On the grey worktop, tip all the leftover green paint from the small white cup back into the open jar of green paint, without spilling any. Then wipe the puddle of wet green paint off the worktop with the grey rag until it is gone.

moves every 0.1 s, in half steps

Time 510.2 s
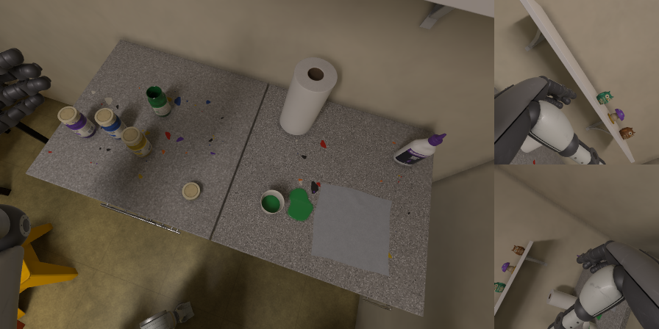C569 R548568159472492596592527529081t513490603i518589604m503590605r489590602l476588586e533627061 L457541275598487515513486402081t513510603i518411604m503411605r489410602l476412586e392618261

hold
L500502502
L502508510498498500500
L507518524494494500500
L513532540492492498500e522532501
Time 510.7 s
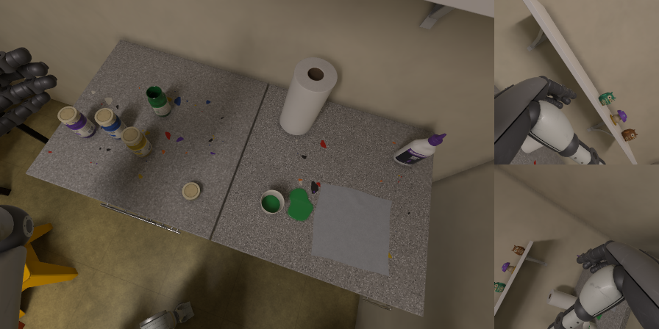C569 R548568159472492596592527529081t513490603i518589604m503590605r489590602l476588586e532627061 L458543277598487517515484402081t513510603i518411604m503411605r489410602l476412586e393619261

L516548554490488498500e534548499
L524566567486484500500e540558495
L530582573482482501500e546566491
L538600573480480503500e554576486
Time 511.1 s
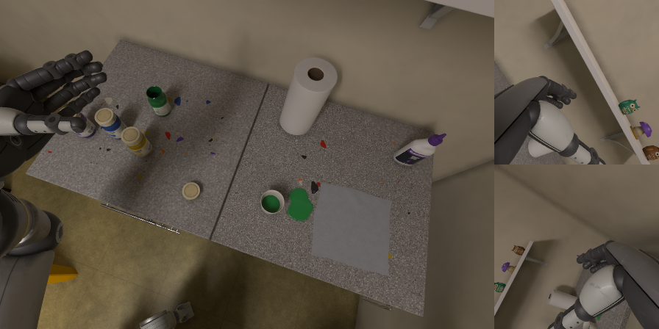C569 R548568159472492596592527529081t513490603i518589604m503590605r489590602l476588586e532627061 L462556291595488529525475407081t513510603i518411604m503411605r489410602l476412586e401631260

L548620571480478507500e561582478
L560638564478476513500e567584468
L569654550477474521500e573582458
L579662532477476529500e575576452
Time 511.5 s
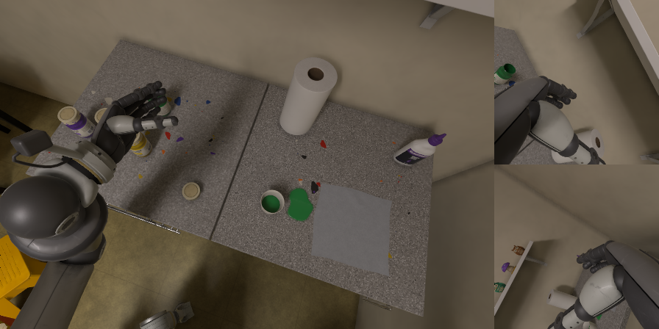C569 R548568159472492596592527529081t513490603i518589604m503590605r489590602l476588586e533627061 L474586306589503545543464418081t513510603i518411604m503410605r489410602l476412586e416649254

L586668510479478535500e574570446
L588662486483480540500e572562442
L587648464487484542500e570554438
L582630446491488544500e568546436
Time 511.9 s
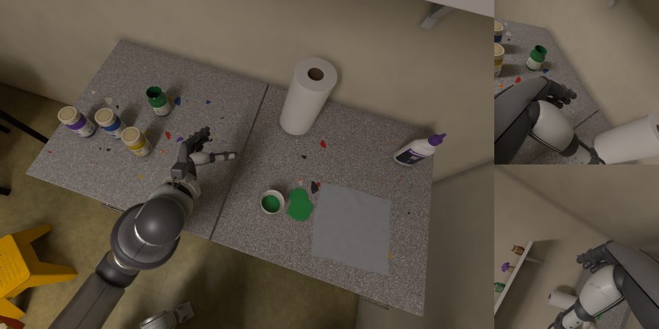C569 R548568159472492596592527529081t513490603i518589604m503590605r489590602l476588586e533627061 L492622304576534555564469430081t513510603i518411604m503410605r489410602l476412586e431663241

L576612434495490542500e562540436
L568592428499492538500e554532437
L560572426501494532500e548526441
L550554427503496526500e539520447
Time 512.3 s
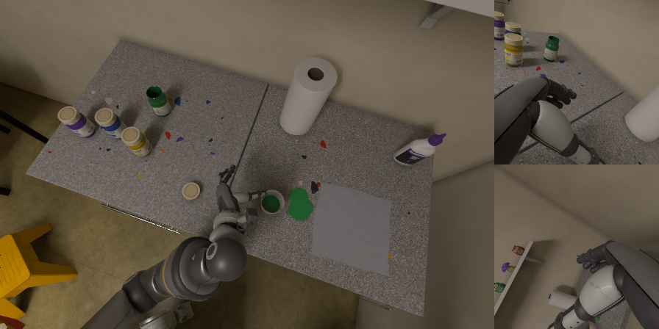C569 R548568159472492596592527529081t513490603i518589604m503590605r489590602l476588586e532627061 L507643289560555558575487435081t513510603i518411604m503410605r489410602l476412586e444670228

L542540435503498522500e531516455
L531526449503500518500e525510465
L521516463504500512500e517508474
L511508478
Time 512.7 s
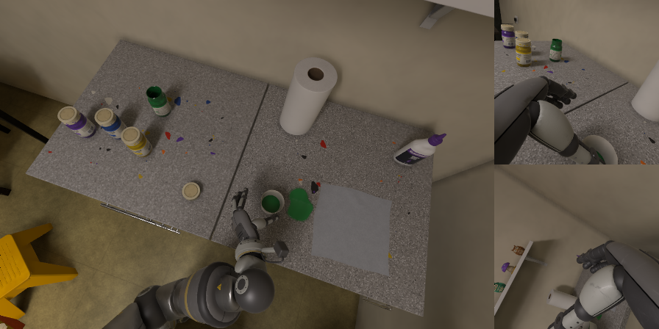C569 R548568159472492596592527529081t513490603i518589604m503590605r489590602l476588586e532627061 L514650278552561560576499435081t513510603i518411604m503410605r489410602l476412586e449673220

L504504492
hold
hold
hold
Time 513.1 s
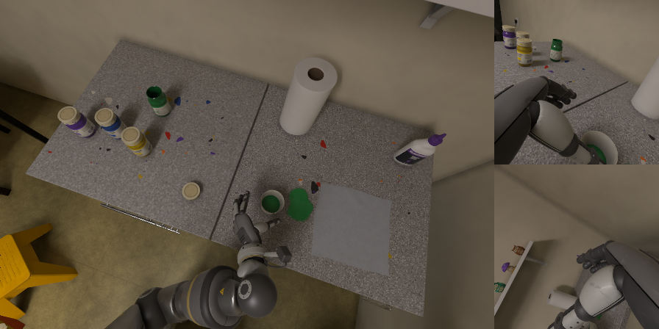C569 R548568159472492596592527529081t513490603i518589604m503590605r489590602l476588586e532627061 L515650277552561560576500435081t513510603i518411604m503410605r489410602l476412586e450673219

L506510504t500498500i500501500m500501500r500502500l500501501
L512524506t500492502i500504501m500502500
L520544511500500502500t500497501i500502501r500501500
L526556517t500502500i500499500
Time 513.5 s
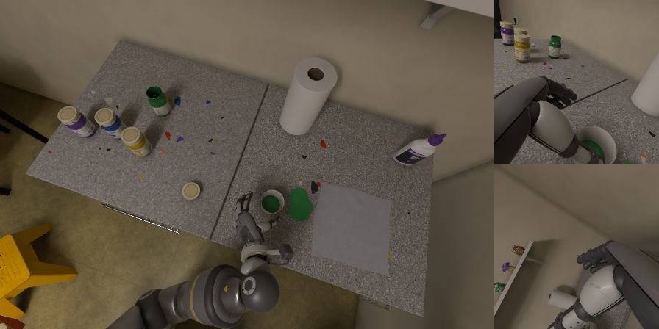C569 R548568159472492596592527529081t513490603i518589604m503590605r489590602l476588586e532627061 L517654278552561560576500435081t513506604i518414605m503412605r490412602l476413586e450674218

L526556517
L522548515498500500500
L518542512
L516538512
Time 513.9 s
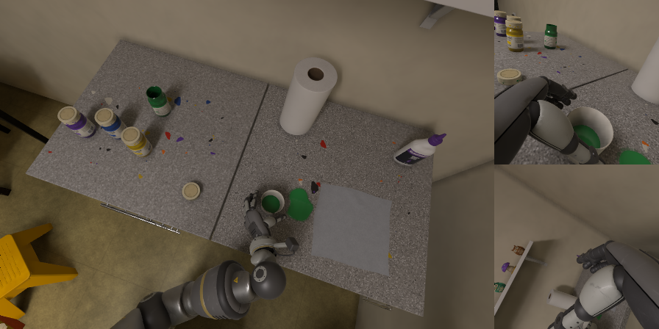C569 R548568159472492596592527529081t513490603i518589604m503590605r489590602l476588586e533627061 L522666282551562560576500435081t513509604i518412605m503412605r490412602l476413586e450674217

L512532510
L508524508e498498506
L504514504
hold
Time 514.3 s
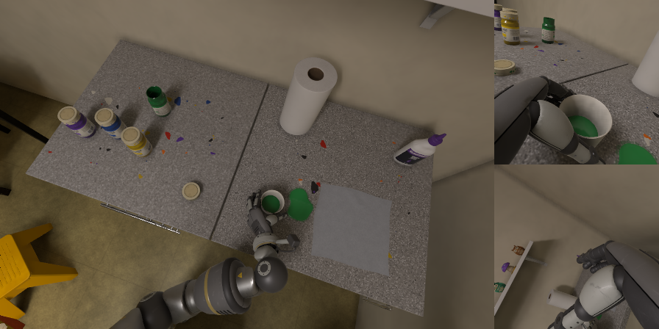C569 R548568159472492596592527529081t513490603i518589604m503590605r489590602l476588586e532627061 L524672283551562560576500435081t513509604i518412605m503412605r490412602l476413586e450674217

hold
hold
Lt500496501i500503501m500504500r500503500l500501501
Lt500495501i500505501m500505500r500505500l500502501
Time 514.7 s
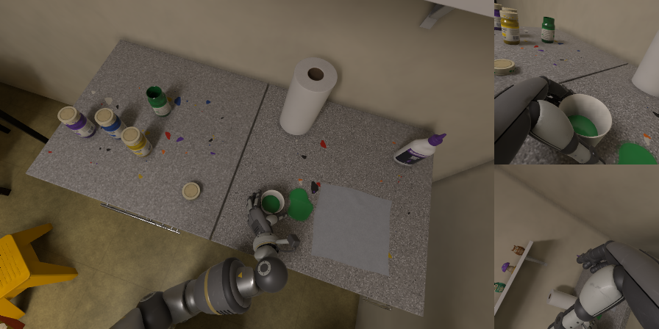C569 R548568159472492596592527529081t513490603i518589604m503590605r489590602l476588586e532627061 L524672283551562560576500435081t513509604i518412605m503413605r490412602l476413586e450674217

Lm500505500r500505500l500503502
Li500504500m500505500r500505500l500504502
Li500504500m500505500r500505500l500504502
Lm500505500r500505500
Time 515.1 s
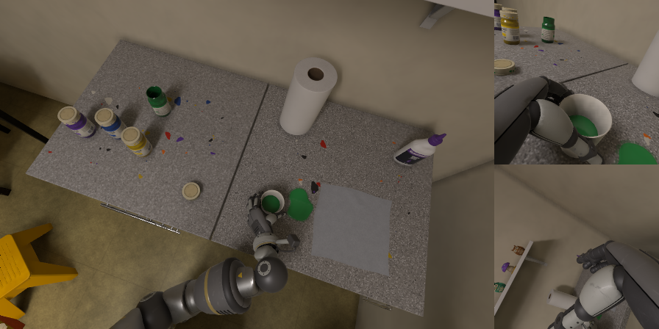C569 R548568159472492596592527529081t513490603i518589604m503590605r489590602l476588586e532627061 L524672283551562560576500435072t513505605i518419606m503420605r490419602l477418589e450674217

Lt500504499i500504499m500505500r500505500l500503501
Li500503500m500505500r500505500l500504502
Lt500504499i500504500m500505500r500505500
Li500505500m500505500r500505500l500504501
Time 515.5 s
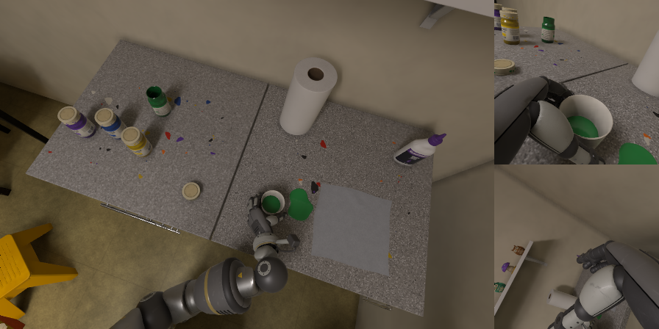C569 R548568159472492596592527529081t513490603i518589604m503590605r489590602l476588586e532627061 L524672283551562560576500435071t512508604i518424605m503426605r490425602l477423591e450674217

Lm500505500r500505500l500507501
Li500504500m500505500r500505500
Li500505500m500505500r500505500l500505500
Li500505500m500505500r500505500l500504500
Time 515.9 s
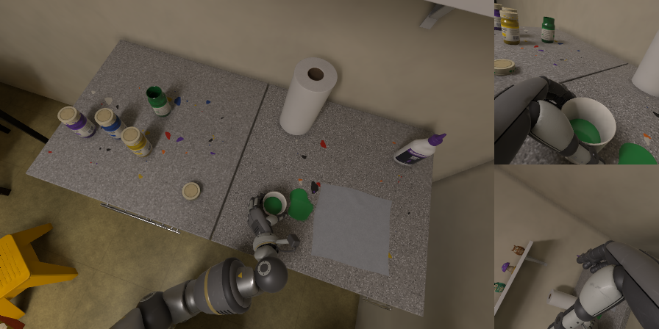C569 R548568159472492596592527529081t513490603i518589604m503590605r489590602l476588586e532627061 L524672283551562560576500435066t513508604i518429605m504431605r490431602l477430592e450674217

Li500505500m500505500r500505500l500504500
Li500505500m500501500r500505500l500505500
Li500505500m500499500r500505500
Lt500495502i500501500m500501500l500504500
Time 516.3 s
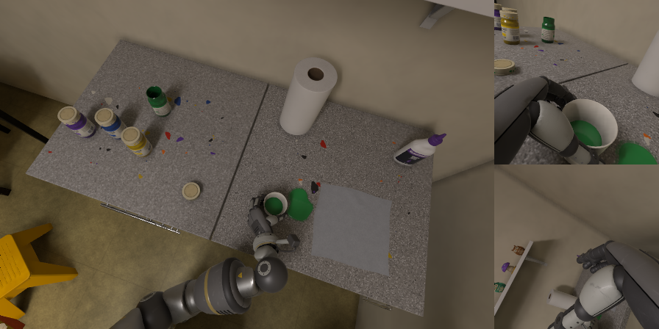C569 R548568159472492596592527529081t513490603i518589604m503590605r489590602l476588586e532627061 L524672283551562560576500435062t513509604i518434605m504434606r490437602l477435592e450674217

Lt500490502i500502499m500503499
Lt500485503i500505499m500504499
L500494500t500486502i500507499m500505499
L500482500t500490502i500508499m500505499
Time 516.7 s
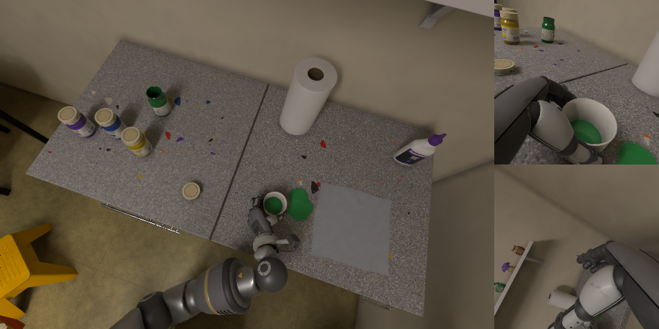C569 R548568159472492596592527529081t513490603i518589604m503590605r489590602l476588586e532627061 L524671283551562560576500435056t513503605i518433605m503434605r490439602l477438592e450674217

L498460502i500509499m500506499r500501500
L496438504
L492416508m500505499
L486402512e519470531
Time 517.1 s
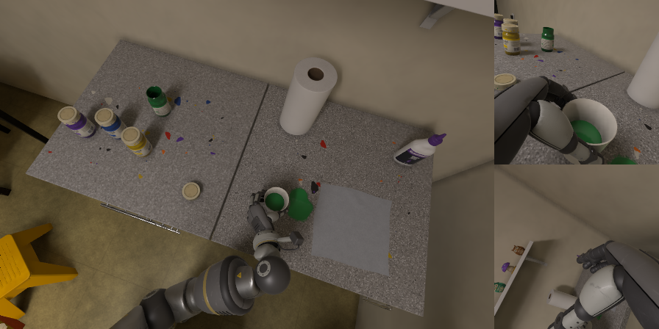C569 R548568159472492596592527529081t513490603i518589604m503590605r489590602l476588586e532627061 L523659284551562560576500435057t513504605i518434605m503435605r490440602l477438592e453671219

L473402521500500502500
L457414537500500504500
L441436550500500506500
L426460562498500510500
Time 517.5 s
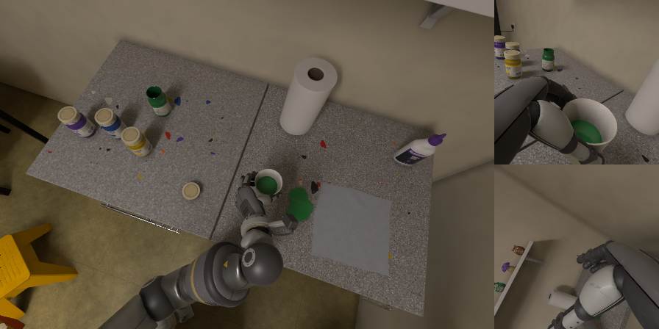C569 R548568159472492596592527529081t513490603i518589604m503590605r489590602l476588586e532627061 L514641291550563560576502435057t513504605i518434605m503435605r490440602l477438592e454665228

L418480568498500512500e451492547
L416492570498500510500e443494544
L416496570500500510500e443494538
L418498570500500512500e445494534
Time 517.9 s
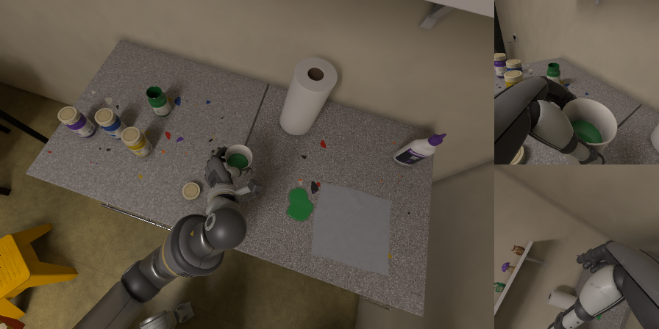C569 R548568159472492596592527529081t513490603i518589604m503590605r489590602l476588586e532627061 L496638306544568558576507435057t513504605i518434605m503435605r490440602l477438592e442664237

L418500570498500512500e445490532
L418500570498500512500e445488528
L416498570498498512500e447486527
L416500570498498512500e447484527
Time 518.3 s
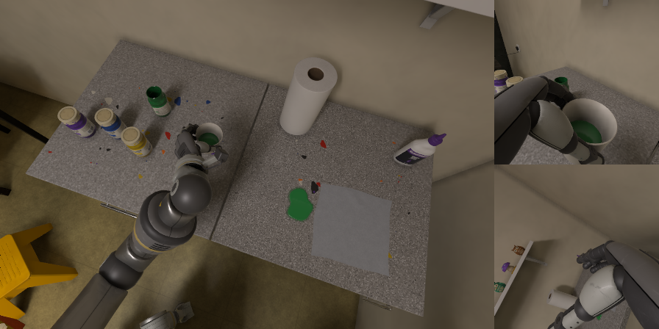C569 R548568159472492596592527529081t513490603i518589604m503590605r489590602l476588586e532627061 L478638321538573557575512435057t513504605i518434605m503435605r490440602l477438592e430661243

L418500570498500510500t500491501i499508499
L418498570498500510500
L416498568498500512500
L416498568498500512500
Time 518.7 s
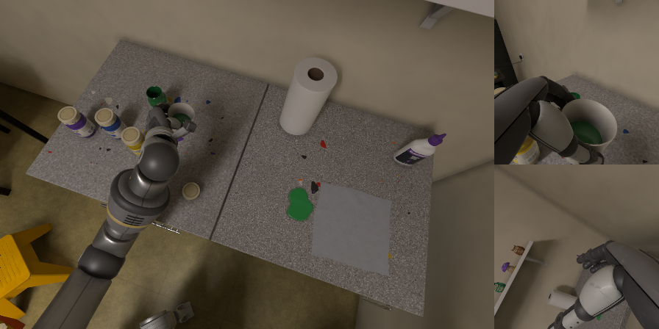C569 R548568159472492596592527529081t513490603i518589604m503590605r489590602l476588586e532627061 L459638336532577556574517435055t513503605i517435605m503436605r490440602l477438592e420657248

L418500570500500512500e455472523
L418500570500500512500e455468523
L422504566498500514500
L430508558498500516500
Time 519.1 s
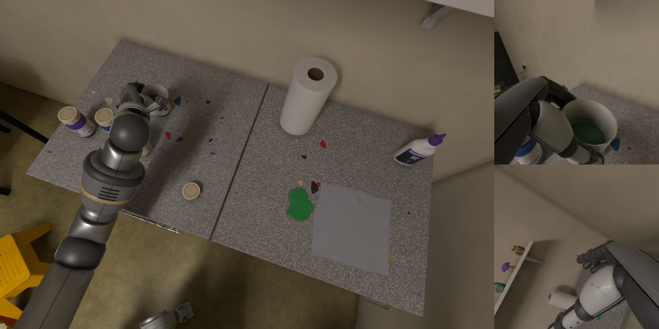C569 R548568159472492596592527529081t513490603i518589604m503590605r489590602l476588586e533627061 L441639350524580554572523434055t513503605i517435605m503436605r490440602l477438592e411651253

L439514550498500518500
L447518545496498518500t499492501i500506499m501503499
L457518537496498518500
L469514527498500514500
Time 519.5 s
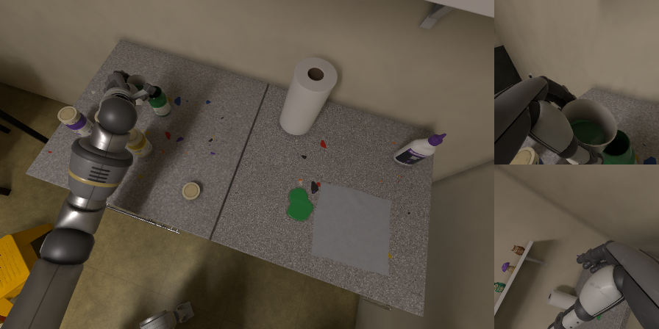C569 R548568159472492596592527529081t513490603i518589604m503590605r489590602l476588586e533627061 L429642360513584552569530434055t512504605i517435605m504436605r490440602l477438592e408645255

L484510516500500510500
hold
L498500500
hold
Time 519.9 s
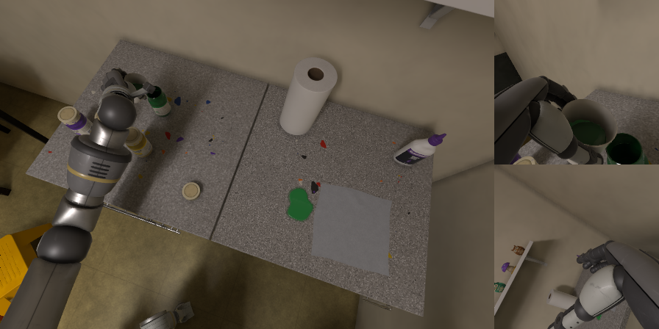C569 R548568159472492596592527529081t513490603i518589604m503590605r489590602l476588586e533627061 L427643362509585552567533434055t512504605i517435605m504436605r490440602l477438592e407644256

hold
hold
hold
hold
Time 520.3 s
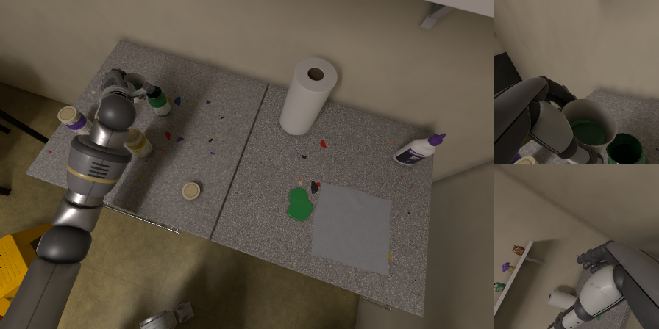C569 R548568159472492596592527529081t513490603i518589604m503590605r489590602l476588586e533627061 L427644362509585552567533434055t512504605i517435605m504436605r490440602l477438592e407644256

hold
hold
hold
Lt501492502m500503500
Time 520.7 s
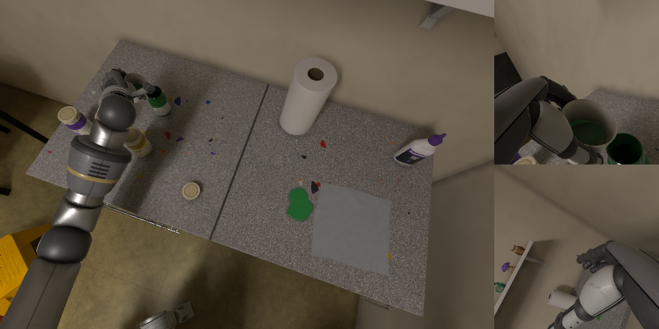C569 R548568159472492596592527529081t513490603i518589604m503590605r489590602l476588586e533627061 L427644362509585552567533434055t512504605i517435605m504436605r490440602l477438592e407644256

L498500504500502502500
L494500510502504506500
L494502514500504512500
L496504514497504520500t500491501i500508499m500504499r500501500l500501500
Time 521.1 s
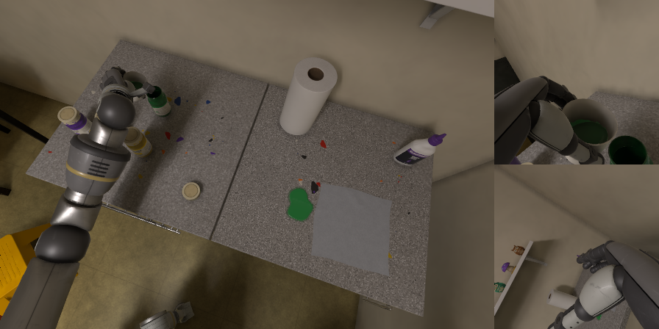C569 R548568159472492596592527529081t513490603i518589604m503590605r489590602l476588586e533627061 L426644364507585552564536432056t513504605i517434605m504435606r490440602l477438592e407643256

L498504512497504524500
L500506510495504528500
L506506506495504530500
L510504504495506530500
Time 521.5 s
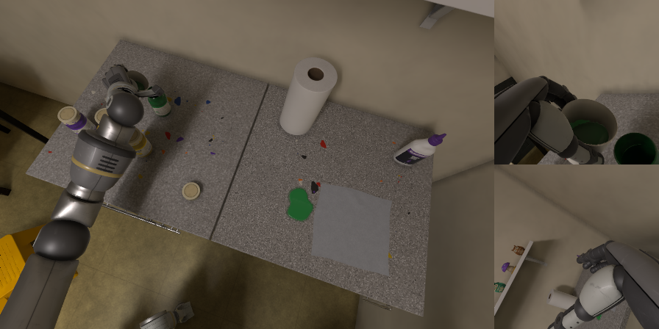C569 R548568159472492596592527529081t513490603i518589604m503590605r489590602l476588586e533627061 L425645366491587549554546429055t513503605i518435605m503436605r490441602l477439592e409640258

L510504504497506530500
L508504504497504528500
L508504502497504526500
L508500500497504524500
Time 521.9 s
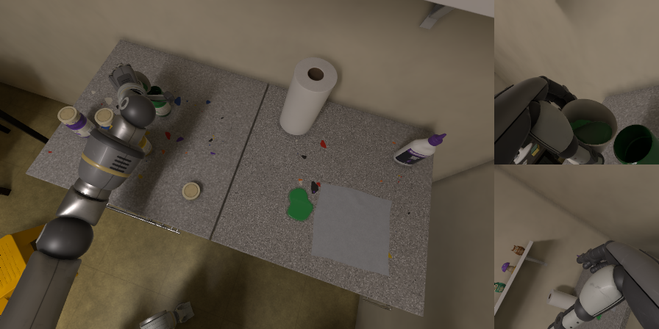C569 R548568159472492596592527529081t513490603i518589604m503590605r489590602l476588586e533627061 L427646367474584547541554426055t513504605i518435605m503436605r490441602l477439592e411638259

L508498500497504522500
L508498502498504518500
L506500502498502518500
L506500502499502518500
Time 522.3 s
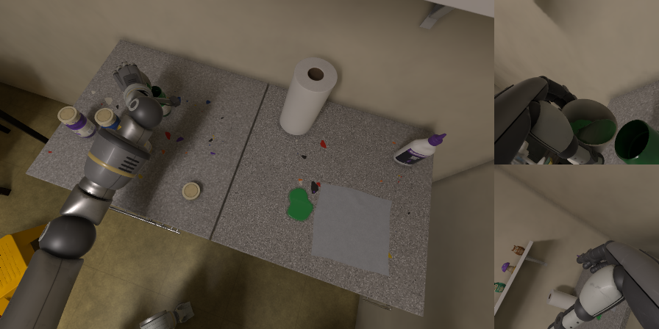C569 R548568159472492596592527529081t513490603i518589604m503590605r489590602l476588586e533627061 L428646367463581546530557424055t513504605i518435605m503436605r490441602l477439592e413637260

L508500500499504518500
L508500500499504518500
L506498500499502518500
L508498500498502518500
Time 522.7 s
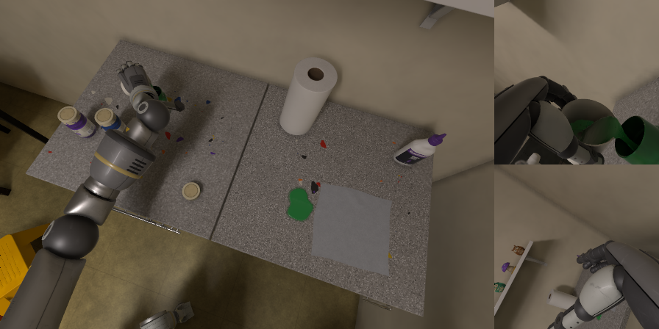C569 R548568159472492596592527529081t513490603i518589604m503590605r489590602l476588586e533627061 L429646367453575546521560423055t513504605i518435605m503436605r490441602l477439592e415637260

L508496502498504518500
L508496502499504520500
L508496500499504522500
L510498500499504522500
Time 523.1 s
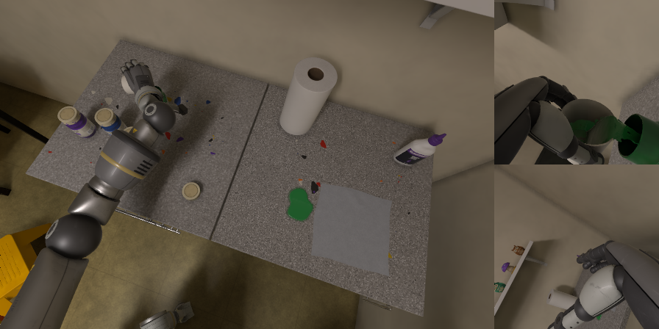C569 R548568159472492596592527529081t513490603i518589604m503590605r489590602l476588586e533627061 L430645367444568547509562422055t513504605i518435605m503436605r490441602l477439592e416636260

L510498500499504524500
L510498500499504526500t499490502i500506500m500503500
L512498500499504530500
L514500500501504532500
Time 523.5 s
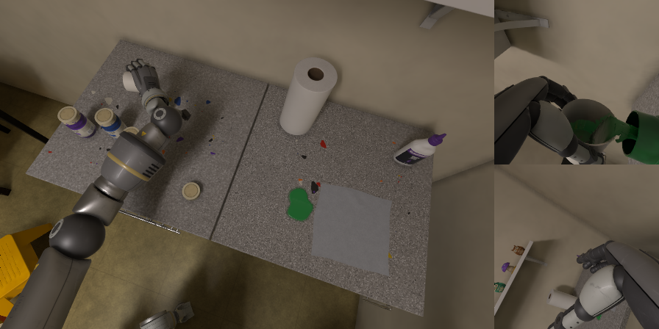C569 R548568159472492596592527529081t513490603i518589604m503590605r489590602l476588586e533627061 L432644368433556548495561421056t512503605i518434606m503435606r490441602l477439592e418636260

L516500500501506532500
L514500500499506532500t500491501i500508499m500504499
L512500500499504530500
L512502498501504528500
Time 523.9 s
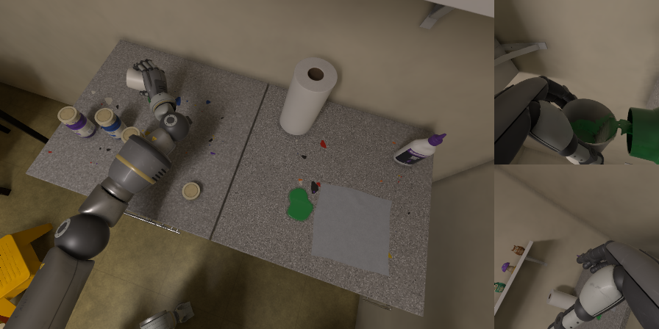C569 R548568159472492596592527529081t513490603i518589604m503590605r489590602l476588586e533627061 L435643368423539551478558422055t513503605i518434606m503435606r490440602l477439592e421637260

L510502498501504524500
L508502500501504520500
L504502500502502512500
L502502500500502506500
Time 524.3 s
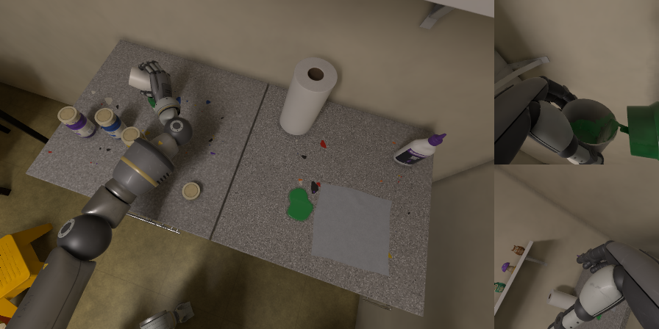C569 R548568159472492596592527529081t513490603i518589604m503590605r489590602l476588586e533627061 L437643368420527553467555423055t512503605i518435606m503436606r490440602l477439592e421637259

L502500500500500504500
L502500500500500504500
L502500498500500504500
L502500498500502504500
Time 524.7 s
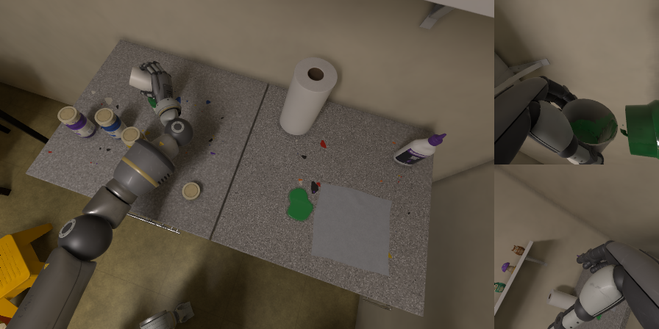C569 R548568159472492596592527529081t513490603i518589604m503590605r489590602l476588586e533627061 L437643368419524553465553423055t512503605i518435606m503436606r490440602l477439592e421637259

L502500500500502504500
L502500500500500504500
L502500500502500504500
L502500500502500504500
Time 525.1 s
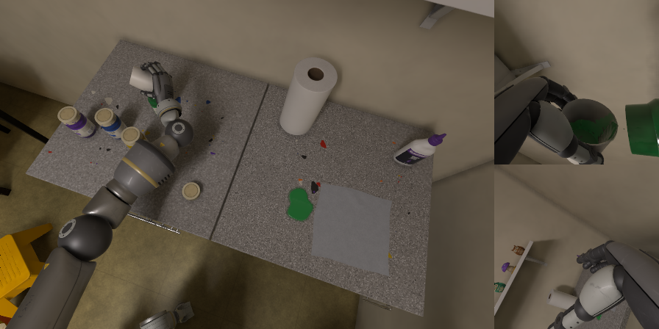C569 R548568159472492596592527529081t513490603i518589604m503590605r489590602l476588586e533627061 L437643368419522554463553423055t512503605i518435606m503436606r490440602l477439592e421637259

L500502500500500504500
L502500500500502504500
L502500500500502504500
L502500500500500504500
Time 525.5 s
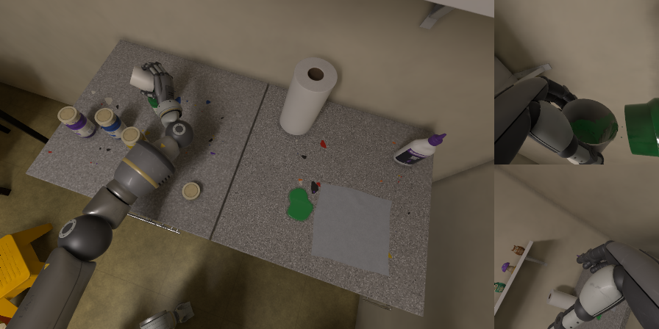C569 R548568159472492596592527529081t513490603i518589604m503590605r489590602l476588586e533627061 L438643368418519555461551424055t512503605i518435606m503436606r490440602l477439592e421638259

L502502500500500504500
hold
L500500500500500502500
hold
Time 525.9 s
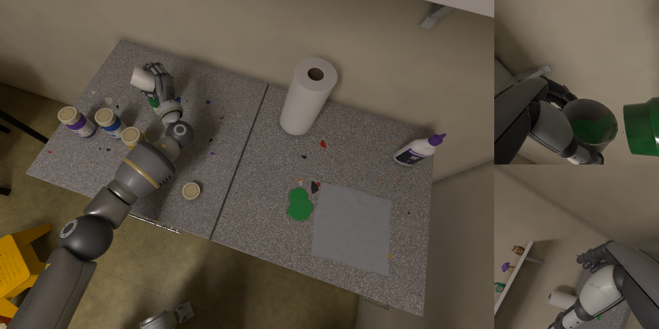C569 R548568159472492596592527529081t513490603i518589604m503590605r489590602l476588586e533627061 L438643368418517555460551424055t512503605i518435606m503436606r490440602l477439592e422638259

hold
hold
hold
hold
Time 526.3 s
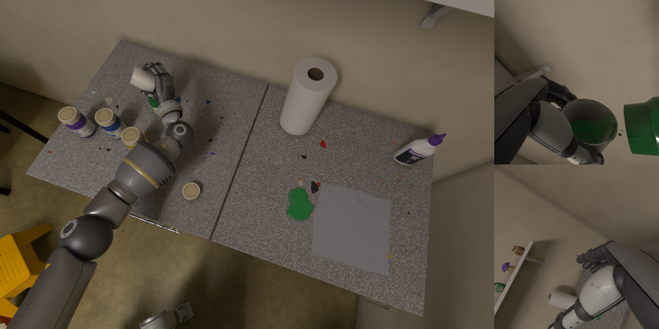C569 R548568159472492596592527529081t513490603i518589604m503590605r489590602l476588586e533627061 L438643368418517555460550424055t512503605i518435606m503436606r490440602l477439592e422638259

hold
hold
hold
hold
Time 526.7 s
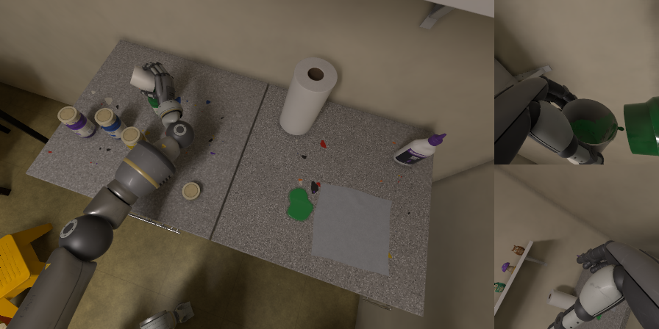C569 R548568159472492596592527529081t513490603i518589604m503590605r489590602l476588586e533627061 L438643368418517555460550424055t512503605i518435606m503436606r490440602l477439592e422638259

hold
hold
hold
hold
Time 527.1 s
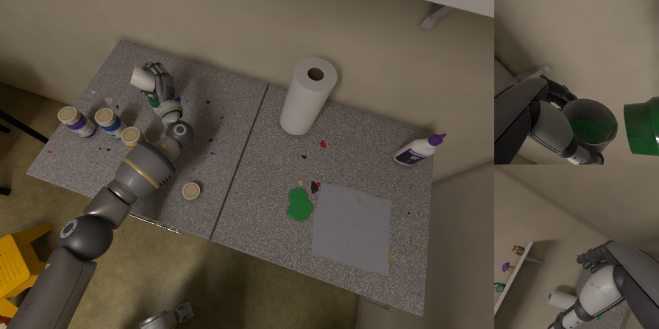C569 R548568159472492596592527529081t513490603i518589604m503590605r489590602l476588586e533627061 L438643368418517555460550424055t512503605i518435606m503436606r490440602l477439592e422638259

hold
hold
hold
hold
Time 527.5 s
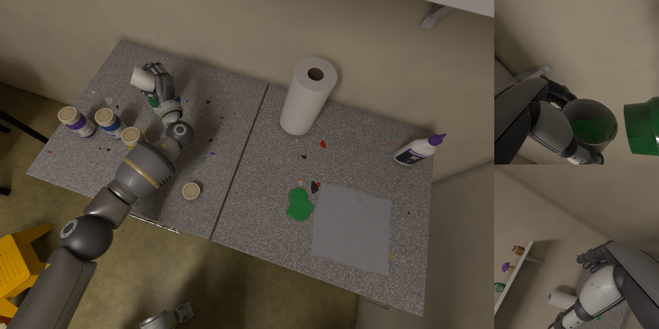C569 R548568159472492596592527529081t513490603i518589604m503590605r489590602l476588586e533627061 L438643368418517555460550424055t512503605i518435606m503436606r490440602l477439592e422638259

hold
hold
hold
hold
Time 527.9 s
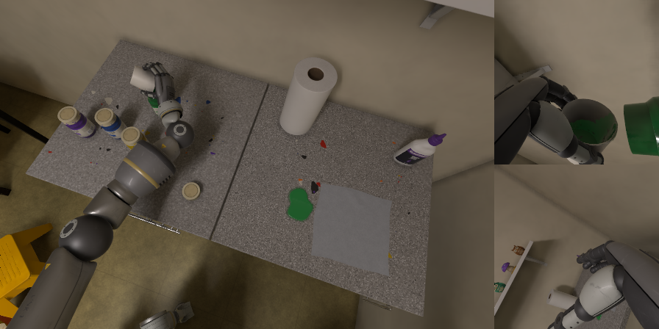C569 R548568159472492596592527529081t513490603i518589604m503590605r489590602l476588586e533627061 L438643368418517555460550424055t512503605i518435606m503436606r490440602l477439592e422638259

hold
hold
hold
hold
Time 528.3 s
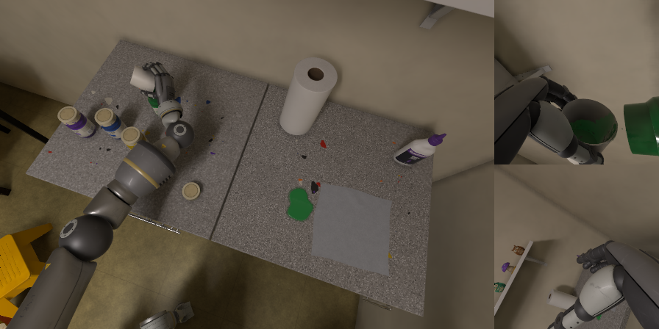C569 R548568159472492596592527529081t513490603i518589604m503590605r489590602l476588586e533627061 L438643368418517555460550424055t512503605i518435606m503436606r490440602l477439592e422638259

hold
hold
hold
hold
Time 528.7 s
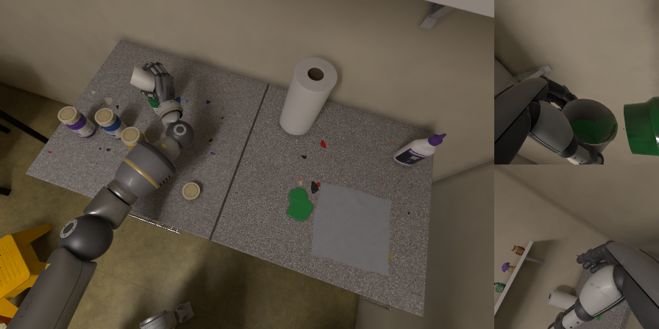C569 R548568159472492596592527529081t513490603i518589604m503590605r489590602l476588586e533627061 L438643368418517555460550424055t512503605i518435606m503436606r490440602l477439592e422638259

hold
hold
hold
hold
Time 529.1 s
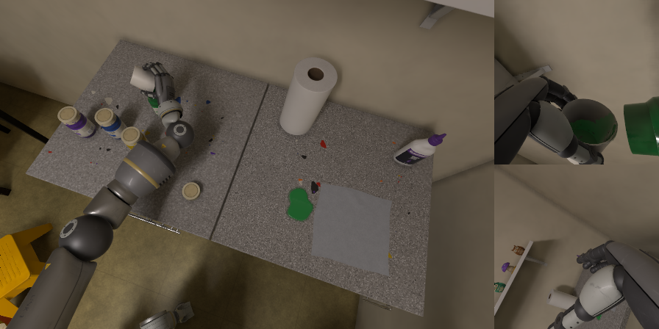C569 R548568159472492596592527529081t513490603i518589604m503590605r489590602l476588586e533627061 L438643368418517555460550424055t512503605i518435606m503436606r490440602l477439592e422638259

hold
hold
hold
hold
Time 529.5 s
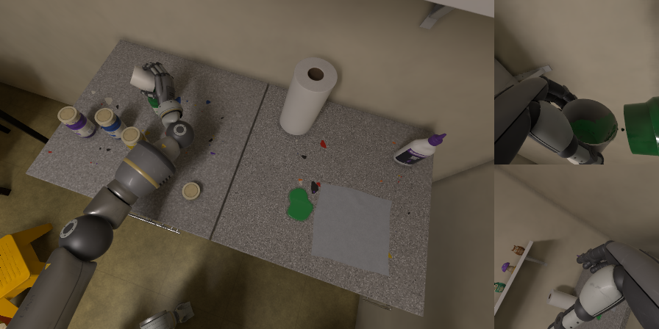C569 R548568159472492596592527529081t513490603i518589604m503590605r489590602l476588586e533627061 L438643368418517555460550424055t512503605i518435606m503436606r490440602l477439592e422638259

hold
hold
hold
hold
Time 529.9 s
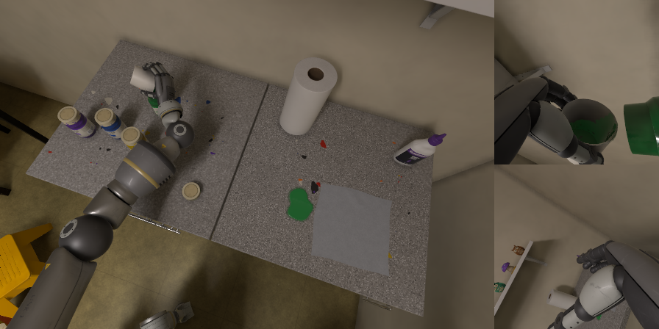C569 R548568159472492596592527529081t513490603i518589604m503590605r489590602l476588586e533627061 L438643368418517555460550424055t512503605i518435606m503436606r490440602l477439592e422638259

hold
hold
Lt501491501i499508498m501504499
hold
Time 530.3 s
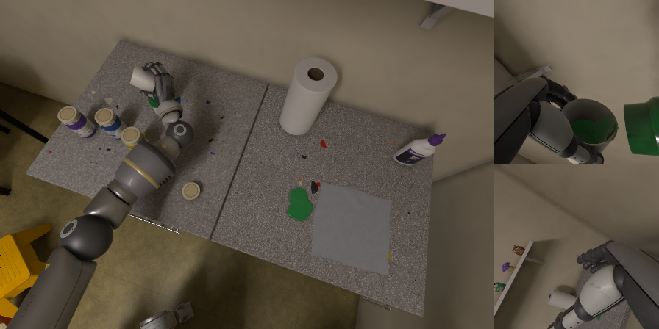C569 R548568159472492596592527529081t513490603i518589604m503590605r489590602l476588586e533627061 L438643368418517555460550424055t513503605i518435606m504436606r490441602l477439592e422638259

L498500500500500494500
L494498500500498486500
L490496500499496476500
L486496502499494466500
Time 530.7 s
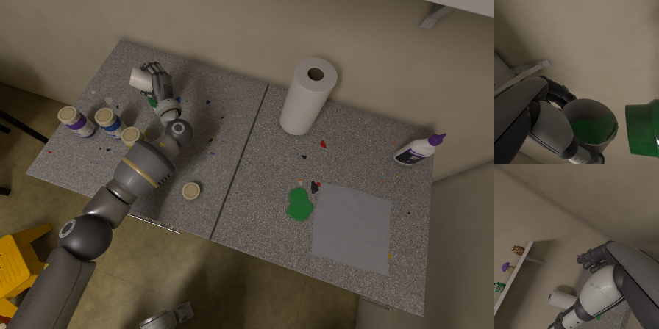C569 R548568159472492596592527529081t513490603i518589604m503590605r489590602l476588586e533627061 L437643368419526553466554423055t513503605i517435605m504436606r490441602l477439592e421637259

L482496501499494458500
L480498501497494454500
L480498499499492452500e484490504
L480500499499492452500
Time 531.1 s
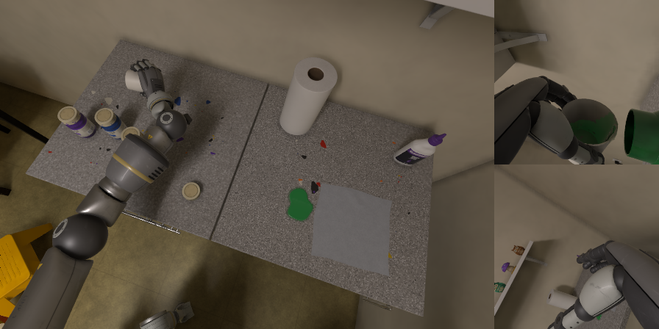C569 R548568159472492596592527529081t513490603i518589604m503590605r489590602l476588586e532627061 L433644368430551549490561422055t513503605i517435605m504436606r490441602l477439592e419636260

L482498498501492454500
L482496496501492452500
L484488494503492448500
L486482492503492446500
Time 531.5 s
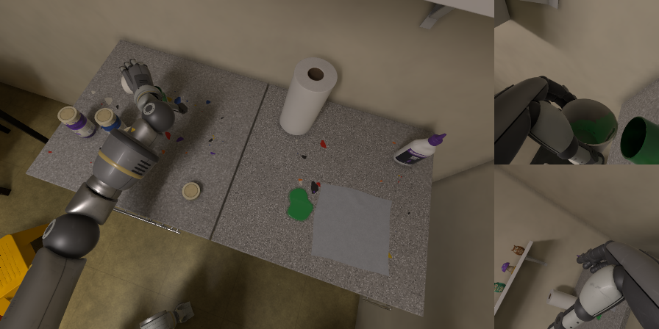C569 R548568159472492596592527529081t513490603i518589604m503590605r489590602l476588586e532627061 L430643367450573547517561423055t513503605i517435605m504436606r490441602l477439592e414636260

L490482490503492450500t499491502i500506500
L500484486503492452500
L519486475505492448500
L537488459506494444500
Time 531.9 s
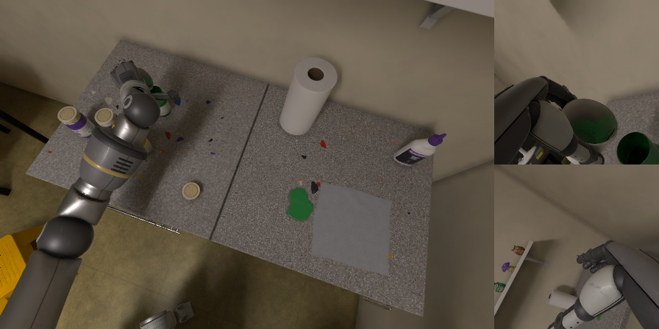C569 R548568159472492596592527529081t513490603i518589604m503590605r489590602l476588586e532627061 L430640364474584547540554426056t513504605i518435606m504436606r490441602l477439592e411638259

L558492446506494444500
L572496436507494446500
L582500432507496452500e527548475
L586502432505498456500e533544475
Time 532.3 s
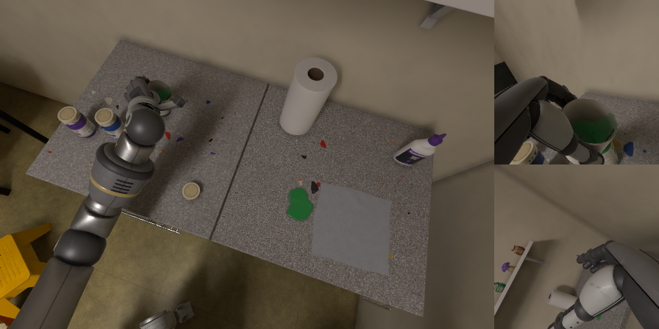C569 R548568159472492596592527529081t513490603i518589604m503590605r489590602l476588586e532627061 L447639350511584553564535431056t513503605i518434606m504436606r490441602l477439592e415648254

L586504434505498460500
L586508434505498462500
L588514434505498462500
L586518436505498464500
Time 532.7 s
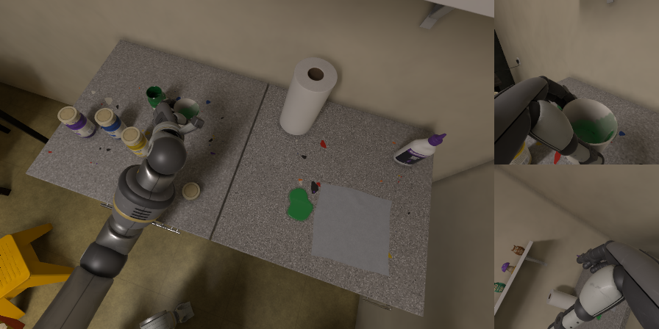C569 R548568159472492596592527529081t513490603i518589604m503590605r489590602l476588586e532627061 L464640338531577556572519433056t513503605i518434606m504436606r490441602l477439592e425658247

L584528436505498466500e541542457
L580542440505498468500e533542453
L565566452503498476500e521544449
L549584465502500484500e509542450
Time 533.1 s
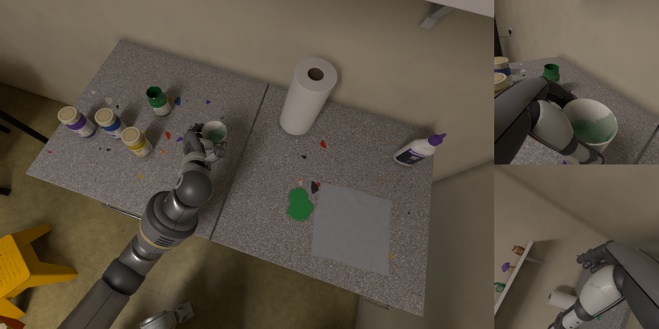C569 R548568159472492596592527529081t513490603i518589604m503590605r489590602l476588586e532627061 L484649324549564560576502435056t513503605i518434606m504436606r490441602l477439592e432667237

L531594479500500492500e495538456
L516590488e489530466
L506568494
L502544498
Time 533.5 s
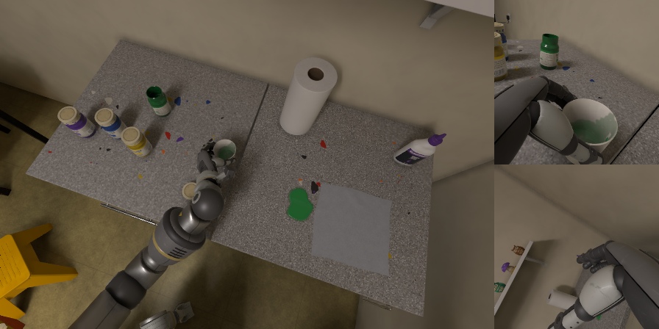C569 R548568159472492596592527529081t513490603i518589604m503590605r489590602l476588586e533627061 L489667321551562560576500435056t513503605i518434606m504436606r490441602l477439592e431673230

L500530500
L500522500
L500512500
hold
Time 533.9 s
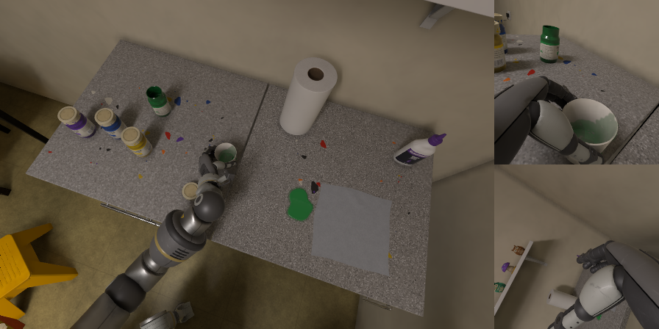C569 R548568159472492596592527529081t513490603i518589604m503590605r489590602l476588586e533627061 L489672321551562560576500435056t513503605i518434606m504436606r490441602l477439592e431674228

hold
hold
hold
hold
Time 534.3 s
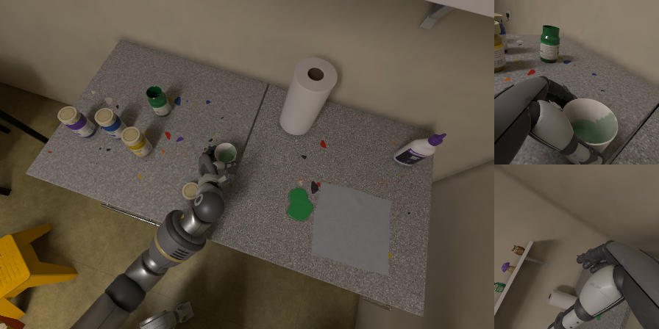C569 R548568159472492596592527529081t513490603i518589604m503590605r489590602l476588586e533627061 L489672321551562560576500435056t513503605i518435606m504436606r490441602l477439592e431674228

hold
hold
hold
Lt500494501i499505500m500502500
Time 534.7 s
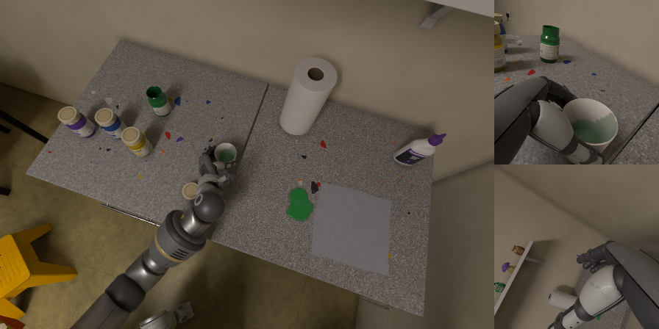C569 R548568159472492596592527529081t513490603i518589604m503590605r489590602l476588586e533627061 L489672321551562560576500435056t513503605i518435606m504436606r490441602l477439592e431674228

Lt500499500i500501500m500501500
Lt500501500i500499500m500499500r500499500l500499500
hold
Lt499500500i500499500m500499500r500498500l500498500
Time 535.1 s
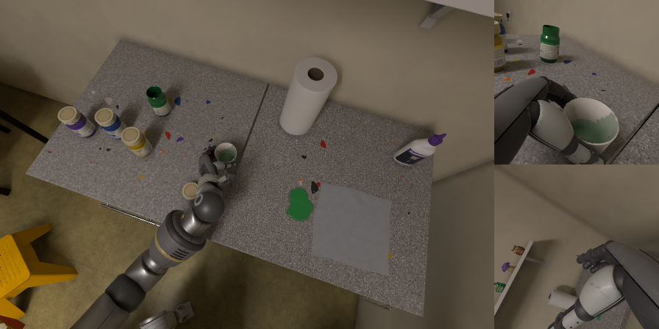C569 R548568159472492596592527529081t513490603i518589604m503590605r489590602l476588586e533627061 L489672321551562560576500435060t513506605i518433606m504434606r490440602l477438592e431674228

Lt499500500i500499500m500499500r500498500l500498500
Lt500502500i500496500m500496500r500496500l500495500
Lt500504499i500490499m500490499r500490500l500489500
Li500485499m500484499r500484500l500488499
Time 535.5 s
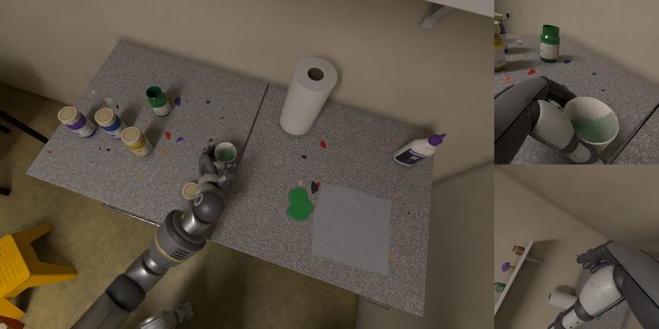C569 R548568159472492596592527529081t513490603i518589604m503590605r489590602l476588586e533627061 L489672321551562560576500435064t513507604i518430606m504431606r490437602l477434592e431674228

Li500483498m499481499r500483500l500486497
Lr500484500l500489496
Lt500501500r500487500l499490495
Ll499493496
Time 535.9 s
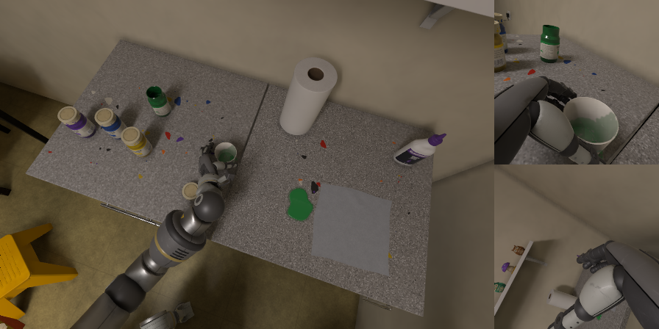C569 R548568159472492596592527529081t513490603i518589604m503590605r489590602l476588586e533627061 L489672321551562560576500435081t513510603i518412604m503411605r490414603l477416588e431674228

Lr500496499
L502496498l500498499
L506484494
L506464486
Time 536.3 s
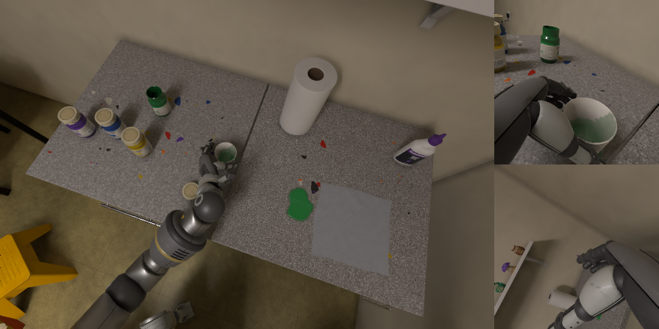C569 R548568159472492596592527529081t513490603i518589604m503590605r489590602l476588586e533627061 L489671320551562560576500435081t513510603i518411604m503411605r489410602l476412585e431674228

L499438480
L501426470500506504500e502488514
L525434457498516512500
L553456447495526520500
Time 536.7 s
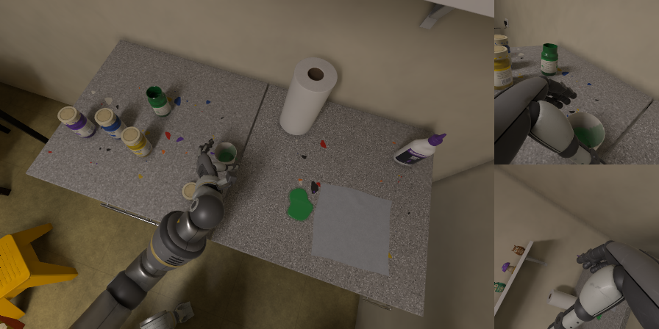C569 R548568159472492596592527529081t513490603i518589604m503590605r489590602l476588586e532627061 L492657314552564557573502431081t513510603i518411604m503411605r489410602l477412586e433672231

L576478442493532526500
L586492442493534530500
L588498442493534530500e540480509
L588500442493536528500e542476509
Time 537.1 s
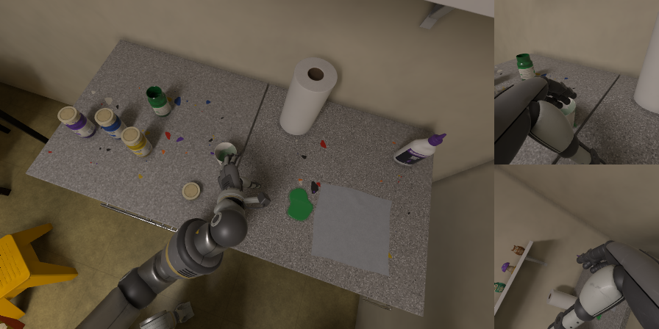C569 R548568159472492596592527529081t513490603i518589604m503590605r489590602l476588586e532627061 L507654303549576543555511417081t513510603i518411604m503411605r489410602l477412586e441668232

L588502442493536528500
L588506442493536528500
L588510442491536528500
L588514442491534528500
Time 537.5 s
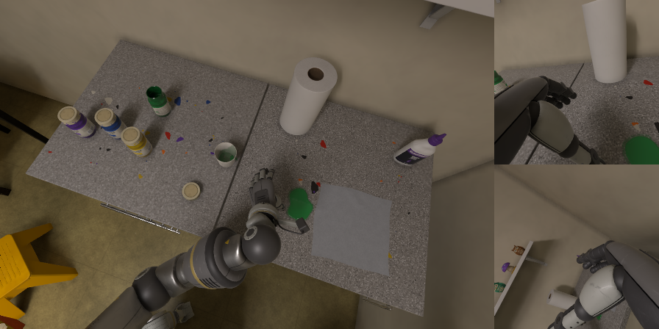C569 R548568159472492596592527529081t513490603i518589604m503590605r489590602l476588586e532627061 L528656288540589524525515404081t513510603i518411604m503411605r489410602l477412586e452663232

L588518442493534528500
L588522442493534528500
L588524444493534528500
L588526444493534526500
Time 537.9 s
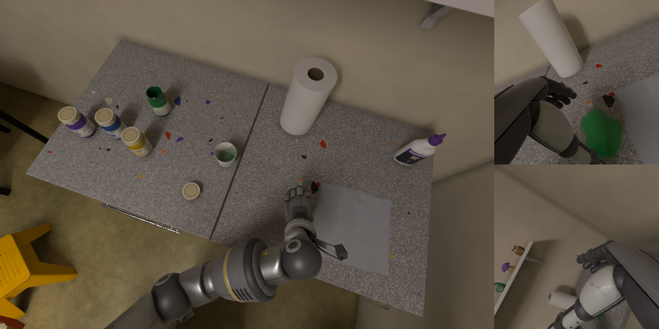C569 R548568159472492596592527529081t513490603i518589604m503590605r489590602l476588586e532627061 L547661276524596511497512401081t513510603i518411604m503411605r489410602l477412586e466656228

L586530444493534526500
L582532444493532526500
L575530450495528524500
L563526458496524518500
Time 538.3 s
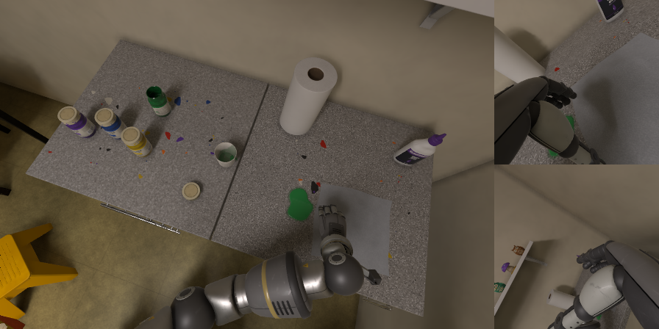C569 R548568159472492596592527529081t513490603i518589604m503590605r489590602l476588586e532627061 L564667264506600502473504404081t513510603i518411604m503411605r489410602l477412586e479645222

L543520471496516512500
L522512485498510508500
L508506494
L502502498
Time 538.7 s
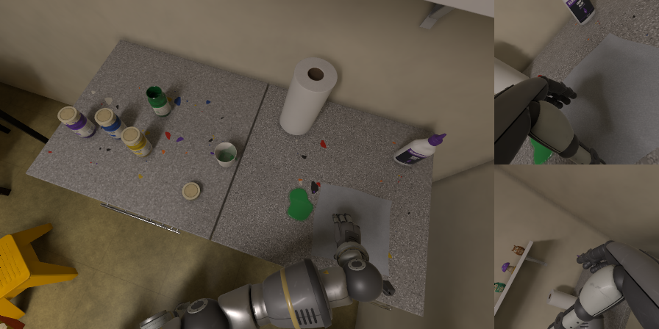C569 R548568159472492596592527529081t513490603i518589604m503590605r489590602l476588586e532627061 L570670260500600500464500407081t513510603i518411604m503411605r489410602l477412586e485638218

hold
hold
hold
hold
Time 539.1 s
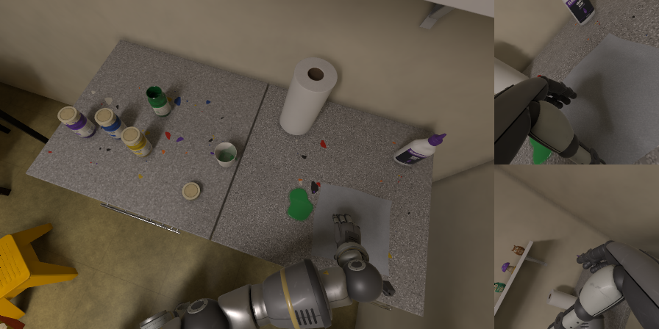C569 R548568159472492596592527529081t513490603i518589604m503590605r489590602l476588586e532627061 L570670260500600500464500407081t513510603i518411604m503411605r489410602l477412586e485638218

hold
hold
hold
L500508500t500494501i499507501m500503500r500503500l500501501
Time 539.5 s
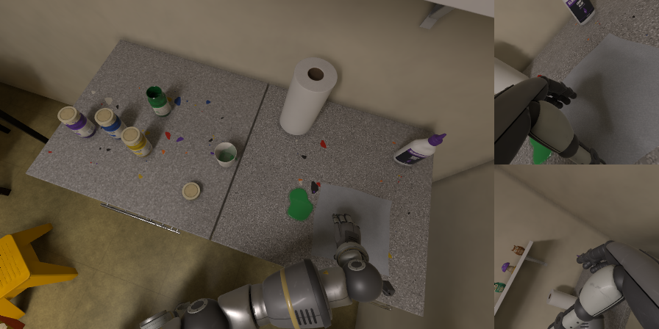C569 R548568159472492596592527529081t513490603i518589604m503590605r489590602l476588586e532627061 L570670260500600500464500407081t513510603i518411604m503411605r489410602l477412586e485638218

L500518500t500491501i499510501m500506500r500506500l500504502
L500528500t500492501m500509500r500509500l500506503
L502532500t500494500i500507500m500510500r500510500l500507504
L500528500t500495500m500505500r500506500
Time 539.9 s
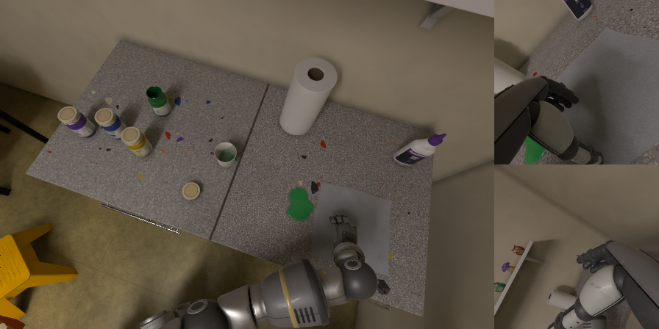C569 R548568159472492596592527529081t513490603i518589604m503590605r489590602l476588586e532627061 L570676260500600500464500407068t513501605i517422605m503420605r490419602l477418589e485639217

L500520500t500499500m500501500r500505500l500505502
L500516500t500494500i500504500m500502500
L500514500t499498500i500500501
L500508500
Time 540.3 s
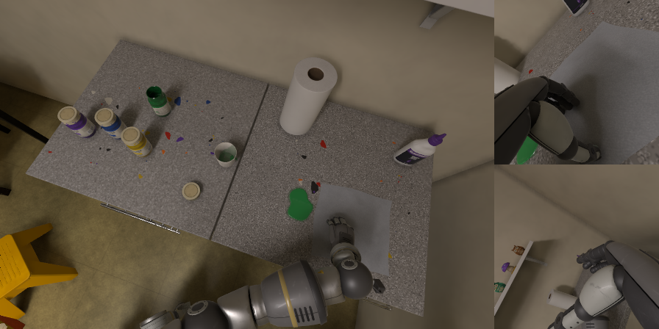C569 R548568159472492596592527529081t513490603i518589604m503590605r489590602l476588586e532627061 L570679260500600500464500407060t513497605i517426605m503423605r490424602l477423591e484640217

Lt500501500
L500504500t500501500m500502501
Li500500499
hold
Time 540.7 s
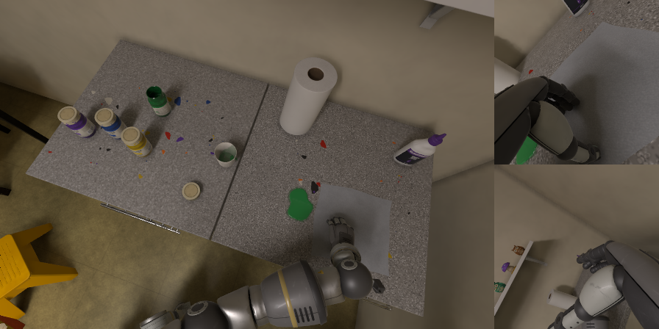C569 R548568159472492596592527529081t513490603i518589604m503590605r489590602l476588586e532627061 L570679260500600501464501407060t513497605i517425606m503424605r490424602l477423591e485640217

hold
Lt500497500i500502500m500503500r500503500l500506501
Lt500495500i500506500m500505500r500505500l500508501
Li500506500r500505500l500507501
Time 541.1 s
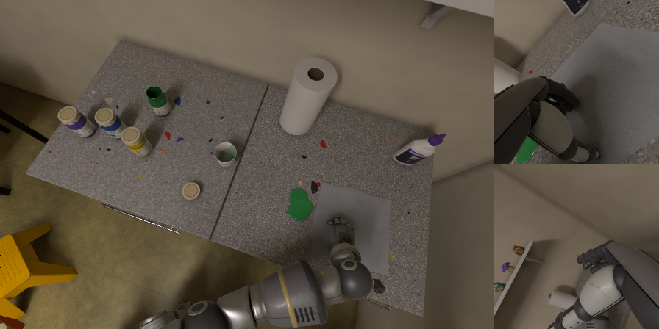C569 R548568159472492596592527529081t513490603i518589604m503590605r489590602l476588586e532627061 L570679260500600501464501407057t512495604i517427605m503426605r490427602l477428592e485640217

Lt500495500i500506500m500505500r500505500l500506500
Lt500495500i500506500m500505500r500505500l500505500
Lt500495500m500505500r500505500l500505500
Lt500495500i500505500m500505500r500505500l500505500
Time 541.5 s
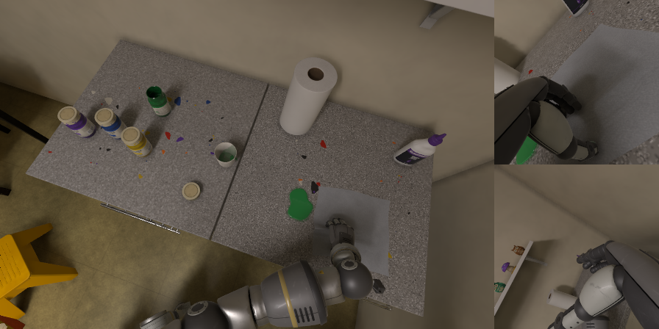C569 R548568159472492596592527529081t513490603i518589604m503590605r489590602l476588586e532627061 L570679260500600500464500407046t512491604i517435605m503431605r490433602l477435592e485640217

Lt500495500i500505500m500505500r500505500l500505500
Lt500495500m500505500r500505500l500505500
Lt500495500i500504500m500505500r500505500l500505500
Lt500495500i500504500m500505500r500505500l500505500
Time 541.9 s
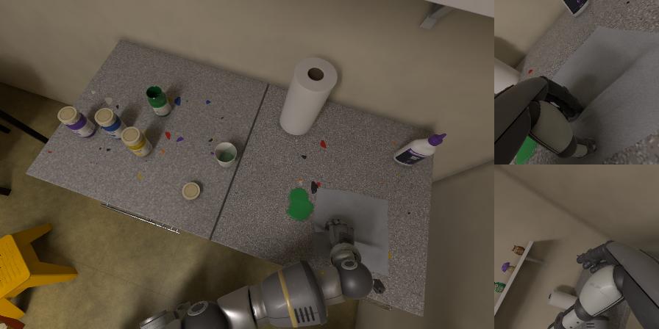C569 R548568159472492596592527529081t513490603i518589604m503590605r489590602l476588586e532627061 L570679260500600500464500407036t512488604i517440605m503437605r490439602l477441592e485640217

Lt500495500m500505500r500504500l500505500
Lt501495500i500504500m500505500r500504500l500505500
Lt501495500i500504500m500505500r500504500l500505500
Lt501494500m500505500r500504500l500505500
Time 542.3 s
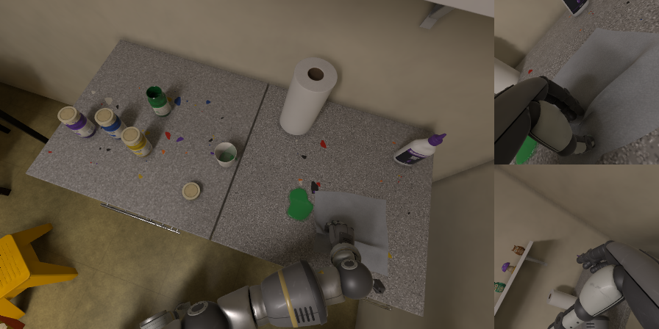C569 R548568159472492596592527529081t513490603i518589604m503590605r489590602l476588586e532627061 L570679260500600500464500407027t512484604i517445605m503443605r490444602l477448592e485640217

Lt500494500i500504500m500505500r500504500l500505500
Lt500494500i500504500m500505500r500504500l500505500
Lt500494500m500505500r500504500l500505500
Lt500494500i500504500m500505500r500505500l500505500
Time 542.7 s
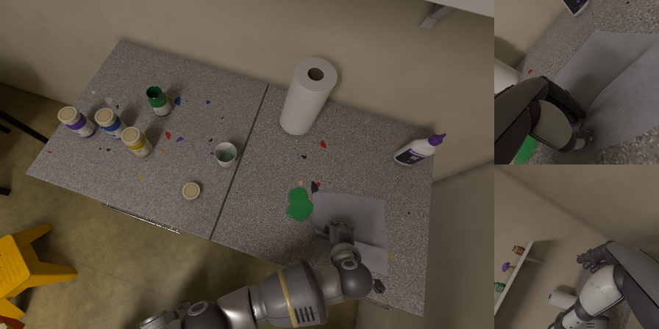C569 R548568159472492596592527529081t513490603i518589604m503590605r489590602l476588586e532627061 L570679259500600500464500407016t512478605i517449605m503449605r490449602l477454592e485640217

Lt500494500i500504500m500505500r500505500l500505500
Lt500494500i500504500m500505500r500505500l500505500
Lt500494500i500504500m500505500r500505500
Lt500494500i500504500m500505500r500505500
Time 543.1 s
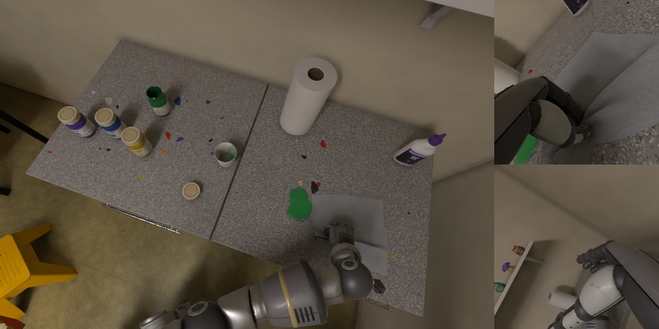C569 R548568159472492596592527529081t513490603i518589604m503590605r489590602l476588586e532627061 L570679259500600500464500407005t512472605i517454605m503455605r490455602l477460592e485640217

Lt500493500i500505500m500505500r500505500
Lt501493500i500505500m500506500r500505500
Lt501493499i500506498
Lt501490497i500505498m500504498
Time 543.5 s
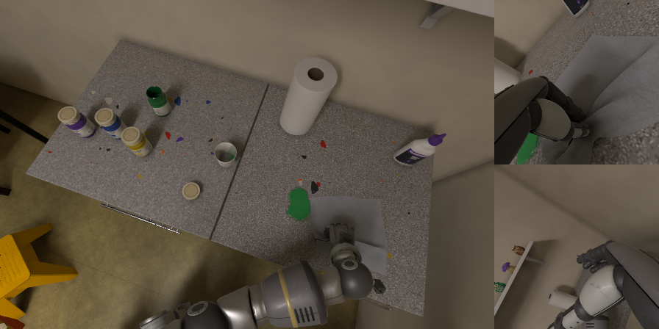C569 R548568159472492596592527529081t513490603i518589604m503590605r489590602l476588586e532627061 L570679260500600500464500407000t512470606i517456606m503458607r490460602l477460592e485640217

Lt502474490i499512495m501508496
Lt505462481i498518491m502511493
Lt506457476i498521489m502513493
hold
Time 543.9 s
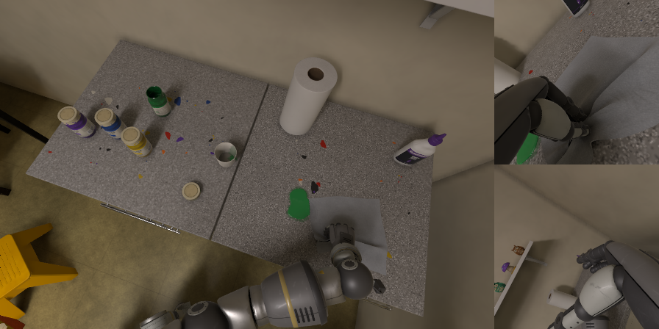C569 R548568159472492596592527529081t513490603i518589604m503590605r489590602l476588586e532627061 L570679260500600500464500407000t512469606i518458606m502459606r490461602l477460592e485640217

hold
L498504502
L498492502
L498474502500500498500m502514492
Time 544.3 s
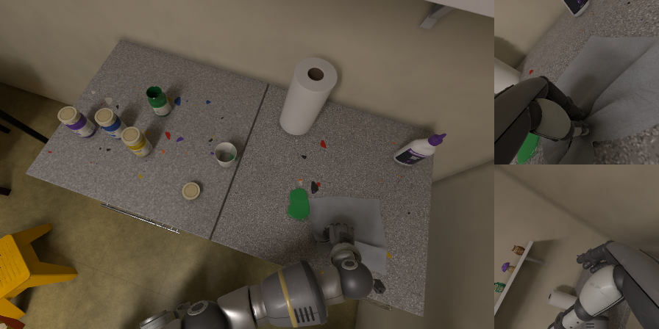C569 R548568159472492596592527529081t513490603i518589604m503590605r489590602l476588586e533627061 L570679260500600500464500407000t512469606i518458606m503458607r490461602l477460592e484640217

L498450502500502494500
L496432504502502488500e483506524
L494418510507504478500
L490412516509506472500
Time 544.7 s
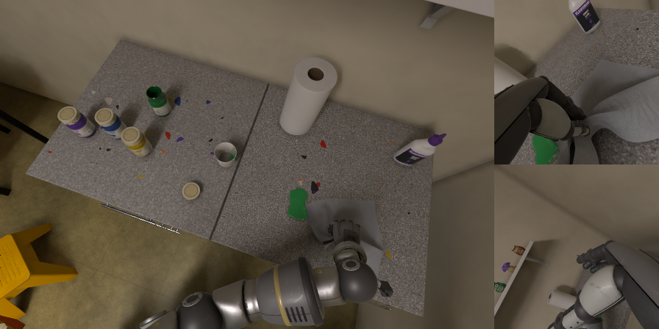C569 R548568159472492596592527529081t513490603i518589604m503590605r489590602l476588586e533627061 L570664261509600503463506407000t512469606i518458606m502458607r490461602l477460592e481642221

L490408516507506468500
L488408518507506468500e469512533
L485416522509506468500e469508535
L483424530509506466500e467510531
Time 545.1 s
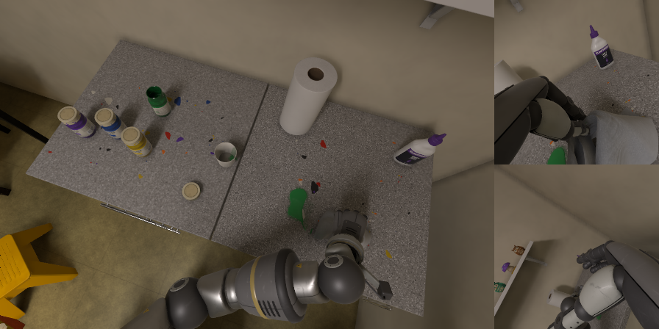C569 R548568159472492596592527529081t513490603i518589604m503590605r489590602l476588586e533627061 L567645265533594508462521410000t512469606i518458606m502458607r490461602l477460592e474646228

L481434539509506466500e465514529
L475448549509504468500e461516531
L470464561507504470500
L472478561505504474500
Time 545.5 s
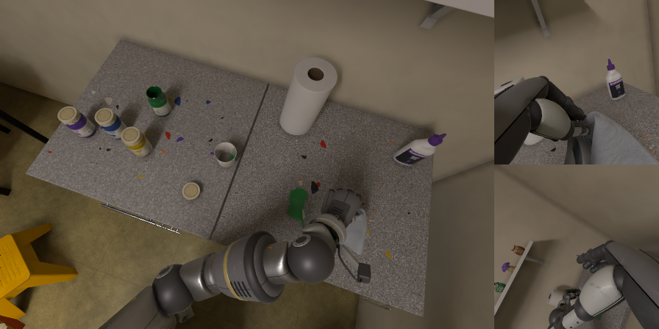C569 R548568159472492596592527529081t513490603i518589604m503590605r489590602l476588586e532627061 L563633275554583512465536413000t512469606i518458606m502458607r490461602l477460592e466649234

L479490545504504482500
L487498528504502490500
hold
hold
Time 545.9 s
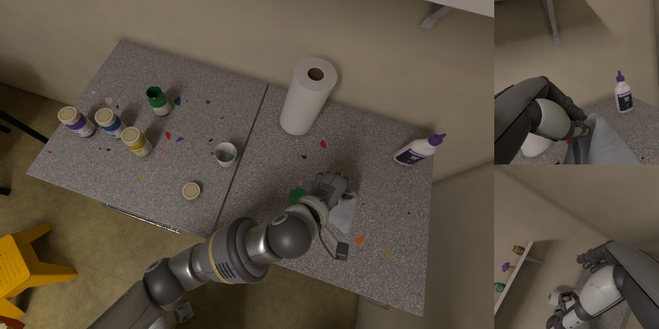C569 R548568159472492596592527529081t513490603i518589604m503590605r489590602l476588586e532627061 L560631282562577513467541415000t512469606i518458606m502458607r490461602l477460592e461651237

hold
hold
hold
hold
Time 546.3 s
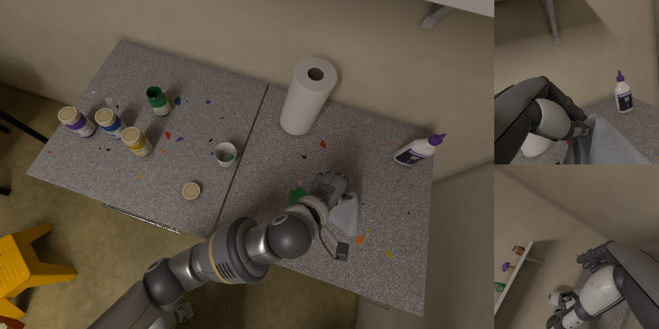C569 R548568159472492596592527529081t513490603i518589604m503590605r489590602l476588586e532627061 L560631282562577514467541415000t512469606i518458606m502458607r490461602l477460592e461651237

hold
hold
hold
hold
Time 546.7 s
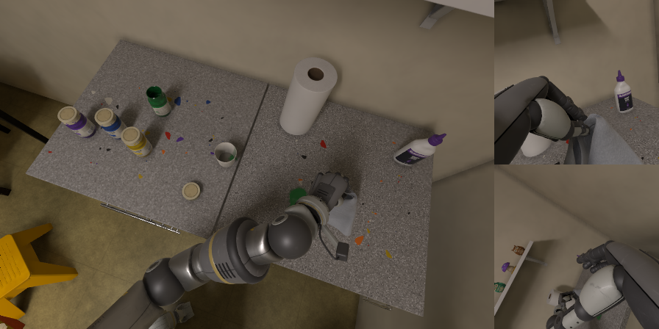C569 R548568159472492596592527529081t513490603i518589604m503590605r489590602l476588586e532627061 L560631282562578514467541415000t512469606i518458606m502458607r490461602l477460592e461651237

hold
hold
hold
hold
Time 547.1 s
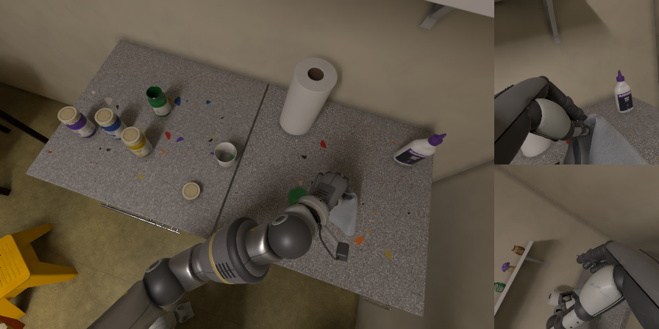C569 R548568159472492596592527529081t513490603i518589604m503590605r489590602l476588586e532627061 L560631282562578514467541415000t512469606i518458606m502458607r490461602l477460592e461651237

hold
hold
hold
hold
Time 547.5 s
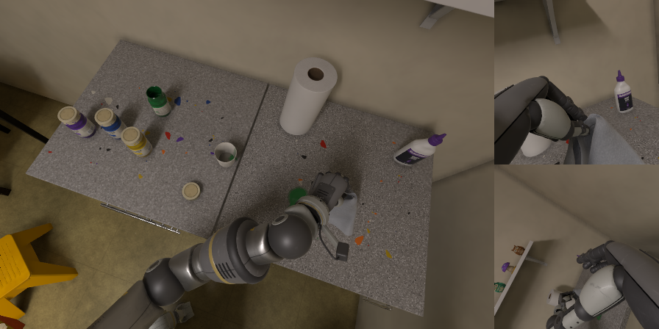C569 R548568159472492596592527529081t513490603i518589604m503590605r489590602l476588586e532627061 L560631282562578514467541415000t512469606i518458606m502458607r490461602l477460592e461651237

hold
hold
hold
hold
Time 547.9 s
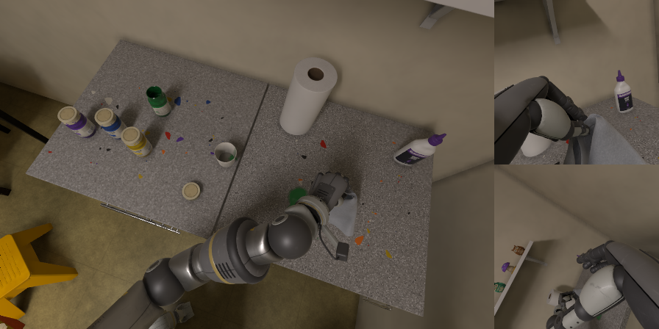C569 R548568159472492596592527529081t513490603i518589604m503590605r489590602l476588586e532627061 L560631282562578514467541415000t512469606i518458606m502458607r490461602l477460592e461651237

hold
hold
hold
hold
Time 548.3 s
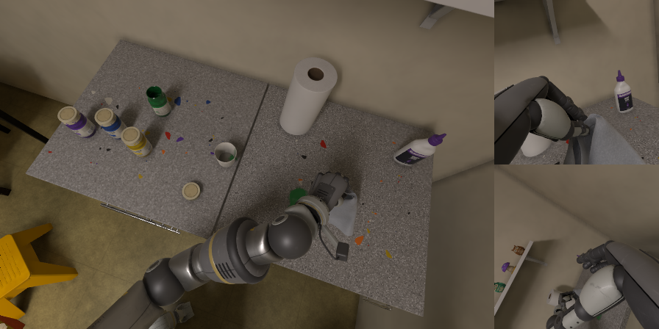C569 R548568159472492596592527529081t513490603i518589604m503590605r489590602l476588586e532627061 L560631282562578514467541415000t512469606i518458606m502458607r490461602l477460592e461651237

hold
hold
hold
hold
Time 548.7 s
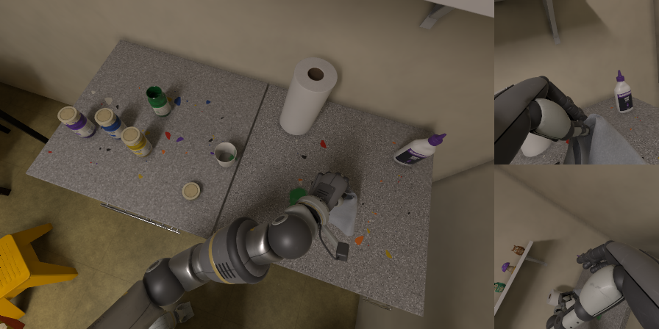C569 R548568159472492596592527529081t513490603i518589604m503590605r489590602l476588586e532627061 L560631282562578514467541415000t512469606i518458606m502458607r490461602l477460592e461651237

hold
hold
hold
hold
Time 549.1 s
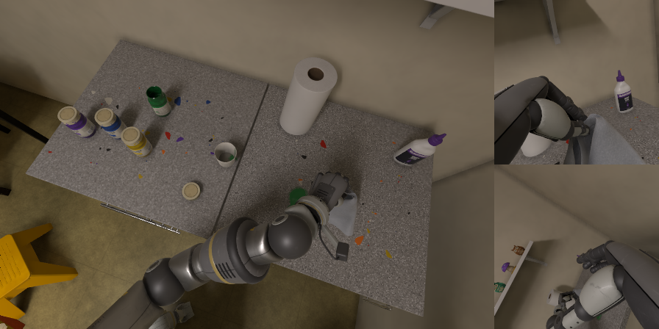C569 R548568159472492596592527529081t513490603i518589604m503590605r489590602l476588586e532627061 L560631282562578514467541415000t512469606i518458606m502458607r490461602l477460592e461651237

hold
hold
hold
hold
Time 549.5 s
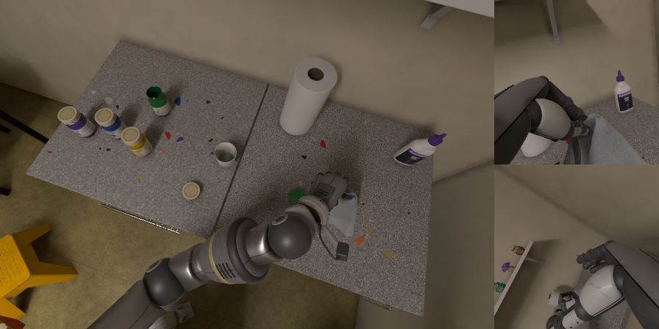C569 R548568159472492596592527529081t513490603i518589604m503590605r489590602l476588586e532627061 L560631282562578514467541415000t512469606i518458606m502458607r490461602l477460592e461651237

hold
hold
hold
hold
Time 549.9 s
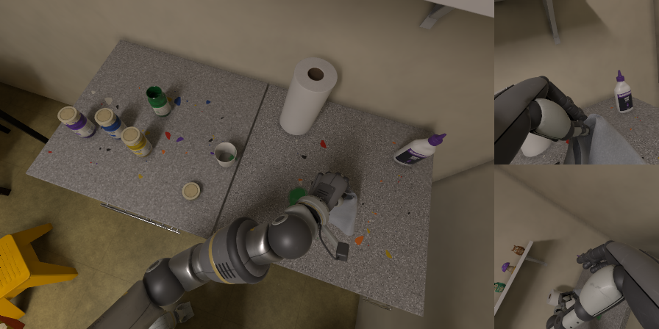C569 R548568159472492596592527529081t513490603i518589604m503590605r489590602l476588586e532627061 L560631282562578514467541415000t512469606i518458606m502458607r490461602l477460592e461651237

hold
hold
hold
hold
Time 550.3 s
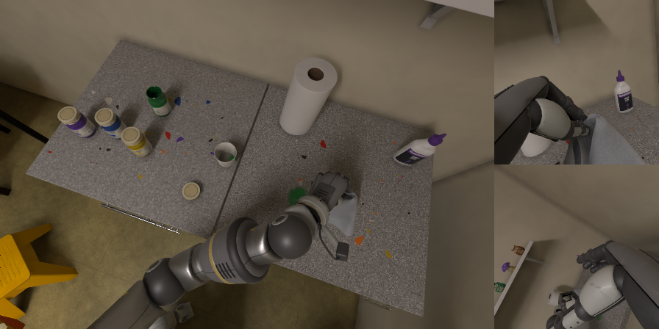C569 R548568159472492596592527529081t513490603i518589604m503590605r489590602l476588586e532627061 L560631282562578514467541415000t512469606i518458606m502458607r490461602l477460592e461651237

hold
L494512502
L488526504
L480544507
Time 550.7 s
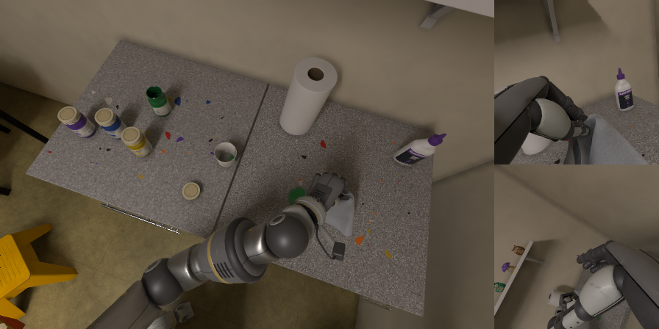C569 R548568159472492596592527529081t513490603i518589604m503590605r489590602l476588586e532627061 L559634282562578514467541415000t512469606i518458606m502458607r490461602l477460592e459652237

L472558507
L468564507
L468564509
L468562509
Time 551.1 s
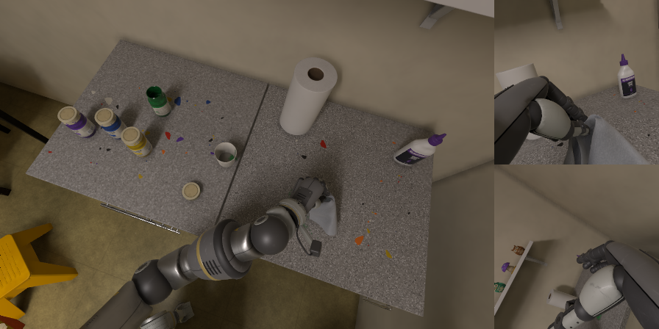C569 R548568159472492596592527529081t513490603i518589604m503590605r489590602l476588586e532627061 L552647284562578514467541415000t512469606i518458606m502458607r490461602l477460592e451660236

L466562509
L468564509e452526499
L468564509
L470558507
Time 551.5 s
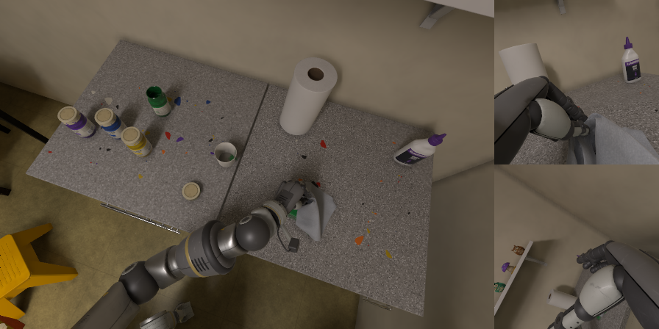C569 R548568159472492596592527529081t513490603i518589604m503590605r489590602l476588586e532627061 L545660286562578514467541415000t512469606i518458606m502458607r490461602l477460592e441666235

L472550505
L476544505
L478540507
L480538507
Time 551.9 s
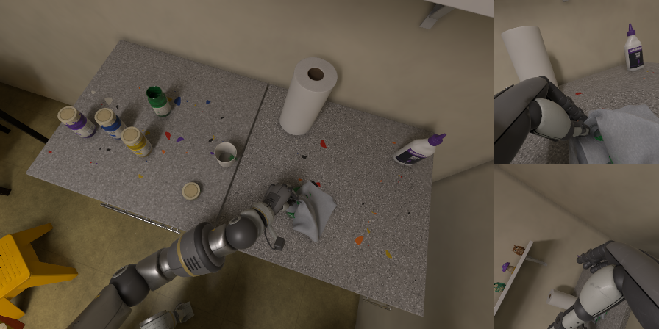C569 R548568159472492596592527529081t513490603i518589604m503590605r489590602l476588586e532627061 L540670287562578514467541415000t512469606i518458606m502458607r490461602l477460592e434670233

L480534505
L482530503
L486526504
L494514502
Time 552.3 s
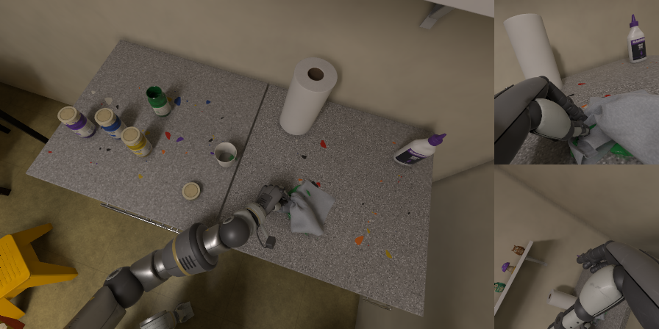C569 R548568159472492596592527529081t513490603i518589604m503590605r489590602l476588586e532627061 L536677288562577514467541415000t512469606i518458606m502458607r490461602l477460592e430672232

L502506500
L506504498
L508504498
L508504498
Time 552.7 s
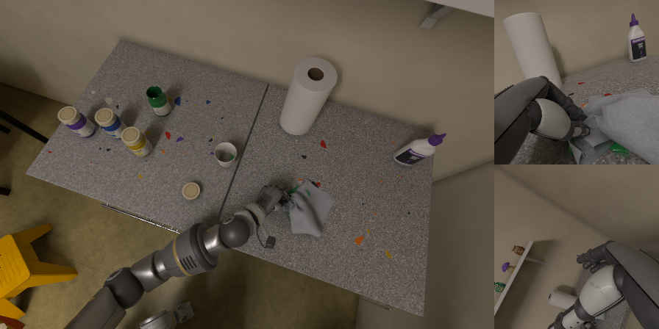C569 R548568159472492596592527529081t513490603i518589604m503590605r489590602l476588586e532627061 L536677288562577514467541415000t512469606i518458606m502458607r490462602l477460592e431672232

L508504496
L508504496
L510504496
L510504496
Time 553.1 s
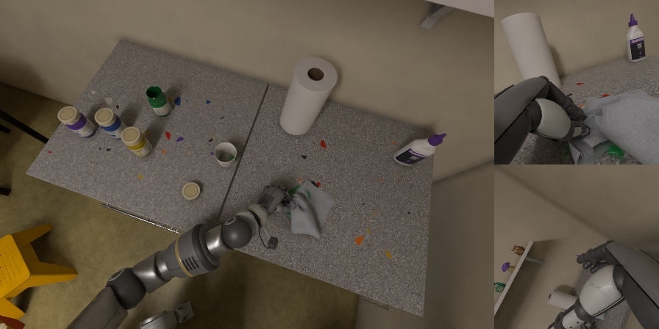C569 R548568159472492596592527529081t513490603i518589604m503590605r489590602l476588586e532627061 L538677288562577514467541415000t512469606i518458606m502458607r490462602l477460592e432672231

L510504496
L508504498
L510504496
L514504496
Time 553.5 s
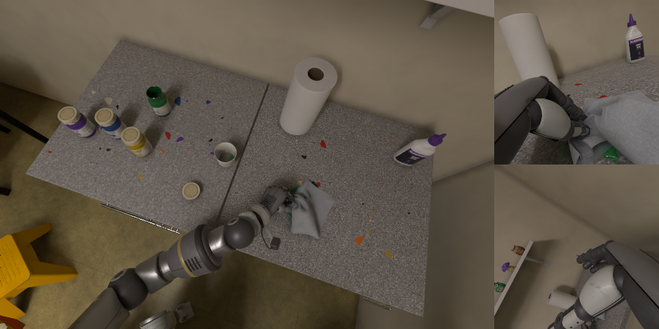C569 R548568159472492596592527529081t513490603i518589604m503590605r489590602l476588586e532627061 L539677287562577514467541415000t512469606i518458606m502458607r490462602l477460592e434672231

L518504495
L520504495
L522502493
L524504493
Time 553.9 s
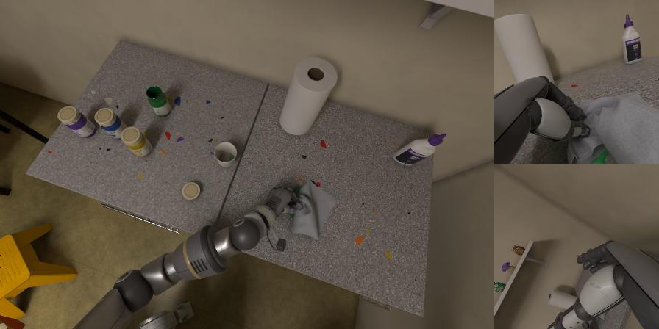C569 R548568159472492596592527529081t513490603i518589604m503590605r489590602l476588586e532627061 L542677287562577514467541415000t512469606i518458606m502458607r490462602l477460592e437671230

L524504493
L522502493
L524504495
L524504495
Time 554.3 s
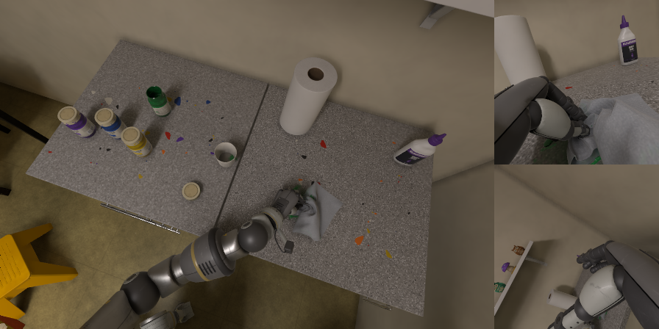C569 R548568159472492596592527529081t513490603i518589604m503590605r489590602l476588586e532627061 L548677285562578514467541415000t512469606i518458606m502458607r490462602l477460592e442671229

L524504493
L522504493
L524504493
L524504495
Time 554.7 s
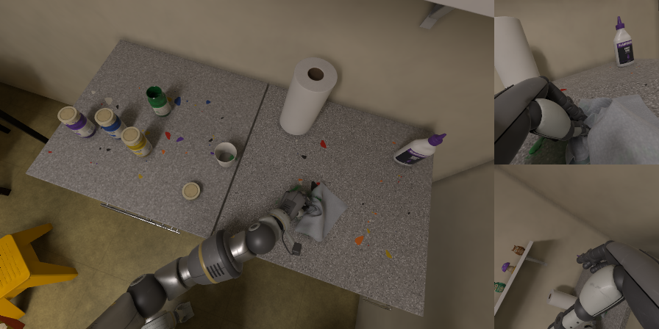C569 R548568159472492596592527529081t513490603i518589604m503590605r489590602l476588586e532627061 L552677284562578514467541415000t512469606i518458606m502458607r490462602l477460592e446670228

L524504495
L522502495
L524500493
L526494493
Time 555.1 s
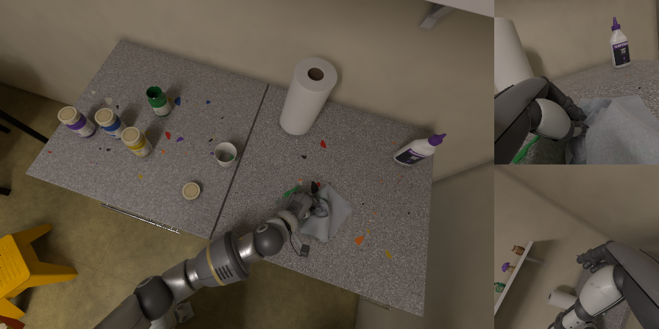C569 R548568159472492596592527529081t513490603i518589604m503590605r489590602l476588586e532627061 L557677283562578514467541415000t512469606i518458606m502458607r490462602l477460592e451668226

L528482493
L528458493t505465482i498518491m502512493e526478507
L528438493t503473489i499513494m502510495e528472511
L528432491t502476491i499512495m501509495
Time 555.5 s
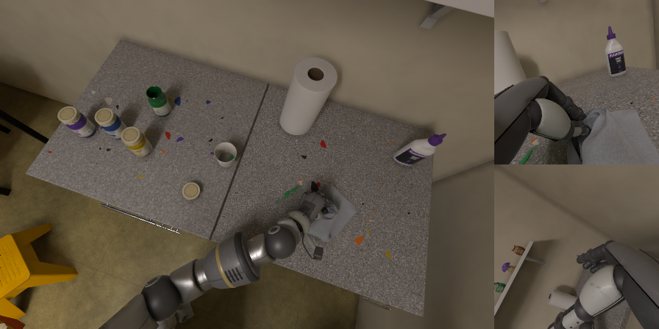C569 R548568159472492596592527529081t513490603i518589604m503590605r489590602l476588586e532627061 L562671282562578514467541415000t512469606i518457606m503458607r490461602l477460592e456664227

L528434485
L528434483t503476491
L531430479t502475491
L535422475
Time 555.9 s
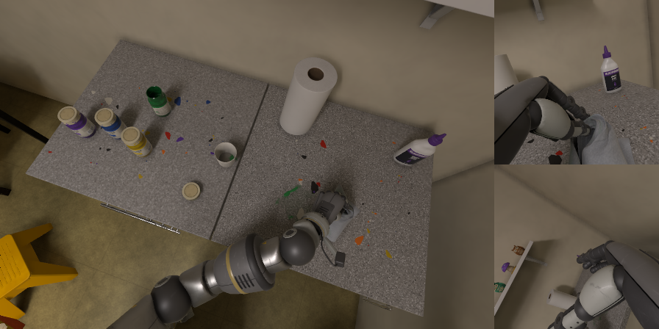C569 R548568159472492596592527529081t513490603i518589604m503590605r489590602l476588586e532627061 L569654278562578514467541415000t513469606i521458606m501458607r490462602l477460592e464658227

L541414471
L543410467e550444497
L541412467e542436509
L533428473e532444511
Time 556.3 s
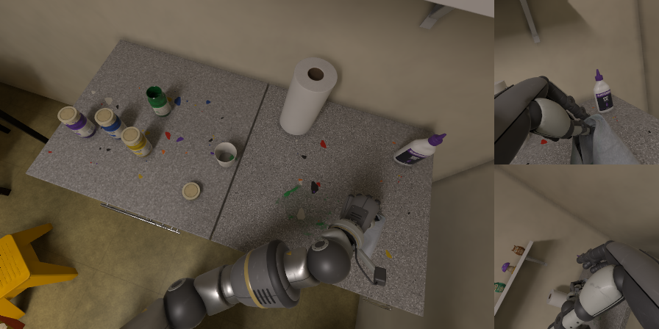C569 R548568159472492596592527529081t513490603i518589604m503590605r489590602l476588586e532627061 L578635271562578514467541415000t514469606i521458606m501458607r490462602l477460592e474646227

L522450483e522458509
L512476490e510478504
hold
L500500500
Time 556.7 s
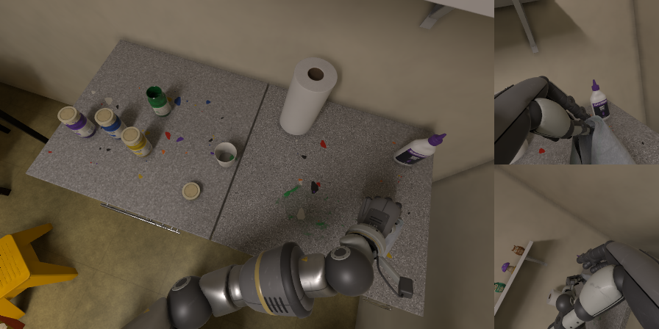C569 R548568159472492596592527529081t513490603i518589604m503590605r489590602l476588586e532627061 L581629269562578514467541415000t514469606i521458606m501458607r490462602l477460592e477641228

hold
hold
hold
hold
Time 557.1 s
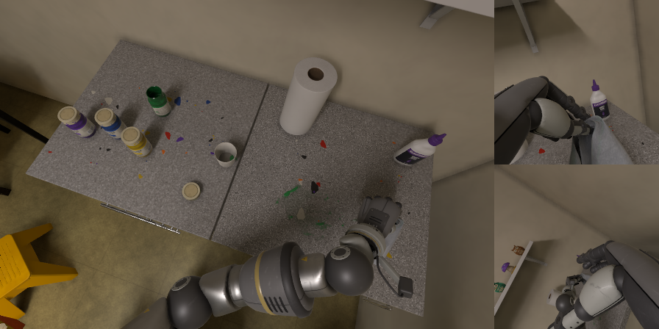C569 R548568159472492596592527529081t513490603i518589604m503590605r489590602l476588586e532627061 L582629269562578514467541415000t514469606i521458606m501458607r490462602l477460592e477641228

hold
hold
hold
hold
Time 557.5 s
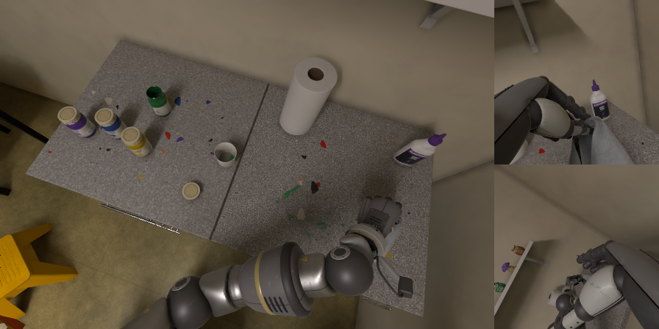C569 R548568159472492596592527529081t513490603i518589604m503590605r489590602l476588586e532627061 L582629269562578514467541415000t514469606i521458606m501458607r490462602l477460592e477641228

hold
hold
hold
hold
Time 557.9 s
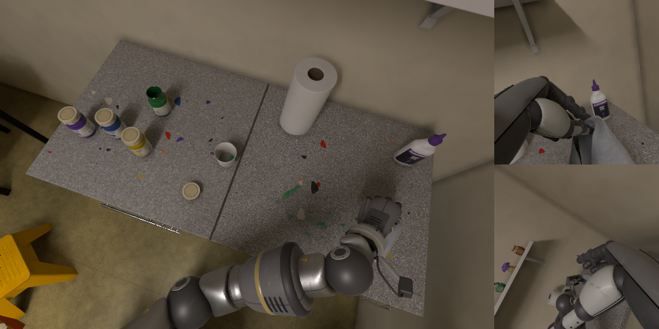C569 R548568159472492596592527529081t513490603i518589604m503590605r489590602l476588586e532627061 L582629269562578514467541415000t514469606i521458606m501458607r490462602l477460592e477641228

hold
hold
hold
hold
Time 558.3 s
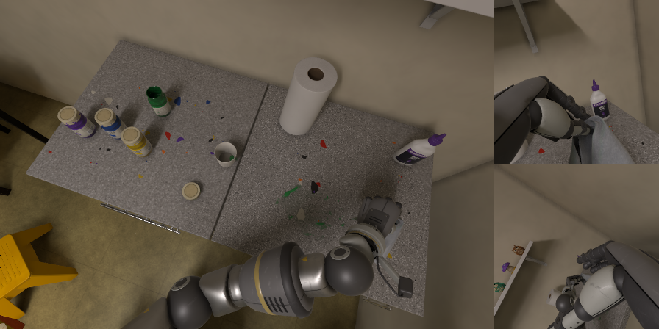C569 R548568159472492596592527529081t513490603i518589604m503590605r489590602l476588586e532627061 L582629269562578514467541415000t514469606i521458606m501458607r490462602l477460592e477641228

hold
hold
hold
hold
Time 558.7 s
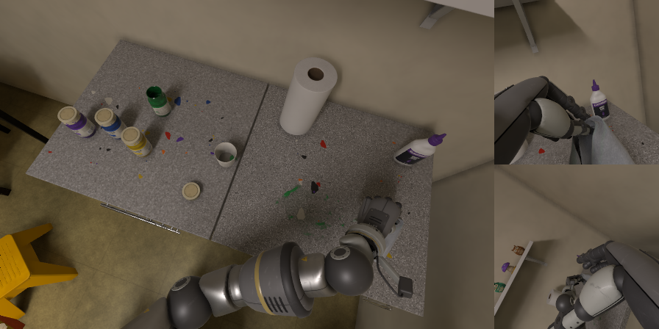C569 R548568159472492596592527529081t513490603i518589604m503590605r489590602l476588586e532627061 L582629269562578514467541415000t514469606i521458606m501458607r490462602l477460592e477641228

hold
hold
hold
hold
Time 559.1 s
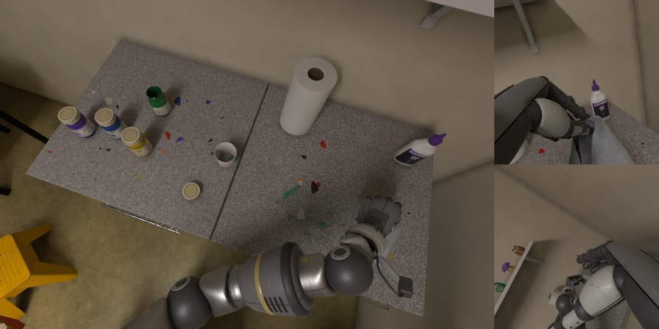C569 R548568159472492596592527529081t513490603i518589604m503590605r489590602l476588586e532627061 L582629269562578514467541415000t514469606i521458606m501458607r490462602l477460592e477641228

hold
hold
hold
hold
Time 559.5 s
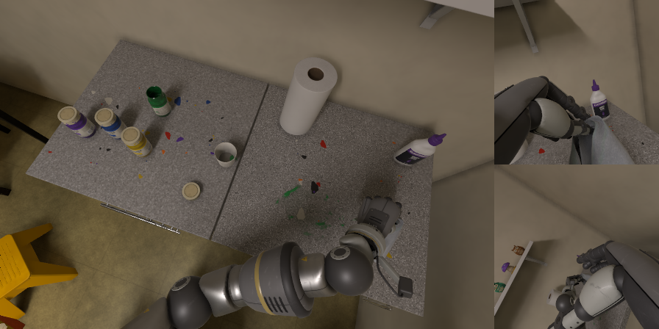C569 R548568159472492596592527529081t513490603i518589604m503590605r489590602l476588586e532627061 L582629269562578514467541415000t514469606i521458606m501458607r490462602l477460592e477641228

hold
hold
hold
hold
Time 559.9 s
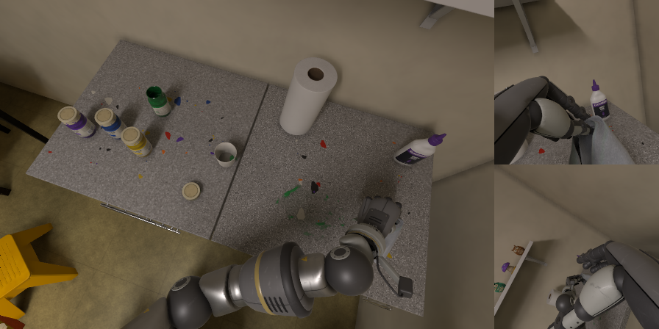C569 R548568159472492596592527529081t513490603i518589604m503590605r489590602l476588586e532627061 L582629269562578514467541415000t514469606i521458606m501458607r490462602l477460592e477641228

hold
hold
hold
hold
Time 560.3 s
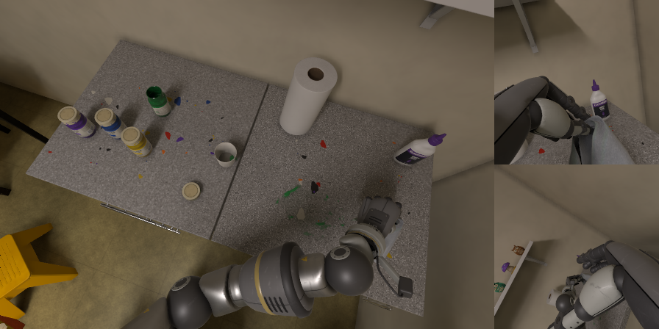C569 R548568159472492596592527529081t513490603i518589604m503590605r489590602l476588586e532627061 L582629269562578514467541415000t514469606i521458606m501458607r490462602l477460592e477641228

hold
hold
hold
hold
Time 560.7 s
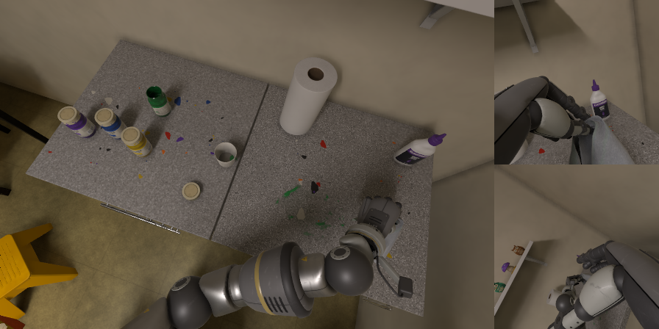C569 R548568159472492596592527529081t513490603i518589604m503590605r489590602l476588586e532627061 L582629269562578514467541415000t514469606i521458606m501458607r490462602l477460592e477641228

hold
hold
hold
hold
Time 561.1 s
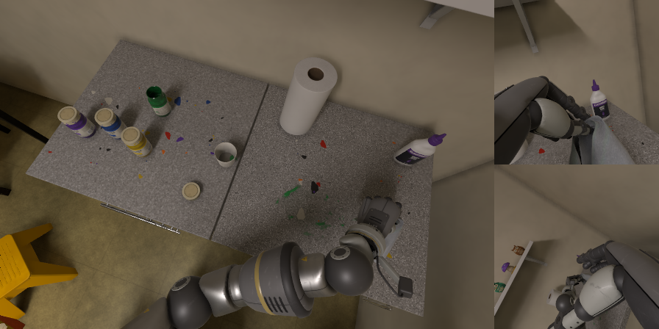C569 R548568159472492596592527529081t513490603i518589604m503590605r489590602l476588586e532627061 L582629269562578514467541415000t514469606i521458606m501458607r490462602l477460592e477641228

hold
hold
L486500496
L466502493
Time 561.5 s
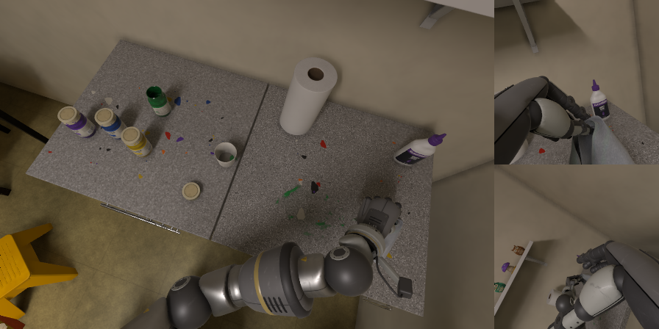C569 R548568159472492596592527529081t513490603i518589604m503590605r489590602l476588586e532627061 L581629268562577514467541415000t514469606i521458606m501458607r490462602l477460592e476641228

L436506488
L414510486
L412526486t501473489
L426544490t502469487i495514494m503511495e432558514
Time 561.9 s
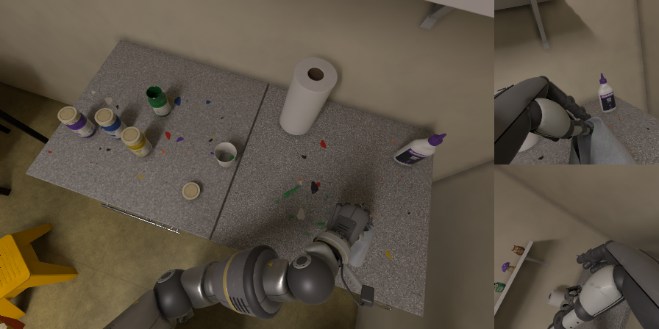C569 R548568159472492596592527529081t513490603i518589604m503590605r489590602l476588586e532627061 L565631265562577514467541415000t514469606i521458606m501458607r490462602l477460592e465653231

L452562501t503466485i494516493m503512494e442546508
L476572513t503467486m503511494
L485574520t502471488i498514494m501510494
L485574522t502475491i498512495m501510495
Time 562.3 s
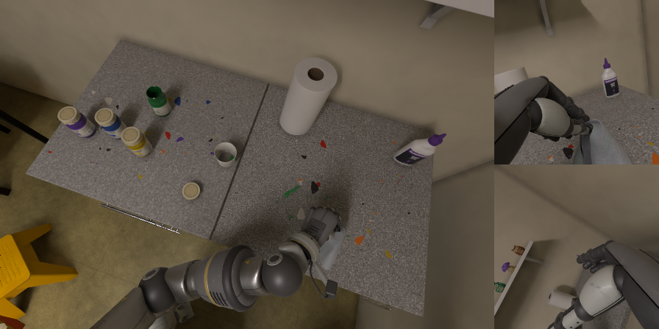C569 R548568159472492596592527529081t513490603i518589604m503590605r489590602l476588586e532627061 L557646267562577514467541415000t513468606i519458605m503461606r490462602l477460592e454662232

L485572524t502476491m501506497
L483572524
L483568522i494509496
L485564520i494509496e470514501
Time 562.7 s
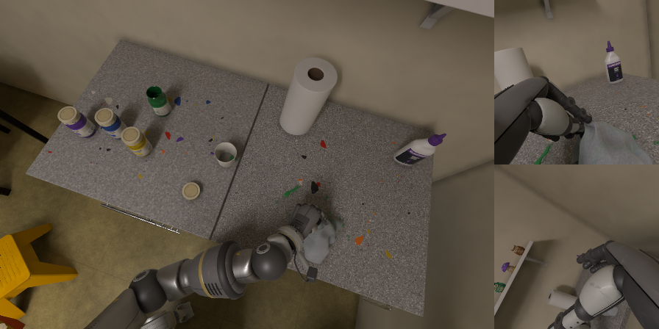C569 R548568159472492596592527529081t513490603i518589604m503590605r489590602l476588586e532627061 L554661272562578514467541415000t511463605i522459605m502462605r490462602l477460592e447667230

L488554518
L490548516i497511495
L492542514i498512495
L490540514
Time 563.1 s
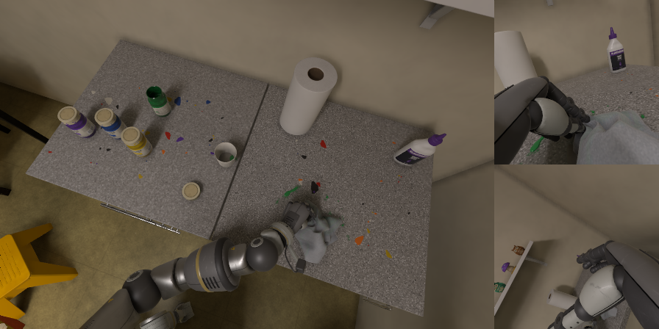C569 R548568159472492596592527529081t513490603i518589604m503590605r489590602l476588586e532627061 L551672276562578514467541415000t509463605i520459605m502461606r490462602l477460592e442669230

L490532516
L490524516
L490512516
L490506516
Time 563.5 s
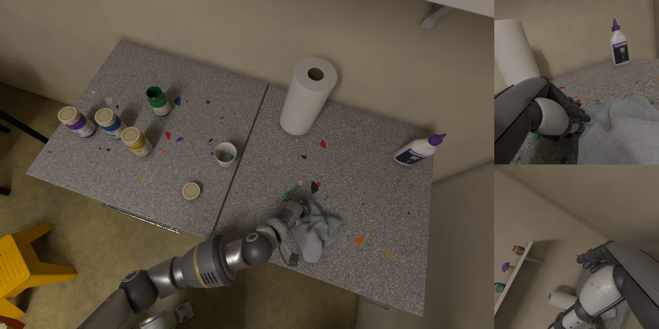C569 R548568159472492596592527529081t513490603i518589604m503590605r489590602l476588586e532627061 L549677278562577514467541415000t509463605i520459605m502461606r490462602l477460592e440670230

L490504516
L490504514
L490504516t505477490i496513494m502507496
L490502516t506474487i496515493m502508495
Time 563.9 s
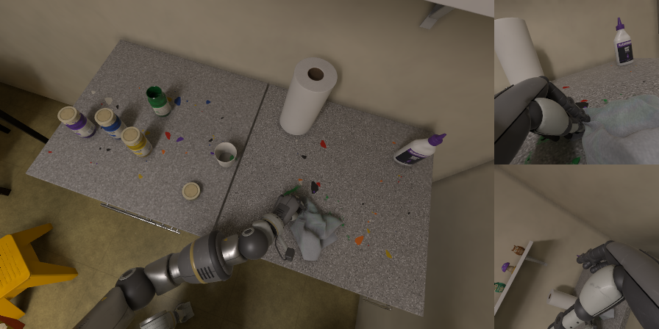C569 R548568159472492596592527529081t513490603i518589604m503590605r489590602l476588586e532627061 L547677282562577514467541415000t509463605i520459605m502461606r490463602l477460592e438670232

L490502516t507471485i496517492
L488502516t507468482i496519490m502510494
L486502518t508465480i496521489m499514492
L485502522t509464478i496522488
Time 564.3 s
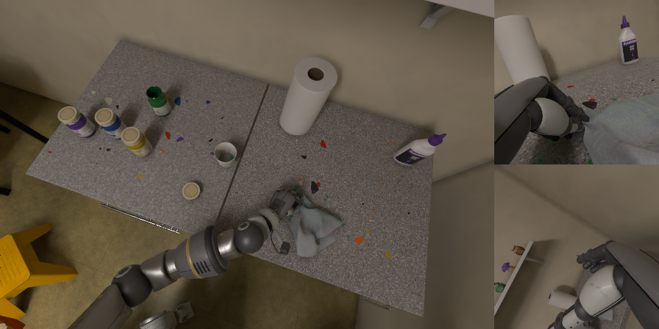C569 R548568159472492596592527529081t513490603i518589604m503590605r489590602l476588586e532627061 L544677285562577514467541415000t509462604i519458606m504459607r490463602l477460592e436669234

L483502526
L481502527
L481502527
L481502527
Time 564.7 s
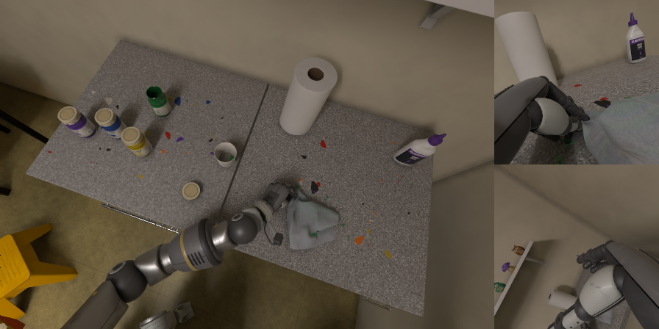C569 R548568159472492596592527529081t513490603i518589604m503590605r489590602l476588586e532627061 L540677291562578514467541415000t509461604i519458606m503459607r490463602l477460592e433668236

L483502528
L481502527
L481502527e483488520
L481502527
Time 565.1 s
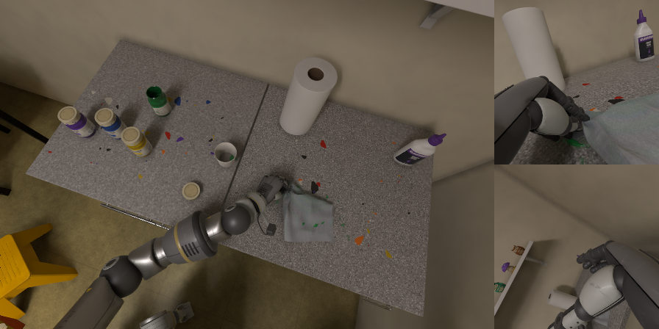C569 R548568159472492596592527529081t513490603i518589604m503590605r489590602l476588586e533627061 L536677296562578514467541415000t509461604i519458606m503459607r490463602l477460592e430666239

L483502528
L483502526
L481498525
L481490527
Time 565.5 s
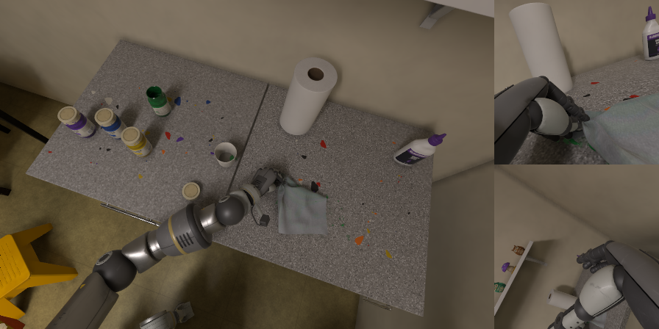C569 R548568159472492596592527529081t513490603i518589604m503590605r489590602l476588586e533627061 L532677302562578514467541415000t509461604i519458606m503459607r490462602l477460592e427663242

L483468528
L483444526t507472485i496519491m501512493
L485430522t506480491i497514494m501509495
L488426518t505483493i497512495m501508495
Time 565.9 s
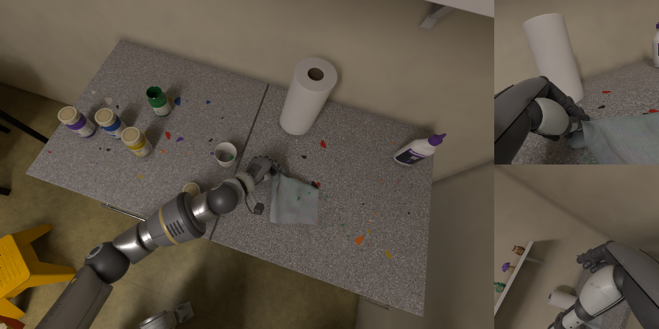C569 R548568159472492596592527529081t513490603i518589604m503590605r489590602l476588586e533627061 L529667307562577514467541415000t509461604i519458606m504458607r490462602l477460592e424658247

L492420514
L494412508e497458528
L502402498
L512398486
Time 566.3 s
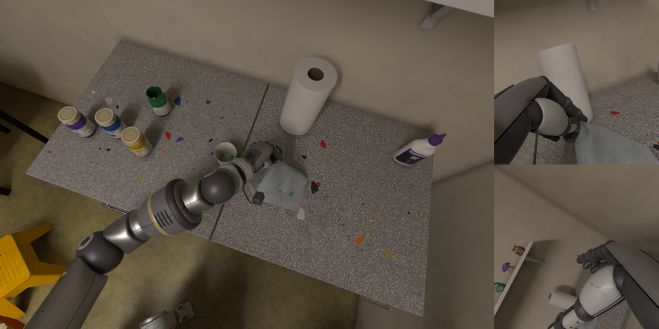C569 R548568159472492596592527529081t513490603i518589604m503590605r489590602l476588586e532627061 L528648309562577514467541415000t506461604i516456606m504456608r490462602l477460592e424650253

L533410465
L552430445
L566456430
L574474424
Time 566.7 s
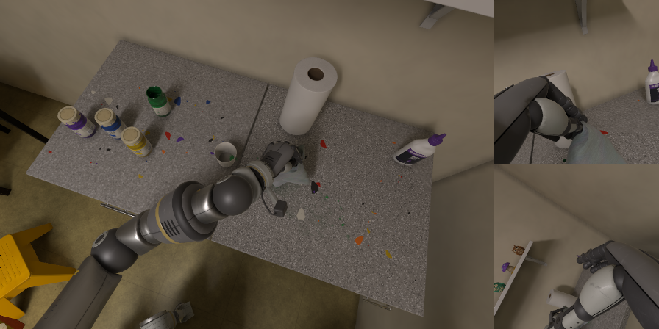C569 R548568159472492596592527529081t513490603i518589604m503590605r489590602l476588586e532627061 L537633298562578514467541415000t506461604i516456606m504456608r490462602l477460592e436647253

L578486420e573502474
L576488422e571498472
L572490424e569498468
L568490428e565496466
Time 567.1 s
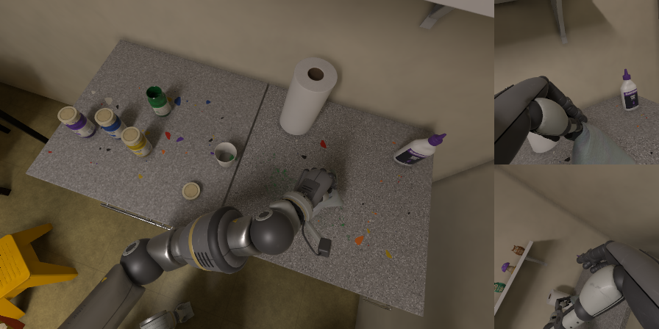C569 R548568159472492596592527529081t513490603i518589604m503590605r489590602l476588586e533627061 L554630282562578514467541415000t506461604i516456606m504456608r490462602l477460592e451647246

L552494445
L533496467
L514498486
hold
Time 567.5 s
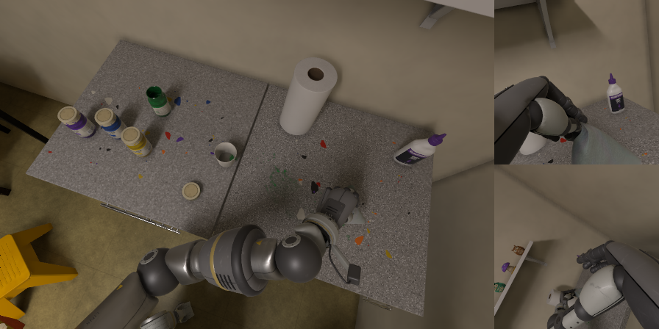C569 R548568159472492596592527529081t513490603i518589604m503590605r489590602l476588586e533627061 L562629274562578514467541415000t506461604i516456606m504456608r490462602l477460592e459646242

hold
hold
L500500500
hold
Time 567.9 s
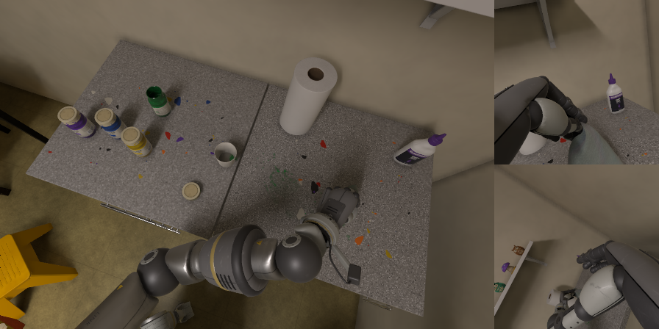C569 R548568159472492596592527529081t513490603i518589604m503590605r489590602l476588586e533627061 L562629274562578514467541415000t506461604i516456606m504456608r490462602l477460592e459646242

hold
hold
hold
hold
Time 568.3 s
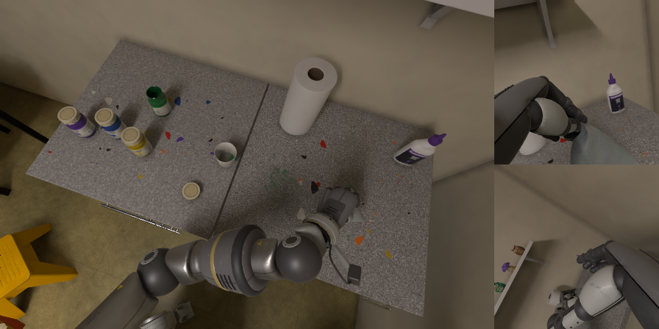C569 R548568159472492596592527529081t513490603i518589604m503590605r489590602l476588586e533627061 L562629274562577514467541415000t506461604i516456606m504456608r490462602l477460592e459646242

hold
hold
hold
hold
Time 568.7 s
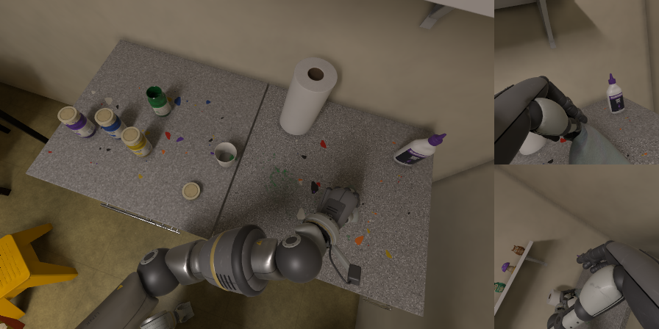C569 R548568159472492596592527529081t513490603i518589604m503590605r489590602l476588586e533627061 L562629274562577514467541415000t506461604i516456606m504456608r490462602l477460592e459646242

hold
hold
hold
hold
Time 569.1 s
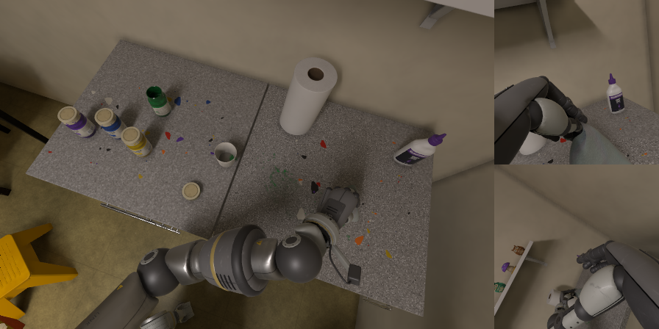C569 R548568159472492596592527529081t513490603i518589604m503590605r489590602l476588586e533627061 L562629274562577514467541415000t506461604i516456606m504456608r490462602l477460592e459646242

hold
hold
hold
hold
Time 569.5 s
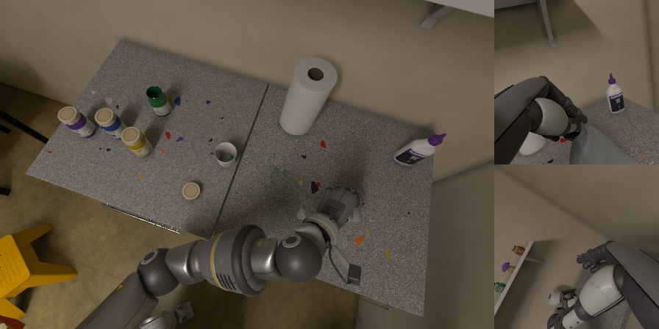C569 R548568159472492596592527529081t513490603i518589604m503590605r489590602l476588586e533627061 L562629274562577514467541415000t506461604i516456606m504456608r490462602l477460592e459646242

hold
hold
hold
hold
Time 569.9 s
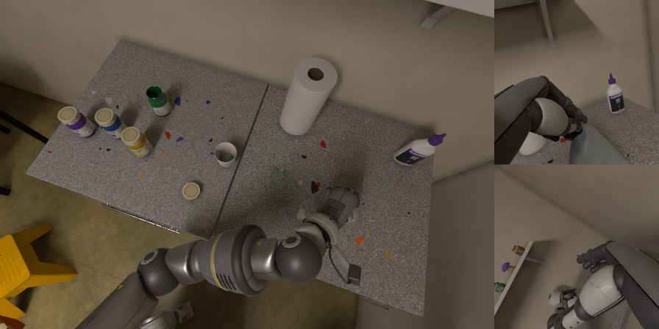C569 R548568159472492596592527529081t513490603i518589604m503590605r489590602l476588586e533627061 L562629274562577514467541415000t506461604i516456606m504456608r490462602l477460592e459646242

hold
hold
hold
hold
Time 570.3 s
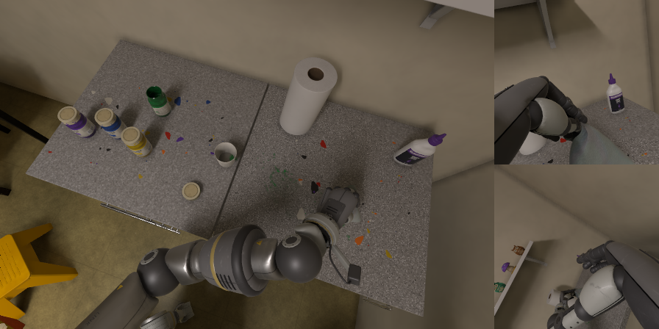C569 R548568159472492596592527529081t513490603i518589604m503590605r489590602l476588586e533627061 L562629274562577514467541415000t506461604i516456606m504456608r490462602l477460592e459646242

hold
hold
hold
hold
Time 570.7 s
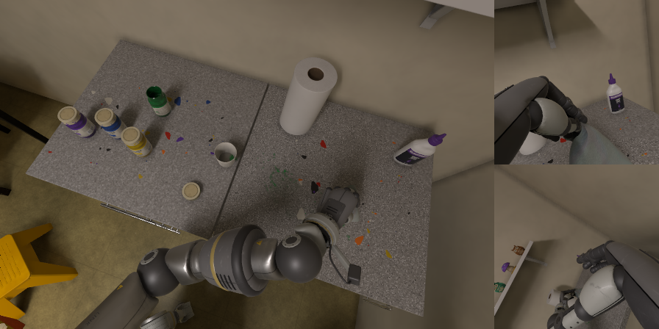C569 R548568159472492596592527529081t513490603i518589604m503590605r489590602l476588586e533627061 L562629274562577514467541415000t506461604i516456606m504456608r490462602l477460592e459646242

hold
hold
hold
hold
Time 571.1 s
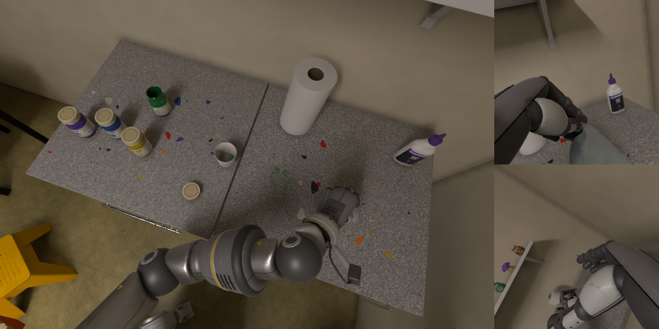C569 R548568159472492596592527529081t513490603i518589604m503590605r489590602l476588586e533627061 L562629274562577514467541415000t506461604i516456606m504456608r490462602l477460592e459646242

hold
hold
hold
hold
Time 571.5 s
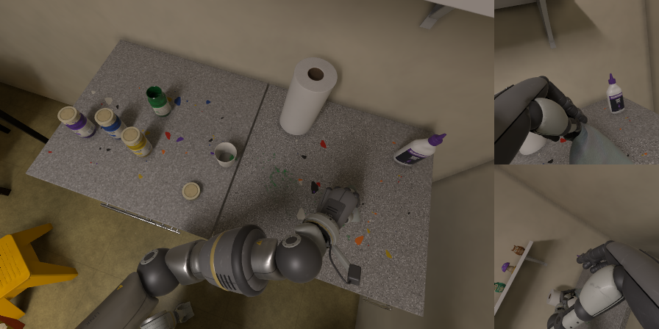C569 R548568159472492596592527529081t513490603i518589604m503590605r489590602l476588586e533627061 L562629274562577514467541415000t506461604i516456606m504456608r490462602l477460592e459646242

hold
hold
hold
hold
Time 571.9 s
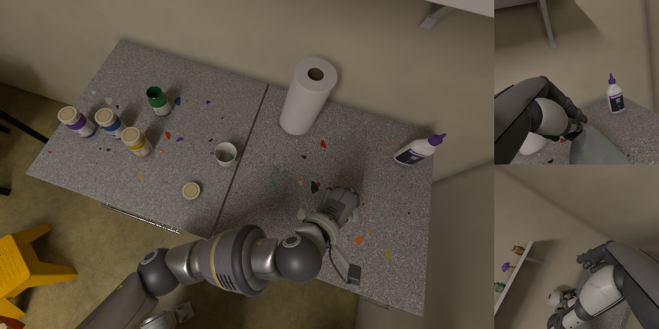C569 R548568159472492596592527529081t513490603i518589604m503590605r489590602l476588586e533627061 L562629274562577514467541415000t506461604i516456606m504456608r490462602l477460592e459646242

hold
hold
hold
hold
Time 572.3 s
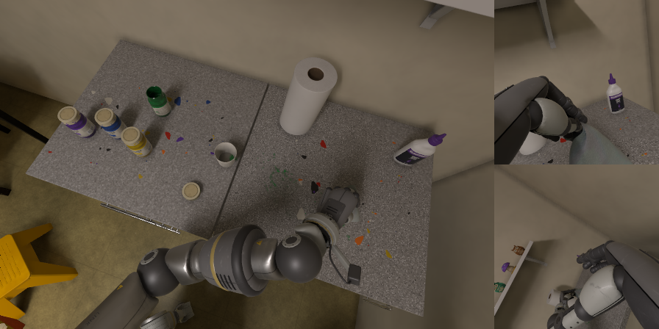C569 R548568159472492596592527529081t513490603i518589604m503590605r489590602l476588586e533627061 L562629274562577514467541415000t506461604i516456606m504456608r490462602l477460592e459646242

hold
hold
hold
hold
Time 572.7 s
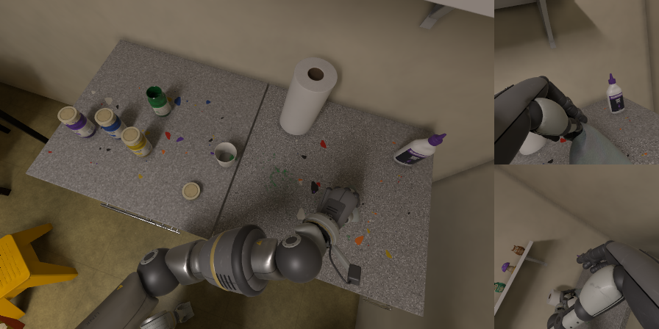C569 R548568159472492596592527529081t513490603i518589604m503590605r489590602l476588586e533627061 L562629274562577514467541415000t506461604i516456606m504456608r490462602l477460592e459646242

hold
hold
hold
hold
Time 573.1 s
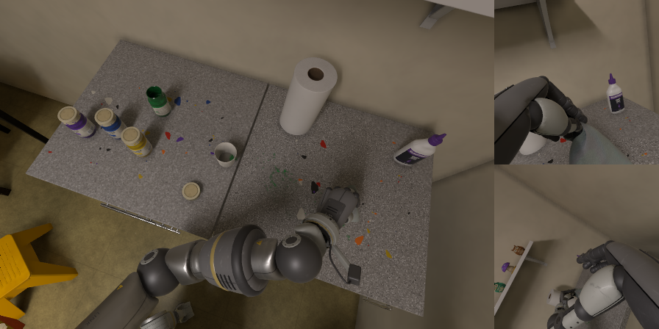C569 R548568159472492596592527529081t513490603i518589604m503590605r489590602l476588586e533627061 L562629274562577514467541415000t506461604i516456606m504456608r490462602l477460592e459646242

hold
hold
hold
hold
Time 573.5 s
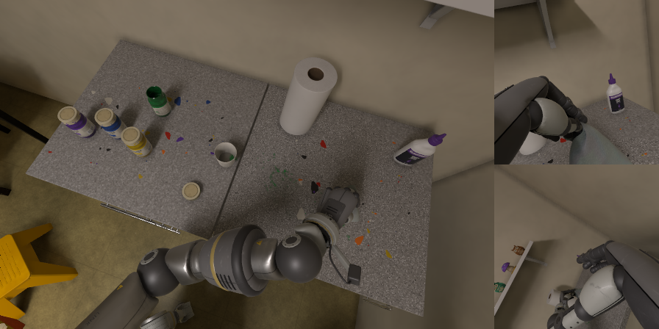C569 R548568159472492596592527529081t513490603i518589604m503590605r489590602l476588586e533627061 L562629274562577514467541415000t506461604i516456606m504456608r490462602l477460592e459646242

hold
hold
hold
hold
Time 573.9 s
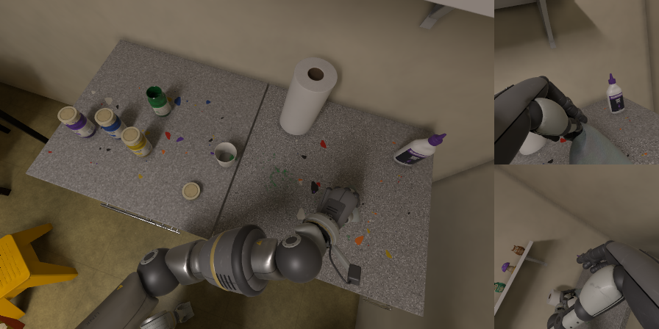C569 R548568159472492596592527529081t513490603i518589604m503590605r489590602l476588586e533627061 L562629274562577514467541415000t506461604i516456606m504456608r490462602l477460592e459646242

hold
hold
hold
hold
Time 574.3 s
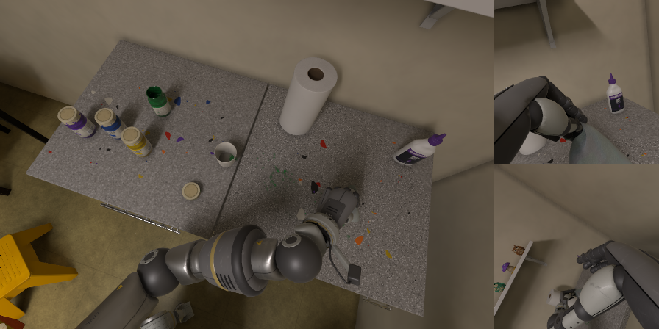C569 R548568159472492596592527529081t513490603i518589604m503590605r489590602l476588586e533627061 L562629274562577514467541415000t506461604i516456606m504456608r490462602l477460592e459646242

hold
hold
hold
hold
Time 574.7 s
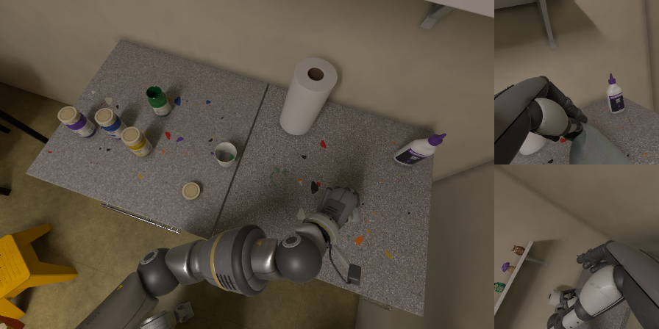C569 R548568159472492596592527529081t513490603i518589604m503590605r489590602l476588586e533627061 L562629274562577514467541415000t506461604i516456606m504456608r490462602l477460592e459646242

hold
hold
hold
hold
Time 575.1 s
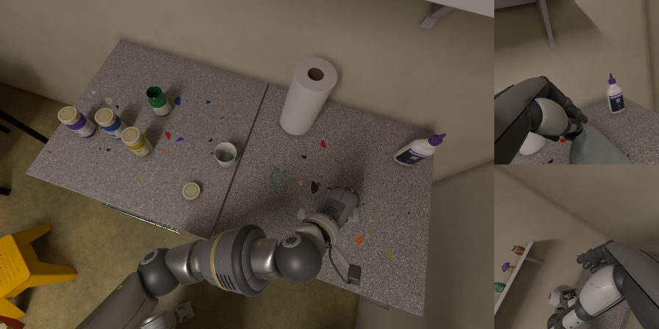C569 R548568159472492596592527529081t513490603i518589604m503590605r489590602l476588586e533627061 L562629274562577514467541415000t506461604i516456606m504456608r490462602l477460592e459646242

hold
hold
hold
hold
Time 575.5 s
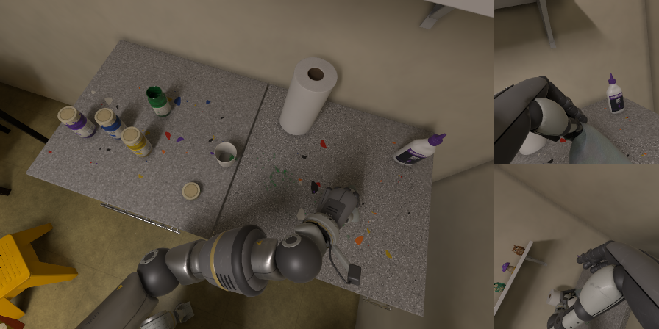C569 R548568159472492596592527529081t513490603i518589604m503590605r489590602l476588586e533627061 L562629274562577514467541415000t506461604i516456606m504456608r490462602l477460592e459646242

hold
hold
hold
hold
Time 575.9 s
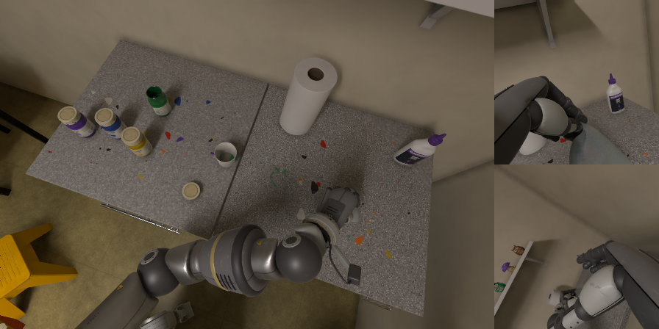C569 R548568159472492596592527529081t513490603i518589604m503590605r489590602l476588586e533627061 L562629274562577514467541415000t506461604i516456606m504456608r490462602l477460592e459646242

hold
hold
hold
hold
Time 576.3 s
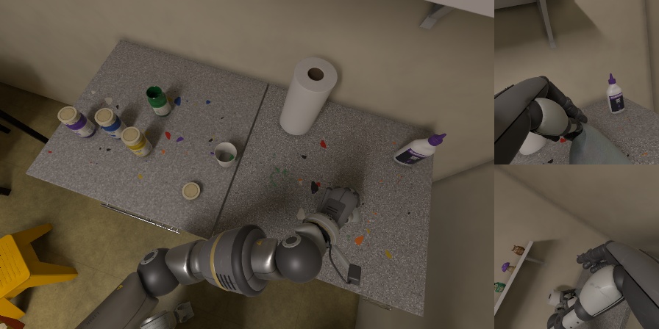C569 R548568159472492596592527529081t513490603i518589604m503590605r489590602l476588586e533627061 L562629274562577514467541415000t506461604i516456606m504456608r490462602l477460592e459646242

hold
hold
hold
L490500512
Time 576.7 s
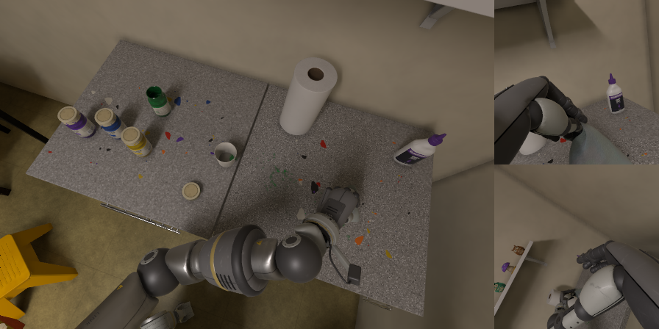C569 R548568159472492596592527529081t513490603i518589604m503590605r489590602l476588586e533627061 L562629274562577514467541415000t506461604i516456606m504456608r490462602l477460592e459646242

L475502525
L455502549
L438502566
L428502576
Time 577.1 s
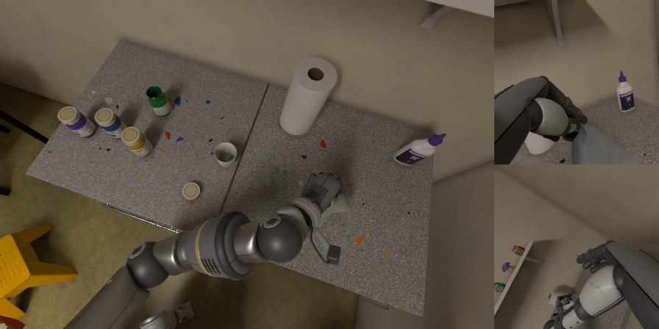C569 R548568159472492596592527529081t513490603i518589604m503590605r489590602l476588586e533627061 L553629283562577514467541415000t506461604i516456606m504456608r490462602l477460592e451647247

L426502580e429492538
L426500582e427486536
L424502582
L424504582
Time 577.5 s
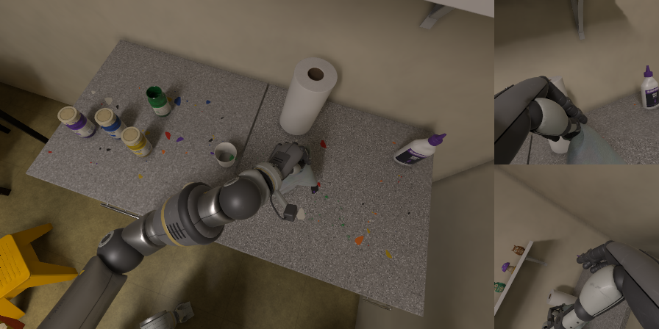C569 R548568159472492596592527529081t513490603i518589604m503590605r489590602l476588586e532627061 L537629300562577514467541415000t506461604i516456606m504456608r490462602l477460592e436645254

L426506580
L432516574
L442534564
L471554533
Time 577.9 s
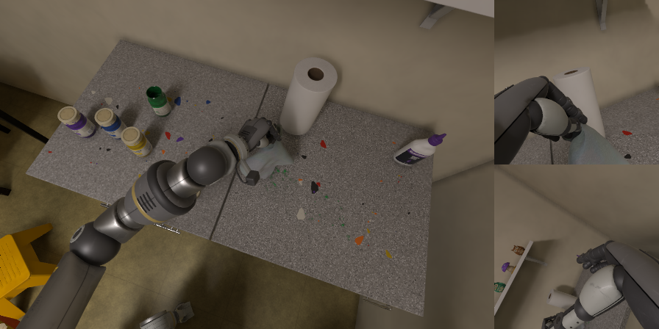C569 R548568159472492596592527529081t513490603i518589604m503590605r489590602l476588586e532627061 L522633316562577513467541415000t506461604i516456606m504456608r490462602l477460592e423643257

L500570502
L518576485
L520574483
L520572483e506530482
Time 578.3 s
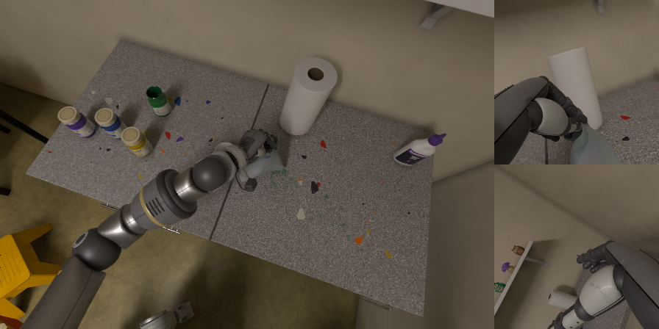C569 R548568159472492596592527529081t513490603i518589604m503590605r489590602l476588586e533627061 L524649315562577513467541415000t506461604i516456606m504456608r490462602l477460592e423649253

L522572483
L522570483
L520568483
L516558484
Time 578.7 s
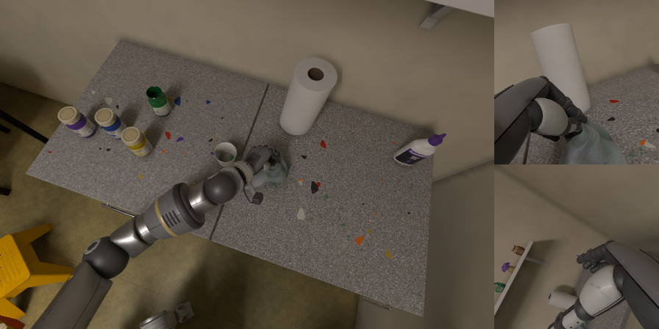C569 R548568159472492596592527529081t513490603i518589604m503590605r489590602l476588586e533627061 L528664311562578513467541415000t506461604i516456606m504456608r490462602l477460592e425656249

L514548486
L514542488
L514540488
L512534488
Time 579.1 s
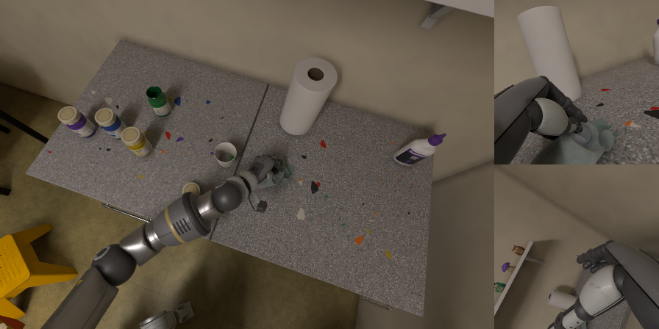C569 R548568159472492596592527529081t513490603i518589604m503590605r489590602l476588586e533627061 L532673309562577514467541415000t506461604i516456606m504456608r490462602l477460592e428660245

L512528488
L514516490
L514508488
L514506488t508481493i500515494m500511494
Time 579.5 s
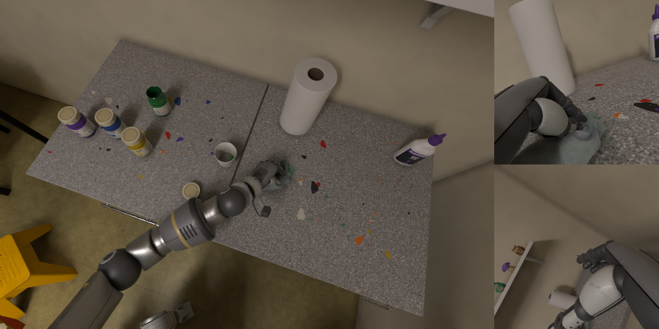C569 R548568159472492596592527529081t513490603i518589604m503590605r489590602l476588586e533627061 L534677306562577514467541415000t506461604i516456606m504456608r490462602l477460592e431662242

L514504486t509478490i500517493m500512493
L516504486t508474487i498518491m500514492
L516504486t507470484i496519490m500514492
L514504488t508468482i495521489m500515491
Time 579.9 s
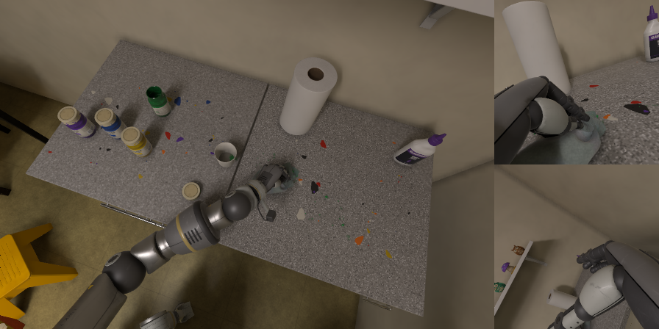C569 R548568159472492596592527529081t513490603i518589604m503590605r489590602l476588586e533628061 L537677304562577514467541415000t509460604i519457606m504457608r490462602l477460592e433663241

L514504488t509466480i495523488m502516491
L516504486
L516504486i496519489m502518490
L516504486
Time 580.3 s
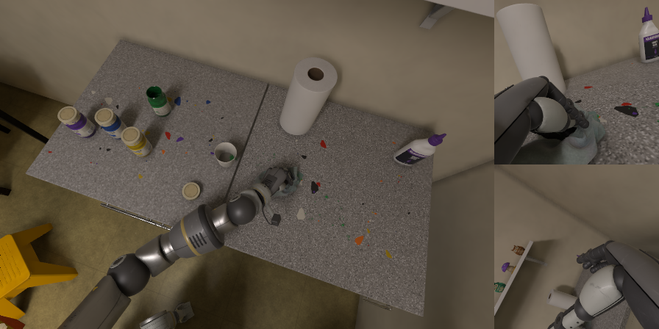C569 R548568159472492596592527529081t513490603i518589604m503590605r489590602l476588586e533628061 L540677301562577514467541415000t508455602i517466602m501454609r490462602l477460592e436664240

L516504486
L516504486
L516504486
L523504481
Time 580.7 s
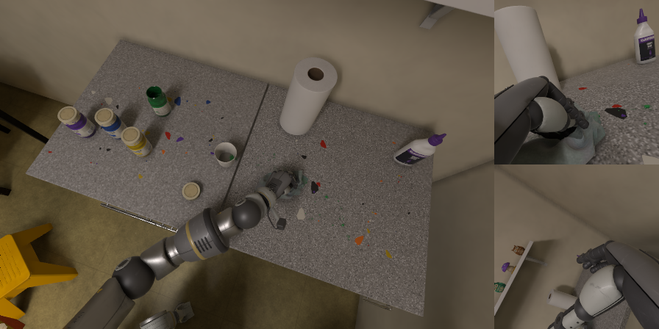C569 R548568159472492596592527529081t513490603i518589604m503590605r489590602l476588586e533627061 L544677299562577514467541415000t508455602i517467602m503454609r490462602l477460592e439664238

L529504477
L529504477
L529504475e520498491
L529504475e520498489
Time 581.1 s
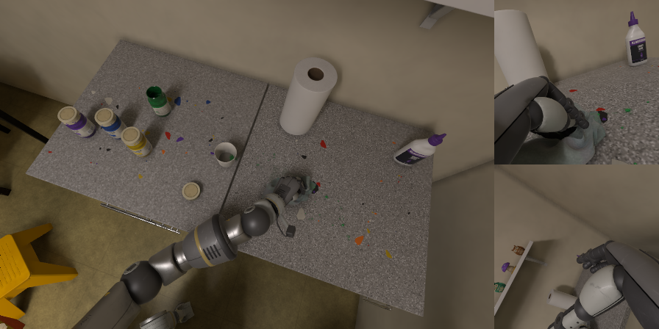C569 R548568159472492596592527529081t513490603i518589604m503590605r489590602l476588586e533627061 L550677294562577514467541415000t508455602i517467602m503454609r490462602l477460592e443665235

L529504475
L531504475
L531504477
L529504477
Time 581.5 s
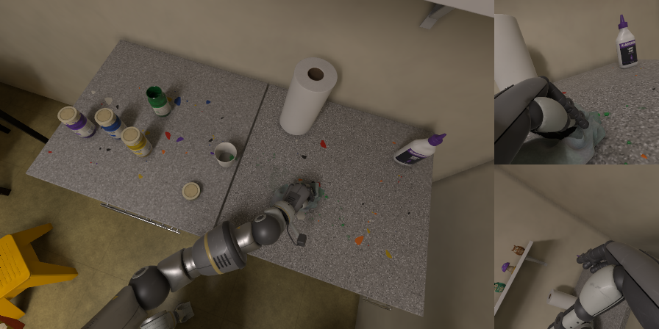C569 R548568159472492596592527529081t513490603i518589604m503590605r489590602l476588586e532627061 L556677289562577514467541415000t508455602i517467602m503454609r490462602l477460592e449665232

L529504475
L529504475
L529504475
L529504477
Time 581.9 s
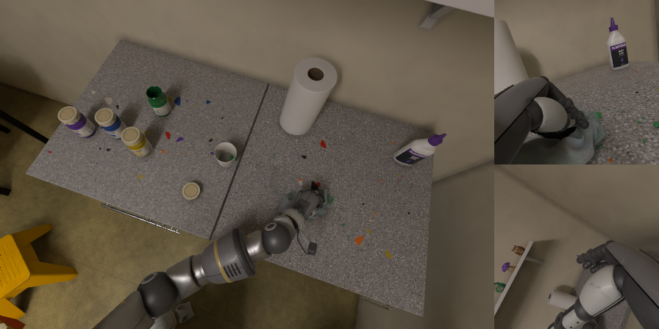C569 R548568159472492596592527529081t513490603i518589604m503590605r489590602l476588586e532627061 L562677284562577514467541415000t508455602i517467602m503454609r490462602l477460592e454664229

L531504477
L529504477
L529504475
L529504475
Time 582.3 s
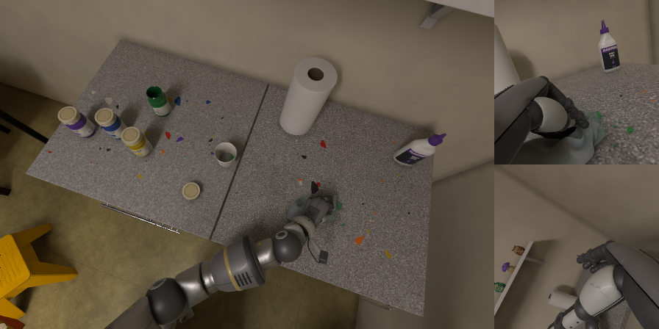C569 R548568159472492596592527529081t513490603i518589604m503590605r489590602l476588586e532627061 L568677279562577514467541415000t508455602i517467602m503454609r490462602l477460592e459663225

L529504475
L529504477
L531504477
L531504475
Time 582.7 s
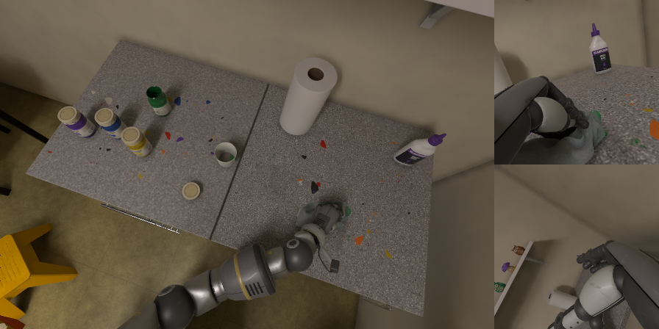C569 R548568159472492596592527529081t513490603i518589604m503590605r489590602l476588586e532627061 L574677274562577514467541415000t508455602i517467602m503453609r490462602l477460592e465662221

L529504475
L529504477
L529504477
L529504475
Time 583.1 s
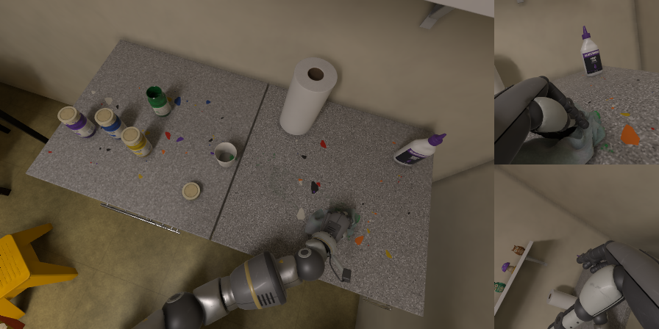C569 R548568159472492596592527529081t513490603i518589604m503590605r489590602l476588586e532627061 L579677270562577514467541415000t508455602i517467602m503453609r490462602l477460592e470659218

L529504475
L529502477
L529496477
L527474479
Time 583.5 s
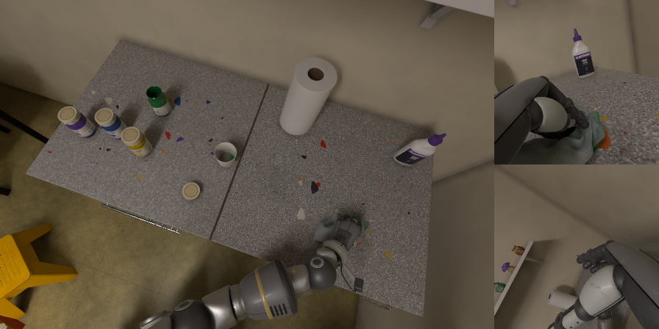C569 R548568159472492596592527529081t513490603i518589604m503590605r489590602l476588586e532627061 L586677264562578514467541415000t508455602i517467602m503453609r490462602l477460592e476656214

L527450479t509474484i498511494m502518490e520474499
L522434483t507481490i499507496m502516492
L516428490t506489495i499504498m502514493
L512426498
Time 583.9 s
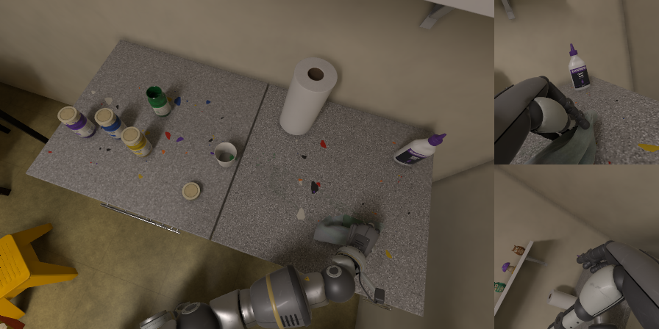C569 R548568159472492596592527529081t513490603i518589604m503590605r489590602l476588586e533627061 L591664260562577514467541415000t508455602i517466602m503453609r490462602l477460592e480650214

L508422504
L504412512i498504498
L499402518
L497400522
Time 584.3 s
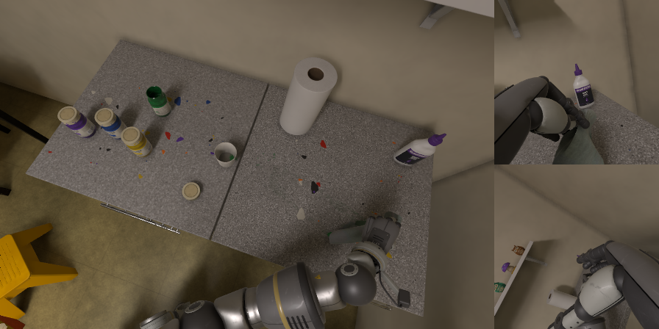C569 R548568159472492596592527529081t513490603i518589604m503590605r489590602l476588586e532627061 L592645262562577514467541415000t507455602i517465603m508452609r490462602l477460592e483643217

L497406522i500506497m496515493
L498430518
L498456512
L498480506
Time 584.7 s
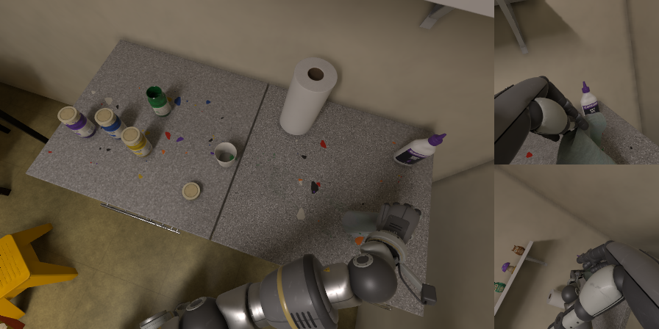C569 R548568159472492596592527529081t513490603i518589604m503590605r489590602l476588586e532627061 L591629266562578514467541415000t506455602i516466602m503453609r490462602l477460592e485635219

hold
hold
hold
hold
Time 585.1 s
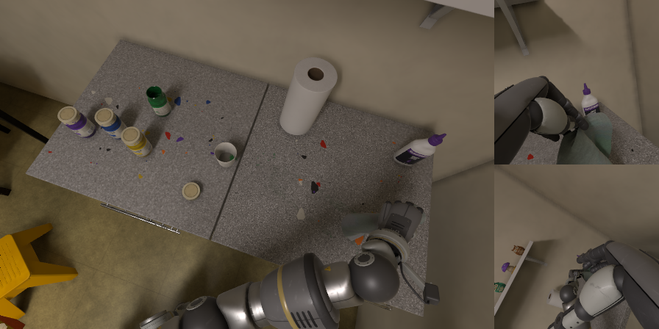C569 R548568159472492596592527529081t513490603i518589604m503590605r489590602l476588586e533627061 L591628266562578514467541415000t506455602i516466602m503453609r490462602l477460592e486635219

hold
hold
hold
hold
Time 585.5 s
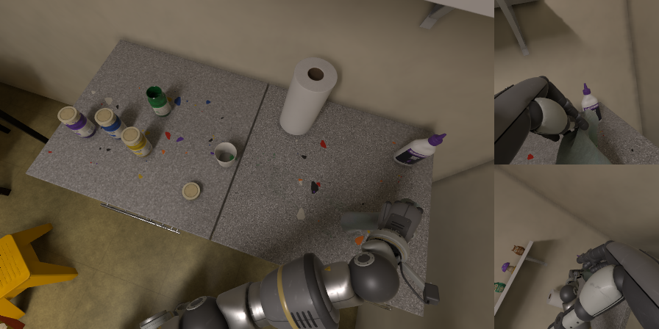C569 R548568159472492596592527529081t513490603i518589604m503590605r489590602l476588586e533627061 L591629266562577514467541415000t506455602i516466602m503453609r490462602l477460592e486635219

hold
hold
hold
hold
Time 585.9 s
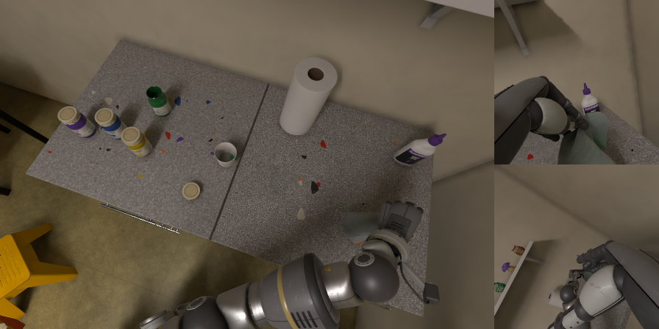C569 R548568159472492596592527529081t513490603i518589604m503590605r489590602l476588586e532627061 L591629266562578514467541415000t506455602i516466602m503453609r490462602l477460592e486635219

hold
hold
hold
hold
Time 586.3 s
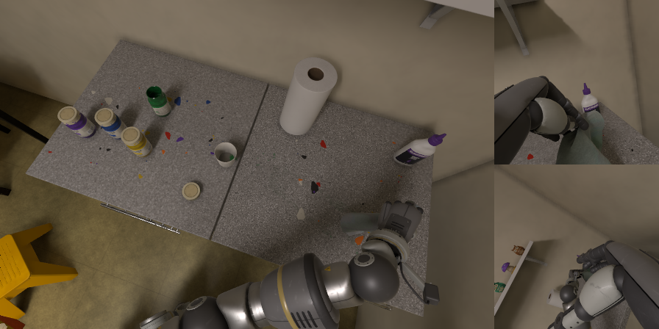C569 R548568159472492596592527529081t513490603i518589604m503590605r489590602l476588586e532627061 L591629266562578514467541415000t506455602i516466602m503453609r490462602l477460592e486635219

hold
hold
hold
hold
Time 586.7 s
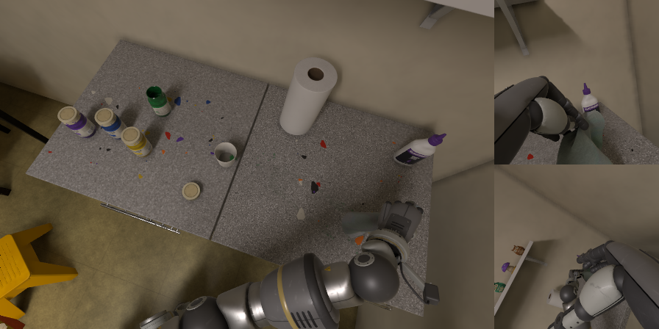C569 R548568159472492596592527529081t513490603i518589604m503590605r489590602l476588586e532627061 L591629266562578514467541415000t506455602i516466602m503453609r490462602l477460592e486635219

hold
hold
hold
hold
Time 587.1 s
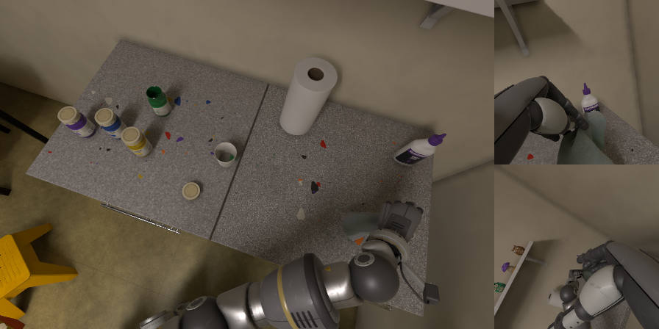C569 R548568159472492596592527529081t513490603i518589604m503590605r489590602l476588586e532627061 L591629266562578514467541415000t506455602i516466602m503453609r490462602l477460592e486635219

hold
hold
hold
hold
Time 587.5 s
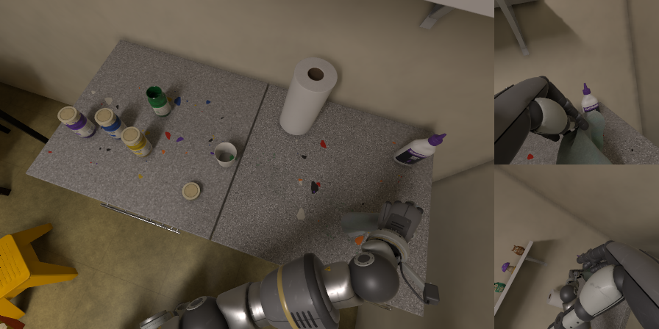C569 R548568159472492596592527529081t513490603i518589604m503590605r489590602l476588586e532627061 L591629266562578514467541415000t506455602i516466602m503453609r490462602l477460592e486635219

hold
hold
hold
hold
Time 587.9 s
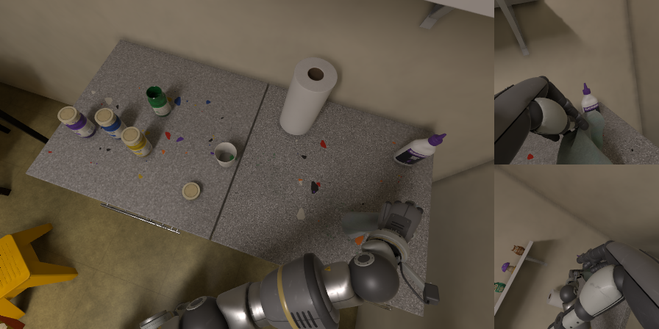C569 R548568159472492596592527529081t513490603i518589604m503590605r489590602l476588586e532627061 L591629266562578514467541415000t506455602i516466602m503453609r490462602l477460592e486635219

hold
hold
hold
hold
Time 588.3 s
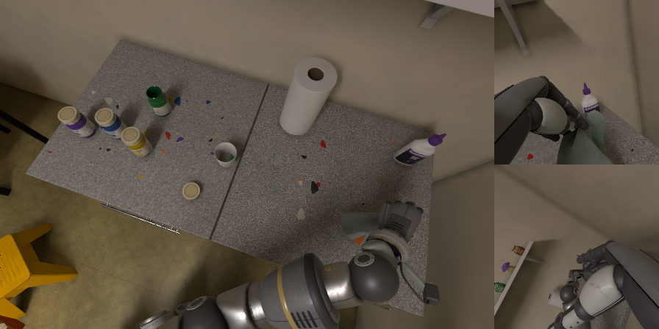C569 R548568159472492596592527529081t513490603i518589604m503590605r489590602l476588586e532627061 L591629266562578514467541415000t506455602i516466602m503453609r490462602l477460592e486635219

hold
hold
hold
hold
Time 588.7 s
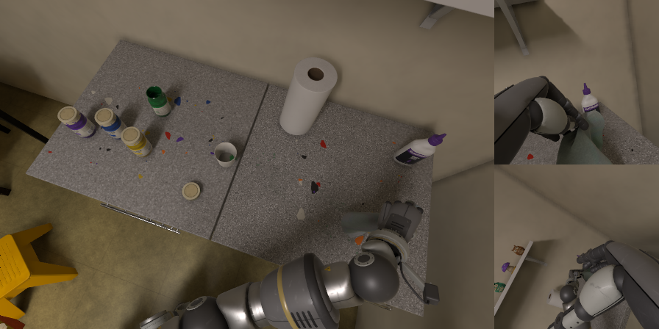C569 R548568159472492596592527529081t513490603i518589604m503590605r489590602l476588586e532627061 L591629266562578514467541415000t506455602i516466602m503453609r490462602l477460592e486635219

hold
hold
hold
hold
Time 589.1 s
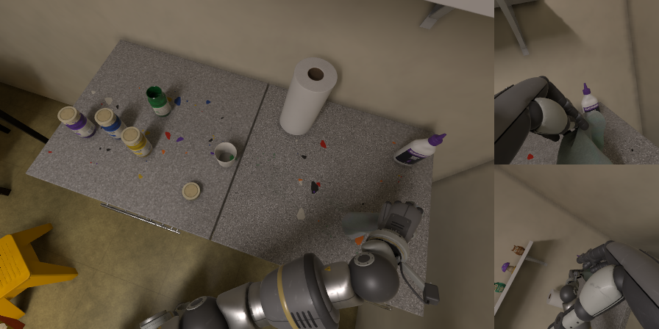C569 R548568159472492596592527529081t513490603i518589604m503590605r489590602l476588586e532627061 L591629266562578514467541415000t506455602i516466602m503453609r490462602l477460592e486635219

hold
hold
hold
hold
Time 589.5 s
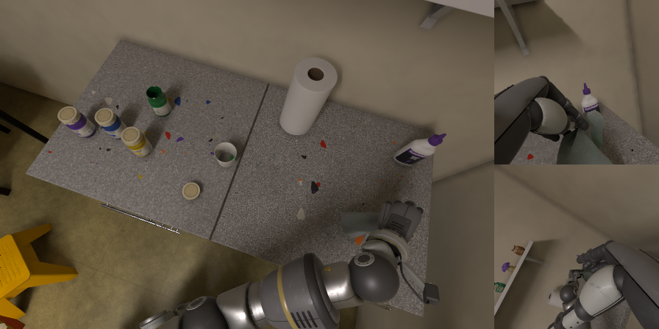C569 R548568159472492596592527529081t513490603i518589604m503590605r489590602l476588586e532627061 L591629266562578514467541415000t506455602i516466602m503453609r490462602l477460592e486635219

hold
hold
hold
hold
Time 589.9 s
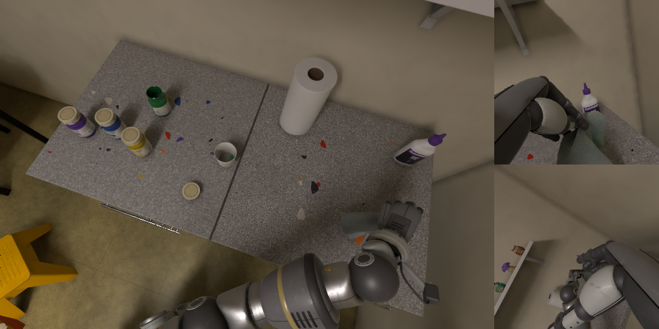C569 R548568159472492596592527529081t513490603i518589604m503590605r489590602l476588586e532627061 L591629266562578514467541415000t506455602i516466602m503453609r490462602l477460592e486635219

hold
L490510504
L478522507e480528515
L464544515e457546535
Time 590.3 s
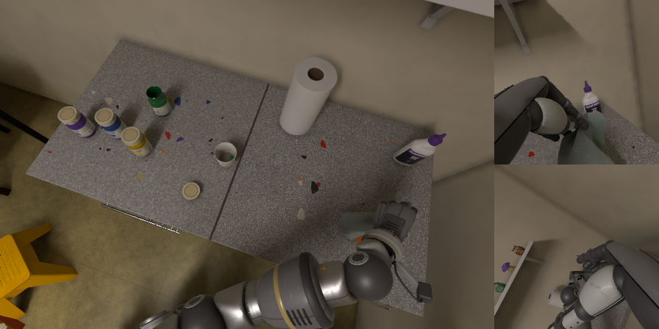C569 R548568159472492596592527529081t513490603i518589604m503590605r489590602l476588586e532627061 L589631267562578513467541415000t506455602i516466602m503453609r490462602l477460592e483638221

L454564517e441554548
L460588513e443558532
L472598509e456552509
L486602504e470544493
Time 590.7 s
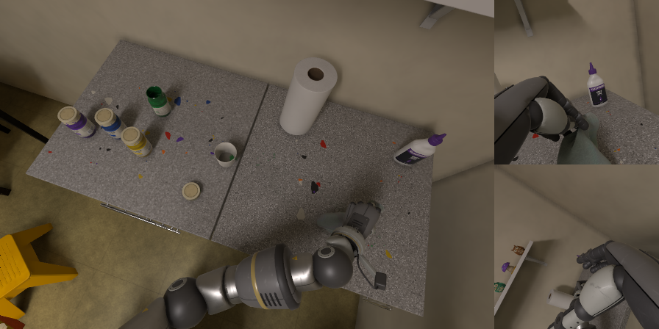C569 R548568159472492596592527529081t513490603i518589604m503590605r489590602l476588586e532627061 L581648270562578514467541415000t506455602i516466602m503453609r490462602l477460592e472649227

L496600500e480536487
L500588500
L502572500
L500550500
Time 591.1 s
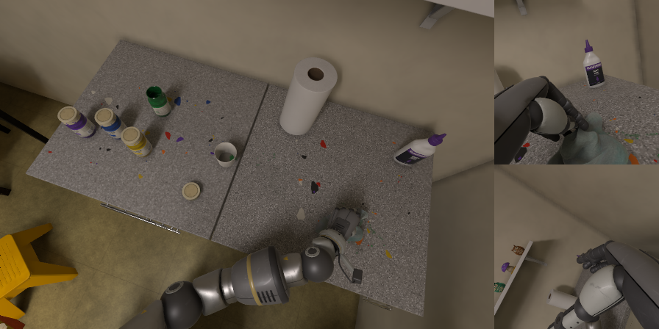C569 R548568159472492596592527529081t513490603i518589604m503590605r489590602l476588586e533627061 L580667270562577514467541415000t506455602i516466602m503453609r490462602l477460592e469655224

L498538500
L500520500
hold
hold
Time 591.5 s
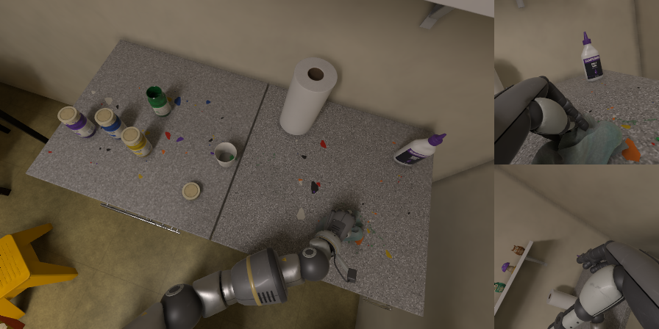C569 R548568159472492596592527529081t513490603i518589604m503590605r489590602l476588586e533627061 L580672270562577514467541415000t506455602i516466602m503453609r490462602l477460592e469657223

hold
hold
L500498502
L500496500t507499501i501498501m500505497r498491503l497493502
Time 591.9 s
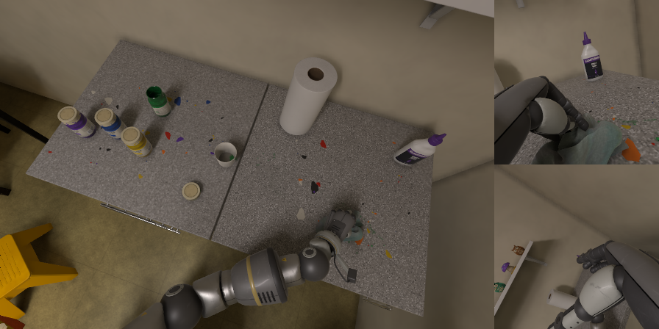C569 R548568159472492596592527529081t513490603i518589604m503590605r489590602l476588586e533627061 L580672270562578514467541415000t506455602i516466602m503453609r490462602l477460592e469657223

L500494500t506527506i501477506m499481500r497471505l494476502
L500496500t502548503i500451504m499462497r499458502l499460497
L500496500t505554501i501446501m500465498r499461497l503464494
L500494500t507541495i501461495m502480497r502478496l504477493
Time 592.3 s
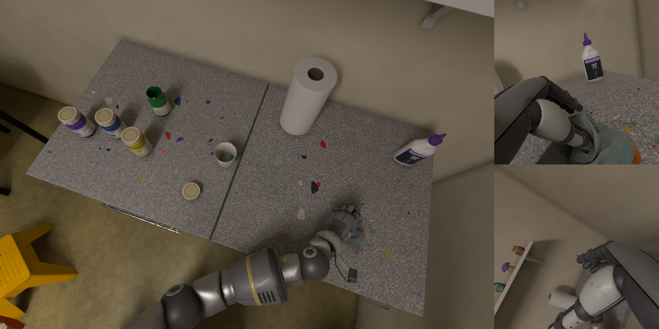C569 R548568159472492596592527529081t513490603i518589604m503590605r489590602l476588586e533627061 L580671270562578514467541415058t509494607i516424608m502421608r487422606l474423591e469656223

L500494500t504518496i501486496m502489497r502489497l502489495
L500492500t502506498m501494498r502495498l501495497
L498484500
L494468498
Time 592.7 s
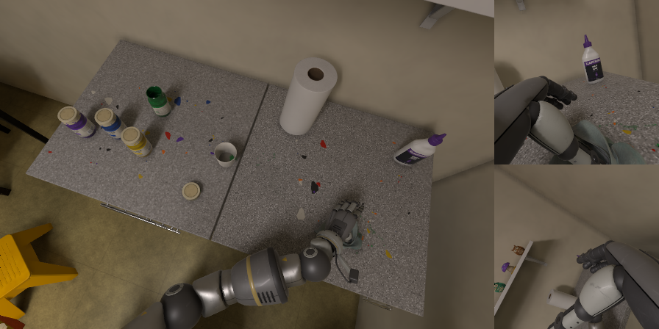C569 R548568159472492596592527529081t513490603i518589604m503590605r489590602l476588586e533627061 L580669270562577514467541415081t513511603i517414605m503411605r489411602l476413586e469656223

L488440494498498500500
L480416489498496498500
L468406483496488496500e496498508
L459414477492478494500e498502500
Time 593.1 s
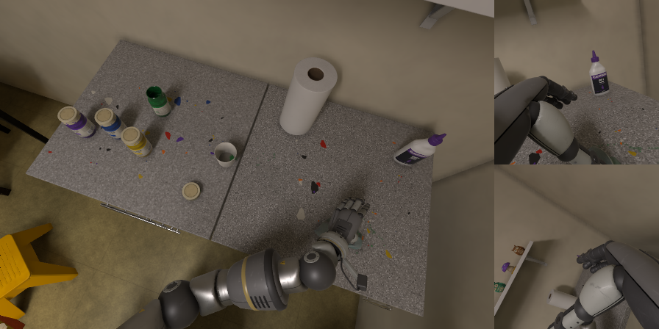C569 R548568159472492596592527529081t513490603i518589604m503590605r489590602l476588586e532627061 L576653268562577515472540413081t513511603i517414605m503410605r489410602l476412586e468656225

L455430475488470492500e500504494
L453450473488468492500e500502498
L455460473488466490500e502504494
L455462475488466490500e506498496
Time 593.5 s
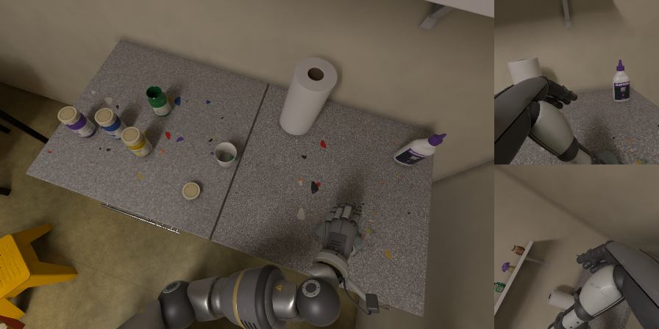C569 R548568159472492596592527529081t513490603i518589604m503590605r489590602l476588586e532627061 L566640262563574523496533406081t513511603i517414605m503410605r489410602l476412586e468657224

L457464475486468492500e508492500
L459464477488470492500e510492496
L468474483492476494500
L482484488494486496500
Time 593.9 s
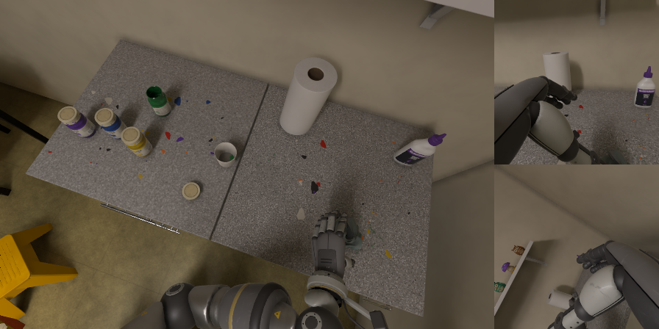C569 R548568159472492596592527529081t513490603i518589604m503590605r489590602l476588586e533627061 L557633257562572531518525405081t513511603i517414605m503410605r489410602l476412586e470656223

L492494496
L496498500500498500500
hold
hold
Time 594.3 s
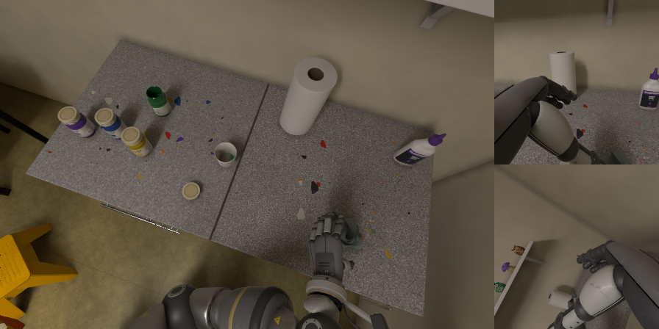C569 R548568159472492596592527529081t513490603i518589604m503590605r489590602l476588586e533627061 L556632257562572532521524405081t513511603i517413605m503410605r489410602l476412586e470656223

hold
hold
hold
hold
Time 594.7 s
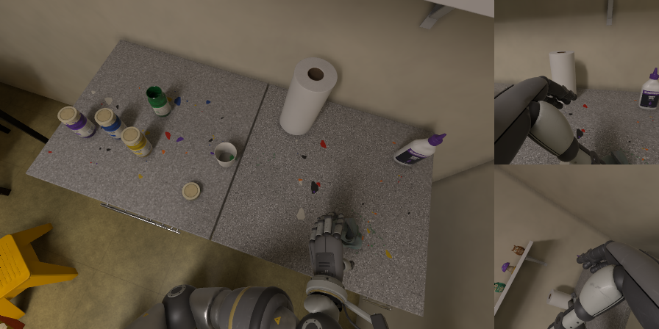C569 R548568159472492596592527529081t513490603i518589604m503590605r489590602l476588586e533627061 L556632257562572532521524405081t513511603i517413605m503410605r489410602l476412586e470656223

hold
hold
hold
hold
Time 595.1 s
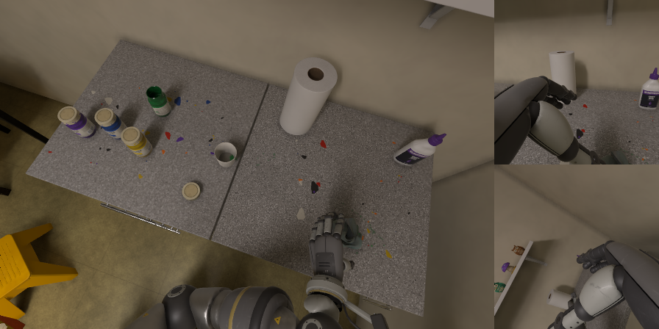C569 R548568159472492596592527529081t513490603i518589604m503590605r489590602l476588586e533627061 L556632257562572532521524405081t513511603i517413605m503410605r489410602l476412586e470656223

hold
hold
hold
hold
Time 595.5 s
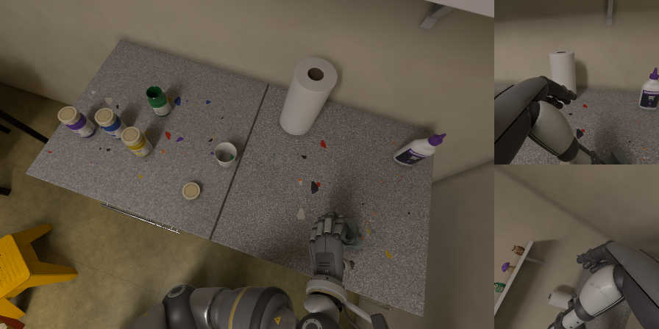C569 R548568159472492596592527529081t513490603i518589604m503590605r489590602l476588586e533627061 L556632257562572532521524405081t513511603i517413605m503410605r489410602l476412586e470656223

hold
hold
hold
hold
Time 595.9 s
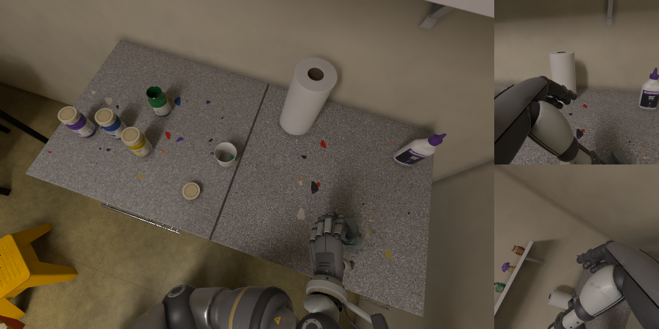C569 R548568159472492596592527529081t513490603i518589604m503590605r489590602l476588586e533627061 L556632257562572532521524405081t513511603i517413605m503410605r489410602l476412586e470656223

hold
hold
hold
hold
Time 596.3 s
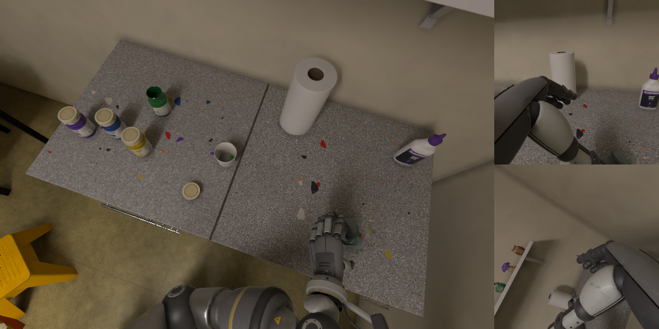C569 R548568159472492596592527529081t513490603i518589604m503590605r489590602l476588586e533627061 L556632257562572532521524405081t513511603i517412605m503410605r489410602l476412586e470656223

hold
hold
hold
Li500499500
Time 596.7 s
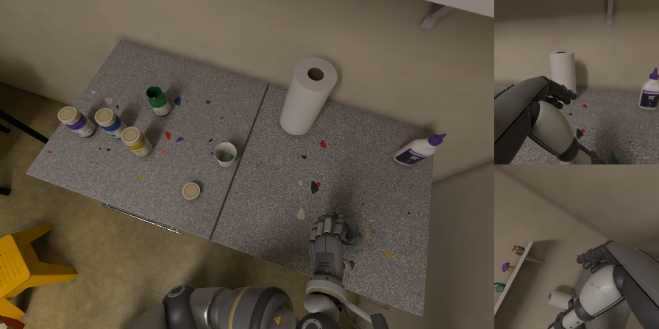C569 R548568159472492596592527529081t513490603i518589604m503590605r489590602l476588586e533627061 L556632257562572532521524405081t513511603i517412605m503410605r489410602l476412586e470656223

hold
hold
hold
hold
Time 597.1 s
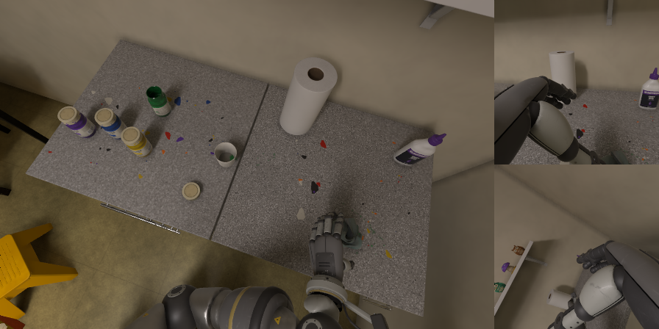C569 R548568159472492596592527529081t513490603i518589604m503590605r489590602l476588586e533627061 L556632257562572532521524405081t513511603i517411604m503410605r489410602l476412586e470656223

hold
hold
hold
hold
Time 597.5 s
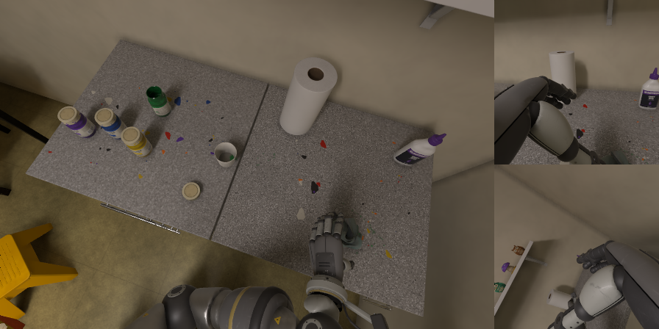C569 R548568159472492596592527529081t513490603i518589604m503590605r489590602l476588586e533627061 L556632257562572532521524405081t513511603i517411604m503410605r489410602l476412586e470656223

hold
hold
hold
hold
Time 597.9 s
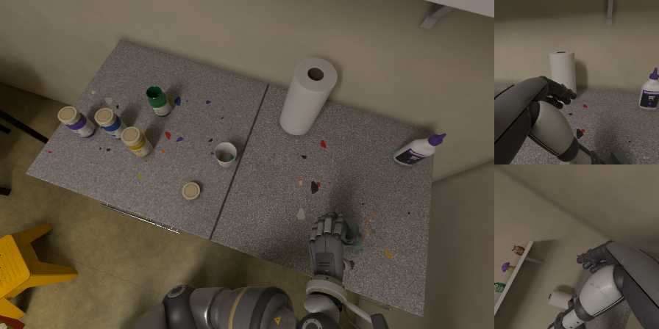C569 R548568159472492596592527529081t513490603i518589604m503590605r489590602l476588586e533627061 L556632257562572532521524405081t513511603i517411604m503410605r489410602l476412586e470656223

hold
hold
hold
hold
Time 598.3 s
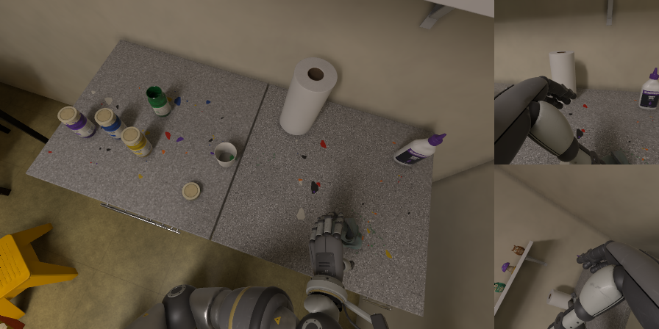C569 R548568159472492596592527529081t513490603i518589604m503590605r489590602l476588586e533627061 L556632257562572532521524405081t513511603i517411604m503410605r489410602l476412586e470656223

hold
hold
hold
hold
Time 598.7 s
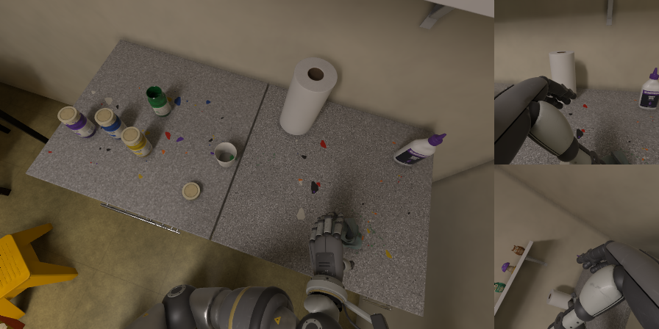C569 R548568159472492596592527529081t513490603i518589604m503590605r489590602l476588586e533627061 L556632257562572532521524405081t513511603i517411604m503410605r489410602l476412586e470656223

hold
hold
hold
hold
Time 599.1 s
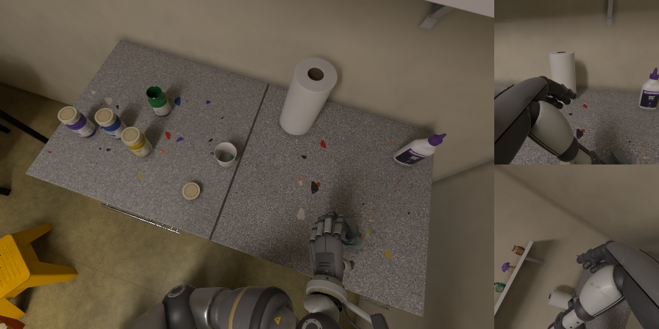C569 R548568159472492596592527529081t513490603i518589604m503590605r489590602l476588586e533627061 L556632257562572532521524405081t513511603i517411604m503410605r489410602l476412586e470656223

hold
hold
hold
hold
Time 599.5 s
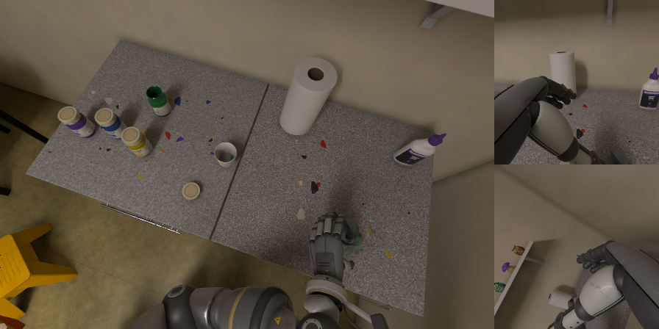C569 R548568159472492596592527529081t513490603i518589604m503590605r489590602l476588586e533627061 L556632257562572532521524405081t513511603i517411604m503410605r489410602l476412586e470656223

hold
hold
hold
hold
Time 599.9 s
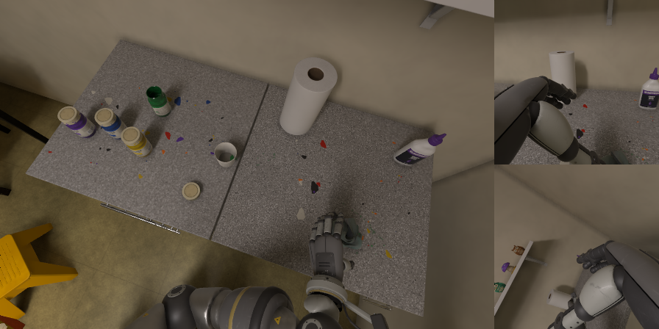C569 R548568159472492596592527529081t513490603i518589604m503590605r489590602l476588586e533627061 L556632257562572532521524405081t513511603i517411604m503410605r489410602l476412586e470656223

hold
hold
hold
hold
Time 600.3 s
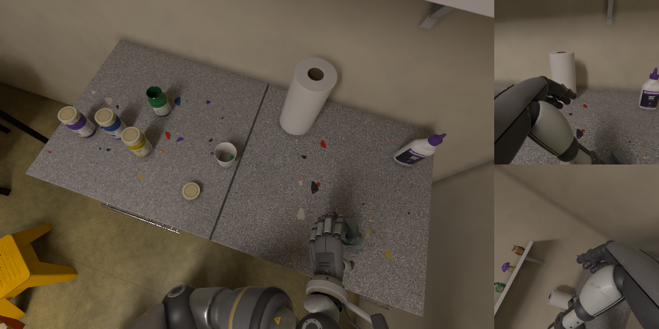C569 R548568159472492596592527529081t513490603i518589604m503590605r489590602l476588586e533627061 L556632257562572532521524405081t513511603i517411604m503410605r489410602l476412586e470656223

hold
hold
hold
hold
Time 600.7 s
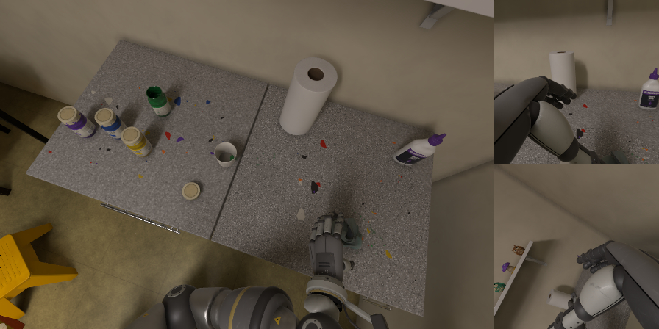C569 R548568159472492596592527529081t513490603i518589604m503590605r489590602l476588586e533627061 L556632257562572532521524405081t513511603i517411604m503410605r489410602l476412586e470656223

done
